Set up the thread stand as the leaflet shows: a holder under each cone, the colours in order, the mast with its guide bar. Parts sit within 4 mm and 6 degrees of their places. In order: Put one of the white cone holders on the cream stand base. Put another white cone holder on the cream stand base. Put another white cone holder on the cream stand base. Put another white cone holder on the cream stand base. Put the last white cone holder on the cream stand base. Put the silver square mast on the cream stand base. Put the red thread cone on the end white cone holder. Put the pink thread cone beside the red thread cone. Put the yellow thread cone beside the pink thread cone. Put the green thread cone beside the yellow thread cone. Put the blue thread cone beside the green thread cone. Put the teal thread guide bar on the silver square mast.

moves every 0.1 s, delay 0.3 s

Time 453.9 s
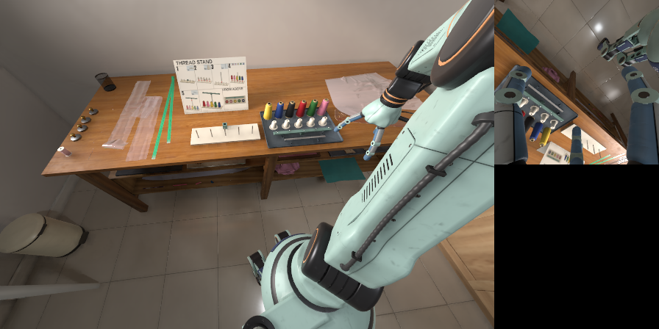C557 R598610349499600499410499457142t500418647i571541647m429541647e554509285

hold
B503498497
B511493490
B522486481
B533479472
B541473464
B547468457
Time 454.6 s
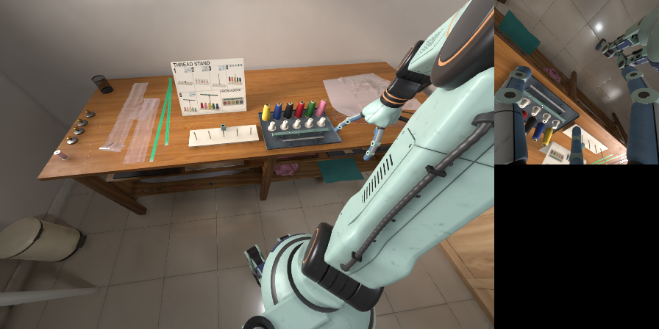C557 R598609350499600500410499457142t500418647i571541647m429541647e553509285

B551466454
B551466454
B550466454
B546469458
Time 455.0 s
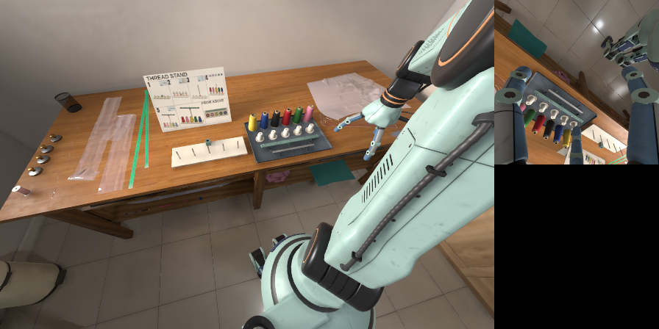C557 R598610349499600500410499457142t500418647i571541647m429541647e553509282

B540473464
B532479471
B523485479
B513492489
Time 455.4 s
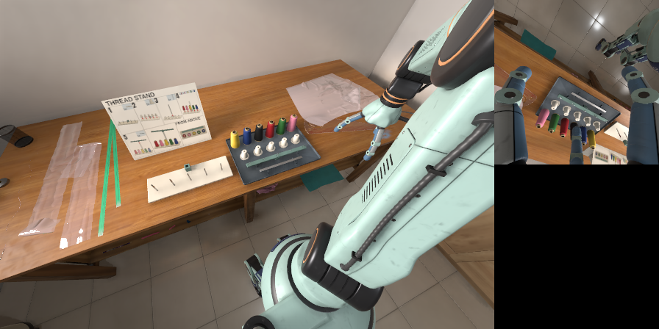C557 R598610349499600499410499457142t500418647i571541647m429541647e553509281

hold
hold
hold
hold
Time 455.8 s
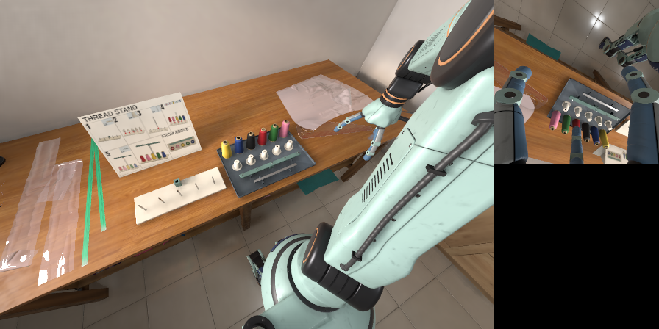C557 R598610349499600499410499457142t500418647i571541647m429541647e554509284

hold
hold
hold
R498502502500502500500t500505500i495497500m505497500
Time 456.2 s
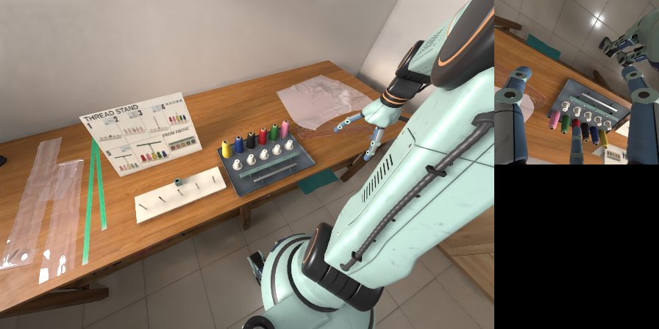C557 R598610349499600499410499457142t500418647i571541647m429541647e554509285

R495505506500505500500t500512500i490494500m510494500
R491509512500510500500i490494500m510494500
R488513516500514500500t500510499i491495499m509495499
R485516519500517500500t500506500i491495500m509495500
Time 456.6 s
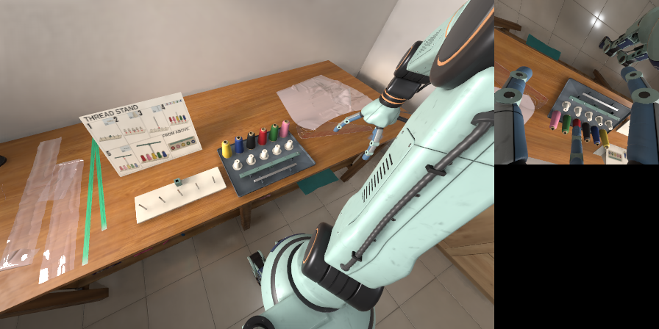C557 R597610350499600499409499459141t500421647i568539647m432539647e554509285

R484517520501518500500t500505500i490495500m510495500
R484517521501518500500t500505500i490494500m510494500
R483517521501519500500t500507500i490494500m510494500
R483518521501519500500t500508500i490494500m510494500
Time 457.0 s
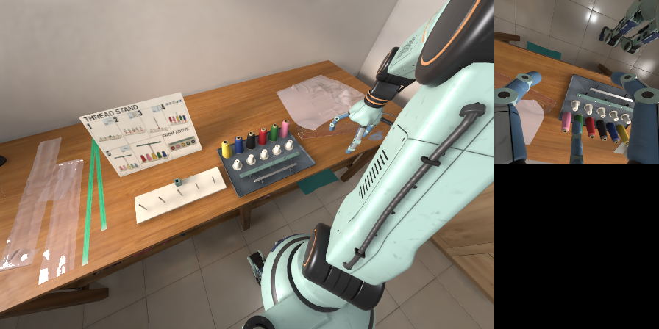C557 R592616357500600499402499480114t500434647i556532647m444532647e554511290

R484517520500518501500t500508500i490494500m510494500
R484517520501518501500t500508500i490494500m510494500
R484518520501518500500t500508500i490494500m510494500
R483517520500518500500t500509500i489494500m511494500
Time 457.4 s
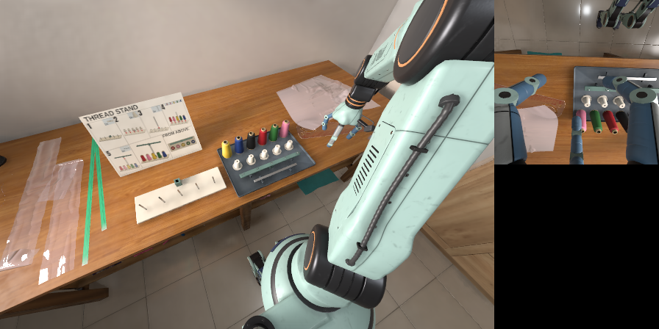C557 R584624366500600499400500508090t500442647i544525647m456525647e554515297

R483517521501519500500t500511500i491495500m509495500
R484517521501519500500t500512500i495497500m505497500
R484517520500518501500t500512500i497498500m503498500
R484517520501518501500t500502500i498499500m502499500
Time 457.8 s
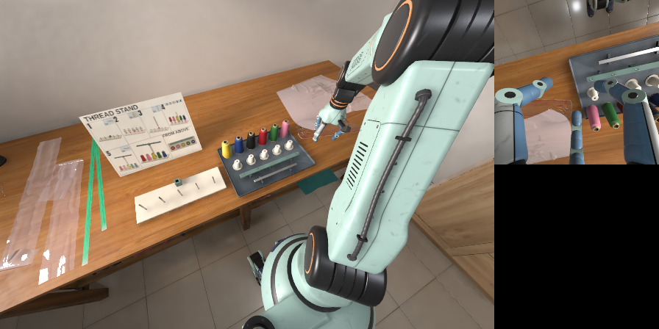C557 R577631375500600499406500535065t500452647i532518647m468518647e554519305

R484517520501518500500t500508498i487493496m513493496
R483517520501518500500t500505500i499500500m501500500
R483517521501519500500t500509498i491495497m509495497
R484518521500518500500t500502501i506503502m494503502
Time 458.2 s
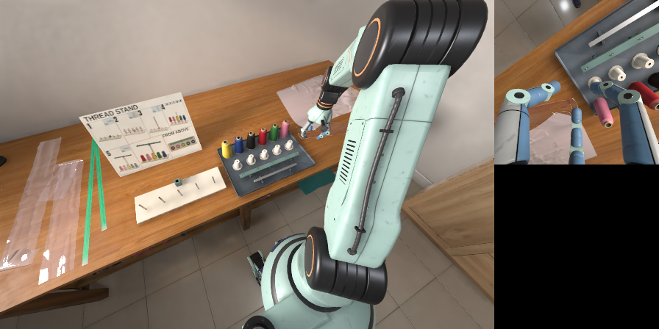C557 R570639384500600500420500560051t500462647i528516647m472516647e553525313

R484520520500518501500
R485524519501517501500
R486525517501515500500m497502500
R491521511501510500500i501501500
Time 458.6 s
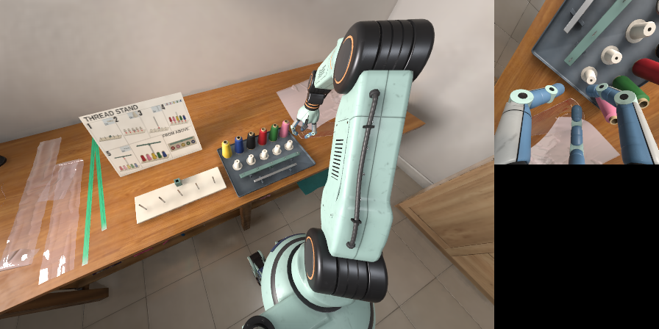C557 R563647393500600499439501580039t500470646i523513646m477513646e550533322

R496516505501505500500
R499508502
R499504501
R499501500500500500500
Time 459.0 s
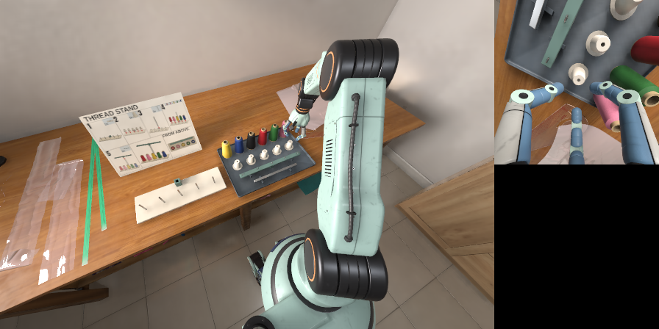C557 R558657398500600500456500590047t500469647i527516647m473516646e549541329

hold
hold
hold
R499505498t500502499i497498499m502499499
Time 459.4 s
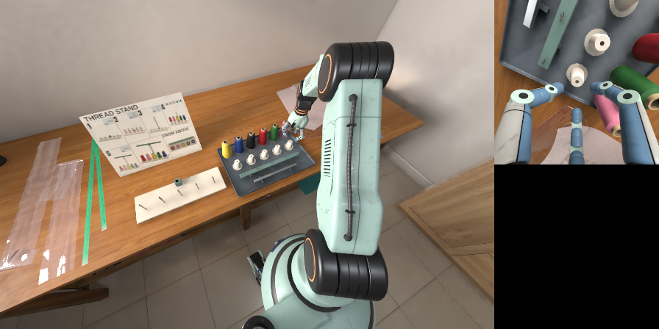C557 R557658399500600500457500590047t500469647i527516647m473516646e548542330

R498512496t500506498i493496497m506496498
R497522495t500502500i498498500m501499500
R497528494t500504499i495497498m505497499
R498525496t500507501i494496501m506497501
R499517499t500510501i492496501m508495501
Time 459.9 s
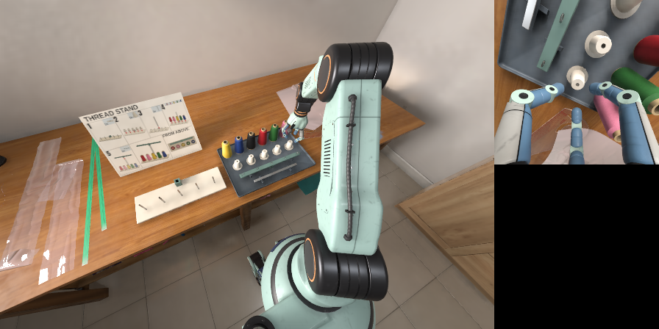C557 R557661398500600500456500590043t500471646i525515646m474515646e548543330

R500508500t500501500i499500500m501500500
Rt500505498i493496497m507496497
R500500500t500508496i488493494m512494494
Rt500510496i487493494m513493494
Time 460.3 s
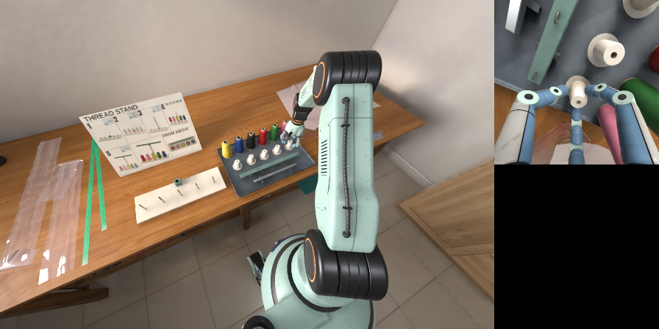C557 R556671396500600500456500590028t500478646i519511646m480511646e548548333

R500499500
R500493500
R500485500
R500472500
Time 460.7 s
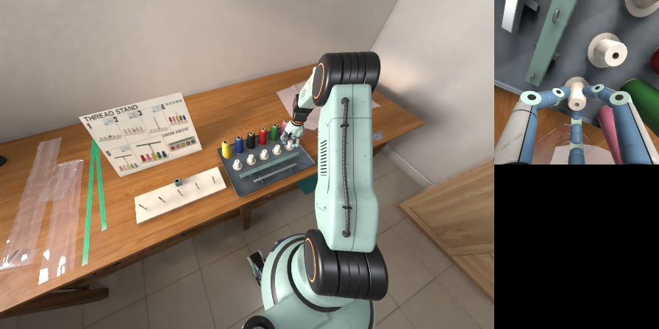C557 R556671396500600500456500590023t500481645i517509645m482510645e548548334

R497461498
R486457492
R474462486
R464473481
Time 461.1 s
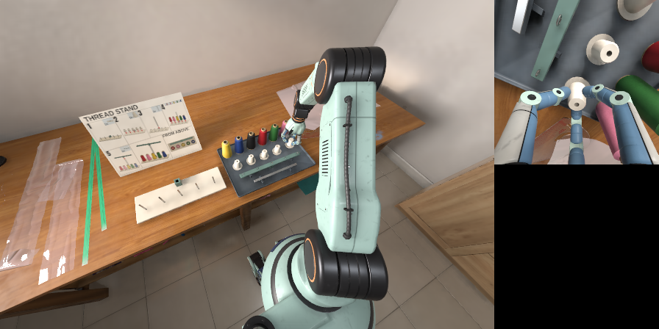C557 R556665396500600500456500590023t500481645i517509645m482510645e548544331

R457484478
R454493476
R453498475
R453500475
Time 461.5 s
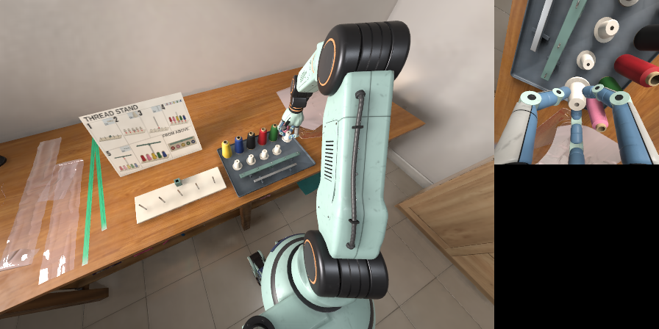C557 R546649391500600501456500590023t500481645i517509645m482510645e542532321

R453501476
R453501476
R452501475
R453501474
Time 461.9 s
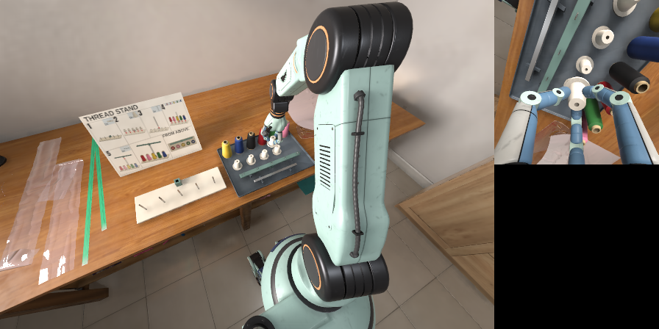C557 R525647380501600501456500590023t500481645i517509645m482510645e534526314

R454501475
R453500475500501502500i488496495
R453500476
R452501475499500501500
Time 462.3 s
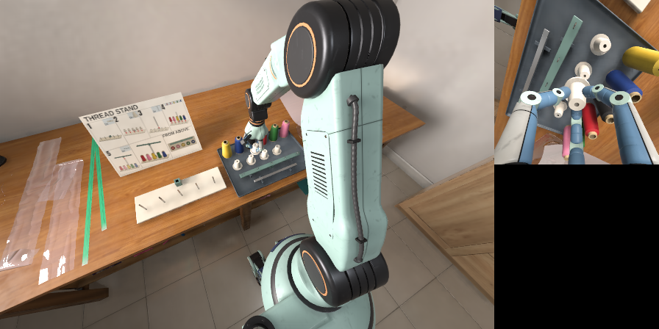C557 R505647368501600500456500590023t500481645i517509645m482510645e525524308

R452502475
R453501475
R453500475
R453500475
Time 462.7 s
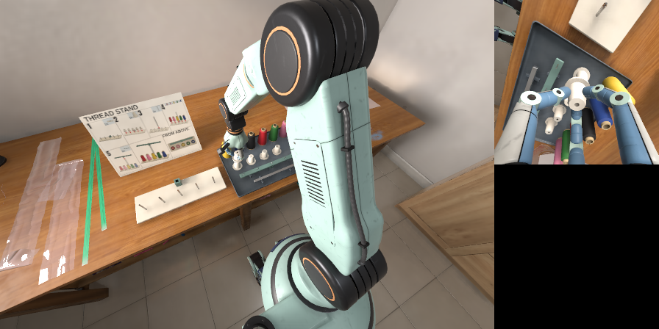C557 R485647357500600501457500590023t500481645i516509645m482510645e517524304

R452501475
R453501476
R454501476
R453501475
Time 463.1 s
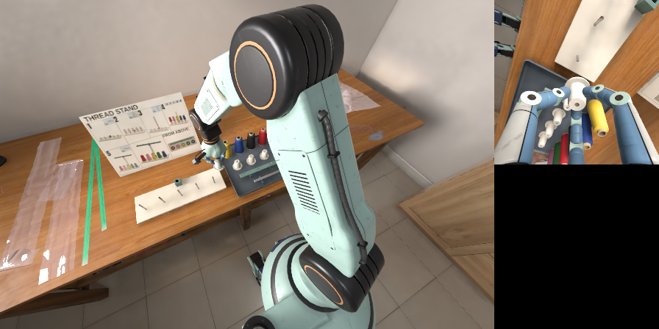C557 R464648346501600500457500590023t500481645i516509645m482510645e508525300

R452500474
R452500475
R454501476
R454501476
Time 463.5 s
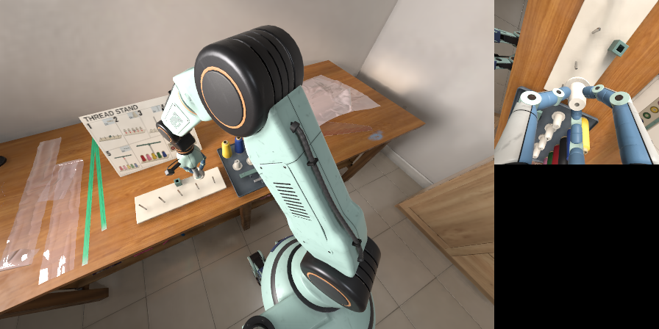C557 R444648335501600500457500590023t500481645i516509645m482510645e498529296

R454501475
R454501475
R453500475
R456500477
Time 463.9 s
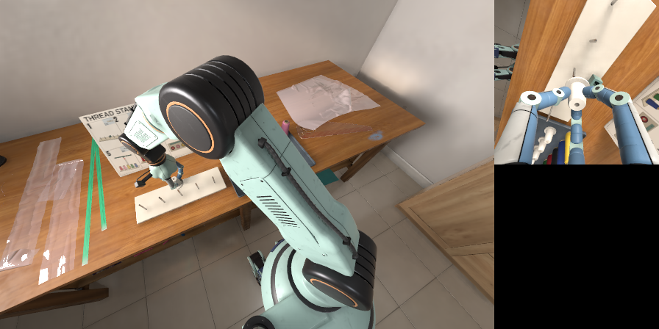C557 R423649324501600500457500590023t500481645i516509645m482510645e487536292

R460501479
R472501485
R484500491
R492500496
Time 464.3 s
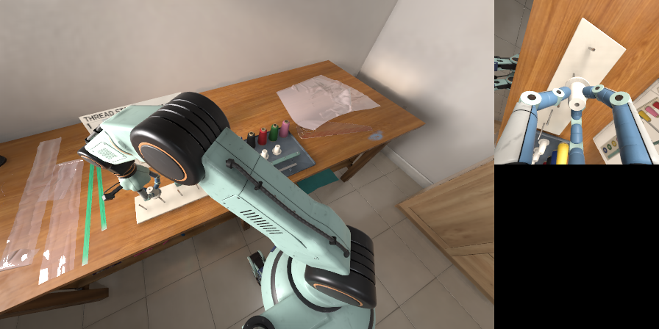C557 R403649313501600500457500590023t500481645i516509645m482510645e476545287

R496500499
R499500500500500501500
hold
hold
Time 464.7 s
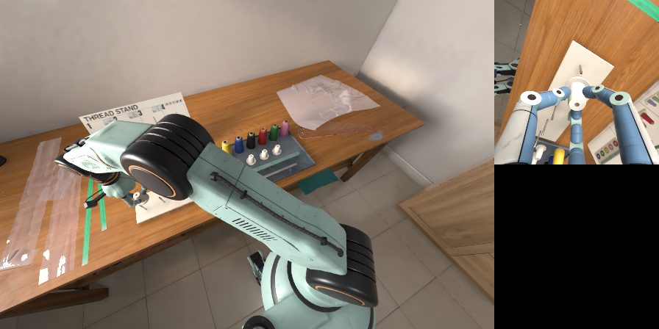C557 R394649308501600500457500590023t500481645i516509645m482510645e470551285

hold
R495501496499500500500
R490504492499500499500
R489510492499500499500
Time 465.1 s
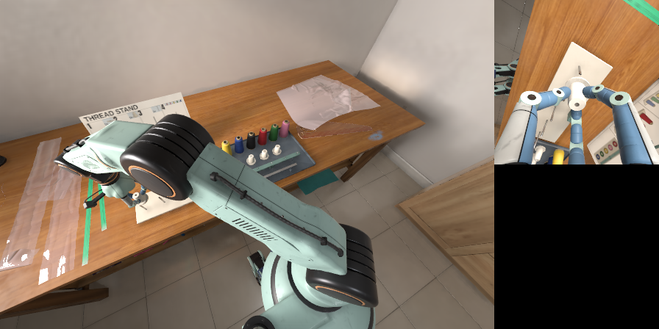C557 R394649308500600500457500590023t500481645i516509645m482510645e471551285

R490515494499500499500
R495518496
R498520498
R500526500
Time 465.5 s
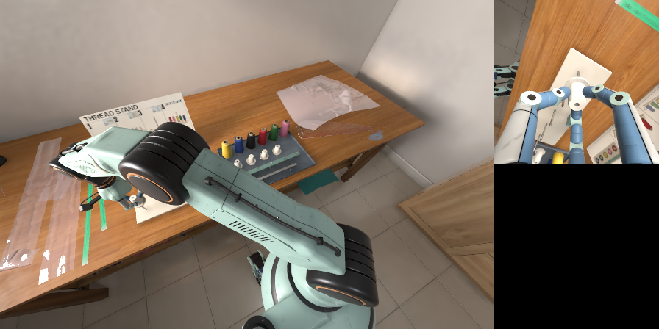C557 R391651306501600499457501590023t500481645i516509645m482510645e468555284

R500532500
R500526500
R500518500t500505498i490496496m509496497
R500509500t500502500i497499499m503499499
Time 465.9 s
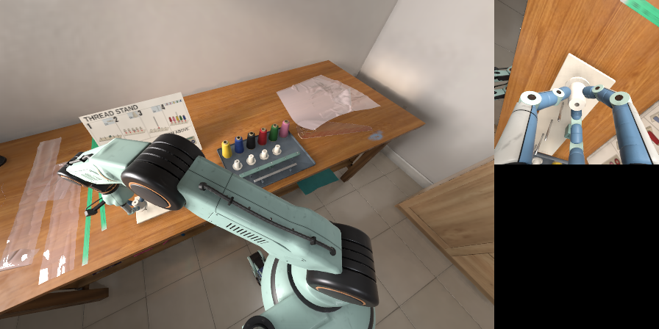C557 R389661304502600499457502590023t500481645i516509645m482510645e465561284

R500504500t500499500i501500500m499500500
Rt500497500i503501500m498501500
Ri502501500
hold
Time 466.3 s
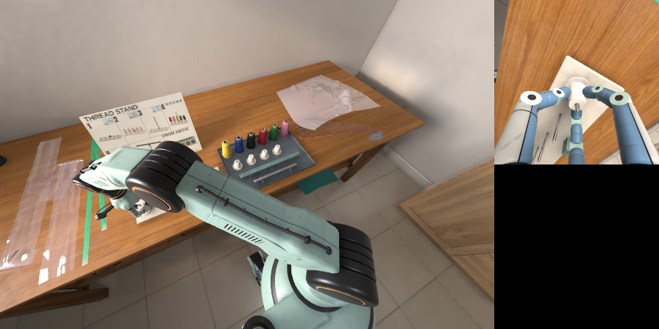C557 R390669304502600499457502590023t500481645i517510645m482510646e463566285

hold
R500493500t500493500i506504500m495503500
R500483500t500492501i508505501m494504501
R502469501t500492501m494504501
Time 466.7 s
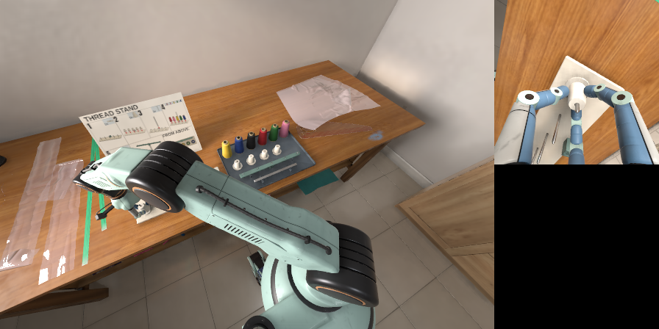C557 R389669304501600499457502590028t500478645i519510646m480511646e463566285

R507461503
R522465511
R537477521m499501500
R546489526
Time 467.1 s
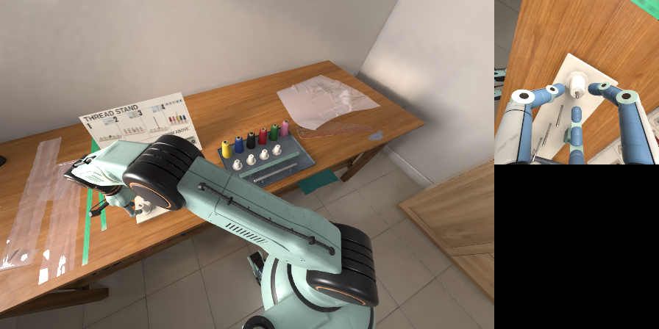C557 R390660305501600499457502590043t500470646i526515646m475515646e465561284

R549496527
R548500526
R548501526
R549501526
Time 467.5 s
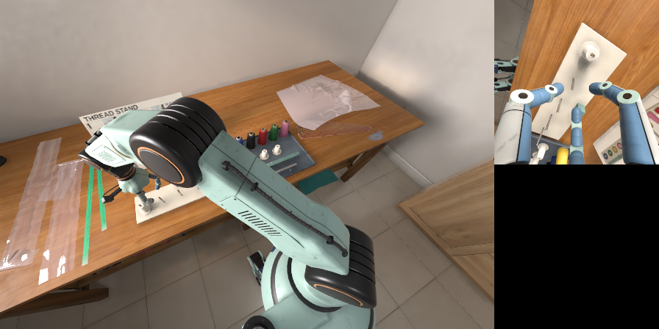C557 R406651314501600499457502590046t500469646i527515646m473515646e475546288

R549501527
R549502527
R548502527501500499500
R549501527
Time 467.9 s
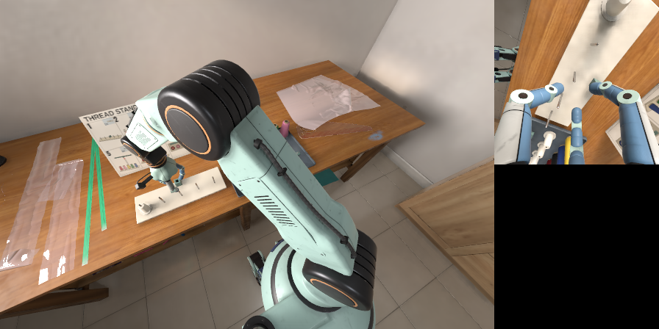C557 R428651326501600498457502590046t500469646i527515646m473516646e487536293

R550501527
R549501526
R549501527
R548501526
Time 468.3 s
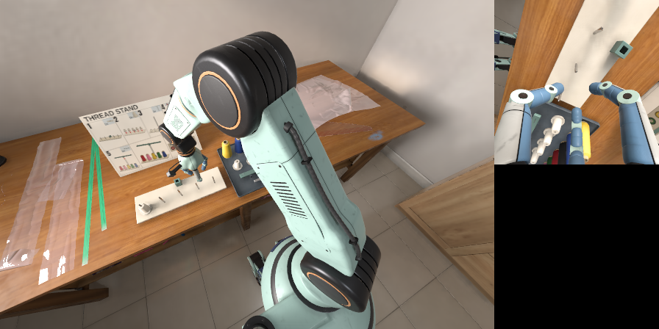C557 R449652338501600499457501590046t500469646i527515646m473516646e498530298

R548501526501500500500
R550501527
R549501527
R548501527
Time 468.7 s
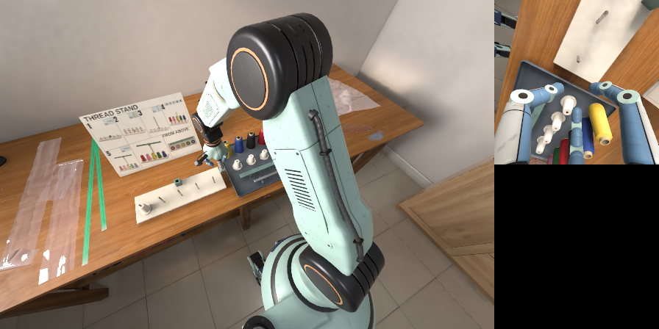C557 R470652349500600499457501590046t500469646i527515646m473516646e508527303

R548501526
R549501526
R549501526
R548501527
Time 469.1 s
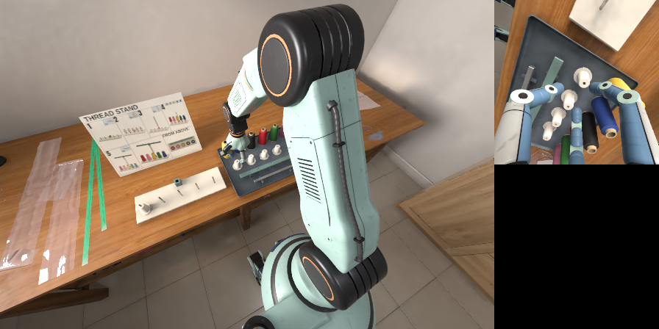C557 R491653362500600499457501590046t500469646i527515646m473516646e518526308

R549502527501500499500
R549502527
R549504526
R545508524
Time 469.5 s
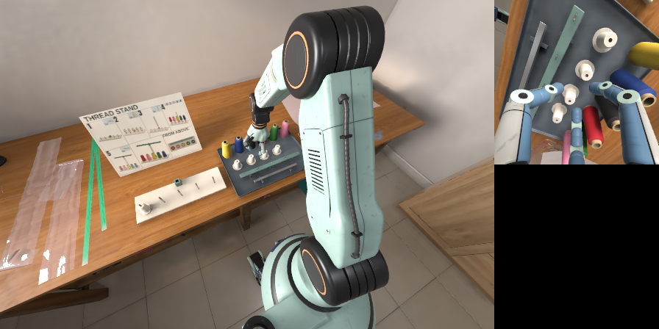C557 R513653373500600499457501590046t500469646i527515646m473516646e527528314

R540511522
R526512514
R512512507
R504508503
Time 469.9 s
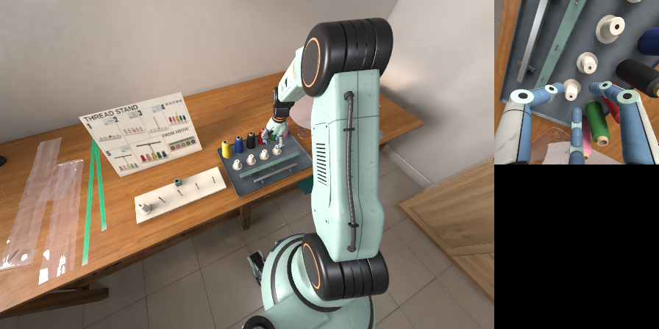C557 R533656385500600500457500590046t500469646i527515646m473516646e536532320

hold
R501501500
hold
hold
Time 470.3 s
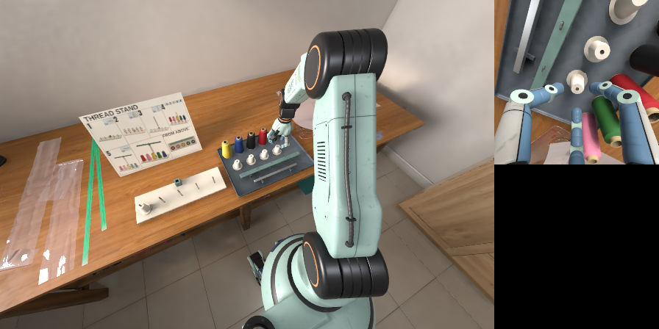C557 R538660388500600500457500590046t500469646i527515646m473516646e539536325

hold
R499505500t500501500i498499500m502499500
R499511500t500505499i493496498m507496498
R500519500t500502500i498499500m502499500
R500523501t500505499i493496498m506496498
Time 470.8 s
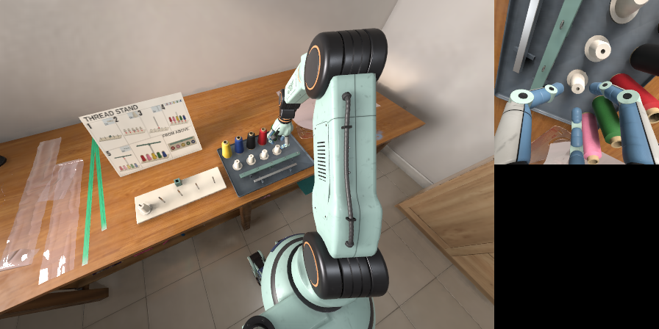C557 R538660388500600500457500590046t500469646i527515646m473516646e539537325

R500521501t500508501i493496501m506496501
R500514500t500501500i498499500m502499500
R500507499t500505499i494497498m506497498
Rt500505500i497499500m503498500
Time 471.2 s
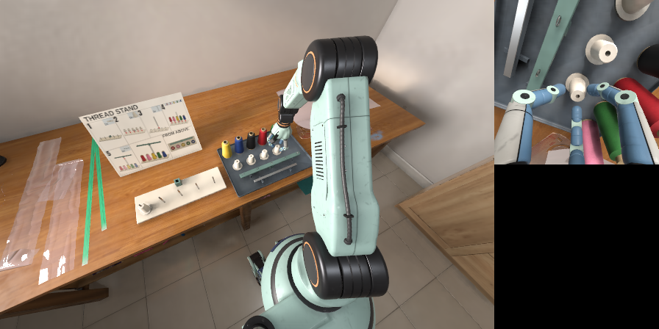C557 R538668388500600500457500590038t500472646i523513646m477513646e539541328

Rt500503501i498499501m502499501
Rt500500501i503502501m497502501
R500499500t500501498i497498498m504498498
R500494500t500506496i491495495m509495495
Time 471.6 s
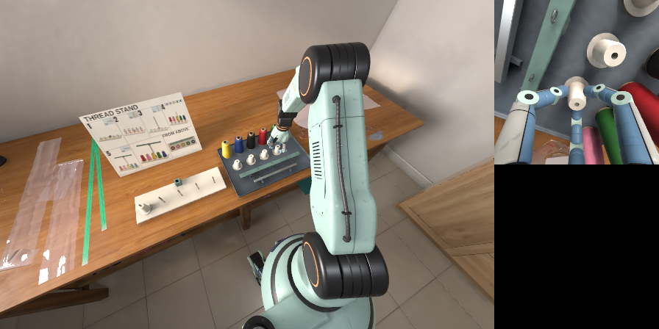C557 R538671388500600500457500590026t500479646i518510645m482510645e539543330

R500485500t500511495i485492493m515492493
R499470500i487493494m513493494
R496458498
R485457491t500509497
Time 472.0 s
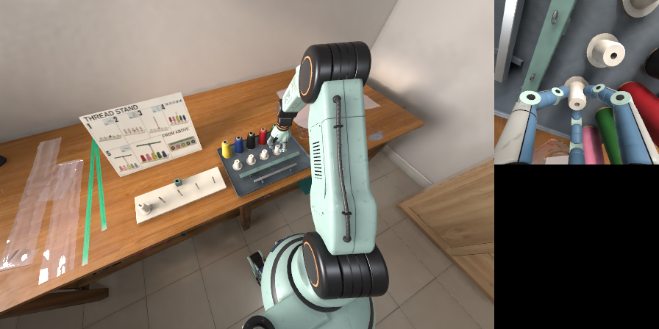C557 R538670388500600500457500590024t500480645i517510645m482510645e539542329

R472463484
R460474478
R455486475
R452494474
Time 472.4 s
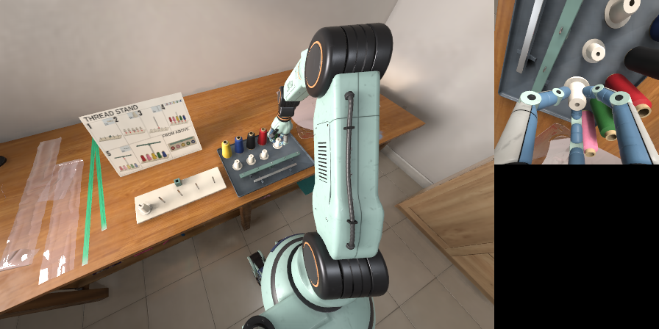C557 R535655386500600501457500590023t500481645i517509645m483510645e537533321

R451499474
R451501473
R452502473
R451501473
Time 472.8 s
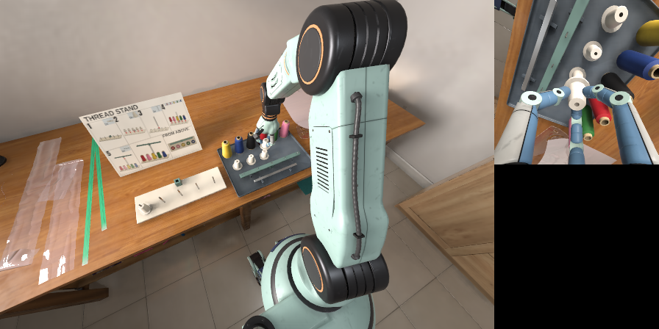C557 R517647376501600501457500590023t500481646i517509645m483510645e530526312

R452501474
R452501474
R452501473
R452501473
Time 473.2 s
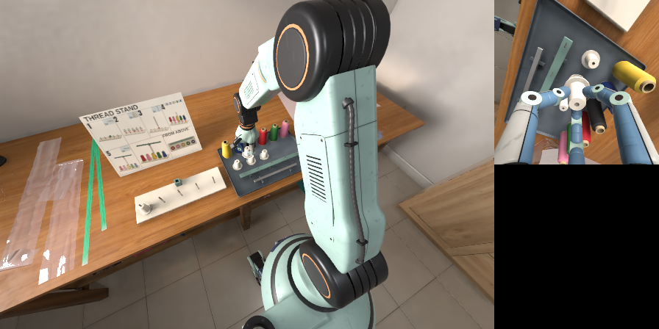C557 R496647364501600501457500590023t500481646i517509645m483510645e522524306

R452501473
R452501474499500502500
R452501473
R452501473
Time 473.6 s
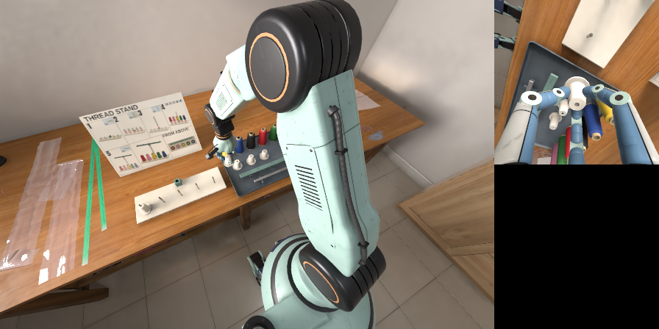C557 R475648352501600501457500590023t500481646i517509645m483510645e513524302

R451501473
R451501473
R452501473
R452501473
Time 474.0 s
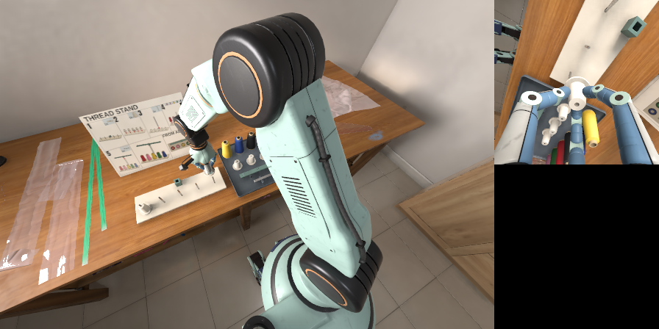C557 R454648340501600500457500590023t500481646i517509645m483510645e503527298

R453501474
R454501475
R459501478
R470501484m512492495
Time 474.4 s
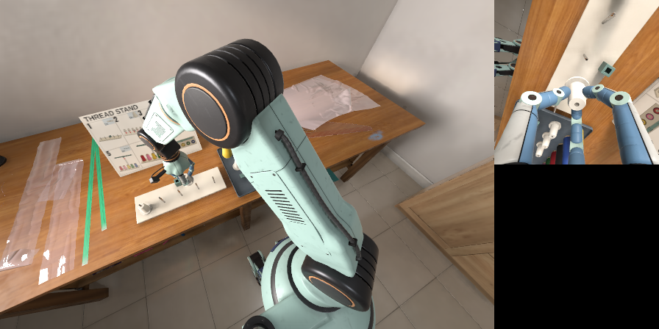C557 R433649328501600500457500590023t500481646i517509645m483510645e492532294

R483500490
R492500495
hold
R499500500
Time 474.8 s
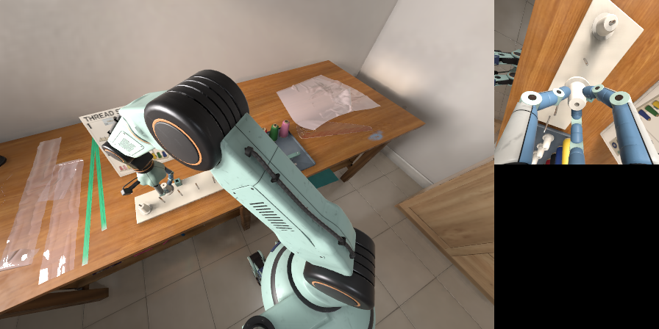C557 R416649318501600500457500590023t500481646i517509645m483510645e483538290

hold
R500500500
hold
R499500499
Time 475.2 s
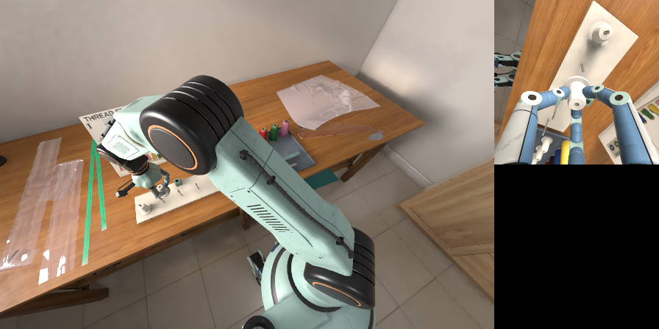C557 R414649317500600500457500590023t500481646i516509645m483509646e482539289

R496500497501500500500
R491501494501500499500
R486505491501500498500
R483509490502500498500
R488511494
R496514498500500499500
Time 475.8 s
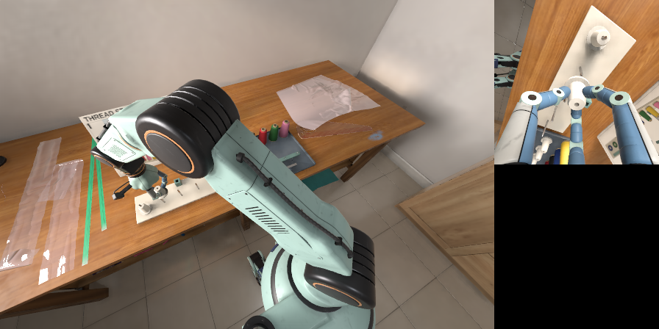C557 R411650315501600501457500590023t500481646i516509645m483509646e480540288

R500517500
R500521500
R499526500i488494495m513493493
R500529500
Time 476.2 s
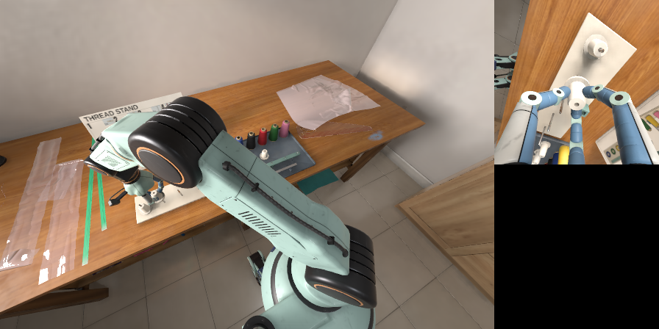C557 R407655313503600502457500590023t500481646i516509645m483509646e475546287

R500523500
R500514500t500507497i491495496m510494495
R500507500t500502499i497498499m503498499
R500503500t500499500i501501500m499500500
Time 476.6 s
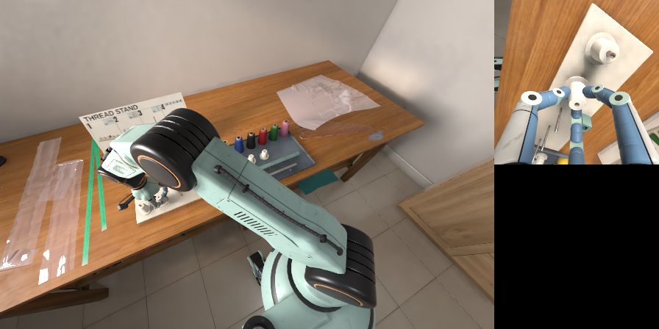C557 R407666313504600502457500590023t500481646i517509646m483510646e472551289

Rt500497500i503502500m497502500
Rt500496500i503502500m497502500
hold
Ri502501500m498501500
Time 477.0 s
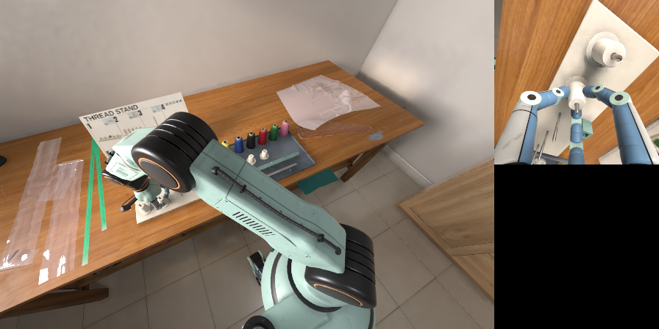C557 R407669313503600502457499590025t500479646i518510646m482510646e471554289

R500499500t500494500i506503500m495503500
R500493500t500493500i507504500m494504500
R500484500
R501470500i503502501
R506461502
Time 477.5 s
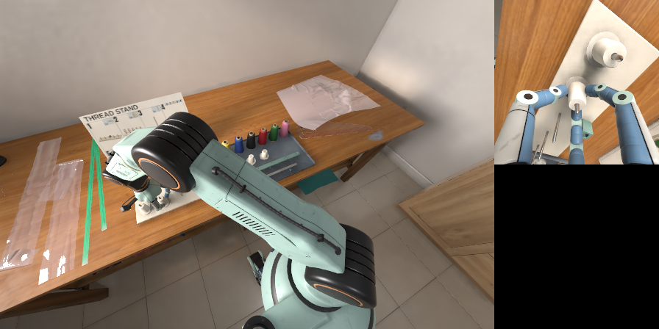C557 R407669313503600502457499590034t500475646i521512646m478512646e471554289

R521465511
R537478521i500501500
R545488527t500499501
R547496527500500500500
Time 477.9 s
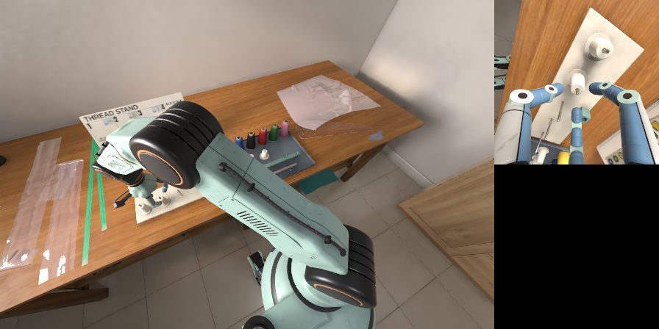C557 R408657313503600502457499590046t500469646i527515647m473515646e475546288

R548501528
R548502527
R548502527500500500500
R548501528
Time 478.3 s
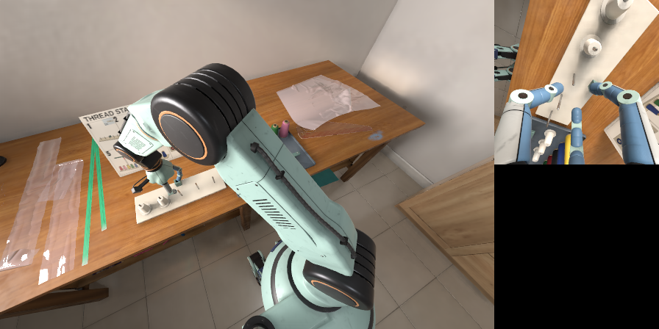C557 R426651324502600502457499590047t500468647i527516647m473516646e487535292

R548501528
R548502527
R547502527
R548501527499500500500
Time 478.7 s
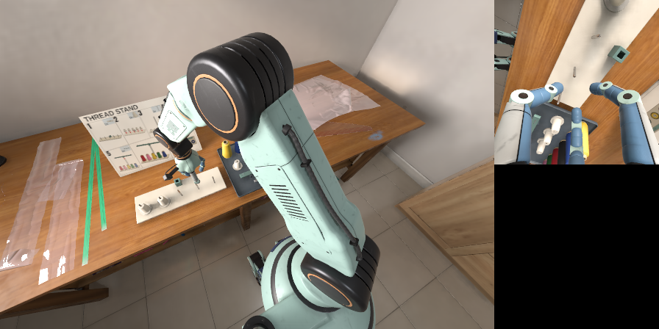C557 R447652336501600502457499590047t500468647i527516647m473516646e498530297

R548501528
R548502528
R548502527
R548501527
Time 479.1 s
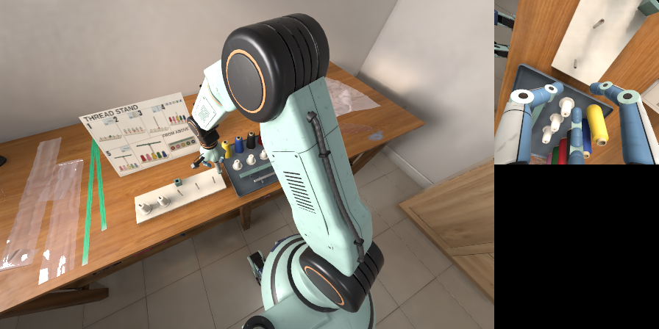C557 R467652348501600501457499590047t500468647i527516647m473516646e508527302

R548501527
R548502528
R547503528
R546504527500500500500
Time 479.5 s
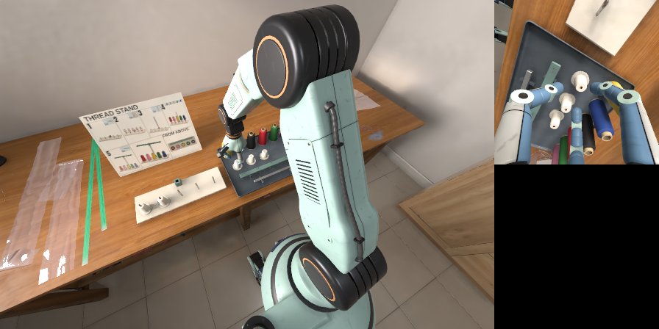C557 R488653360500600500457500590047t500468647i527516647m473516646e517526308

R545508525
R539511522
R525513514
R512512506
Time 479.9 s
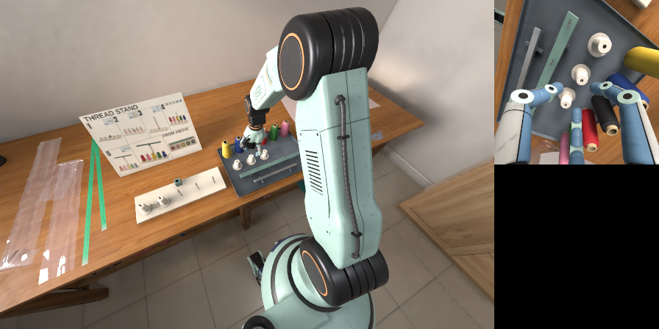C557 R509654373500600500457500590047t500468647i527516647m473516646e526529314

R504507502
R501503501
hold
hold
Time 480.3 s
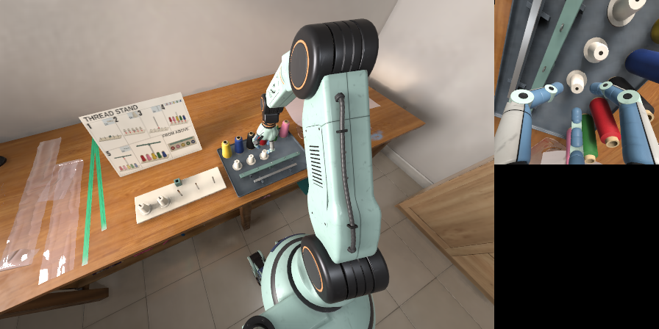C557 R520659379500600500457500590047t500468647i527516647m473516646e531533320

hold
hold
R500505500t500501500i500499500
R500511500t500505499i495497499m504497499
R499519501t500504500i497498500m503498500
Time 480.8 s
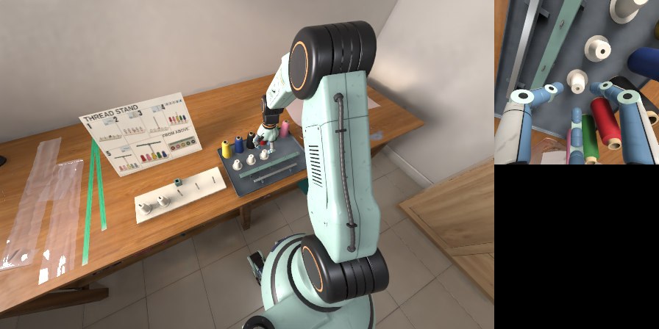C557 R521660379500600500457500590047t500468647i527516647m473516646e531533321

R499523501t500504499i495497499m504497499
R500521500t500504500i497498500m503499500
R500514500t500505500i492495500m508495500
R500507500i497498501m508496501
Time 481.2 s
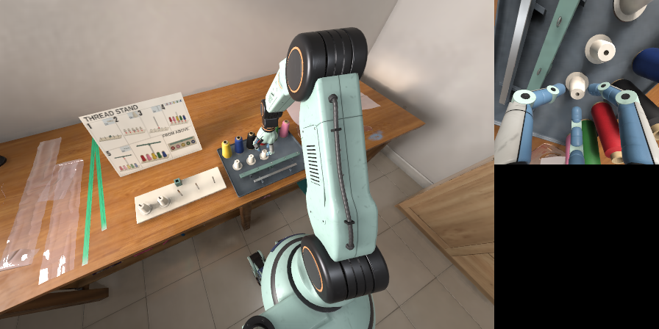C557 R521666380500600500457500590040t500472647i524514646m476514646e530536323

Rt500504500i496498500m503498500
Rt500505500i497498500m503498500
Rt500501500i499499500m501499500
R500499500t500503498i494496497m507496497
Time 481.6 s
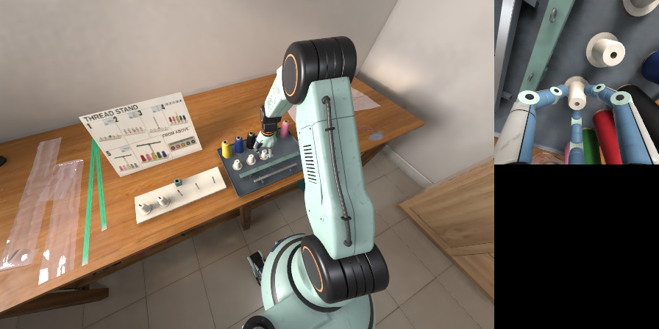C557 R521671380500600500457500590028t500477647i519511647m482510647e529540326

R500493500t500507496i489494494m512494494
R500485500t500510495i486492492m514492492
R499471499t500508497i489494495m511495495
R497459498t500506498i491496496m509496496
R486457491
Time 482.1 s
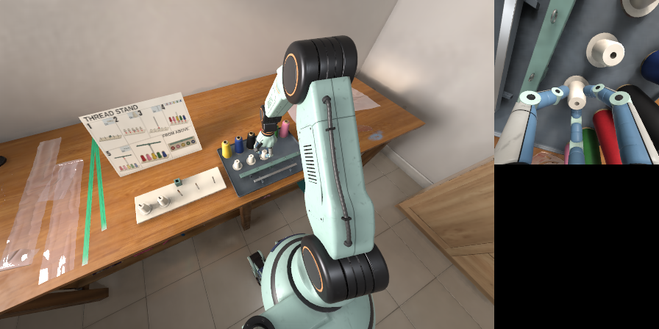C557 R521670380500600500457500590024t500479646i518509646m484509646e530539325

R474462484t500507497i490495495m510495495
R463474478t500508497i488494495m512495495
R457486475t500509496i487493494m513494494
R454495473
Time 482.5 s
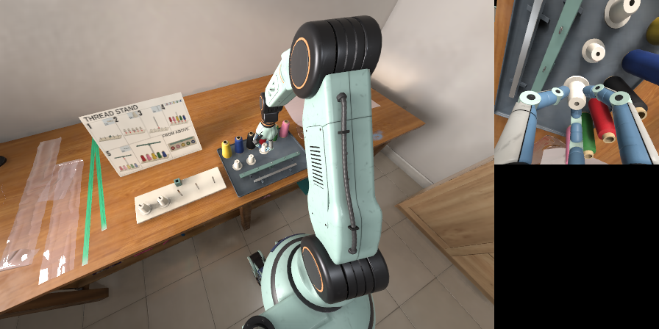C557 R518655378500600501457499590023t500479646i517510646m484509646e530530317

R453499473
R453501472
R454501473t500507497i488494494m511495495
R453502472499500501500t500509497i487493494m513494494
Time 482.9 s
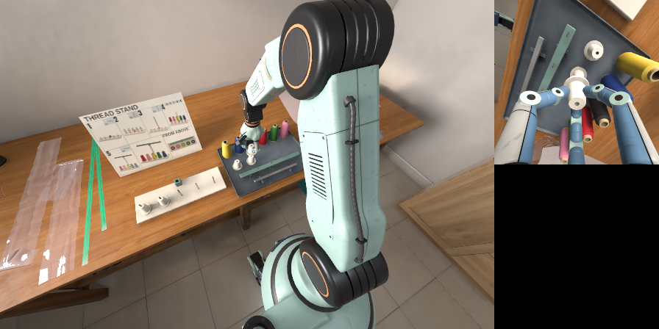C557 R500647367501600501457500590023t500480646i517510646m484509646e524524308

R454502473t500507497i488494494m511495495
R453502472t500509497i487493494m513494494
R454501473
R453501472
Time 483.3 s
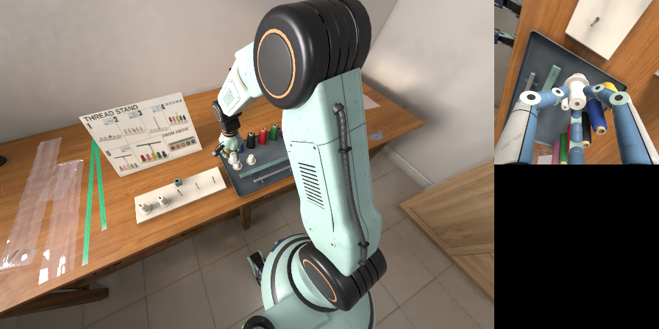C557 R480648355501600501457500590023t500480646i517510646m484509646e515524303

R453502472
R453502472t500507496i488493494m512495494
R454501473t500508496i487492493m513494494
R456501474t500505498i491495496m509496497
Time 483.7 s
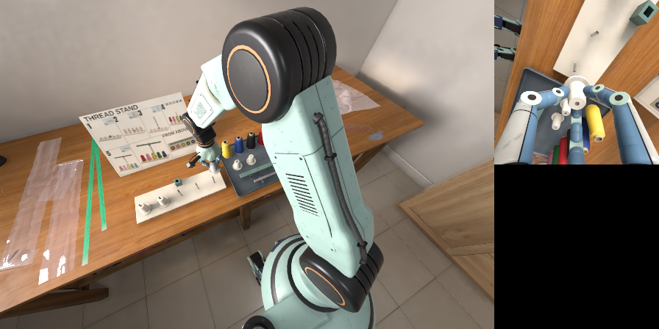C557 R460648342501600500457500590023t500480646i517510646m484509646e506526299

R461502477t500506497i490494495m510495495
R472501483t500506498m509496496
R484500490t500506498i491495496
R492500496
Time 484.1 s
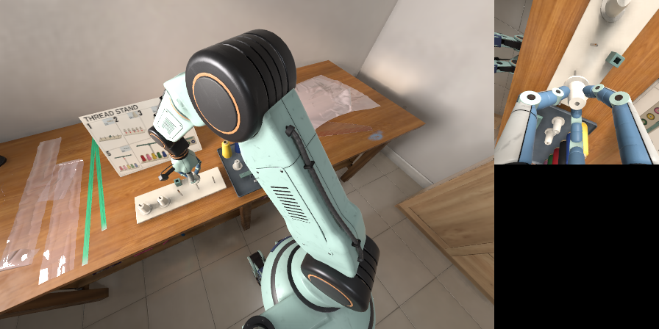C557 R440649330501600500457500590023t500480646i517509646m484509646e496530295

R497500499i491496496
R499500500500500501500
hold
hold
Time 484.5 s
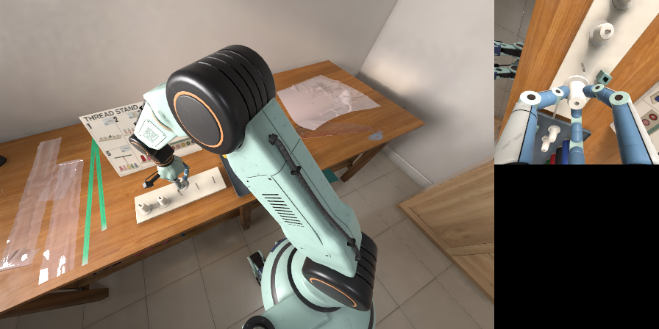C557 R431649325501600500457500590023t500479646i518509646m484509646e491532293

R494501496
R488502493
R485508492
R486513493
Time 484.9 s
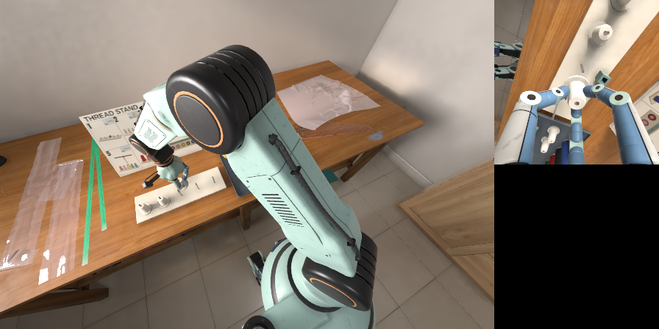C557 R431649325500600500457500590023t500479646i518509646m484509646e491532293

R492517496
R497519499
R500527500
R500532500
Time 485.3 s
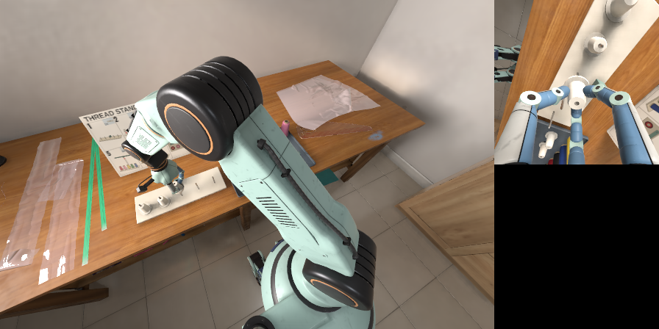C557 R425653322500600500457500590023t500479646i518509646m484509646e487535292

R500528500
R500518500t500504498i493496497m507497497
R500509500t500501499i498499499m502499499
R500504500t500499500i501501500m499501500
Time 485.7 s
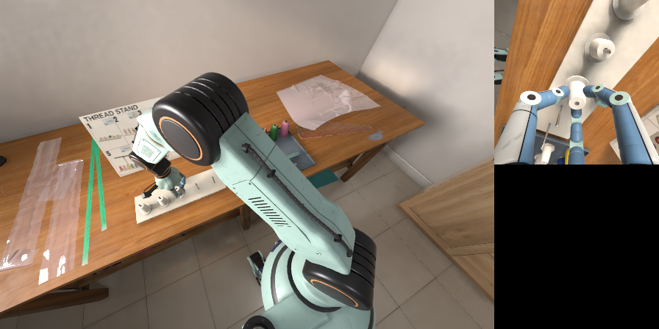C557 R425664322500600500457500590023t500479646i518510646m484509646e483541294

R500501500t500497500i503502500m497502500
Rt500496500i503502500m497502500
hold
Ri502501500m497502500
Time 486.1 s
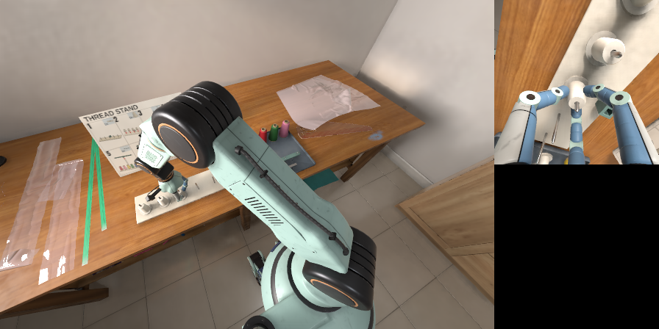C557 R425669322500600500457500590025t500478646i518510646m483509646e481544295

R500499500t500495500i505504500m493504500
R500493500t500494500i506504500m493505500
R500485500
R501472500
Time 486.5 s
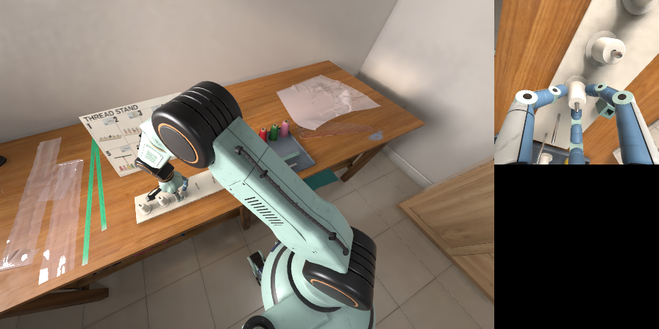C557 R425669322500600500457500590032t500475646i521512646m480511646e481544295

R505463502
R519465511
R534477521m499500500
R543488527
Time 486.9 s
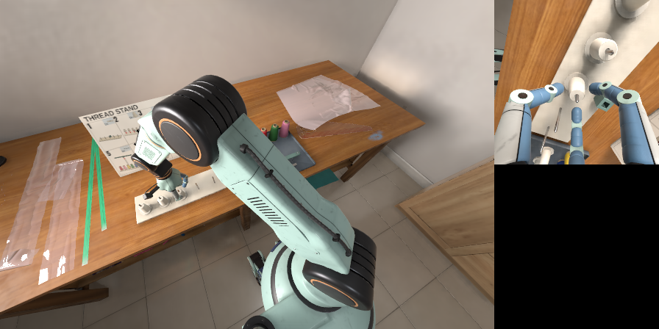C557 R425662322500600501457499590046t500469646i527515646m474516646e483540294

R545497528
R546501528
R547502528
R546502529
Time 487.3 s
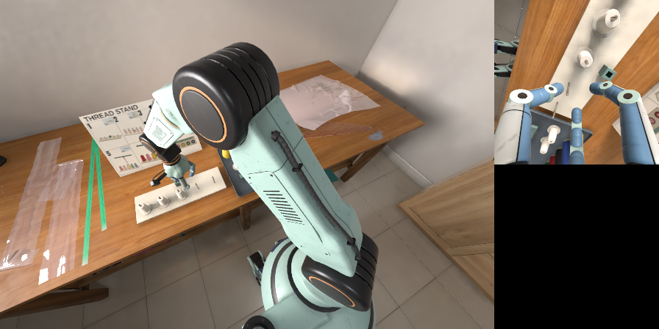C557 R437651329499600500457499590047t500469646i527516646m473516646e494531295

R545502528
R546502528
R546502528
R547502529
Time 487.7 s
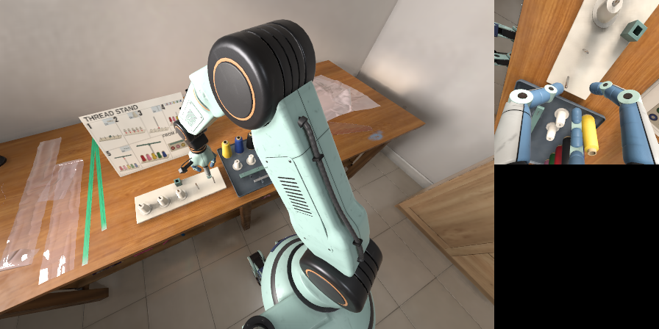C557 R457652342499600500457500590047t500469646i527516646m473516646e504528300

R547502529
R546503528
R545505528
R541509525
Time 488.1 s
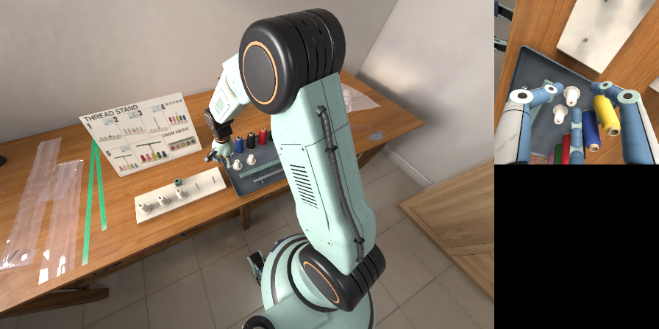C557 R477653355499600500457500590047t500469646i527516646m473516646e513527306

R536512522
R523513515
R511512507501500499500
R504507502
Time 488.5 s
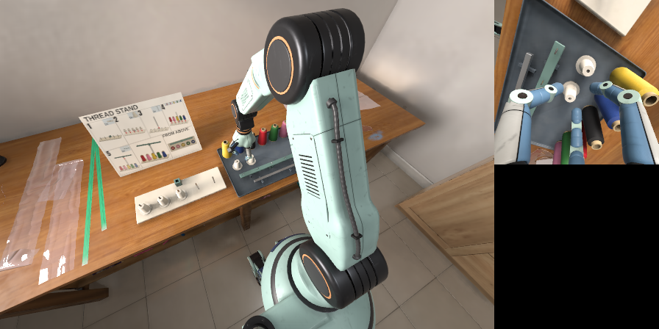C557 R497655367499600500457500590047t500469646i527516646m473516646e521528312

R501503500500500499500
hold
hold
R500505500t500501500i498499500m502499500
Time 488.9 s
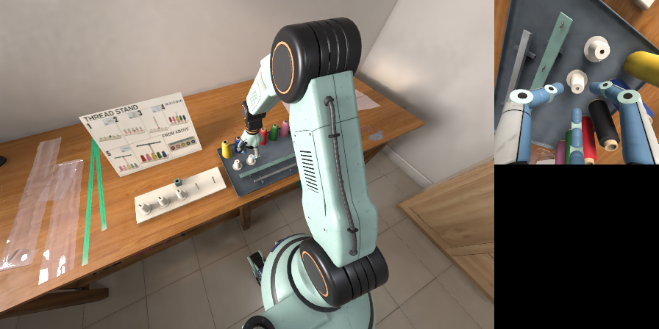C557 R503660371500600500457500590047t500469646i527516646m473516646e523531316

R500511500t500504499i493496498m506496498
R500519501t500501500i498499500m502499500
R500524501t500504499i494497498m506497498
R500521500t500508501i493496501m506497501
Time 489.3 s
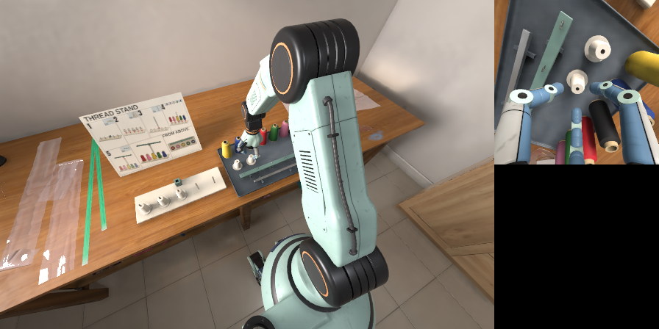C557 R503661371500600500457500590047t500469646i527515646m473516646e522532317

R500514500t500510501i492496501m508495501
R500507500t500504501i502501501m501499501
Rt500504499i495497498m506497498
Rt500506497i490494495m510495495
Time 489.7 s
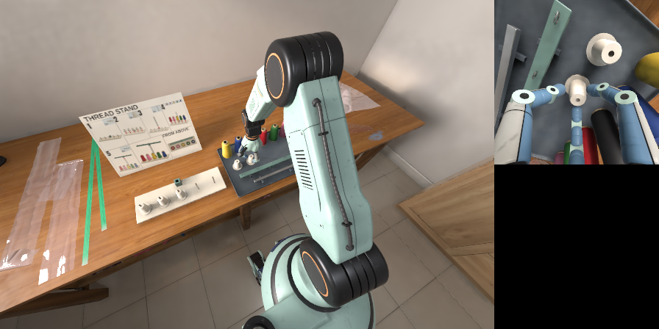C557 R503670371500600500457500590034t500474646i521512645m479513645e521537321

Rt500507497m510494496
R500499500
R500493500
R500485499i491496497
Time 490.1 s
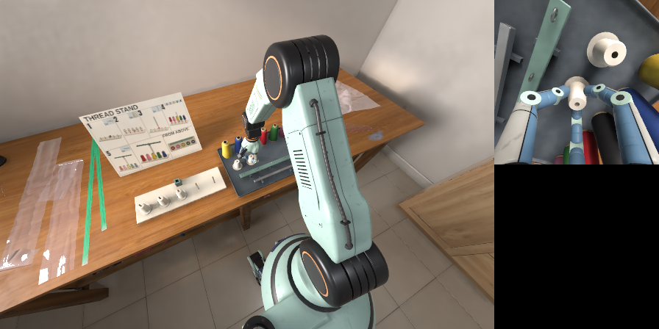C557 R503671371500600500457500590024t500479646i517510646m483510646e520538322

R499473499
R497462498
R488458491
R477462484t500507497i490494495m510495495
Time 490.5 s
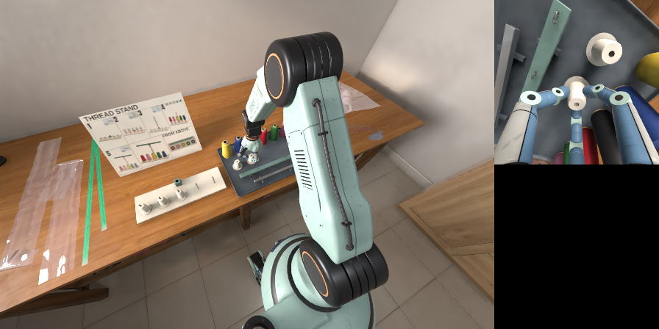C557 R503668371500600500457500590023t500480646i517509646m483509646e521536320

R466473478t500508496i488494494m512494494
R460485474t500510496i487493494m513493494
R458494472t500508497i489494495m511495495
R456499470t500508497i488493494m512494495
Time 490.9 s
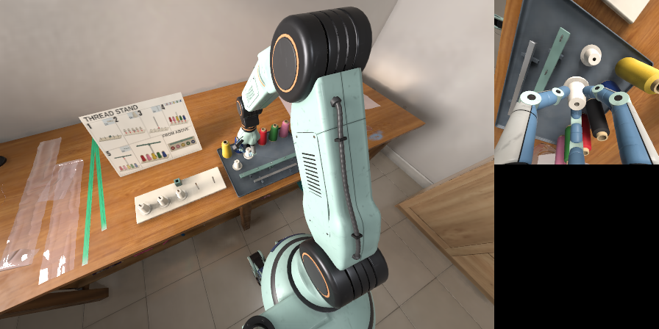C557 R498652367500600501457500590023t500480646i517509646m483509646e522527310

R456502470t500506498i491495496m509496496
R457502471m509495496
R456502471m508495496
R456502471t500507497m509495496
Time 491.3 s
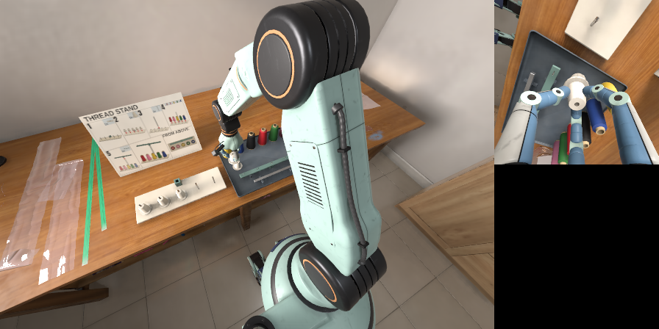C557 R480648355501600500457500590023t500480646i517509646m483509646e515524303

R459502473t500508496i489494494m511495495
R464502476t500507497i490495495m509495496
R474502483t500506498i491496496
R485501489m508495496
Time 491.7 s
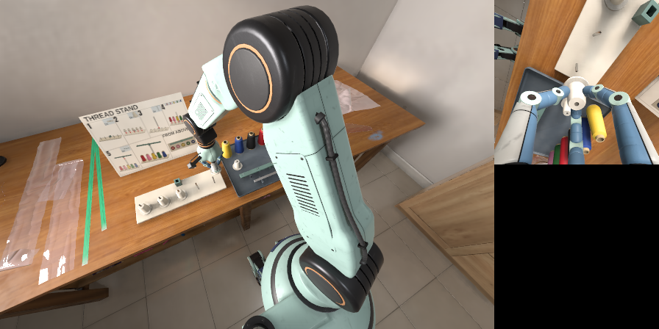C557 R461648342501600501457500590023t500480646i517509646m483509646e506525298

R493500495
Rm509496496
R500500500500500501500
R500500500
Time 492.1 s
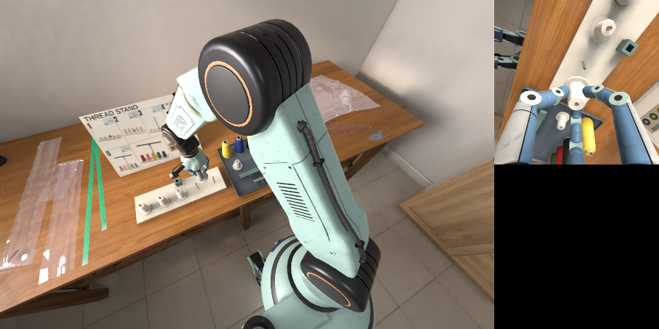C557 R449649334501600500457500590023t500479646i517509646m483509646e501527296

hold
hold
R495500498
R490501495
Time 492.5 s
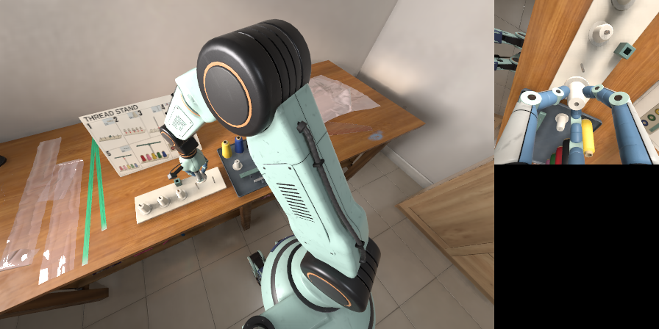C557 R449649333500600500457500590023t500480646i517509646m483509646e501527296

R486505491
R484509490
R488512494
R495514498
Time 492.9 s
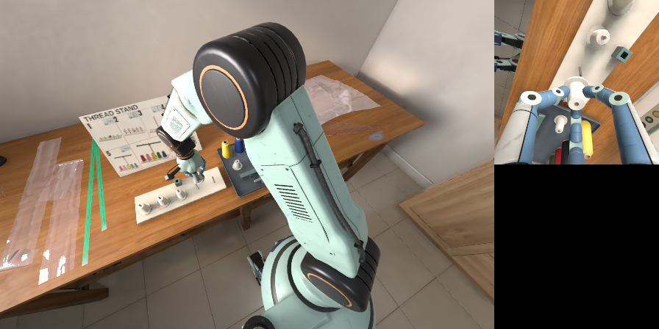C557 R446650332500600500457500590023t500480646i517509646m483509646e499527295

R499517499
R500520500
R500526500
R500529500
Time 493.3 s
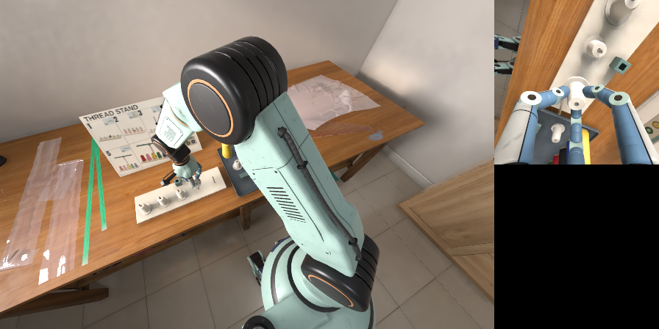C557 R442655329500600500457500590023t500480646i517509646m483509646e495531296

R500523500t500507497i491494496m510495496
R500514500t500505498i493495497m508496497
R500507500t500502499i497498499m503499499
R500503500t500499500i501501500m499500500
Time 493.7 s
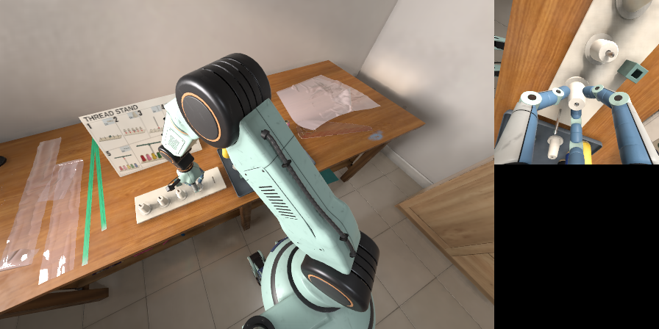C557 R442666329500600500457500590023t500480646i516510646m483509646e491537299

Rt500497500i503502500m497502500
Rt500496500i503502500m496502500
Ri503502500
Ri503502500
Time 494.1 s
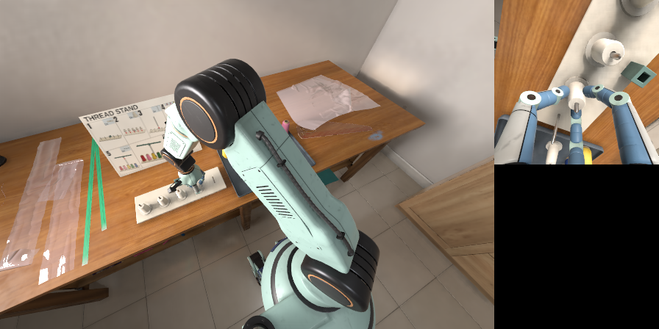C557 R442669330500600500457500590026t500479646i518510646m481510646e489539300

R500499500t500495500i506504500m495503500
R500494499t500494500i506504500m495504500
R500486499t500494500i505503500m495504500
R500472500
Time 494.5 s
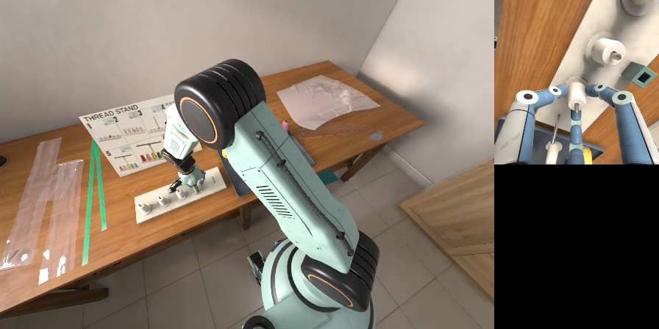C557 R442669330500600500457500590033t500475646i521512646m478511646e489539300

R504462503
R517467512
R530477522i501500500
R538488529
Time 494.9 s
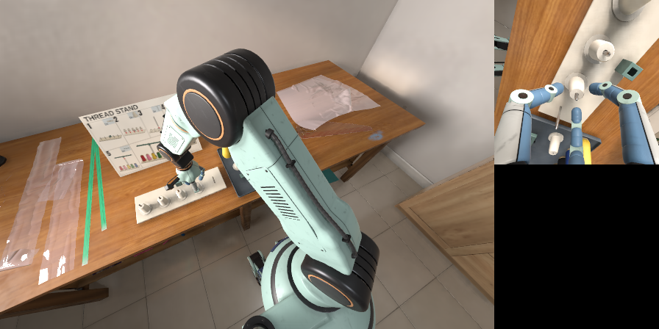C557 R442660330500600501457499590046t500469646i526515646m473515646e492535298

R541497531
R543502531
R542503531
R542505531
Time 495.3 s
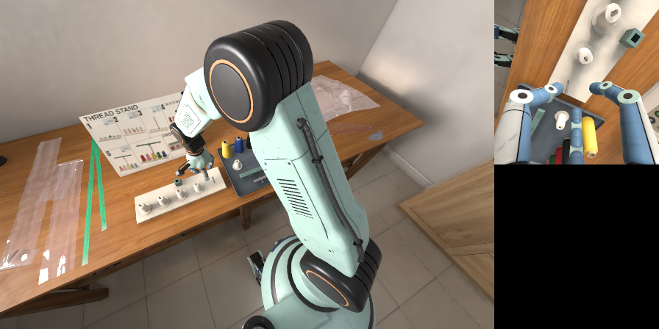C557 R455652340499600500457500590047t500468646i527515646m473516646e502528298

R542507530
R539511528
R532513524
R521513516
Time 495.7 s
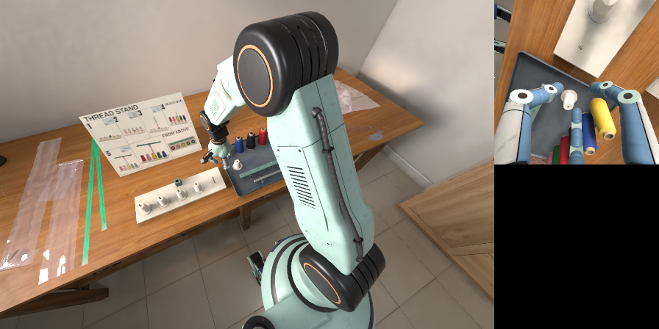C557 R474653353499600500457500590047t500468646i527515646m473516646e510527304

R510511508
R503507503
hold
R500501500
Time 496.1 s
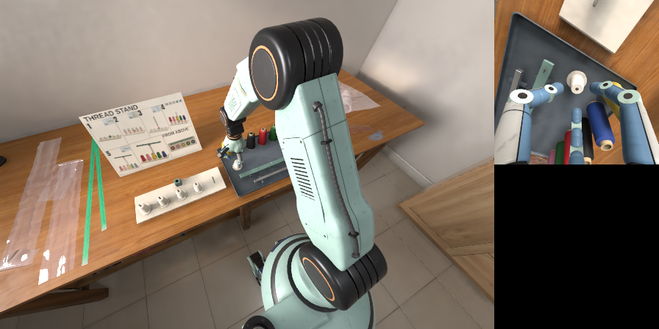C557 R485659362499600500457500590047t500468646i527515646m473516646e514530311

hold
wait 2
R499505500t500501500i498499500m502499500
R499511501t500505499i493497498m506496498
R499519501t500501500i498499500m502499500
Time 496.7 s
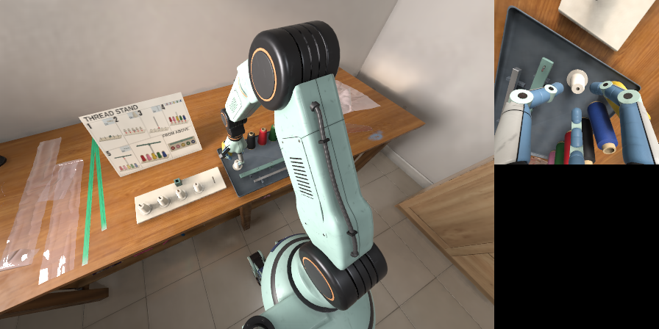C557 R486660363500600500457500590047t500468646i527515646m473516646e514531312

R500524501t500505499i494497498m506497498
R500521500t500508501i494496501m507496501
R500514500t500510501i492495501m508495501
R500507500t500501500i499499500m501500500
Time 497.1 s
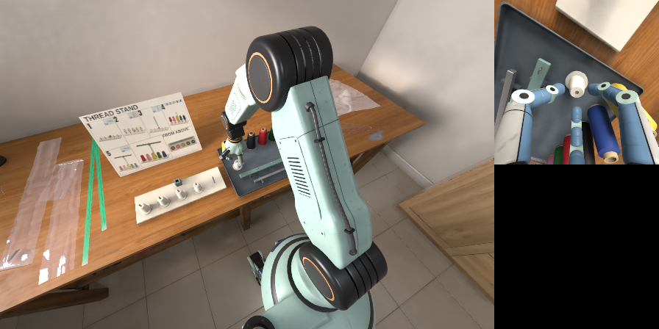C557 R486665363500600500457500590040t500471646i523514645m476513645e513534315

Rt500506498i492495497m508496497
Rt500510496i487493494m513493494
Rt500511496i486492494m513492494
R500499500
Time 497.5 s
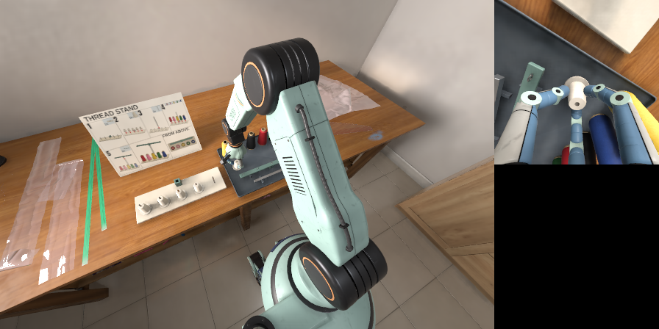C557 R486671363500600500457500590026t500479647i518510647m482510646e511538318

R500494500m512493494
R500486499i488494494
R500474499
R498464498
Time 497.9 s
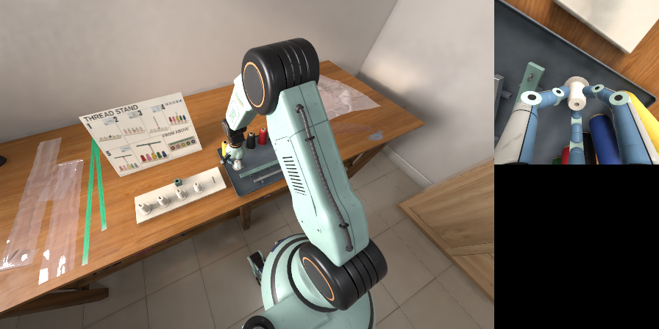C557 R486671363500600500457500590023t500480646i516509646m483509646e511538318

R492460491
R484463482
R475473474
R469485468
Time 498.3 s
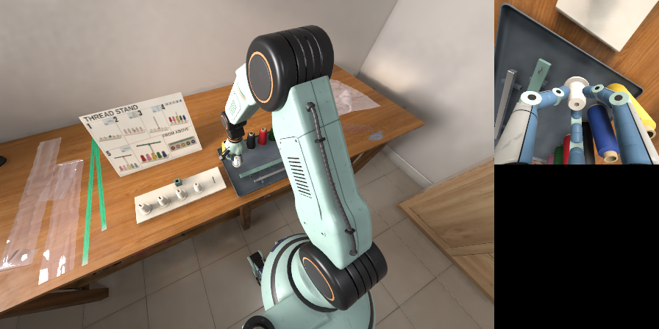C557 R485661363500600501457499590023t500480646i516509646m483509646e514532313

R469495467
R472500470
R481501479
R489501488
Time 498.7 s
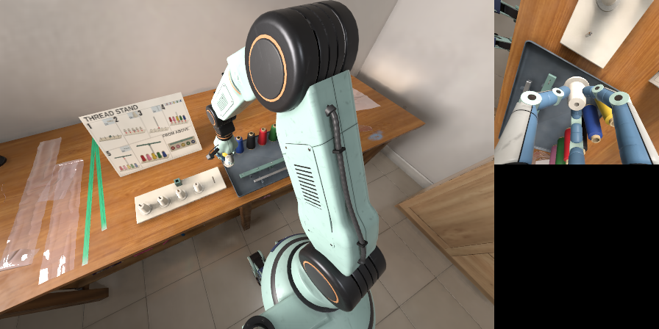C557 R476649352500600501457499590023t500480646i516509646m483509646e513524302

R495501494
R498501498
hold
hold
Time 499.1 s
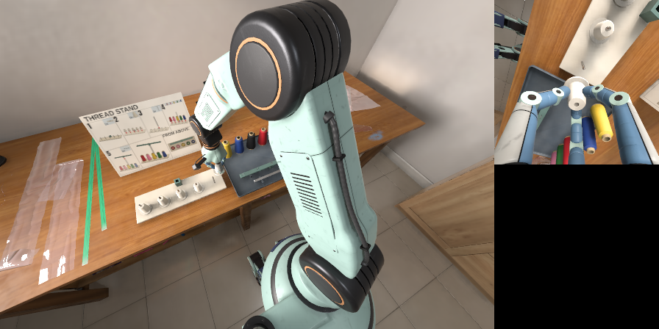C557 R467649342500600501457499590023t500480646i516509646m483509646e510523298

R500500500
hold
R499500499
R495500497m513494494
R491501495
R486504493
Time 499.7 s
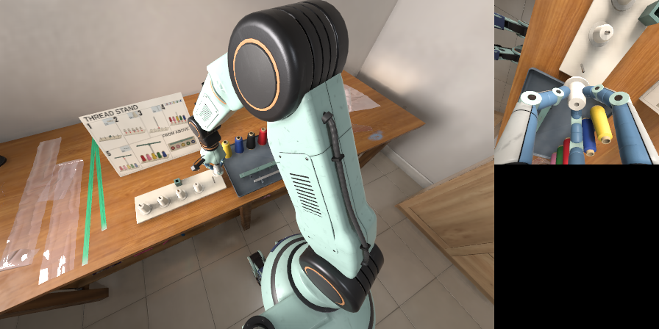C557 R466649342500600500457500590023t500480646i516509646m483509646e509524298

R483508492
R488512494
R496514498
R500517500
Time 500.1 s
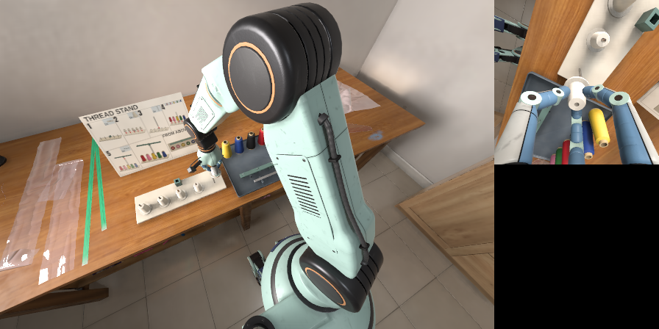C557 R463650339500600500457500590023t500480646i516509646m483510646e507524298

R500521500
R500526500
R500528500
R500522500
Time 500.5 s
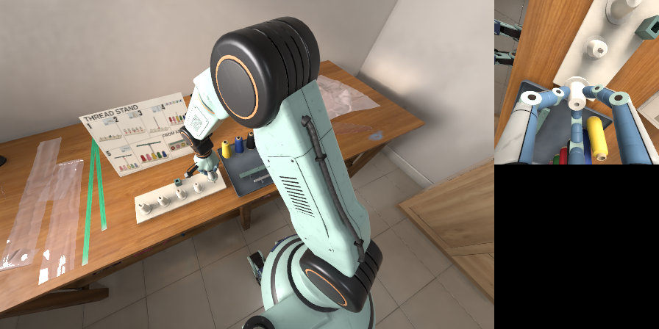C557 R460656338500600500457500590023t500480646i516509646m483510646e503528300

R500514500t500507497i491495495m510495495
R500507500t500502499i497498499m503498499
R500503500t500499500i501501500m499501500
Rt500497500i503502500m497502500
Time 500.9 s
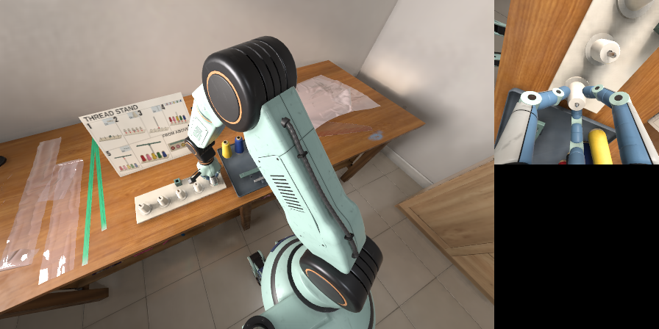C557 R460667338500600500457500590023t500480646i516509646m483510646e499534304

Rt500496500i503502500m497502500
Rt500497500
Ri502501500
R500499500t500499500i502501500m498501500
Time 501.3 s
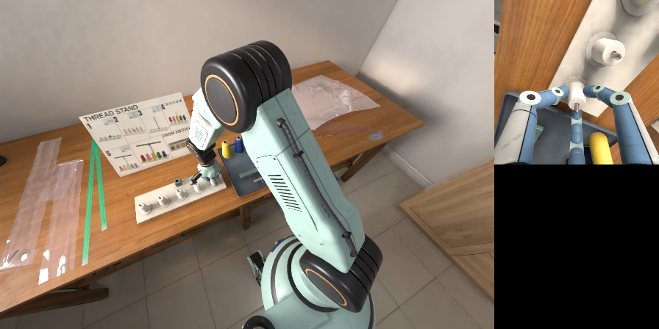C557 R460669338500600500457500590027t500478646i518510646m482511646e498535305

R500493500t500499500
R500484500i502501501m498501501
R502470500
R507461501t500496501i503502501m497502501
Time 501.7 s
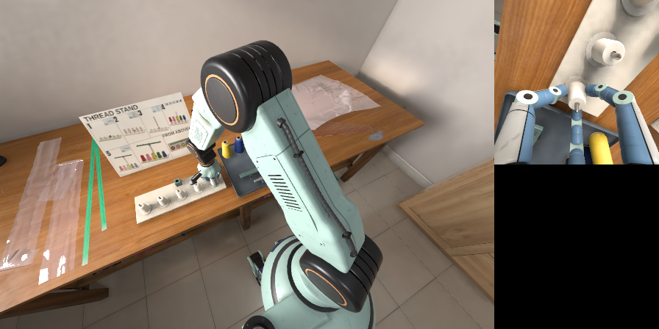C557 R460668338500600500457500590033t500475646i521512646m479512646e498535305

R524465504i503502500
R541477507t500497500
R551489509
R554497509
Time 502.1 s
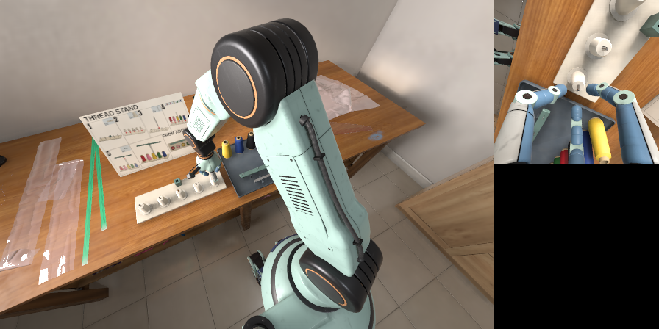C557 R462655339500600501457499590038t500473647i523513647m477514647e504528300

R554500509
R554501509
R555502509
R554502510
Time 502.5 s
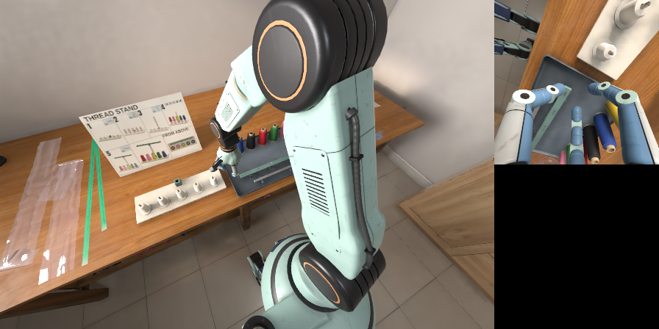C557 R484651342499600500457499590042t500471646i525514647m475514647e516520298

R554505509
R553509509
R546517508500501498500
R538523507
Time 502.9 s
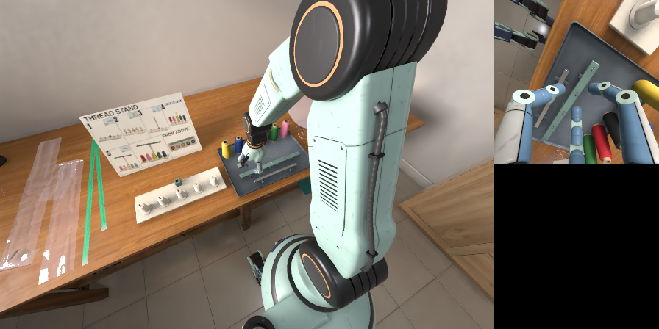C557 R508652347499600500457499590042t500471646i525514647m475514647e526518299

R523522504
R509517502
R502510500
R500504500
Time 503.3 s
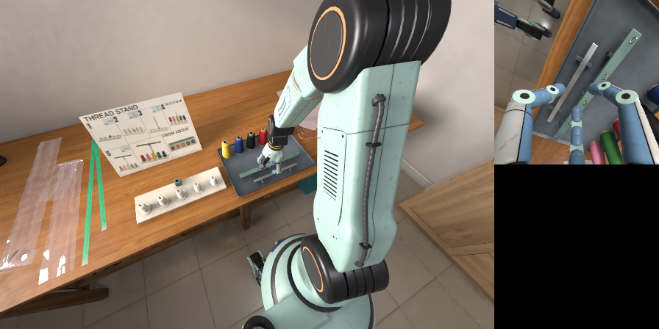C557 R526659350500600500458500591042t500471646i525514647m475514647e533520305

hold
hold
hold
R499506501t500502500i497499499m504498499
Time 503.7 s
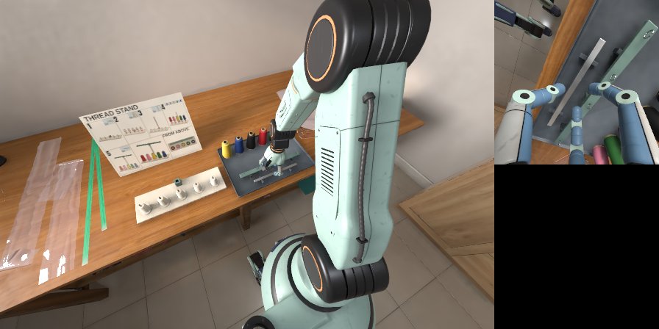C557 R528663350500600500458500591042t500471646i525514647m475514647e533523309

R498513501500499500500t500509497i488494496m512493495
R497521501t500503499i496498499m505497498
R497525501t500510497i488493495m513492495
R499522501t500500501i499499501m500499501
R500515501t500506498i492495497m507496497
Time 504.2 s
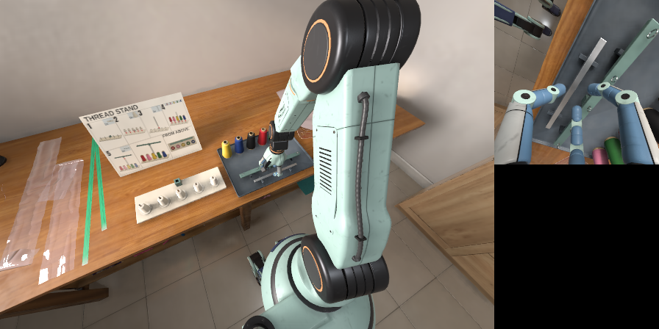C557 R527666350500600500457500590035t500474646i522513646m479513646e532525312

R500508500t500494503i507504504m491505504
Rt500495502i507504503m492505503
hold
Rt500505501i496498501m504498501
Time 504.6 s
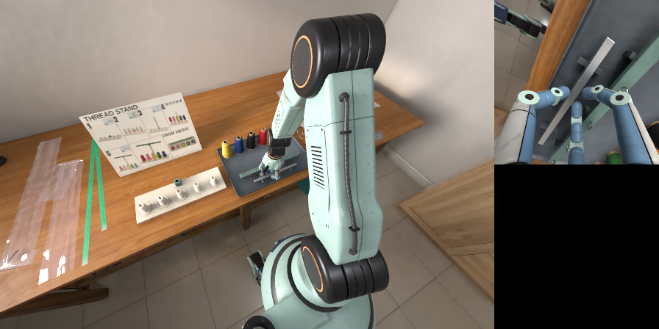C557 R527675351500600500457500590020t500479645i515509644m486508644e531531318

Rt500512500i490494500m510494500
Rt500512500
Rt500506498i493496497m507496497
Rt500510493i487492491m513492491
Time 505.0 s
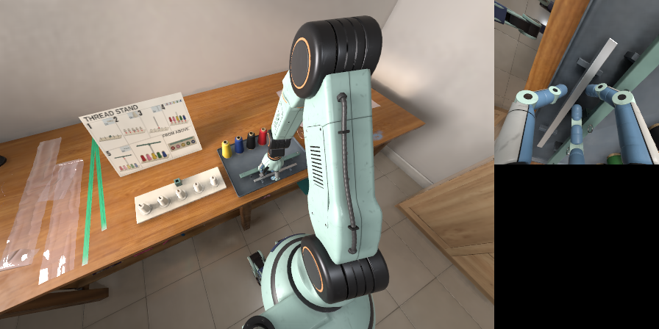C557 R526675351500600500457500590032t500476647i520512647m480512647e530531319

Rt500518489i479487484m520487485
Rt500519489i482487486
Rt500520489i488488490m513488490
Rt500521488i488487491m513487490
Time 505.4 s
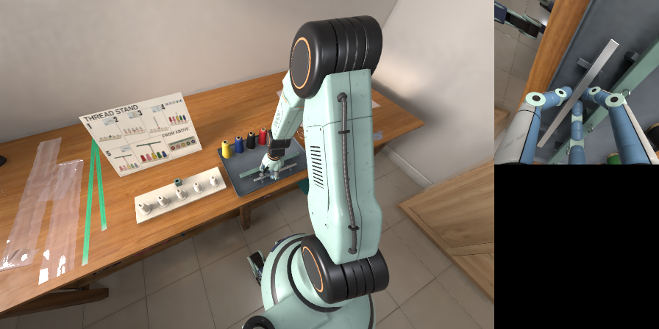C557 R526675351500600500457500590012t500483647i510508645m490507645e530531319

hold
Ri489486491
R500498500
R500493500t500522488i489485490m512486490
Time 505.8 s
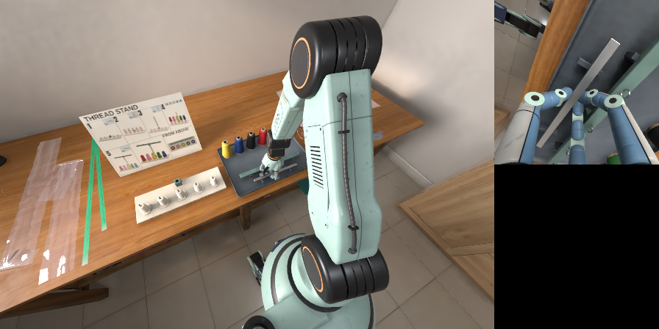C557 R526675351500600500457500590006t500484646i506506642m494506642e530531319

R500484500
R497470500499500501500
R493459500498500503500t500521488i490485491m511485490
R483460499495499508500
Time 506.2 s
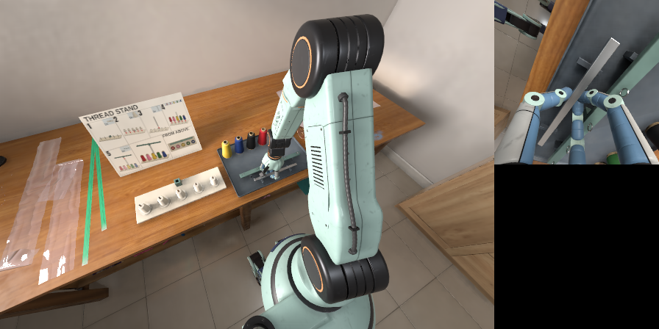C557 R526674351500600500457500590006t500484646i506506643m494506643e531530318

R472464498493499514500
R465473499491499516500t500522487i492485491m510486490
R463479499490499517500
R463483499490498518500
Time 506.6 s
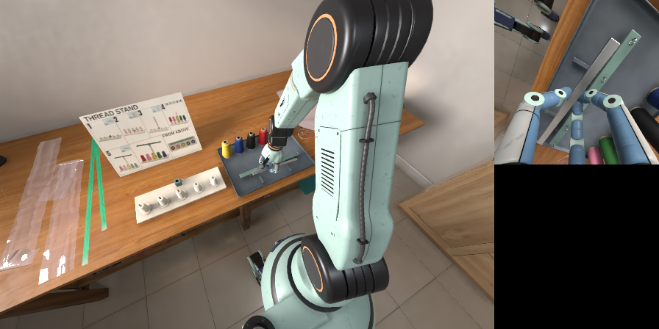C557 R522659351494600497456501590006t500483646i506505643m493505643e533522308

R464484499491498518500i493485492m509485491
R464484499491499518500
R463484499490499518500
R463485499490498518500
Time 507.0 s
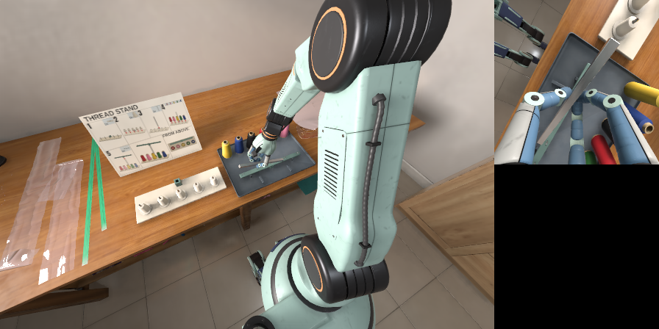C557 R506648349471594483455502589006t500483646i506505643m493505643e533521306

R463485498491498518500t500523486i494485492m508485491
R463485498491499518500i495485493
R463485498490499518500
R463485499490499517500t500524486i496484493m507485492
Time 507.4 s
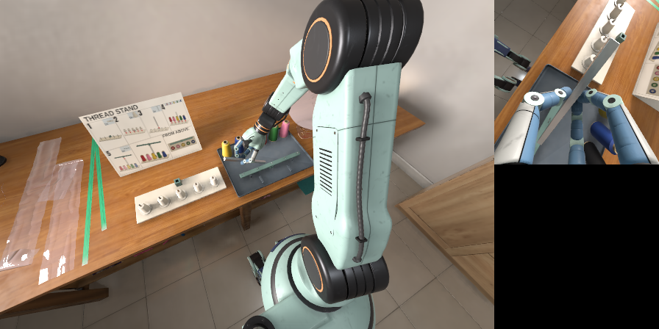C557 R490641348449581470452503588006t500483646i506505643m493505643e532524311

R463485499491499517500
R463486498491499518500
R462486498490499518500
R462485498490499518500t500524485i497485494m506484492
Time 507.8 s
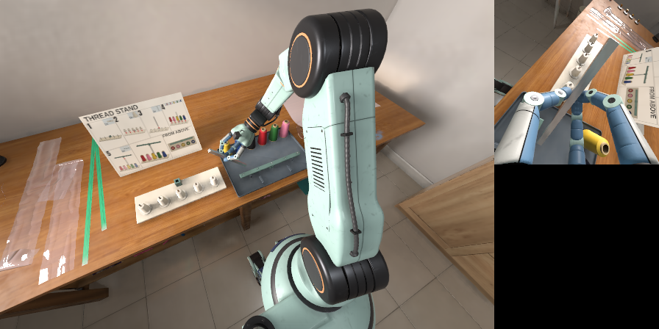C557 R473633347432561459450503587006t500483646i506505643m493504643e528530316

R462486498490499518500
R460487497490499518500
R457490495491499517500
R453497491492499515500
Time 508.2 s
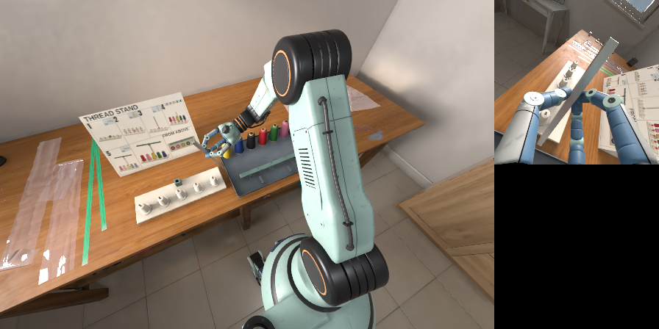C557 R457626346421536451448502585006t500483646i506505643m493504643e523537322

R450505487493500513500
R452514484496500508500
R458519483498500504500
R471517487
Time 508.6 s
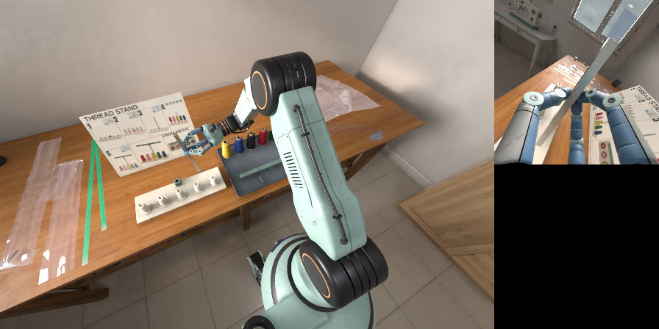C557 R438621343416509446446500584006t500483646i506504643m493504643e513548326

R483511492
R492506496
Rt500525485i498485495m506485493
R500501500500501500500
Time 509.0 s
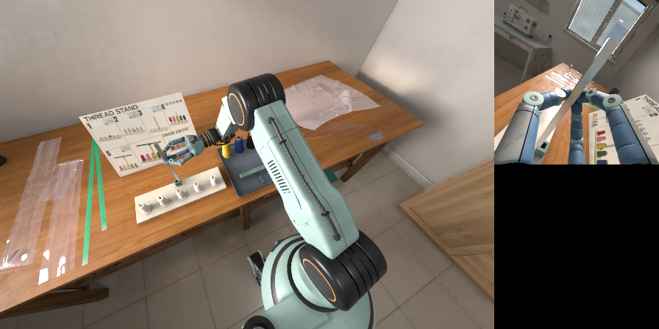C557 R421627337416500445445500584006t500483646i506504643m493504643e502557326

R500500500
hold
hold
R498502502500499499500
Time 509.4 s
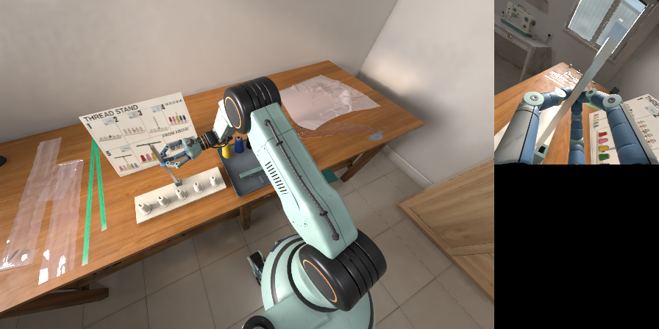C557 R419628336416500446446500584006t500483646i506504643m493504643e501558326

R496504504501499499500
R495505504
R495504504501499499500
R497503503
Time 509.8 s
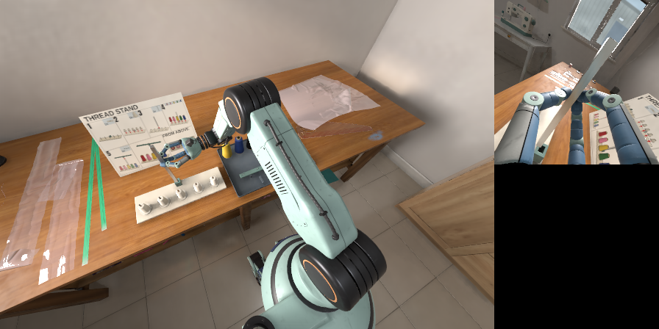C557 R418629336416501445445500584006t500483646i506504643m493504643e500559326

hold
hold
hold
R500503500501500500500
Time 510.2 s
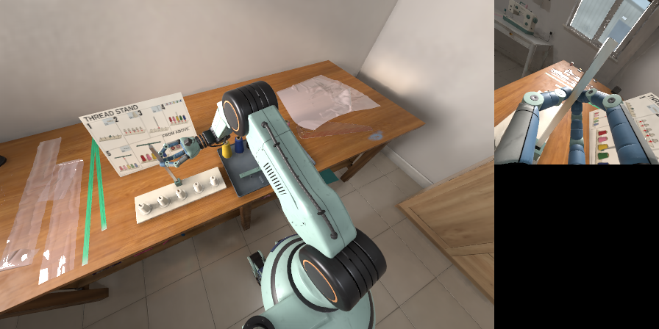C557 R416630338417502444444499583006t500483646i506504643m493504643e500561327

R500506500
R500507500
R500509500
R500512500
R500515501
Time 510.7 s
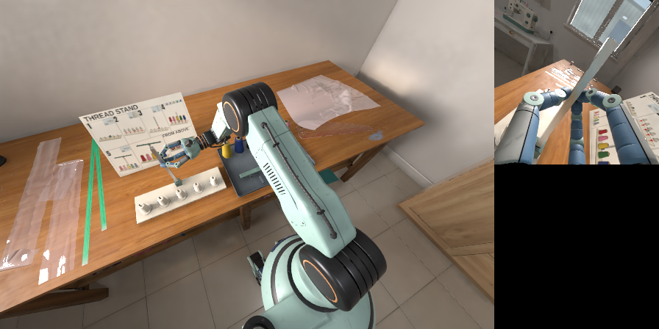C557 R416632338417503444444499583006t500483646i506504643m493504643e499562327

R500514501
R500512500
R500506499
hold
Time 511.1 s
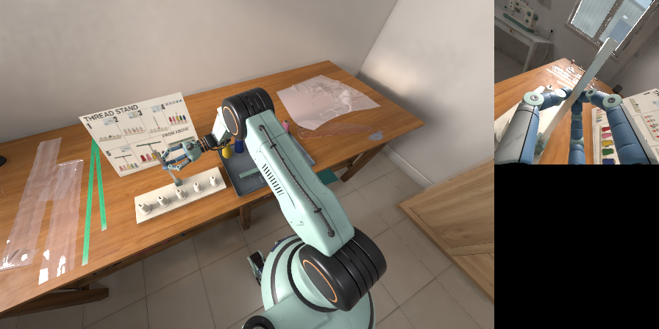C557 R416638338417503444444499583006t500483646i506504643m493504643e499566328

R500501500
hold
R500500500
hold
Rt500520489i495492496m506492495
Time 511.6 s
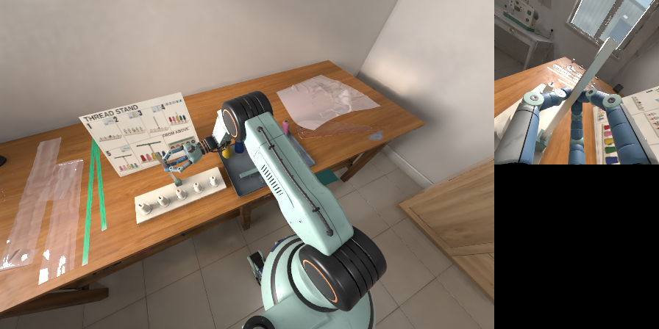C557 R416640338417503445444499583006t500483646i506504643m493504643e498568329

Rt500507497i499496499m501496499
Rt500499500i501500500m499500500
Rt500496500i503501500m497501500
Rt500495500i505502500m495502500
Rt500492500i514506502m487506502
Rt500493500i513506503m487507503
Rt500498500
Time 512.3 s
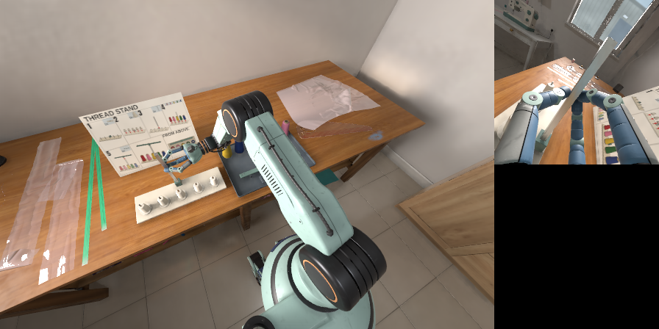C557 R416640338417503445444499583010t500480647i507506644m492505644e498568329

hold
hold
R506500504t500494500i507504500m494504500
R513500509t500489500i511506500m490506500
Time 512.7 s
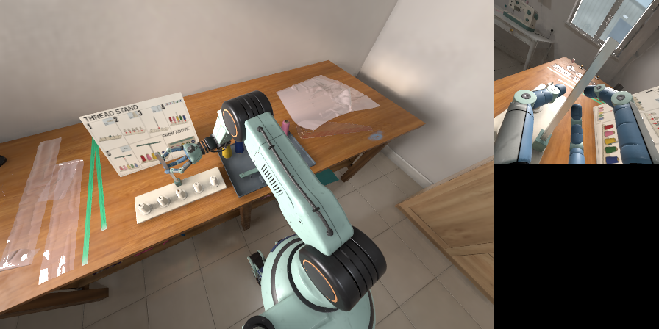C557 R416640338417503445444499583033t500473646i520511646m480512646e498568329

R525499516501499499500i510506500
R535499523502500497500
R541498527504501494500m497501500
R544498527506501490500
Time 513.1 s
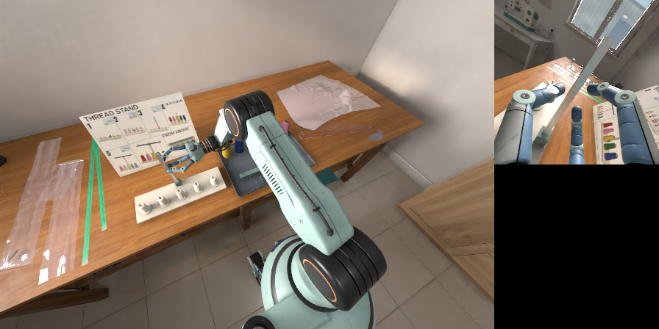C557 R419640340417503445445499583044t500469646i525515646m474515646e500568330

R543498526507501486500
R540498525508501484500
R538497524509501483500
R537497523510501482500
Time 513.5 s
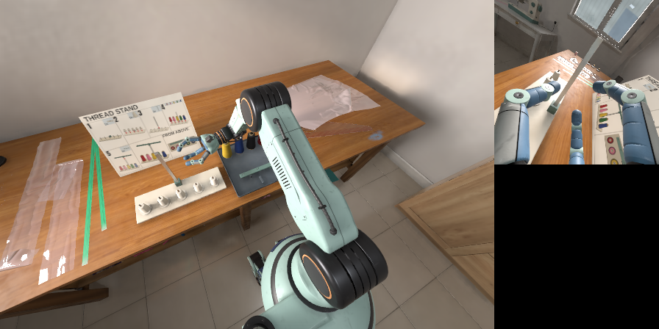C557 R436640351417513446445499584057t500463646i532518646m468518646e510564334

R536498522509501483500
R536498523509502483500
R536498523509502483500
R536498522509501483500
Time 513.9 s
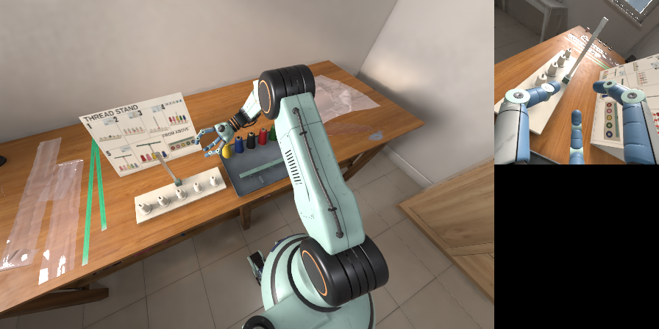C557 R453640362423540451447501585058t500463646i532519646m468518646e520553333

R536498522509501483500
R536499522509501483500
R535498523510502483500
R535498522510502483500
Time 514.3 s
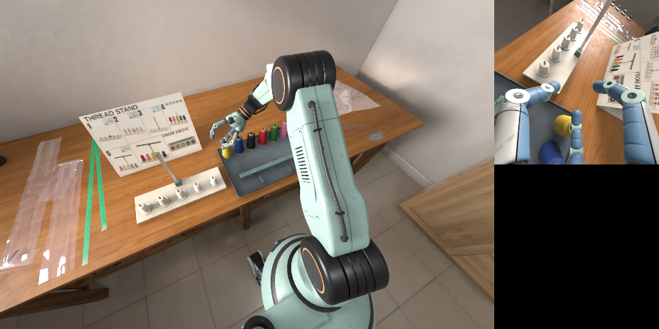C557 R469639372434564460449502586058t500463646i532519646m468518646e526546330

R536498522509502483500
R535499522509501483500
R535499522509501483500
R535500522509502483500
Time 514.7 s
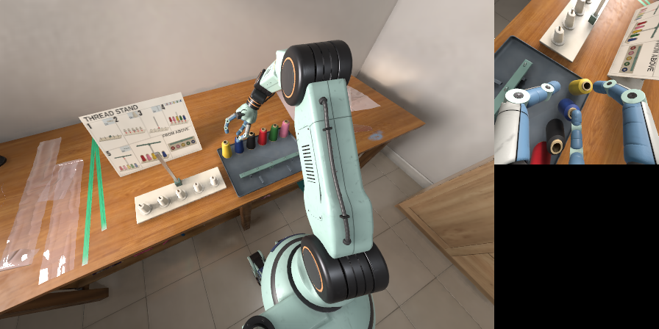C557 R486639382451583472452502588058t500463646i532519646m468518646e529541327

R535501522509502483500
R534502522509501483500
R532506520509501484500
R529510519508501485500
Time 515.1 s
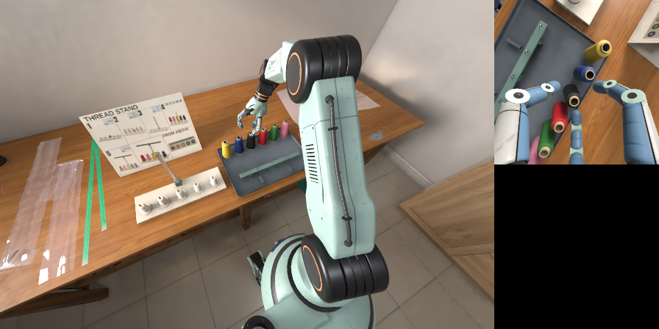C557 R502639393473595485454501589058t500463646i532519646m468518646e531539326

R519513512505501490500
R509513506503501495500
R503509502
R500504500501500499500
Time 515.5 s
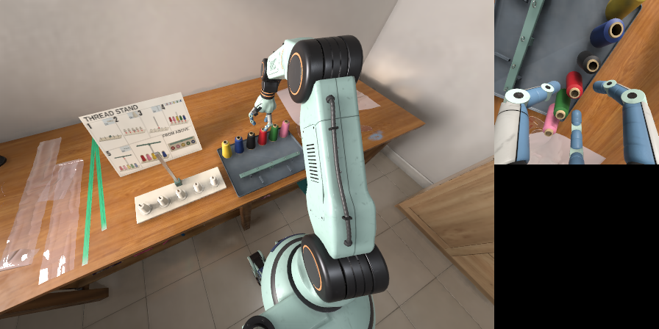C557 R517642402495600497456500590058t500463646i532519646m468518646e532540327

hold
hold
hold
R498506501t500502500i498498500m502499500
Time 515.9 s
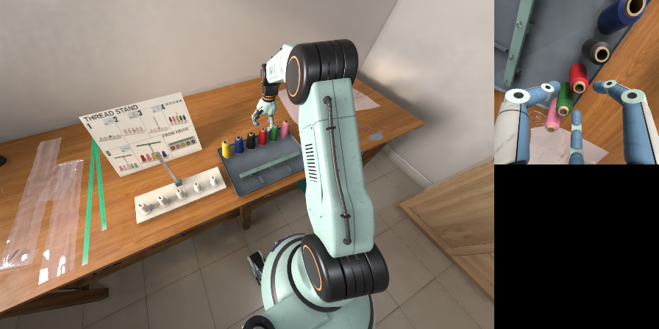C557 R520646404500600500457500590058t500463646i532519646m468518646e531541328

R497514502t500506499i493496499m507496499
R497523502t500502500i498499500m502499500
R498527501t500506499i493496498m507496498
R499525500t500508501i497498501m503498501
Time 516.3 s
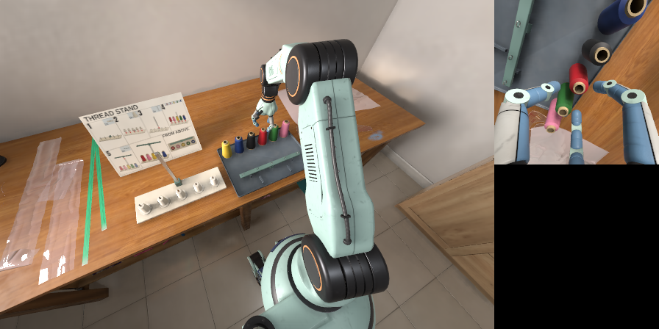C557 R519647404500600500457500590057t500463646i532518646m468518646e531542328

R500518500t500509501
R500509500t500503500i498499501m502499501
Rt500502500i496498500m504498500
Rt500503499i497498499m503499499
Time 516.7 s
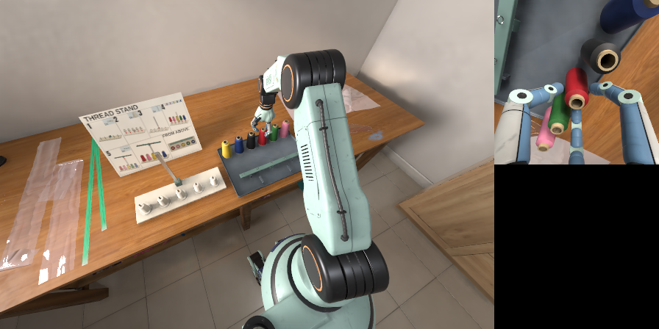C557 R518657404500600500457500590043t500470646i526515645m474514645e530547331

Rt500507498i494496497m507496497
R500499500t500509497i491495496m510494496
R500493500
R501485498
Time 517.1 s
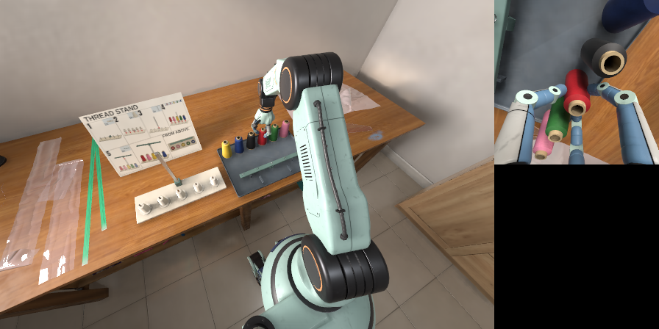C557 R518659404500600500457500590038t500475647i523513647m476514647e530548332

R505474491
R509467481i491495496
R514468468t500509497i489494496m511493496
R515474458t500510496i488494495m512492495
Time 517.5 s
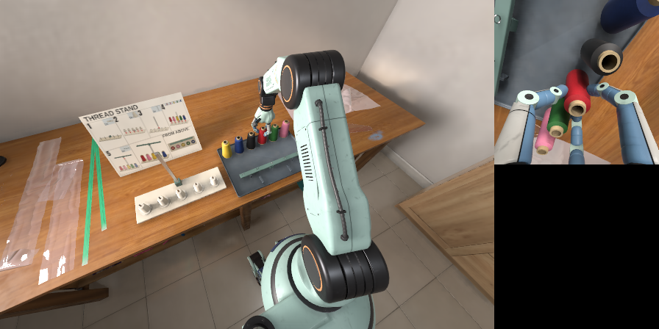C557 R519656404500600500457500590035t500476646i523513646m477514646e530546331

R503480454m513492494
R486486454t500510496
R470491458i488493495
R461496464
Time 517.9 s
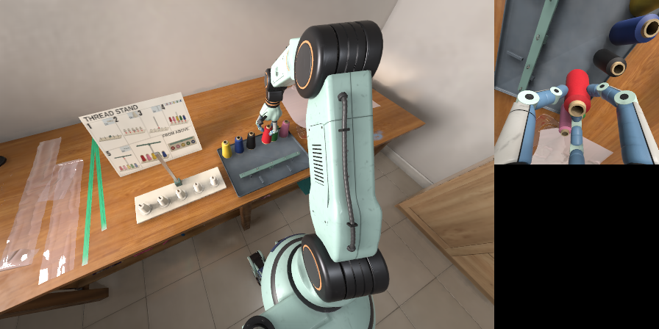C557 R524643391500600501457499590035t500477646i522513646m477513646e533531319

R456498467
R455498467
R456498468
R455499468
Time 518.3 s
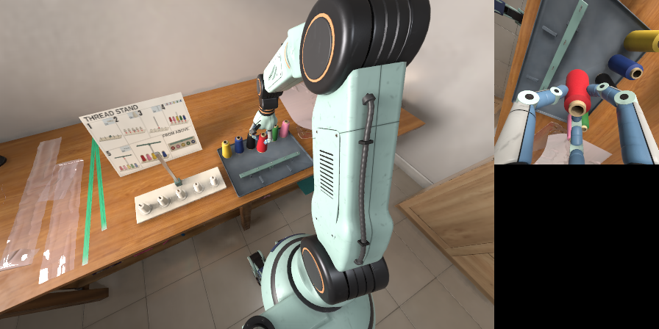C557 R514639374500600501457499590034t500477646i522513646m477513646e530521306

R455499468
R456498468
R455498468499500501500
R455498468
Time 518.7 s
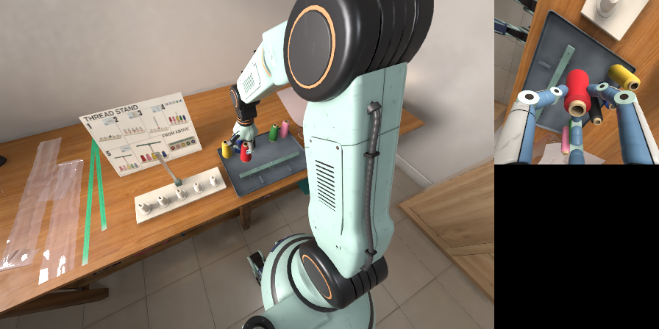C557 R494638359501600501457499590034t500477646i522513646m477513646e524518299

R455498469
R455498469
R454499470
R454500472
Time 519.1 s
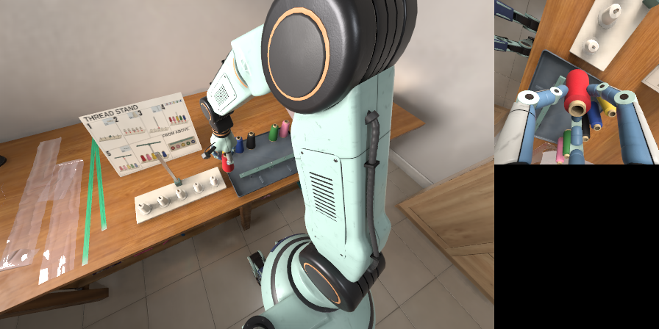C557 R475637345501600501457500590034t500477646i522513646m477513646e518518293

R452500474
R451499475499500501500
R451500477
R450501478
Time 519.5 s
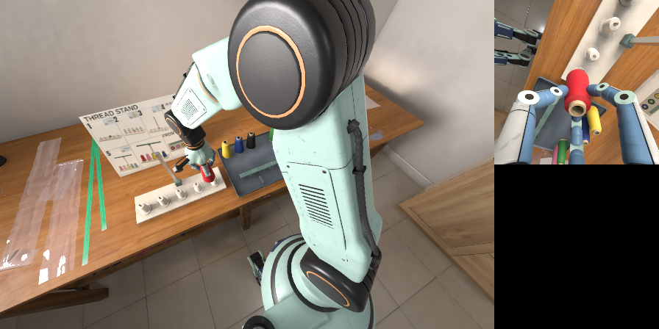C557 R455637331501600501457500590034t500477646i522513646m477513646e509519290

R450501478i488495496m513493495
R449500479
R449501480
R450501480
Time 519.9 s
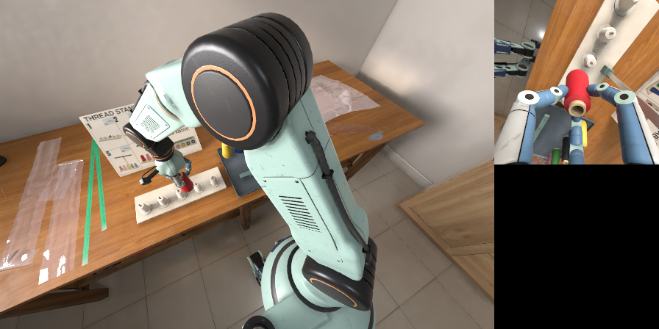C557 R434637321501600500457500590034t500477646i522513646m477513646e498525288

R453501481
R457500482
R469500487
R482500493
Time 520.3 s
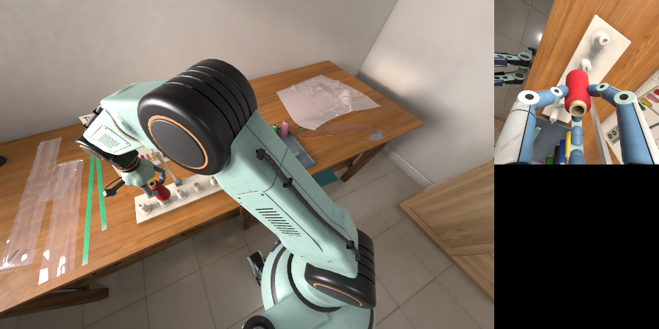C557 R412637311501600500457500590035t500477646i522514646m477514646e485534285

R492500497
R497500499
R499500500500500501500
hold
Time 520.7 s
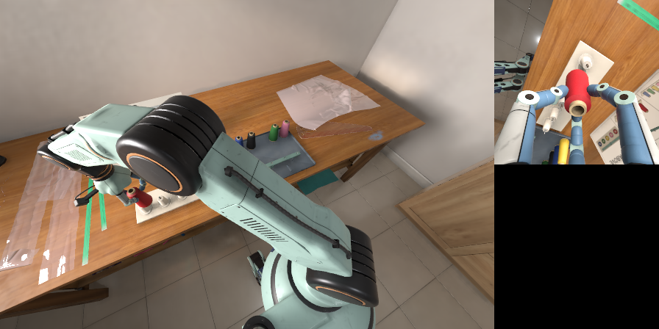C557 R398637305501600500457500590035t500477646i522514646m477514646e476543283

hold
R495500499
R490502498
R484507498
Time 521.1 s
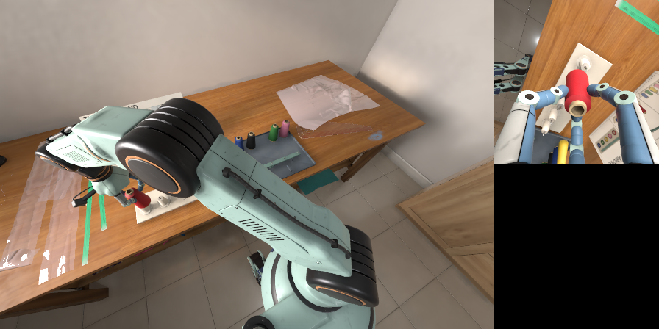C557 R397638305500600500457500590035t500477646i522514646m477514646e475543283

R481513498
R487520499
R495525500
R499526500
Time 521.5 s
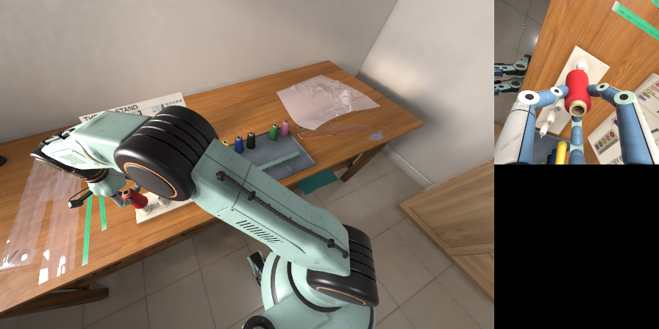C557 R393639304500600500457500590035t500477646i522514646m477514646e472547282

R500525500
R500520500
R500513500t500508497i491495496m511495496
R500507500t500503499i497498499m504498499
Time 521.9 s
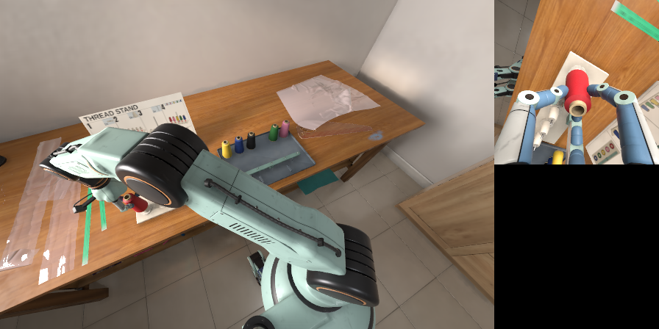C557 R390649304500600500457500590035t500477646i522514646m477514646e468554283

Rt500499500i501501500m499500500
Rt500497500i502502500m497501500
R500500500t500495500i504503500m496502500
Rt500492500i505503500m495503500
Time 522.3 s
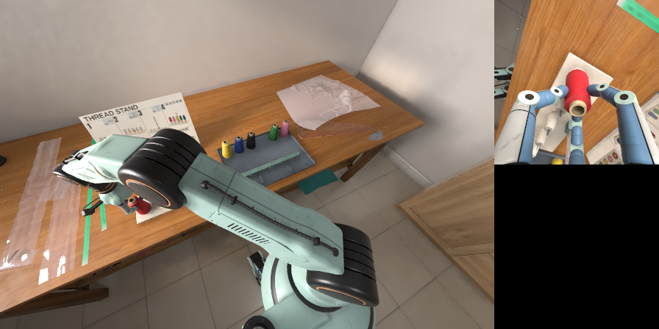C557 R390655304500600500457500590035t500477646i523514646m477514646e467557283

Rt500494500i503501500m497501500
R500499500t500493500i504502500m496502500
R501494499t500494500i504502500m496502500
R502485497
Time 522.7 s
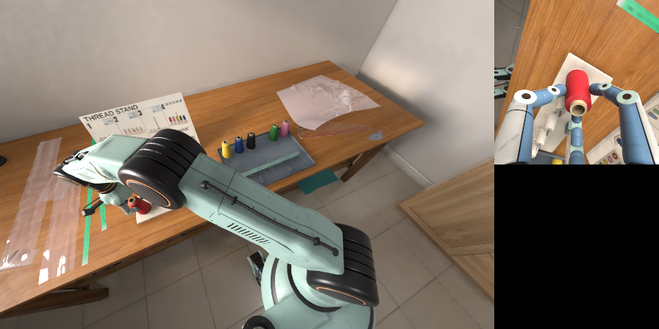C557 R390656304500600500457500590045t500472646i526516646m473516647e467557283

R504471496m498501500
R508462497
R523467504i501500500
R539478512
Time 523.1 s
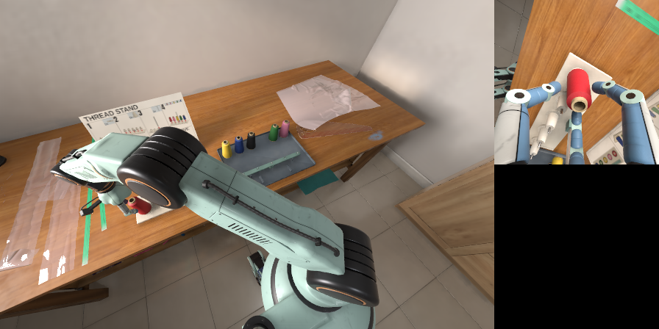C557 R390653303500600500457500590056t500464646i531518646m469518647e468555283

R547488518
R549496520
R550500522
R549501522
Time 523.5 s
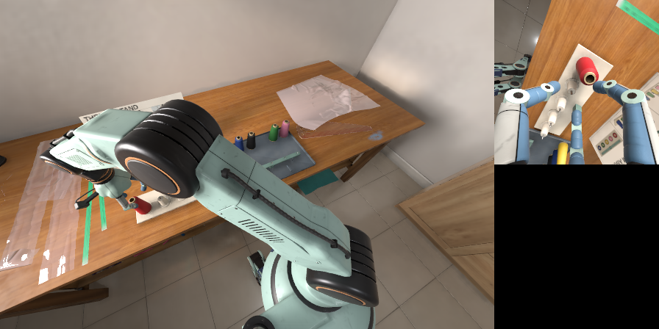C557 R400639305499600500457499590058t500463646i532519646m468519647e477541283

R549500521
R550500521
R550500522
R549500523
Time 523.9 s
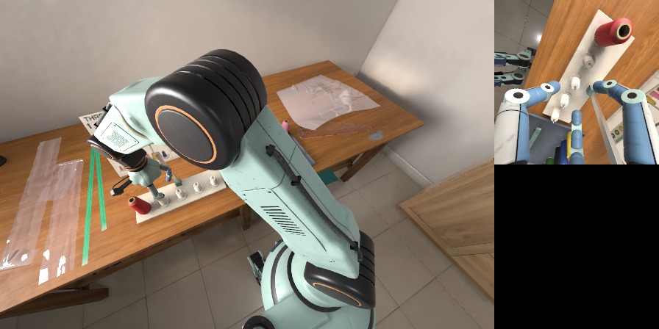C557 R421638315499600500457499590058t500463646i532519646m468519647e490529286

R548501525
R546501527
R545500530
R544500532
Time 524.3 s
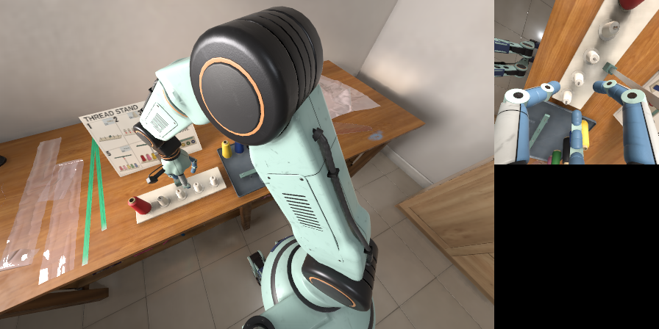C557 R443638325499600500457500590058t500463646i532519646m468519647e503522289

R542501534
R541501535
R541500536501500498500
R540500536
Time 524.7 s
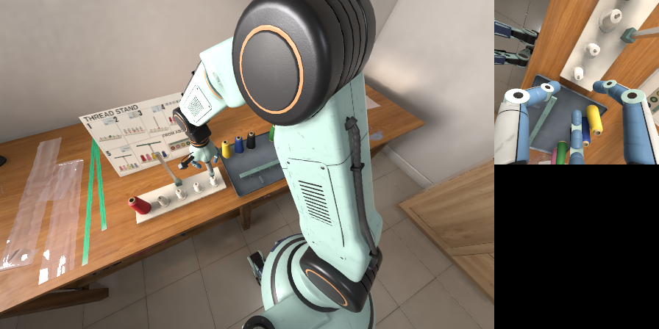C557 R463638338499600500457500590058t500463646i532519646m468519647e512519293

R540501537
R539501536
R540500536
R541500537
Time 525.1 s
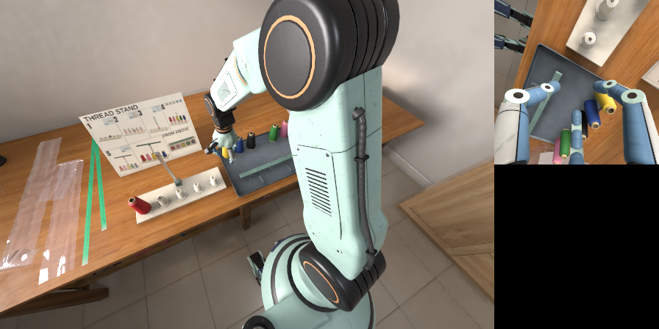C557 R480639354500600500457500590058t500463646i532519646m468519647e518520298

R540501536
R540501536
R540501536
R540500536
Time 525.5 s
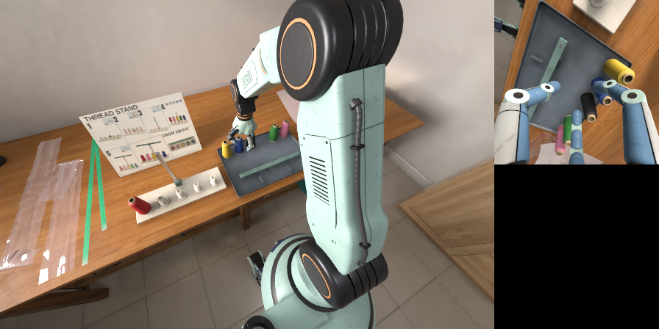C557 R498639370500600500457500590058t500463646i532519646m468519647e524523306

R540500536
R540501536
R540501536
R540501536
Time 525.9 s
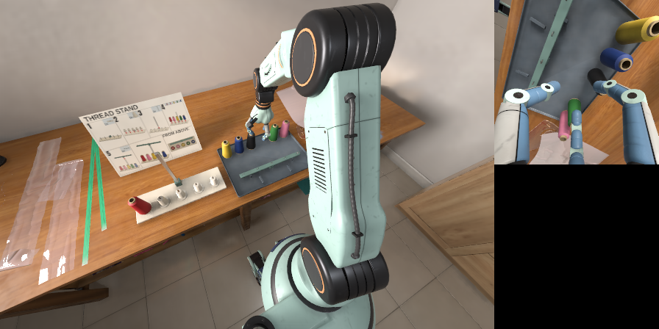C557 R515639386499600500457500590058t500463646i532519646m468519647e530528315

R540502536
R539504535
R537507533
R532511529
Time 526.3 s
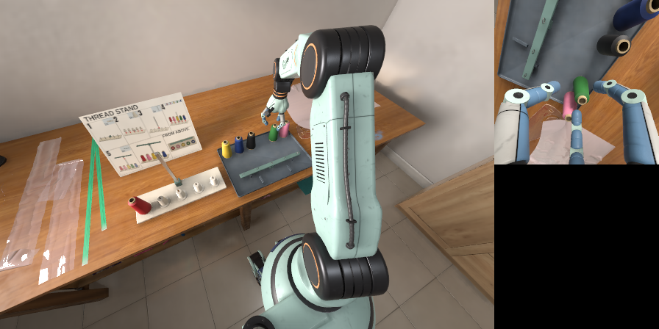C557 R532639402499600500457500590058t500463646i532519646m468519647e537537325

R521513520
R510511509
R503507503
R501503501
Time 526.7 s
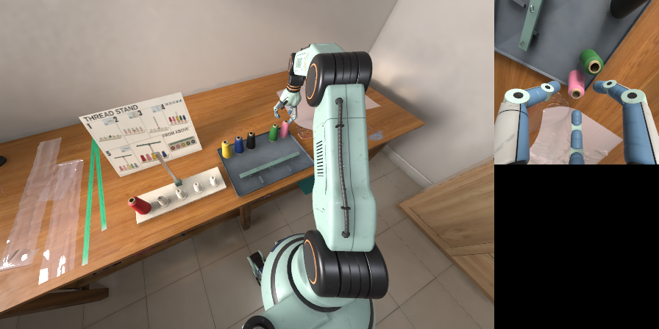C557 R548642417499600500457500590058t500463646i532519646m468519647e545550335

hold
hold
hold
R499506501t500502500i498498500m503498500
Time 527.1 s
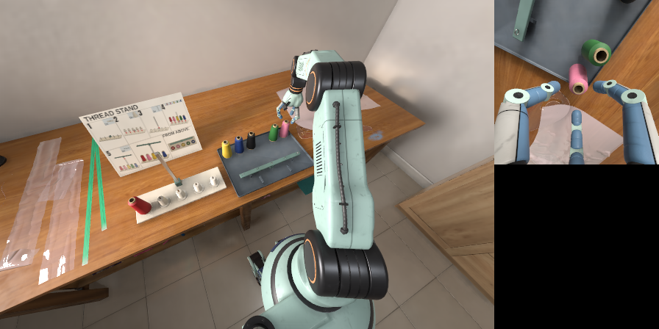C557 R551646419500600500457500590058t500463646i532519646m468519647e546554337

R498514501t500505499i493496498m507496498
R498523501t500502500i497498500m503498500
R499527501t500506499i493496498m507496498
R499524501t500509501i493496501m503498501
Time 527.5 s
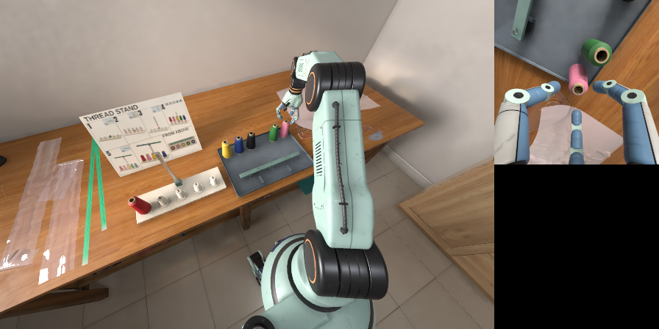C557 R551648419500600500457500590056t500464646i531518646m469518647e546554337

R499518501t500509501i497499501
R500509500t500503501i498499501m502499501
Rt500503500i497499500m504498500
Rt500503499i498498499m502499499
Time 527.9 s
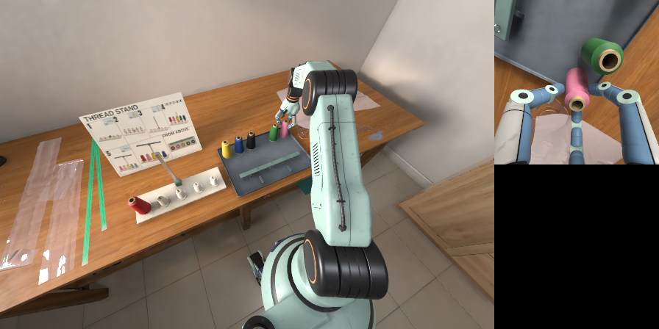C557 R550658420500600500457500590040t500472646i524514646m475514646e546559340

Rt500507497i492495497m507496497
R500499500t500511496i487493495m512493495
R500493500t500511496i486492494m514492494
R500484498
R504474490
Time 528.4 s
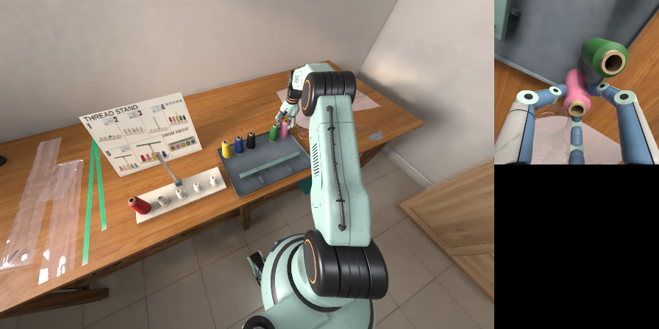C557 R550659420500600500457500590036t500476646i523513646m477514646e546560340

R509467480
R515468468
R515474458
R501480453
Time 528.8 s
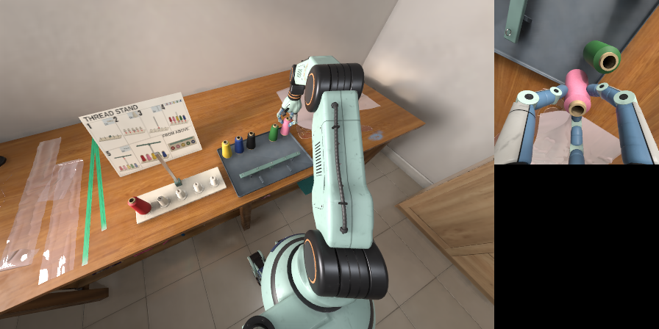C557 R552651417500600501457499590035t500476646i522513646m477513646e546555338

R483486455
R468492461
R458496466
R453499468
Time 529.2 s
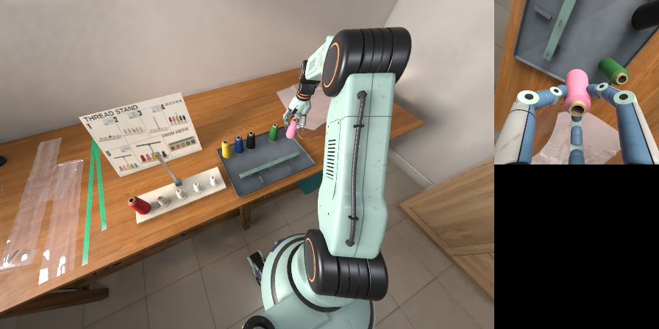C557 R554641399499600501457499590035t500476646i522513646m477513646e547536325

R453499470
R453499470
R453499470
R453499471
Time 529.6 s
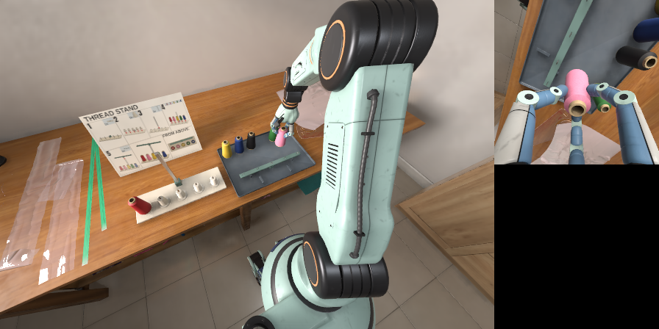C557 R536639383500600501457499590035t500476646i522513646m477513646e540525313

R453499471
R453498470
R454498470
R454499470
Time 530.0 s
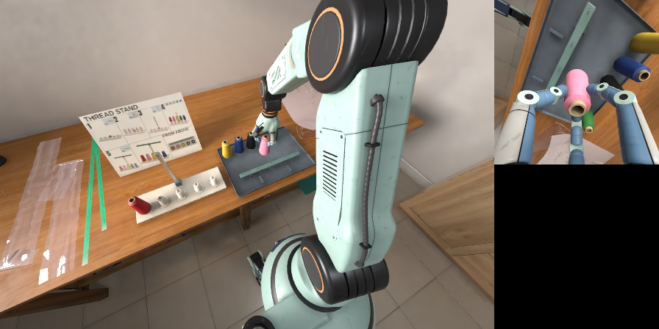C557 R516639370501600501457500590035t500476646i522513646m477513646e532520305

R453499470
R453499471i486494494m513494495
R453499471
R453499470
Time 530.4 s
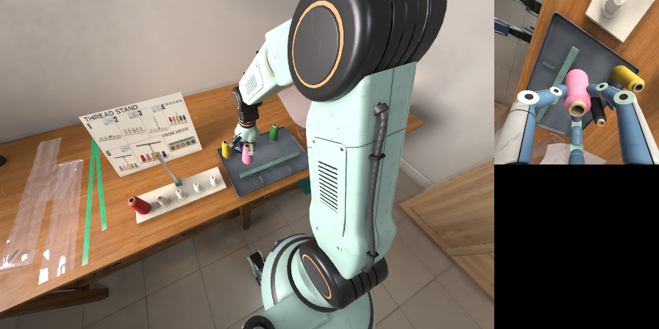C557 R496638357501600501457500590035t500476646i522513646m477513646e525518298

R453499470
R453499471
R453499472499500501500
R451499473
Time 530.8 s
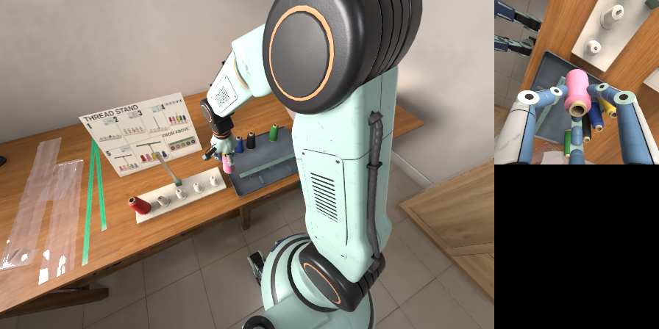C557 R476638343501600501457500590035t500477646i522513646m477514646e519517293

R451500475
R450500476
R450500477
R449501479
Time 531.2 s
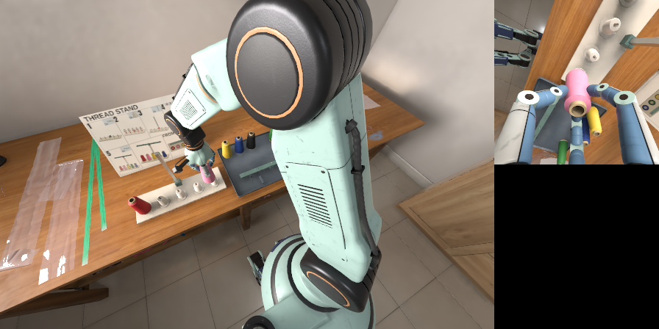C557 R455637331501600501457500590035t500477646i522514646m477514646e510519290

R449501480
R452501482
R456501483
R468501488
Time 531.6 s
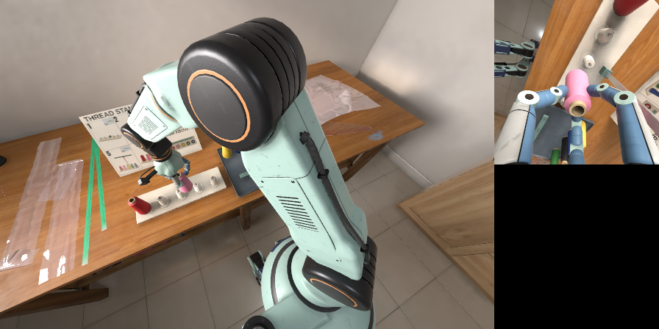C557 R433638321501600500457500590035t500477646i522514646m477514646e498525288

R481500493
R492500497
R497500499500500501500
hold
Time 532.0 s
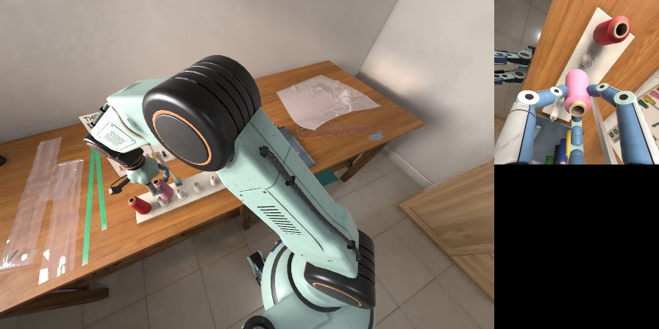C557 R416638315501600500457500590035t500477646i522514646m477514646e488532287

R500500500500500501500
hold
R500499500
hold
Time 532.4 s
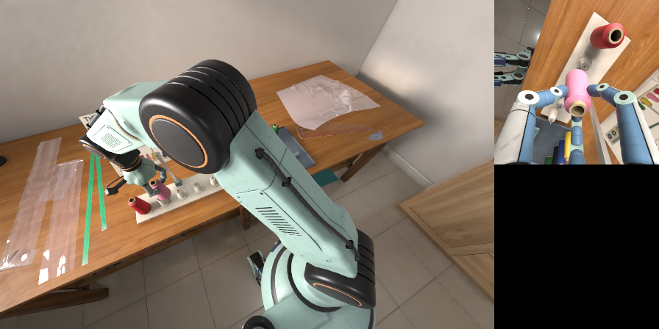C557 R415638314500600500457500590035t500477646i522514646m477514646e486533286

hold
R495500499
R490502498
R484506497501500500500
R481511496i486493494m514494495
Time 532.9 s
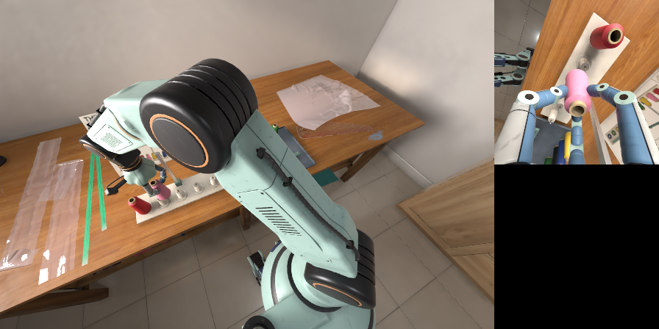C557 R415638314500600500457500590035t500477646i522514646m477514646e486533286

R487519497
R495525499
R499527500
R499525500
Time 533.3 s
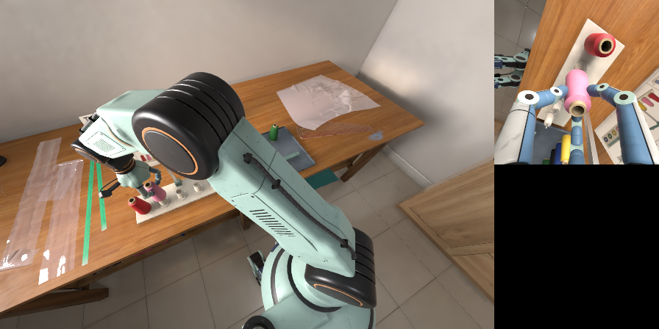C557 R408641313500600501457499590035t500477646i522514646m477514646e482537286

R500519500
R500513500t500506498i489495496m511495496
R500506500t500502499i496498499m504498499
R500503500t500499500i501501500m499501500
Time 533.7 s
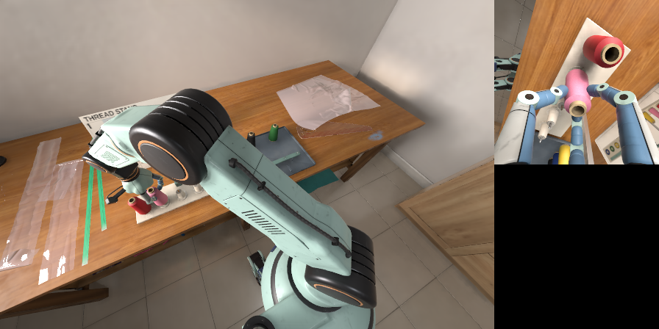C557 R407652312500600501457499590035t500477646i522514646m477514646e477543287

Rt500497500i503502500m497502500
Rt500495500i504502500m496503500
Rt500493500i505502500m495503500
Ri503501500m498501500
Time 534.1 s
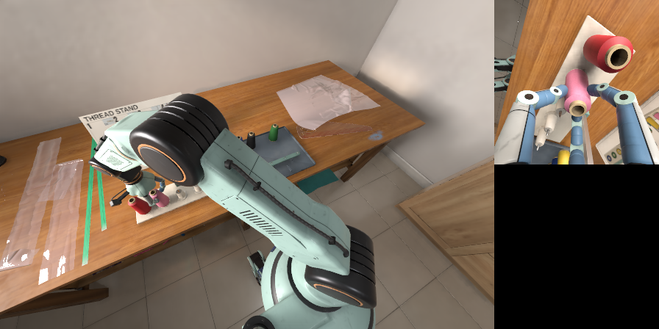C557 R407655312500600501457499590037t500476646i523514647m476514647e476545288

R500499500t500493500i504502500m497501500
R501494499t500494500i505502500m496501500
R502486498i504502500
R503473496
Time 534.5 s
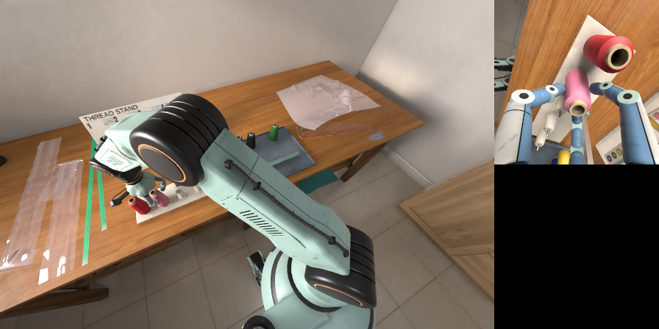C557 R407656312500600501457499590048t500469646i527516647m472517647e476545288

R507463496
R522466503500500499500
R537476511
R545488517
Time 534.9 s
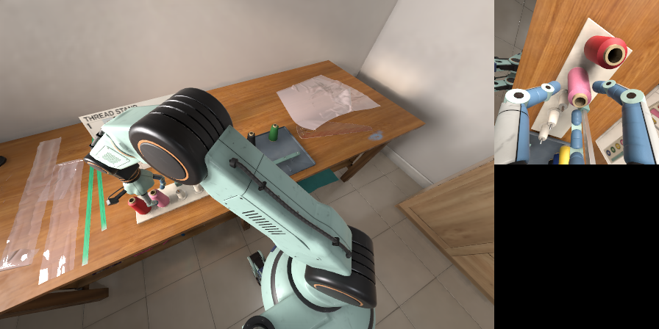C557 R408649311500600501457499590057t500463646i532518647m468518647e479541286

R548496519
R549500521
R548500522
R546500525
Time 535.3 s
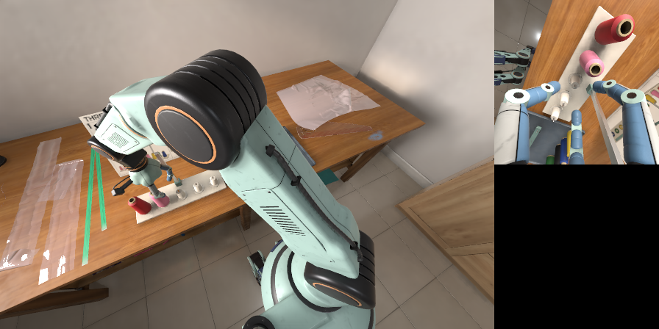C557 R421638315500600501457499590058t500463646i532518647m468518647e490529286

R544500529
R539501534
R534501539
R529502544
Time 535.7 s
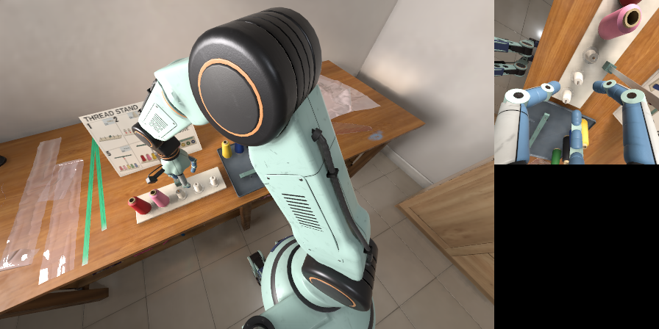C557 R442638325500600501457499590058t500463646i532518647m468518647e502522289

R524502547
R519502549
R517502550
R517503551
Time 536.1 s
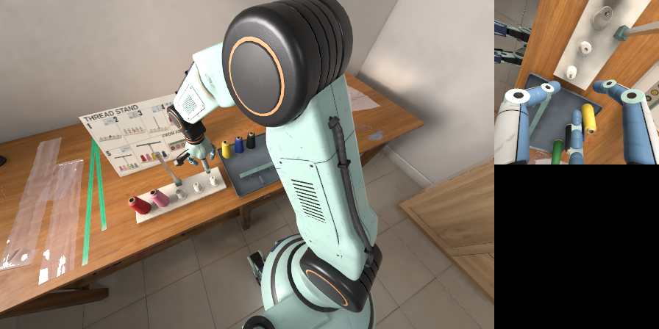C557 R457639342500600501457499590058t500463646i532518647m468518647e509522295

R516505549
R515509545500500500500
R513512539
R508513525
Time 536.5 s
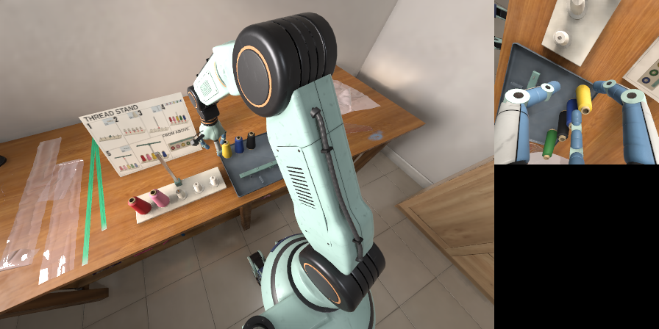C557 R465640364500600500457500590058t500463646i532518647m468518647e510529306

R504511512
R501507504
R500503501
hold
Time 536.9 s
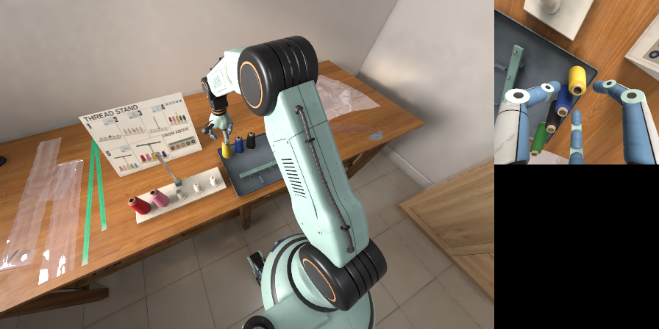C557 R470644380500600499457500590058t500463646i532518647m468518647e510537316

hold
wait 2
R500506500t500502500i497498500m503499500
R501513500t500506499i493496498m508496498
R501522500t500502500i497499500m503499500
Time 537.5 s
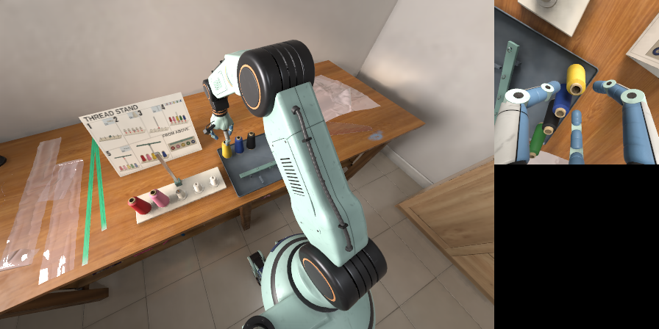C557 R471646382500600500457500590058t500463646i532518647m468518647e510539317

R501527499t500506499i493496498m507496498
R500524500t500508501i497499501m503498501
R500517500t500509501i497498501
R500508500t500503501i498499501m502499501
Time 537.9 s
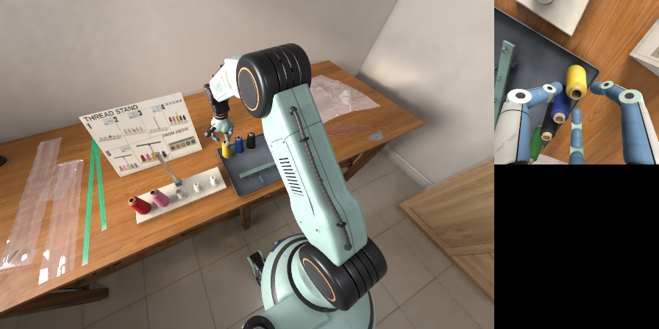C557 R471652382500600500457500590048t500467646i527516646m473516646e509541319

Rt500502500i497498500m504498500
Rt500503499m503498499
Rt500507497i494496497m507496497
R500499500t500509497i491495496m509494496
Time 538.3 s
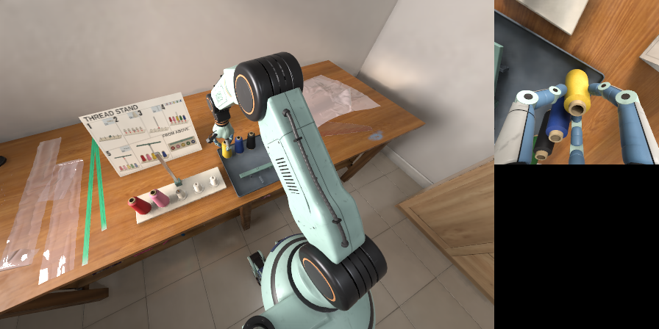C557 R471659381500600500457500590039t500475647i524514647m476514647e507545321

R500494500
R501486499
R503476492
R507468483m509495497
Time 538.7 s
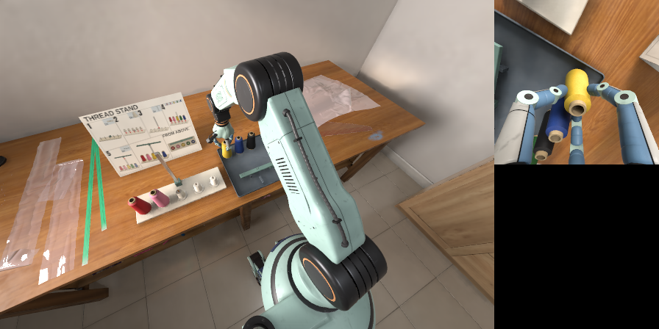C557 R471659382500600500457500590035t500476646i523513646m477514646e507544321

R513469472t500508497i490495496m511494496
R516474462t500509496i489494495m512493495
R509480455t500510496i487493495m513492494
R499484453
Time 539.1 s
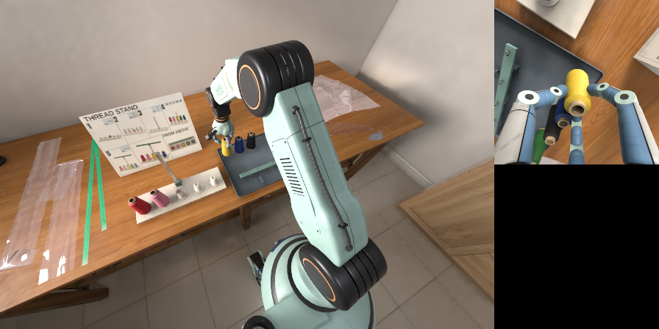C557 R473650378500600501457499590035t500476646i523513646m477513646e510537316

R486489455
R475493456
R468496458
R464497461
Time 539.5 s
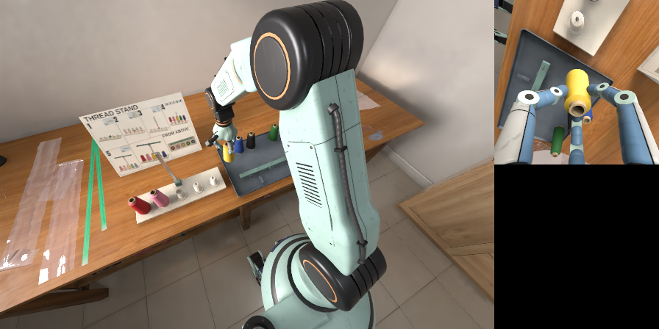C557 R476640360499600501457499590034t500477646i522513646m477513646e515523303

R462497464
R460498466
R458499470
R456500473
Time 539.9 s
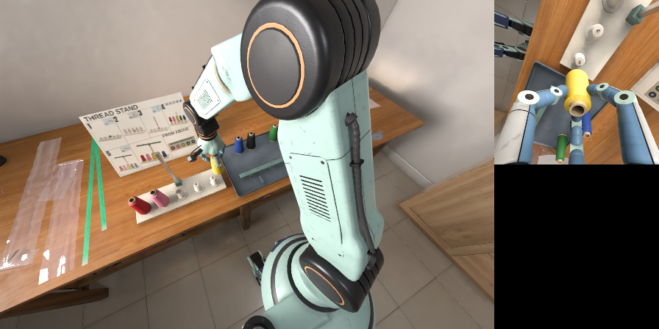C557 R464638342500600501457499590034t500477646i522513646m477513646e512520294

R457500478m514493494
R461501483
R471501489
R483501494
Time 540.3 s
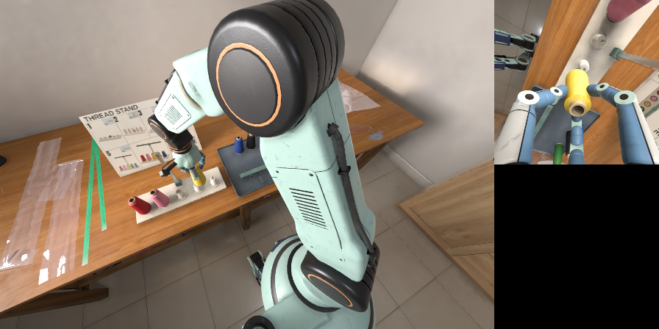C557 R446637328501600501457499590034t500477646i522513646m477513646e504522290

R492500498
hold
R500500500
R500500500i487494494
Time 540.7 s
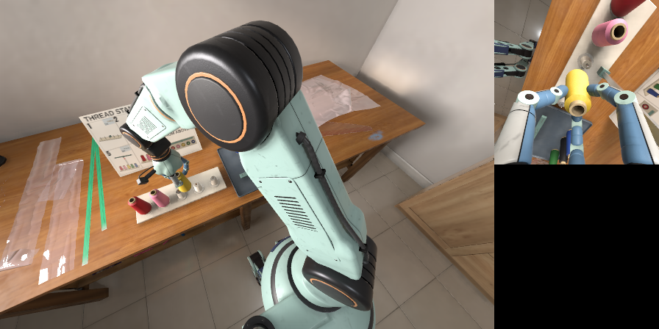C557 R433638322501600501457500590034t500477646i522513646m477514646e497526289

hold
hold
R495501499
R490502498
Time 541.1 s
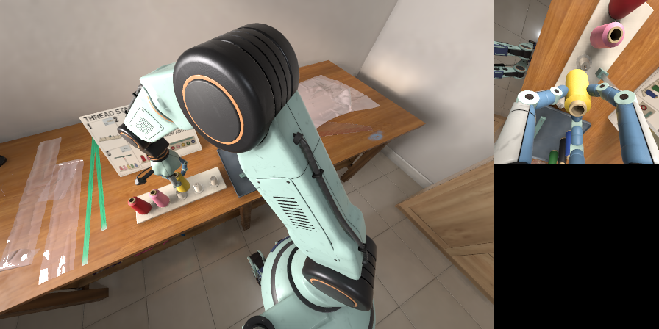C557 R432638322500600501457500590034t500477646i522513646m477514646e497526289

R484506497
R481511497
R486519498
R494524499
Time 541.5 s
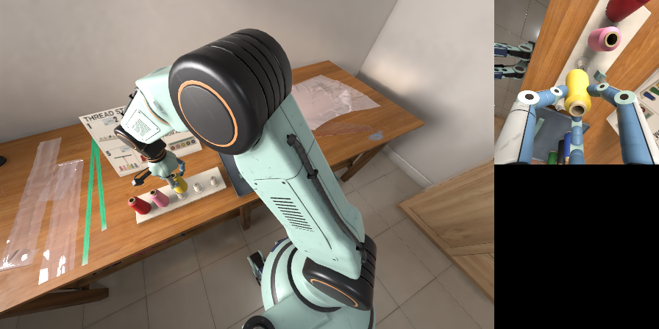C557 R429639322500600500457500590034t500477646i522513646m477514646e495527289

R499527500
R500526500
R500520500
R500512500t500507497i490496496m511495496
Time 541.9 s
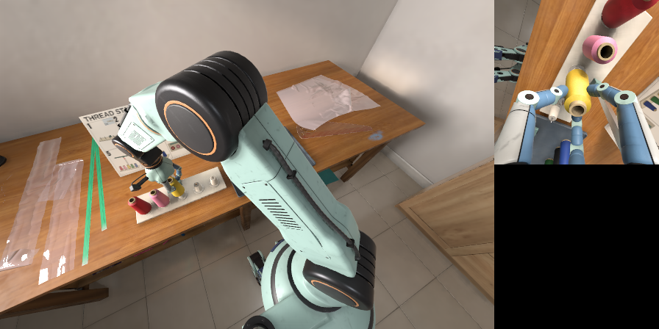C557 R425647321501600500457500590034t500477646i522513646m477514646e489533290

R500507500t500502499i496499499m504498499
R500503500t500499500i501500500m499500500
Rt500497500i503501500m497501500
Rt500495500i504502500m496502500
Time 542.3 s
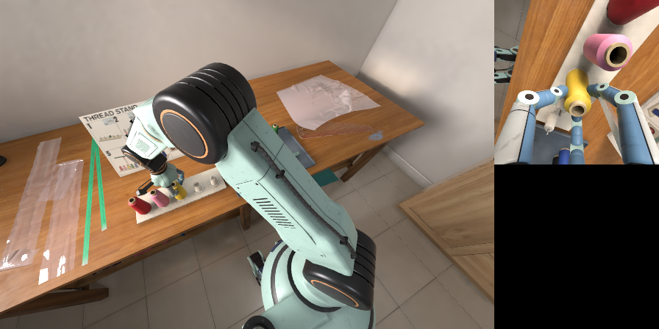C557 R425655321500600500457500590035t500477646i522513646m477514646e486537292

Ri503502500
Rt500496500m499501500
R500499500t500493500i504502500m496502500
R501493499t500492500i505503500m495503500
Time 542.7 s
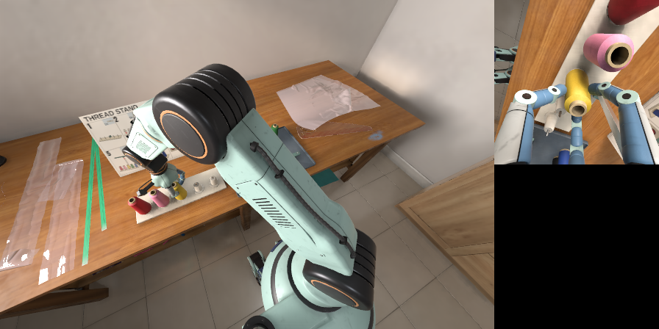C557 R425656321500600501457500590042t500473646i526515646m474515646e486537292

R502484498
R504471496
R509461496
R525466503
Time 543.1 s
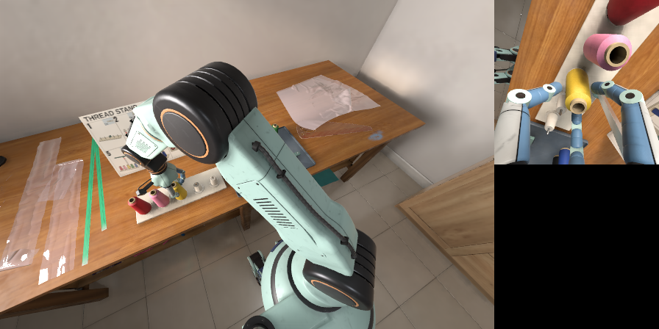C557 R425653321500600501457499590054t500465646i530517646m470518646e486536292

R541478512
R549491519
R550498523
R549500526
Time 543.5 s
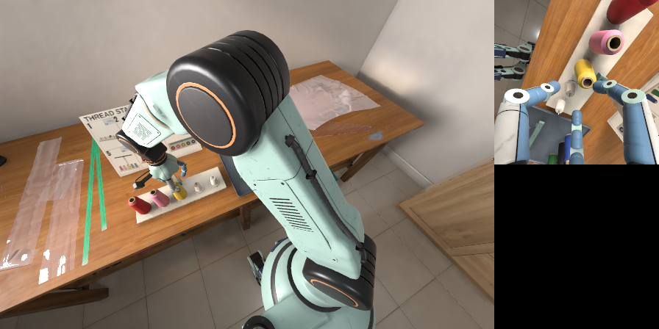C557 R433640321500600501457499590058t500463646i532518646m468519646e495527289

R547500529
R545501533
R543501536
R541501537
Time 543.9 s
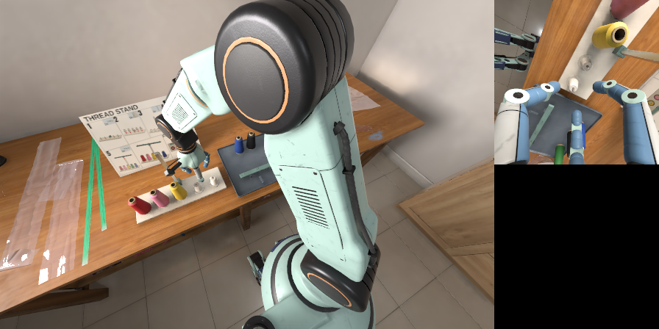C557 R454638332499600500457500590058t500463646i532518646m468519646e507520290

R540501539
R539501539
R539501539
R540501539
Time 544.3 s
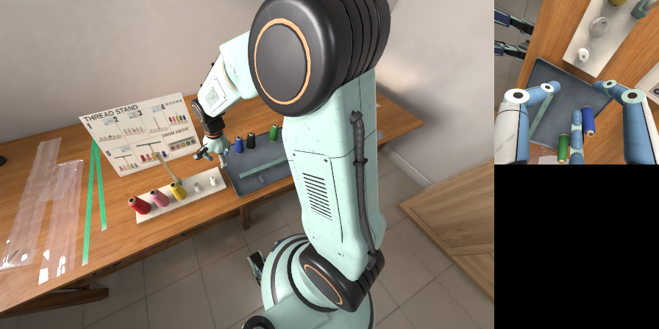C557 R472638348499600500457500590058t500463646i532518646m468519646e515519295

R540501539
R539501539
R540500539
R540501538
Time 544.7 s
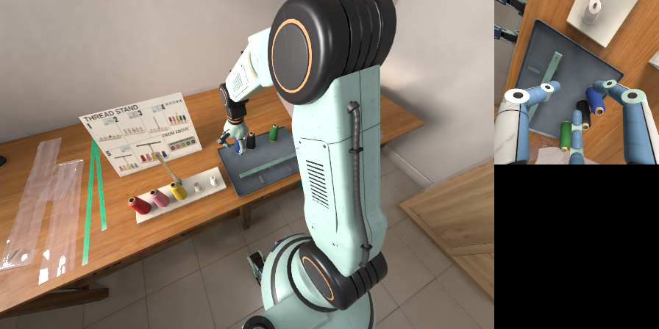C557 R489639365499600500457500590058t500463646i532518646m468519646e521522303

R539501539
R539501539
R539501539
R539502539501500499500
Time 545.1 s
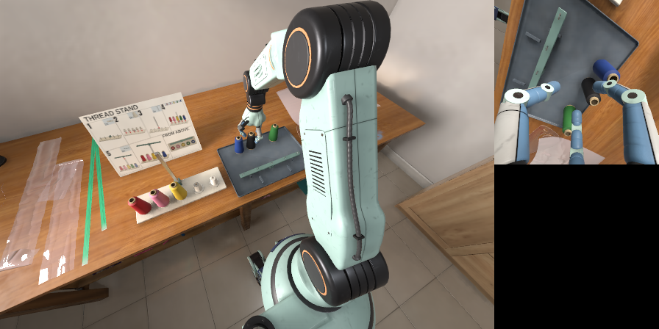C557 R507639382499600500457500590058t500463646i532518646m468519646e526526312

R539503539
R537507536
R532511531
R521513521
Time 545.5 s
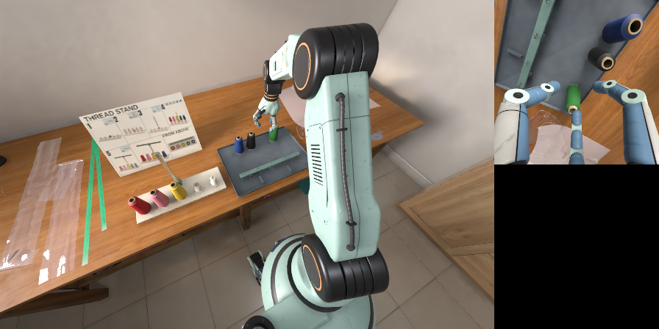C557 R523640400499600500457500590058t500463646i532518646m468519646e533534322

R510512510
R503508503
R501503501
hold
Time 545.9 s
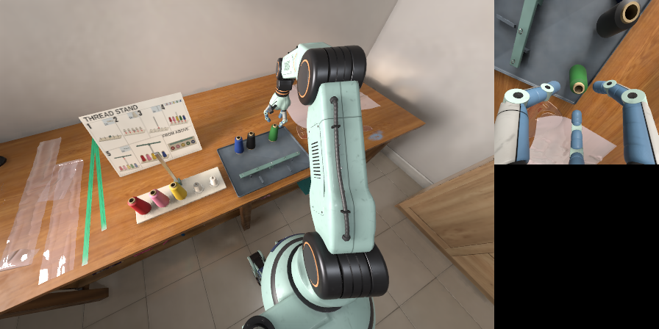C557 R535645411499600500457500590058t500463646i532518646m468519646e538545331

hold
hold
R498506501t500501500i499499500m502499500
R497514501t500505499i494496499m507496499
R497523501t500501500i499499500m502499500
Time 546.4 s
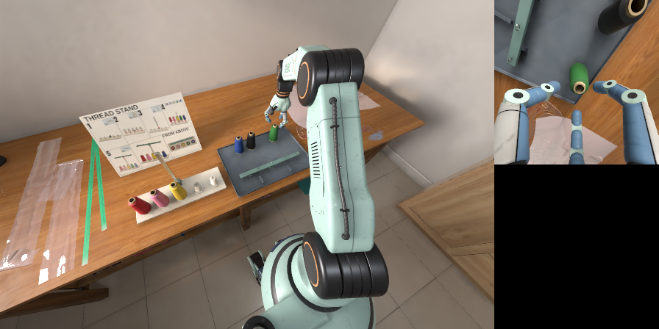C557 R536646412500600500457499590058t500463646i532518646m468519646e539546332

R498527501t500505499i494496498m506496498
R499524501t500508501i493496501m503498501
R500517501t500510501i492496501
R500509500t500503501i498499501m502499501
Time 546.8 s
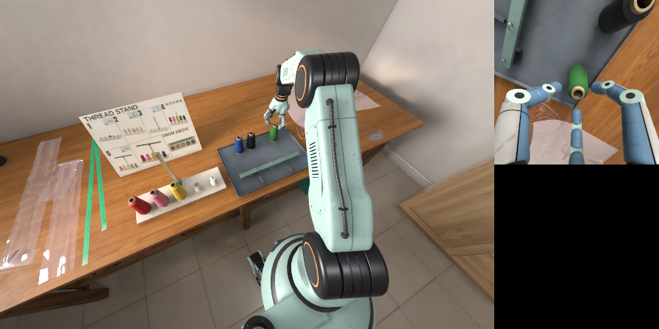C557 R535652412500600500457500590050t500466646i529516646m472516646e538549334

Rt500504500m504498500
Rt500501500i499499500m502499500
Rt500506498i494496498m506497498
Rt500506498i492495497m507496497
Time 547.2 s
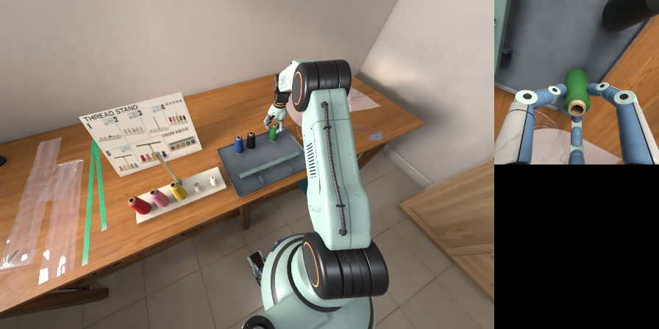C557 R535659412500600500457500590039t500474647i523513647m475515647e538553336

R500494500t500507498i491495497m508495497
R501486498t500507497i490495496m509494496
R504475492
R508468483
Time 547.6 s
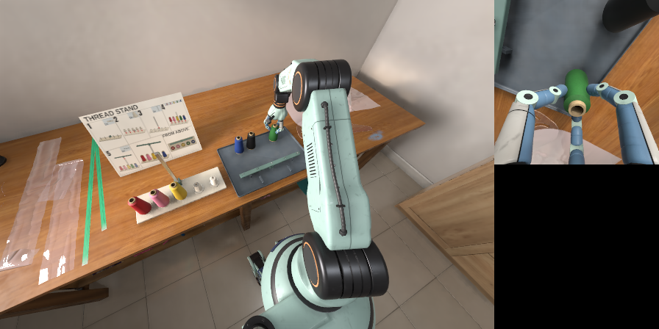C557 R535659412500600500457499590036t500475646i522513646m476514646e538553336

R513467471t500508497i490494496m511494496
R515475461t500509497i488493495m512494495
R505481456t500510496i487493494m514493494
R490485455
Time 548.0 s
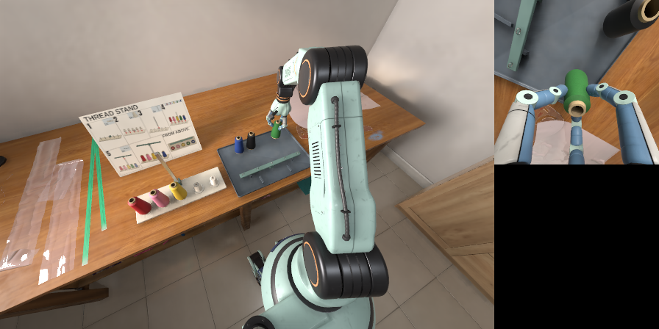C557 R537648407499600501457499590035t500476646i522513646m476513646e539545331

R474490459
R463495464
R457498468
R456498470
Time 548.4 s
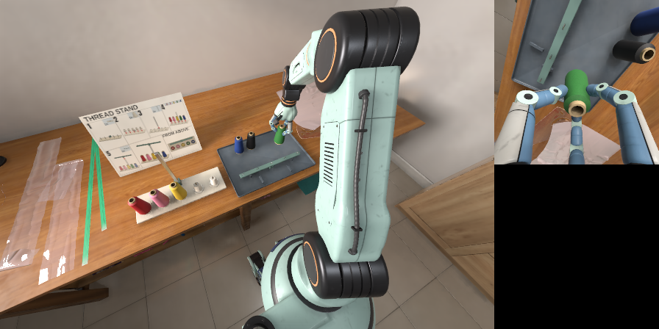C557 R537640388499600501457498590035t500476646i522512646m477513646e539529317

R456498471499500500500
R456499471
R456499471
R456498470
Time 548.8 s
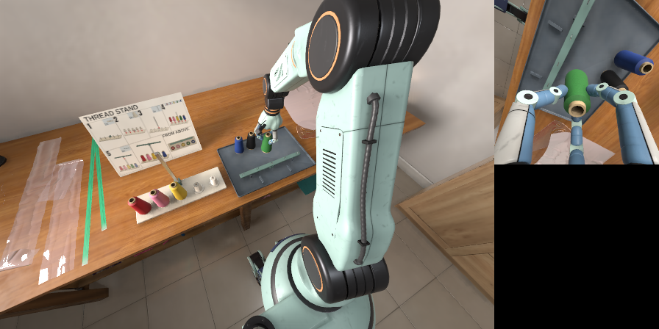C557 R519639374500600501457499590035t500476646i522512646m477513646e533522307

R456498470
R456499470
R457499471499500501500
R455498471
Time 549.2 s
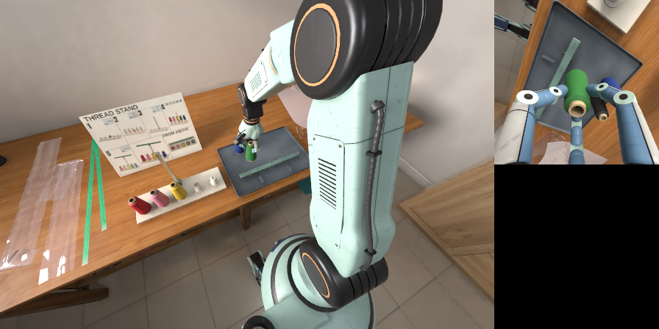C557 R500638361501600501457500590035t500476646i522512646m477513646e526518300

R455498470
R456499471
R456499471
R456499472
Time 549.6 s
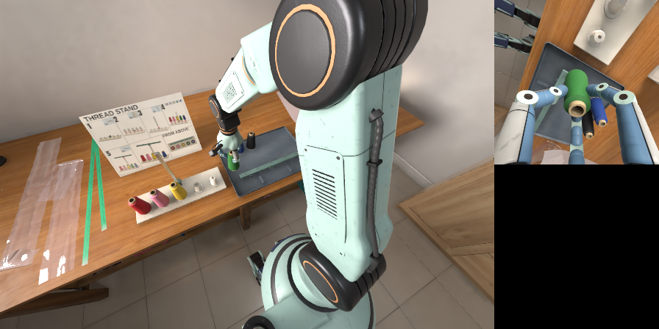C557 R480638347501600500457500590035t500476646i522512646m477513646e520517295

R458500476
R460501480
R470501489
R483501496
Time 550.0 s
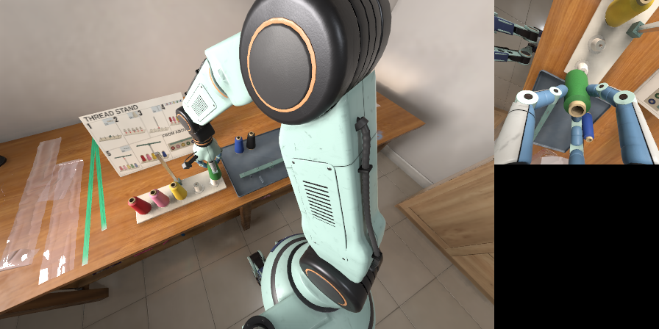C557 R462637335501600501457500590035t500476646i522512646m477513646e513518291

R492501500
R497500500
R499500500500500501500
hold
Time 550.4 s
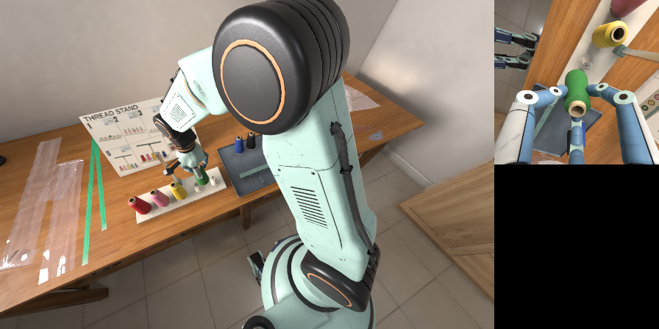C557 R451638330501600500457500590035t500476646i522512646m477513646e507521290

hold
R495501499
R489502498
R483506497501500500500i486494494
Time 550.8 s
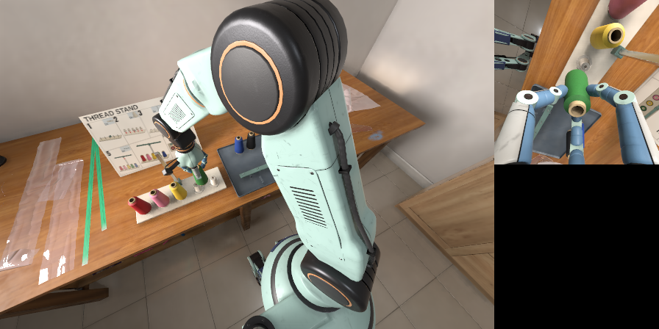C557 R450638331500600500457500590035t500476646i522512646m477513646e506521291

R480510497501500501500
R486518498
R494525500
R499528500
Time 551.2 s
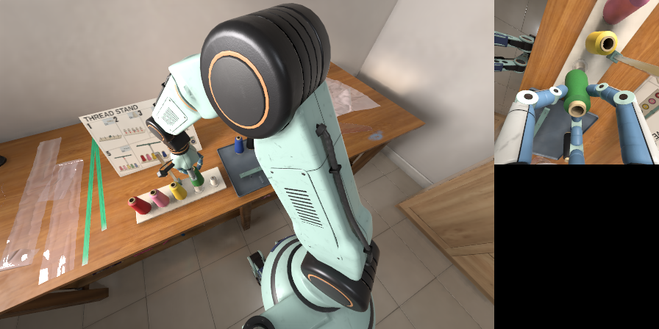C557 R445640330500600501457499590035t500476646i522513646m477513646e503523291

R500526500
R500519500
R500512500t500507498i489495496m510494496
R500507500t500502499i496498499m503498499
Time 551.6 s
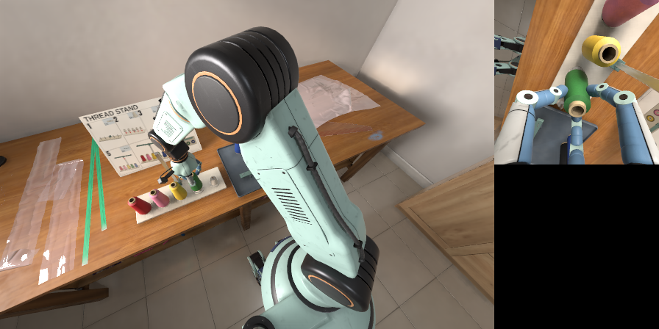C557 R442651329499600501457499590035t500476646i521513646m477513646e498528294

R500503500t500499500i501501500m499501500
Rt500497500i503502500m498502500
Rt500496500i504502500m497502500
hold
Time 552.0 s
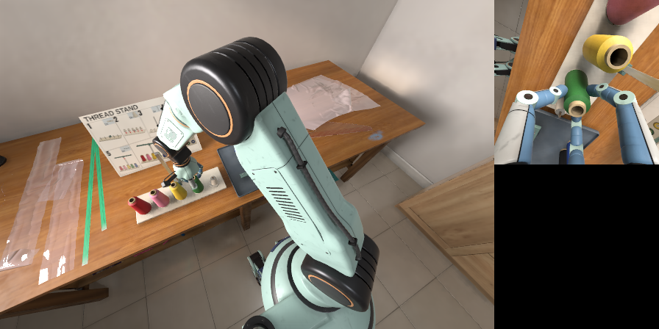C557 R442656329499600501457499590036t500475646i522513646m476513646e495531296

Rt500497500i502501500
R500499500t500494500i505503500m496502500
R500494499t500492500i506503500m495503500
R501487498
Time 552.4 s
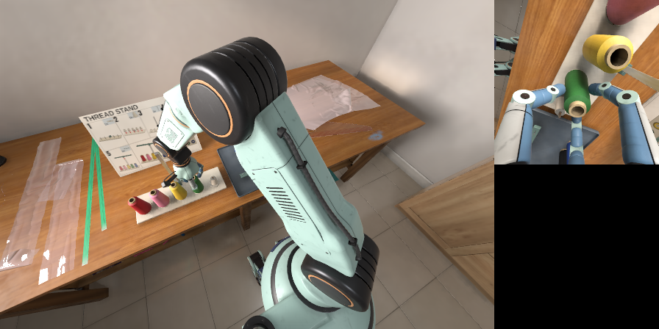C557 R442656329499600501457499590044t500471646i525515646m473515646e495531296

R503474496
R506465498
R514467511
R523476526
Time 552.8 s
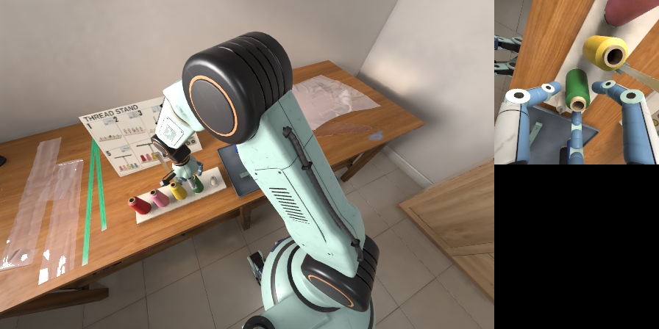C557 R442652328499600501457499590056t500464646i531518646m468518646e496529295

R528488536
R530497540500500499500
R530501542
R529502542
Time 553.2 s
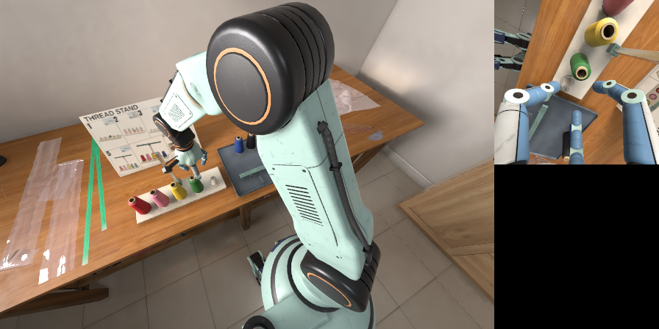C557 R449639336499600501457498590058t500463646i531518646m468518646e505523293

R531502542
R531501542500500499500
R530501542
R529501541
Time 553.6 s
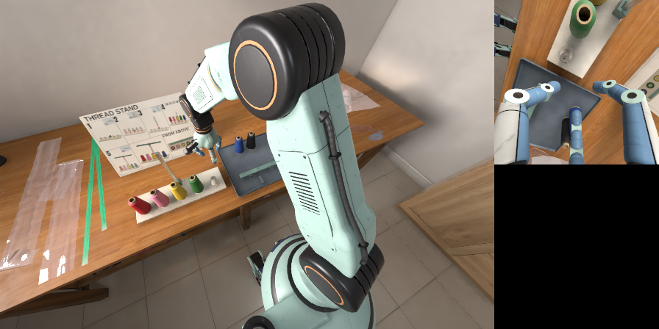C557 R462639354499600501457499590058t500463646i531518646m468518646e509524300

R530503542
R529505541
R527509538
R523512532500500499500
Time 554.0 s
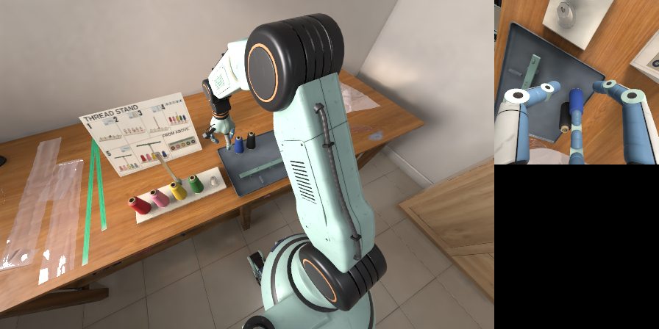C557 R475640372499600500457500590058t500463646i531518646m468518646e513529308

R515512521
R506510509
R502506503
R501503501
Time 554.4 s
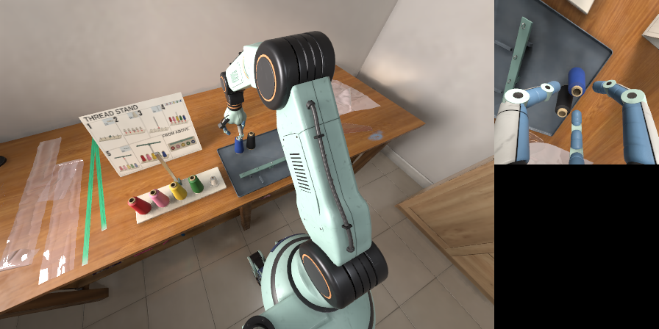C557 R486644388500600499457501590058t500463646i531518646m468518646e516536318

R500501500
hold
hold
hold
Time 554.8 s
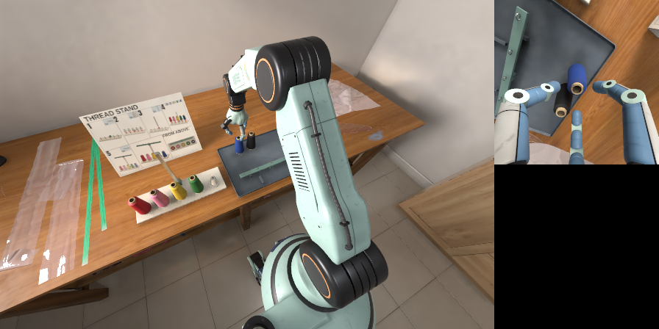C557 R487646389500600500457500590058t500463646i531518646m468518646e517538321

hold
R500506500t500503500i498499500m503499500
R500514500i496498499m504498499
R500522500i498499500m502499500
R500526500t500503499i496497499m504497499
R500523500t500503501i497498501m503498501
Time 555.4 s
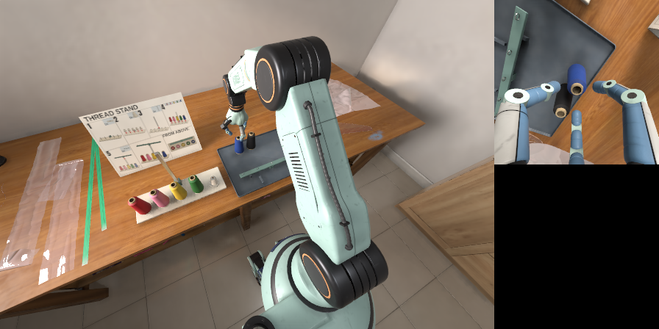C557 R487647389500600500457500590057t500464646i531518646m468518646e516539321

R500517500t500502500i499500500m501499500
R500509500t500504500i495497499m505497499
Rt500504500i497498500m504498500
hold
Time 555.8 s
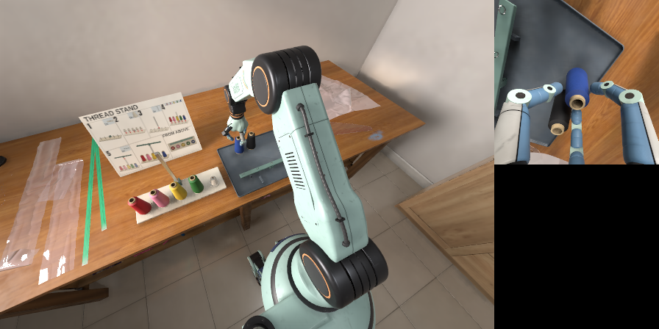C557 R487657389500600500457500590048t500468646i527516646m472516646e515543324

Rt500504501i498499501m502499501
Rt500504500i497498500m499501500
R500499500t500501499i498499499m502499499
R500494500t500504498i494497497m507496497
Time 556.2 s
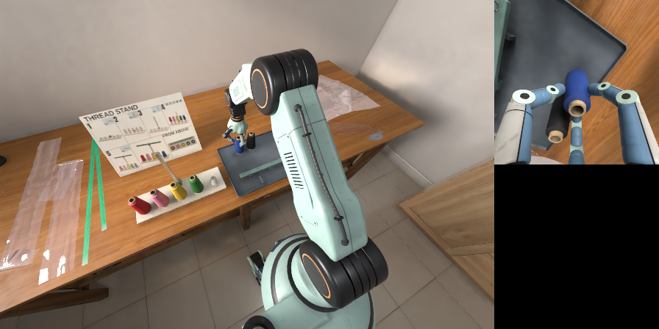C557 R487659389500600500457500590040t500472646i524514646m476514646e515544325

R501487499t500506497i491495496m511494496
R503477493
R507468484t500507497i490495496m511494496
R513468472t500508497i489494496m511494496
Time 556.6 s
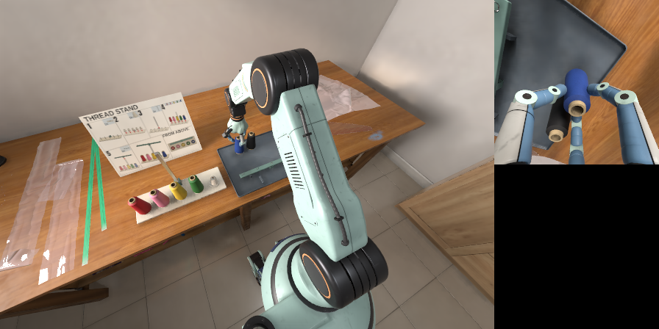C557 R487658389500600500457500590037t500474646i523513646m476514646e515544324

R516473462i488494495m512493495
R508480456
R497484453
R483490454
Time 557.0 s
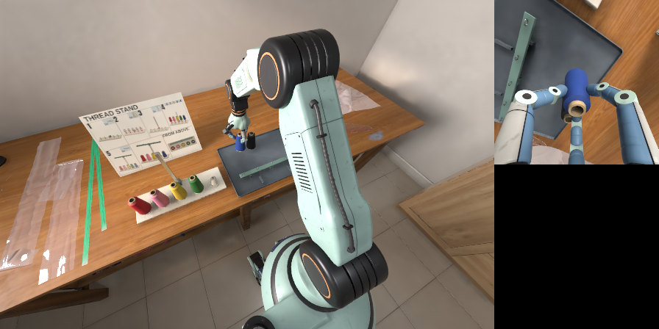C557 R490647382500600500457500590035t500475645i522512645m477513646e519533316

R472494457
R465497461
R463498463
R465498465
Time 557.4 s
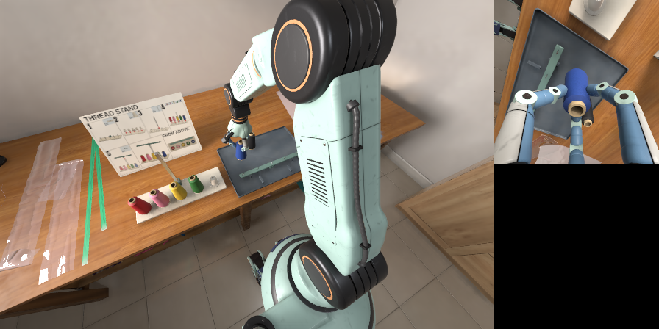C557 R489639363500600501457499590035t500475645i522512645m477513646e521521303

R469498469
R477499477499500501500
R486499486
R493499494
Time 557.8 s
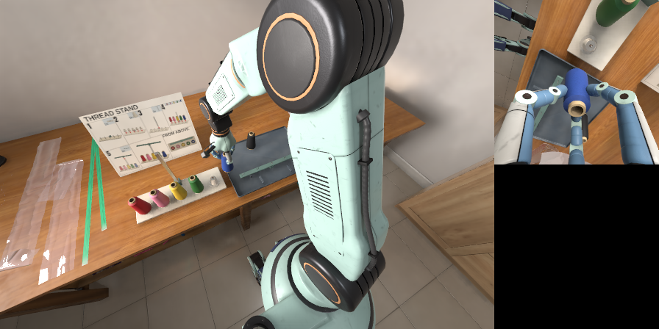C557 R475638346501600501457500590035t500475645i522512645m477513646e517518295

R497500498
hold
hold
hold
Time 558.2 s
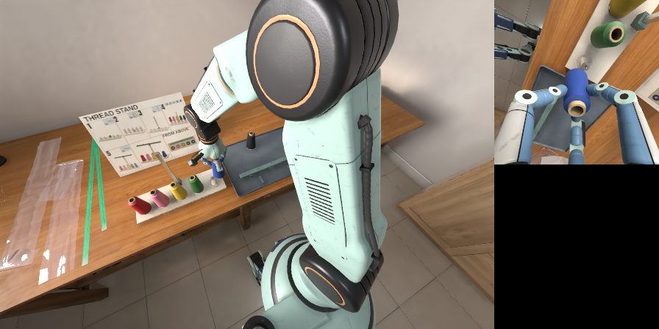C557 R468638339500600500457500590035t500475645i522512645m477513646e515518292

R496500499501500500500
R490502498
R483506497502500500500
R480511497502500499500
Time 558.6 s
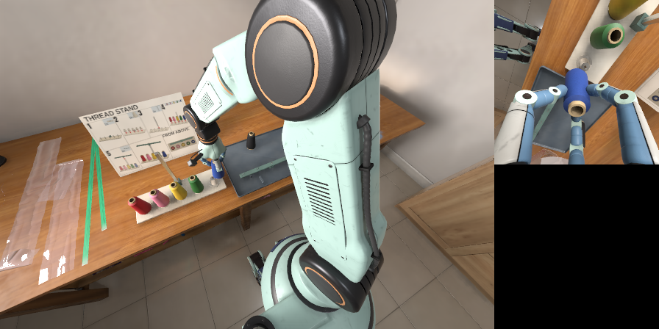C557 R467638339500600500457500590035t500475645i522512645m477513646e514518292

R485519498
R494525499501500500500
R499527500
R500525500
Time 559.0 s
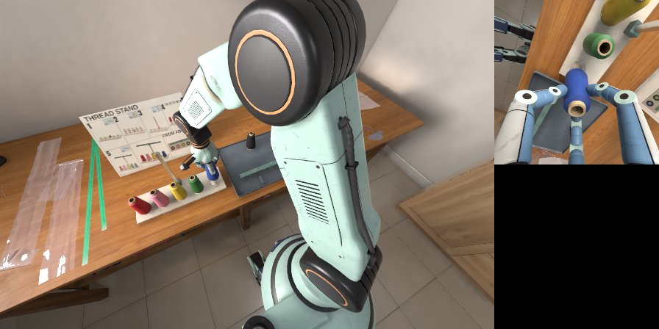C557 R460642338501600503457498590035t500475645i522512645m477513646e510520293

R500519500
R500513500t500506498i491495497m510495497
R501507500t500502499i497498499m503498499
Rt500499500i501501500m499501500
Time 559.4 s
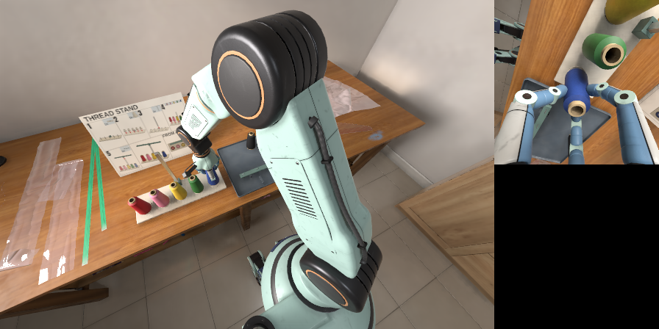C557 R459653337501600503457498590035t500475645i522512645m477513646e505525297

R500501500t500497500i503502500m497501500
Rt500497500m497501500
Rm498501500
Rt500498500
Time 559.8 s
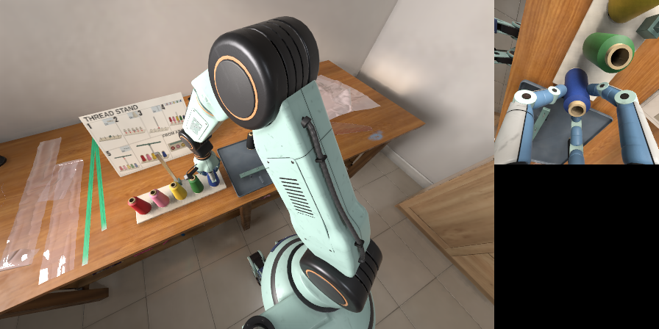C557 R460656338501600503457497590038t500474646i524513646m476513646e503527298

R500498500t500498500i502501500m499501500
R500493500t500497501i502502501
R500486500m499501501
R501473500
R506463502t500498500i502501500m498502500
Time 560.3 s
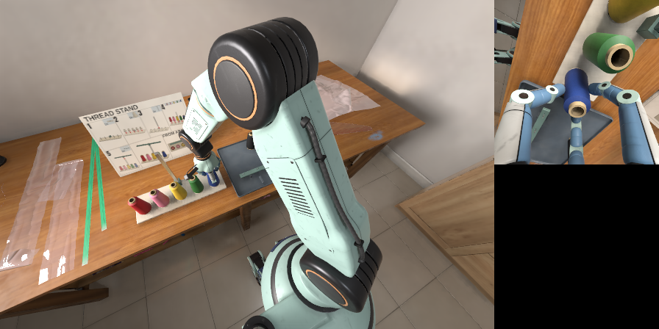C557 R460656338501600503457497590043t500471646i526514646m474514646e503527298

R522471507m499501500
R538485514i501501500
R546499518499500500500
R548507519
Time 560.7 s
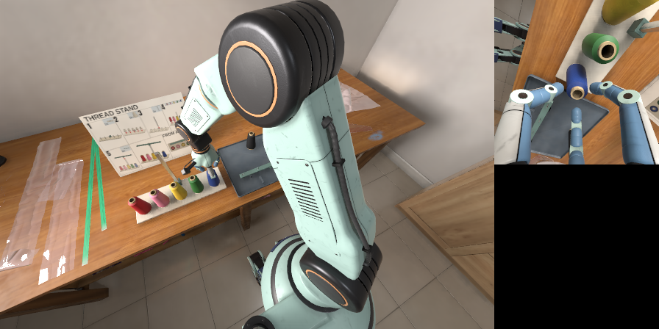C557 R461645338501600504457497590047t500468646i527516646m472516647e509522294

R549510518
R548510518499500499500
R548511518
R549511519
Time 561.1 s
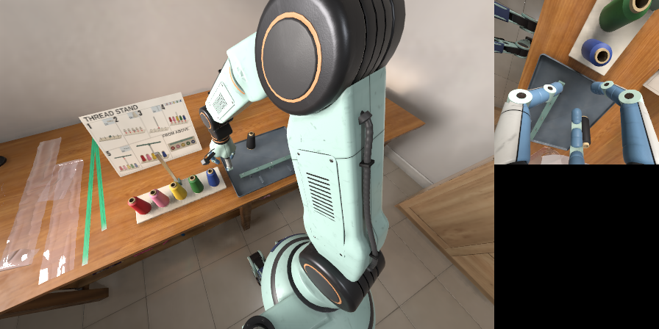C557 R479642345500600502457498590050t500467646i528517646m472516647e518518295

R548511518
R548512518
R548515517499500499500
R546519517
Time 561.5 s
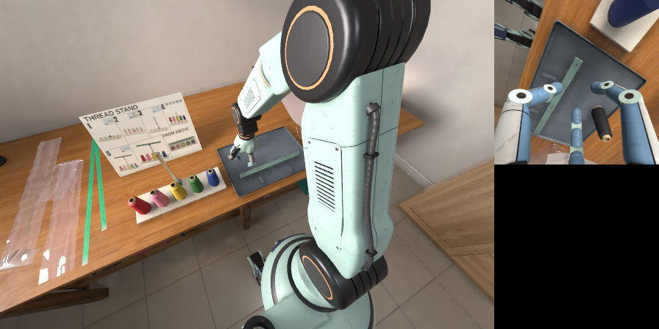C557 R500647353500600501457499590050t500467646i528517646m472516647e525519300

R538524515
R529528511
R516523507
R507516503
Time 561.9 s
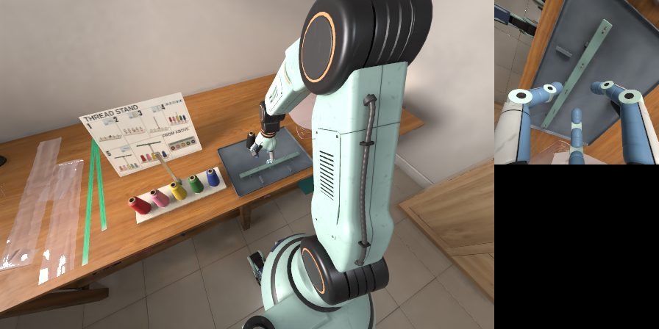C557 R520653361500600500457500590050t500467646i528517646m472516647e531522308

R501508500500501500500
R500504500
hold
hold
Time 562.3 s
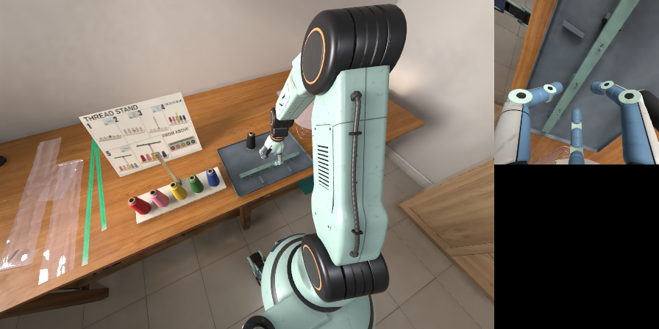C557 R529663364500600500457500590050t500467646i528517646m472516647e534528316

hold
R499506499t500501500i498499500m502499500
R498512500t500504499i494496498m507496498
R498520500t500501500i499499500m502499500
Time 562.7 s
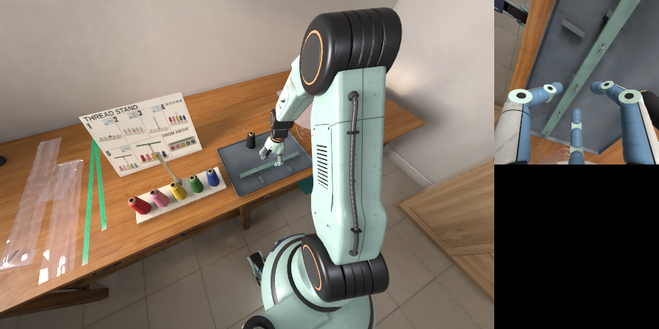C557 R529664365500600500458500591050t500467646i528517646m472516647e534529316

R498525501t500504499i495497498m505497498
R499523500t500500501i500500501m501500500
R500515500t500503500i495497499m505497499
R500507500t500506499i492495498m508495498
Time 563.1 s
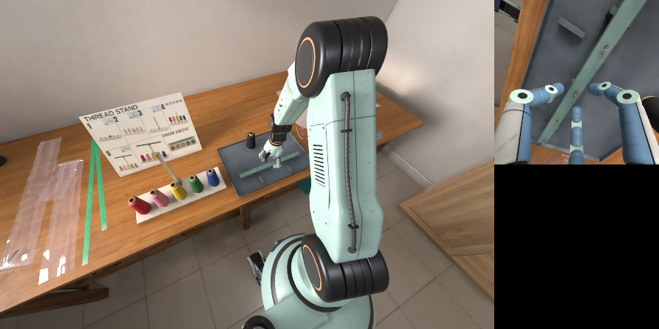C557 R528671364500600500458500591043t500469646i525515646m475514646e533532319

R500502500t500500501i502501501m497501501
Rt500504501i498499502m501499502
Rt500509501i494496502m506497502
Rt500511501
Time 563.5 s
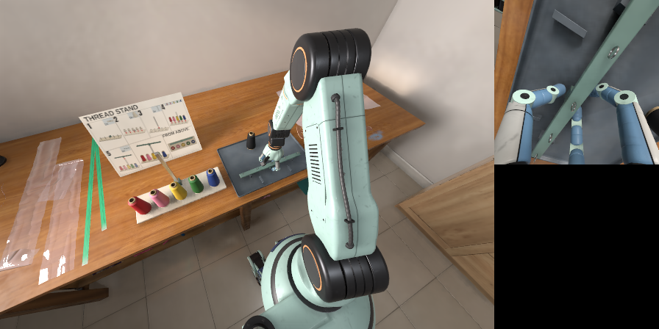C557 R528676364500600500458500591031t500474646i520511645m481511645e532536324

Rt500503499i496498498m504498498
Rt500504497i494497496m506496496
Rt500507496i490494494m509494494
Ri491495495
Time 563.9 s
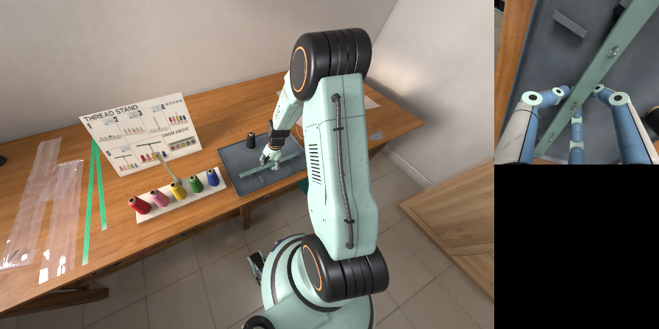C557 R528676364500600500458500591024t500480648i517510647m483510648e532536324

Rt500507497i492495496m508495496
hold
hold
R500494501
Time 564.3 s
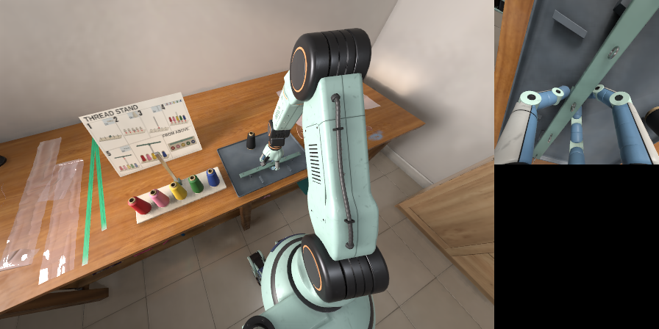C557 R528676364500600500458500591023t500480646i516509645m484509646e532536324

R500485500
R500470500
R499458499500499500500
R497451498
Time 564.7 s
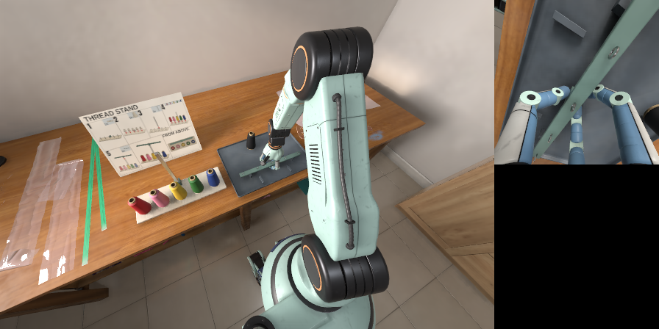C557 R528675364500600500458500591023t500480646i516509645m483509646e532536323

R494449497
R487448496
R481450495
R473455493498500499500
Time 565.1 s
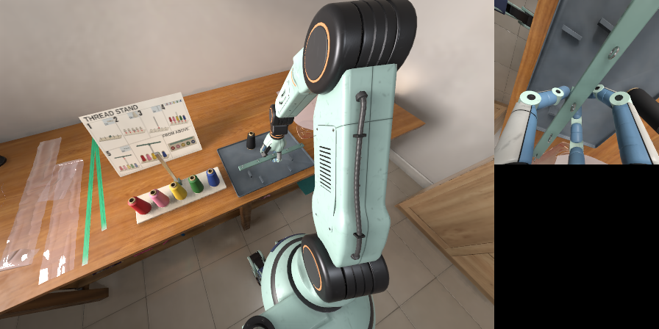C557 R527656364500600500457500590023t500480646i516509645m483509646e534526313

R467461491497500499500
R459467490
R455474489498500499500
R452479488497500499500
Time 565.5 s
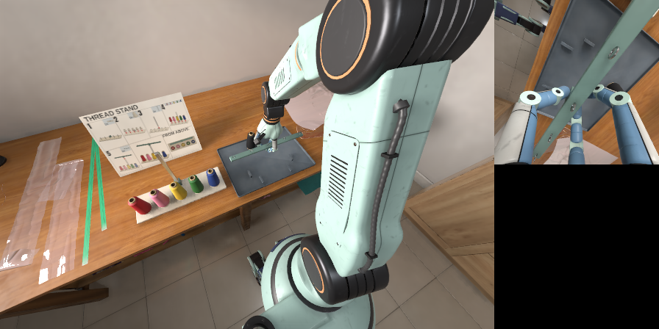C557 R517635361501600499457501590023t500480646i516509645m483509646e533516299

R451482487497500500500
R451482487497500500500
R451482487
R451483488498500500500
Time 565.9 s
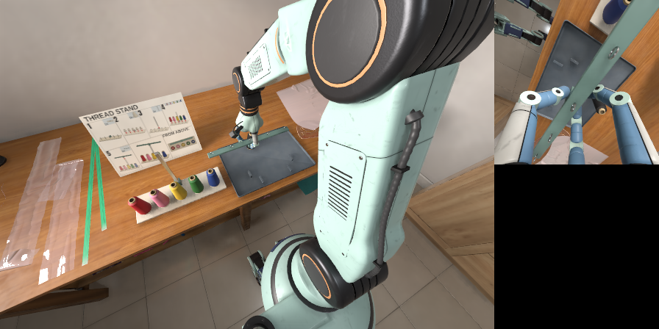C557 R498624356503600496457505590023t500480646i516509645m483509646e529514292

R451483488497500500500
R450484488497500500500
R450486490498500500500
R448488491498500500500i493495497
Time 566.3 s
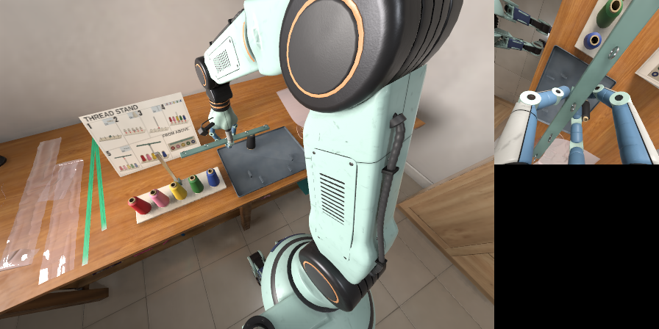C557 R477616350504600493457508590023t500480646i516509645m483509646e522515291

R447490493498500500500
R446494496
R448498498
R450501500
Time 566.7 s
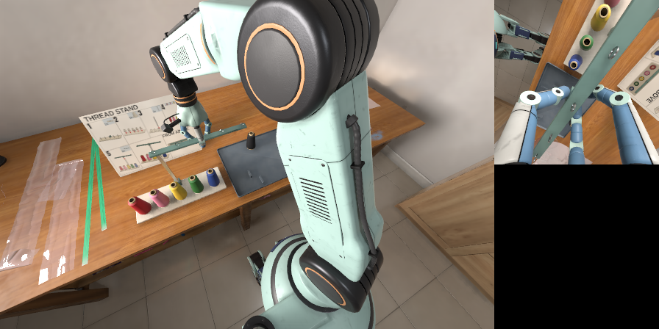C557 R454610345505599490457511590023t500480646i517509645m484509646e512519293

R455503502
R467503502
R480502501
R491501501
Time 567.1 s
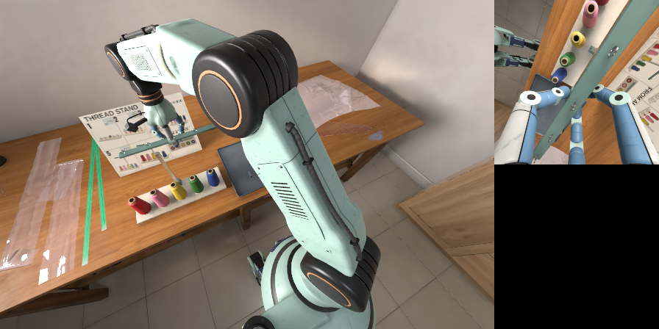C557 R432609344506599489457512590023t500480646i517509646m484509645e498530298

hold
hold
R500499500
hold
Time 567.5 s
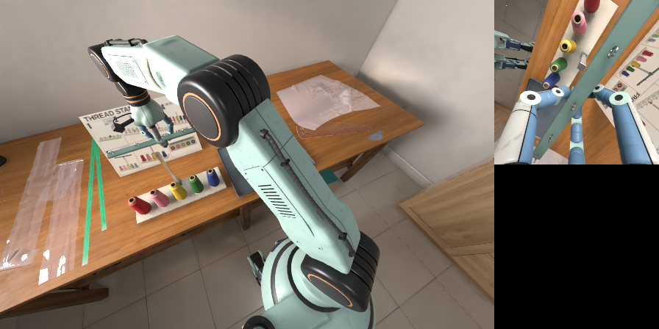C557 R424610345505599490457512590023t500480646i517509646m484509645e491537300

hold
R496500496
R492501492
R488502488501500501500t500507497m507494497
R486502486502500501500
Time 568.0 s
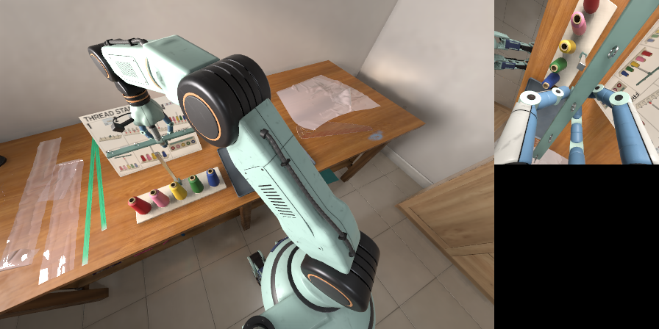C557 R424610345505599490457512590023t500480646i517509646m484509645e491537300

R487504487502500501500
R489508489
R494509494
R498509498
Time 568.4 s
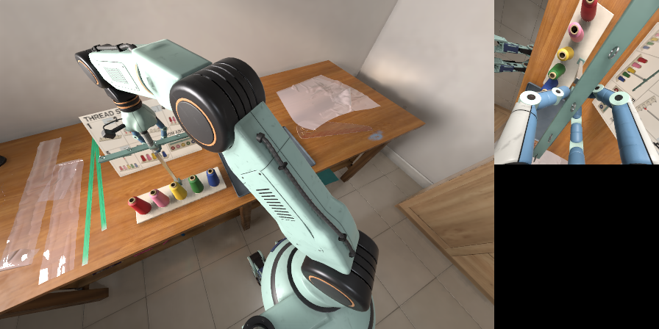C557 R419611339504600492457509590023t500480646i517509646m483509646e489537298

R500509500
R500510500
R500509500501500500500
R500508500
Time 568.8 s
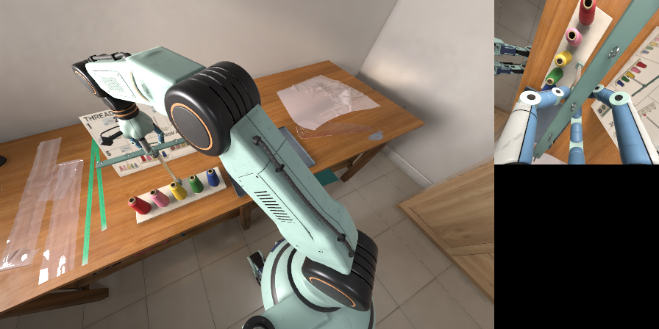C557 R416615337504600492457509590023t500479646i517509646m483509646e487538296

R500505500
hold
hold
hold
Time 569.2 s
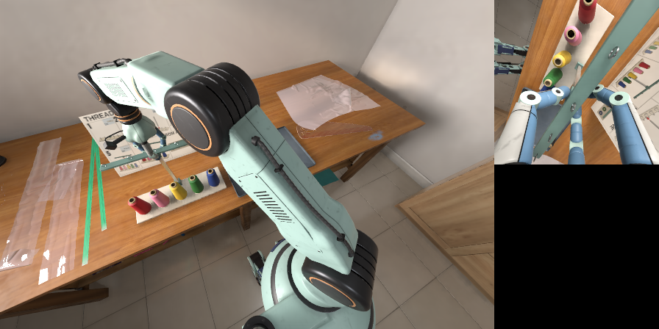C557 R417619337504600493457508590023t500479646i517509646m483509646e487539297

R500501500t500504498i497498498m504498498
Rt500499500i499500500m501500500
Rt500498500i502501500m498501500
Rt500496500i504502500m496502500
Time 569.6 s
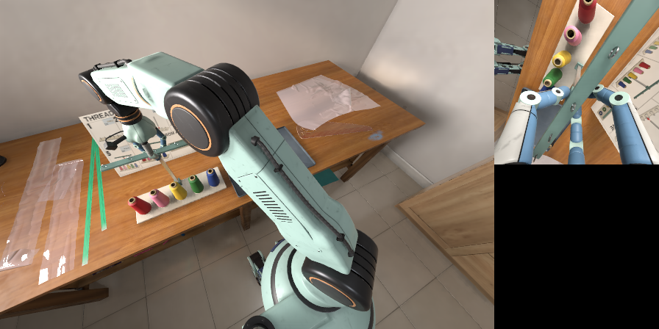C557 R416619337504600493457508590023t500479646i517509646m483509646e487539297

Rt500492500i508505500m491505500
hold
Ri505504501
hold
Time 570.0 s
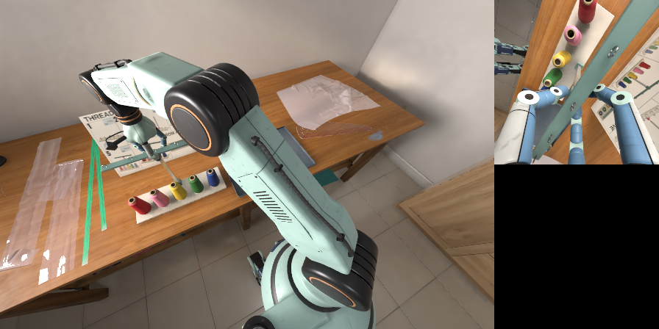C557 R417619337504600493457508590029t500476646i519510646m481510646e487539297

R500496500t500492501i508505501m492505501
R500489500
R501477499
R502464498
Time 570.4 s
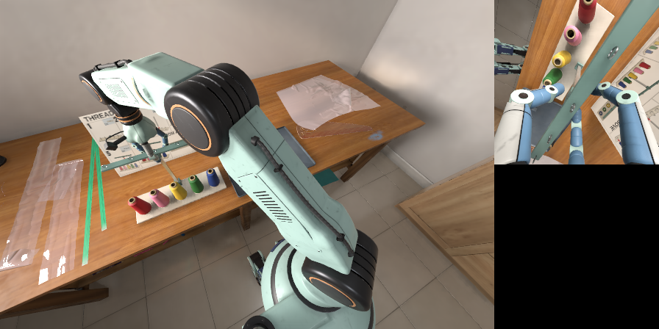C557 R417619337504600493457508590043t500470646i525515646m474514646e487539297

R508459492
R521463482
R532473473
R539484467
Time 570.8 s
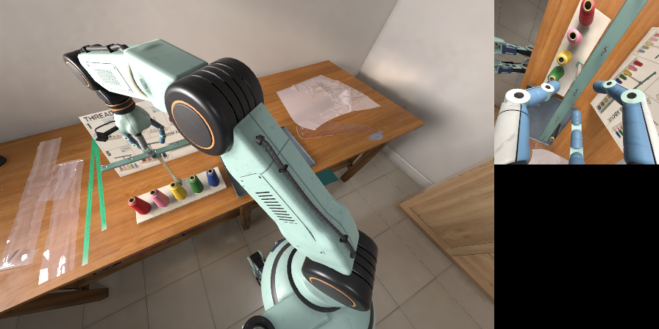C557 R417607337504600493457508590059t500463647i532519647m467519647e488537296

R540492466
R538495468
R532496473
R522498482
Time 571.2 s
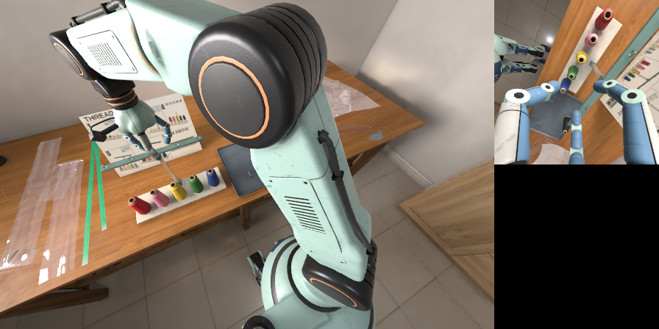C557 R431597325503600493457507590059t500463647i532519647m467519647e502522287

R512499490
hold
hold
hold
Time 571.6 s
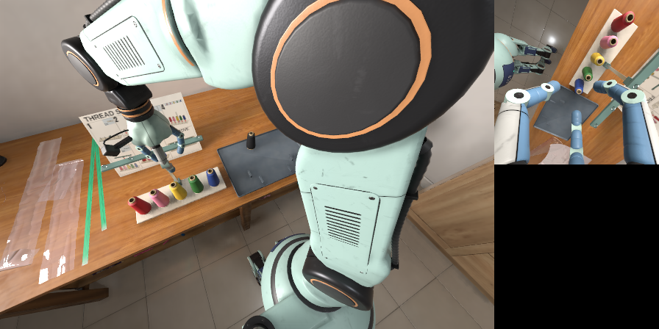C557 R443596315503600493457507590059t500463647i532519647m467519647e515513279

hold
hold
hold
hold
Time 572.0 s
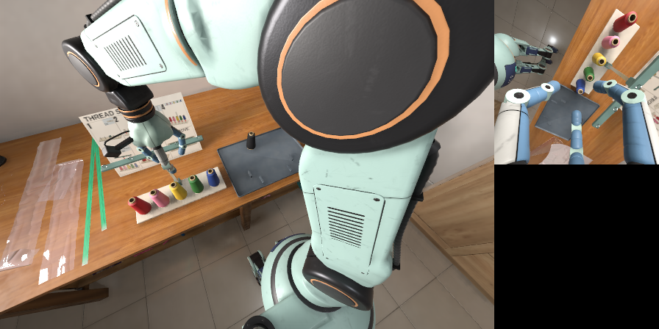C557 R444596314504600493457508590059t500463647i532519647m467519647e516512278

hold
hold
hold
hold
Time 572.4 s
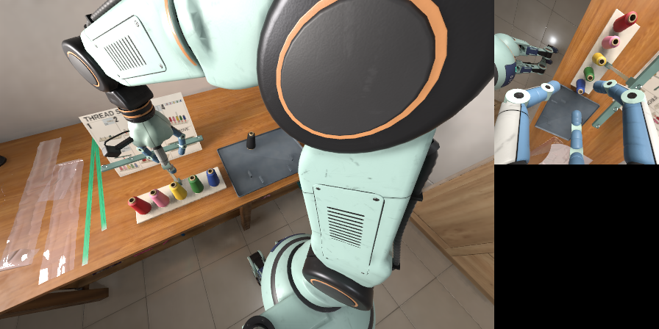C557 R444596314504600493457508590059t500463647i532519647m467519647e516512278

hold
hold
hold
hold
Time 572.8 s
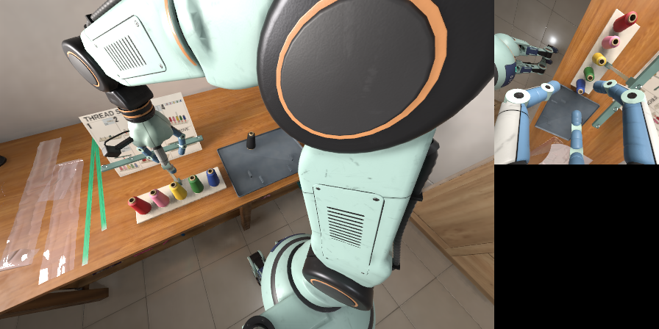C557 R444596314504600493457508590059t500463647i532519647m467519647e516512278

done
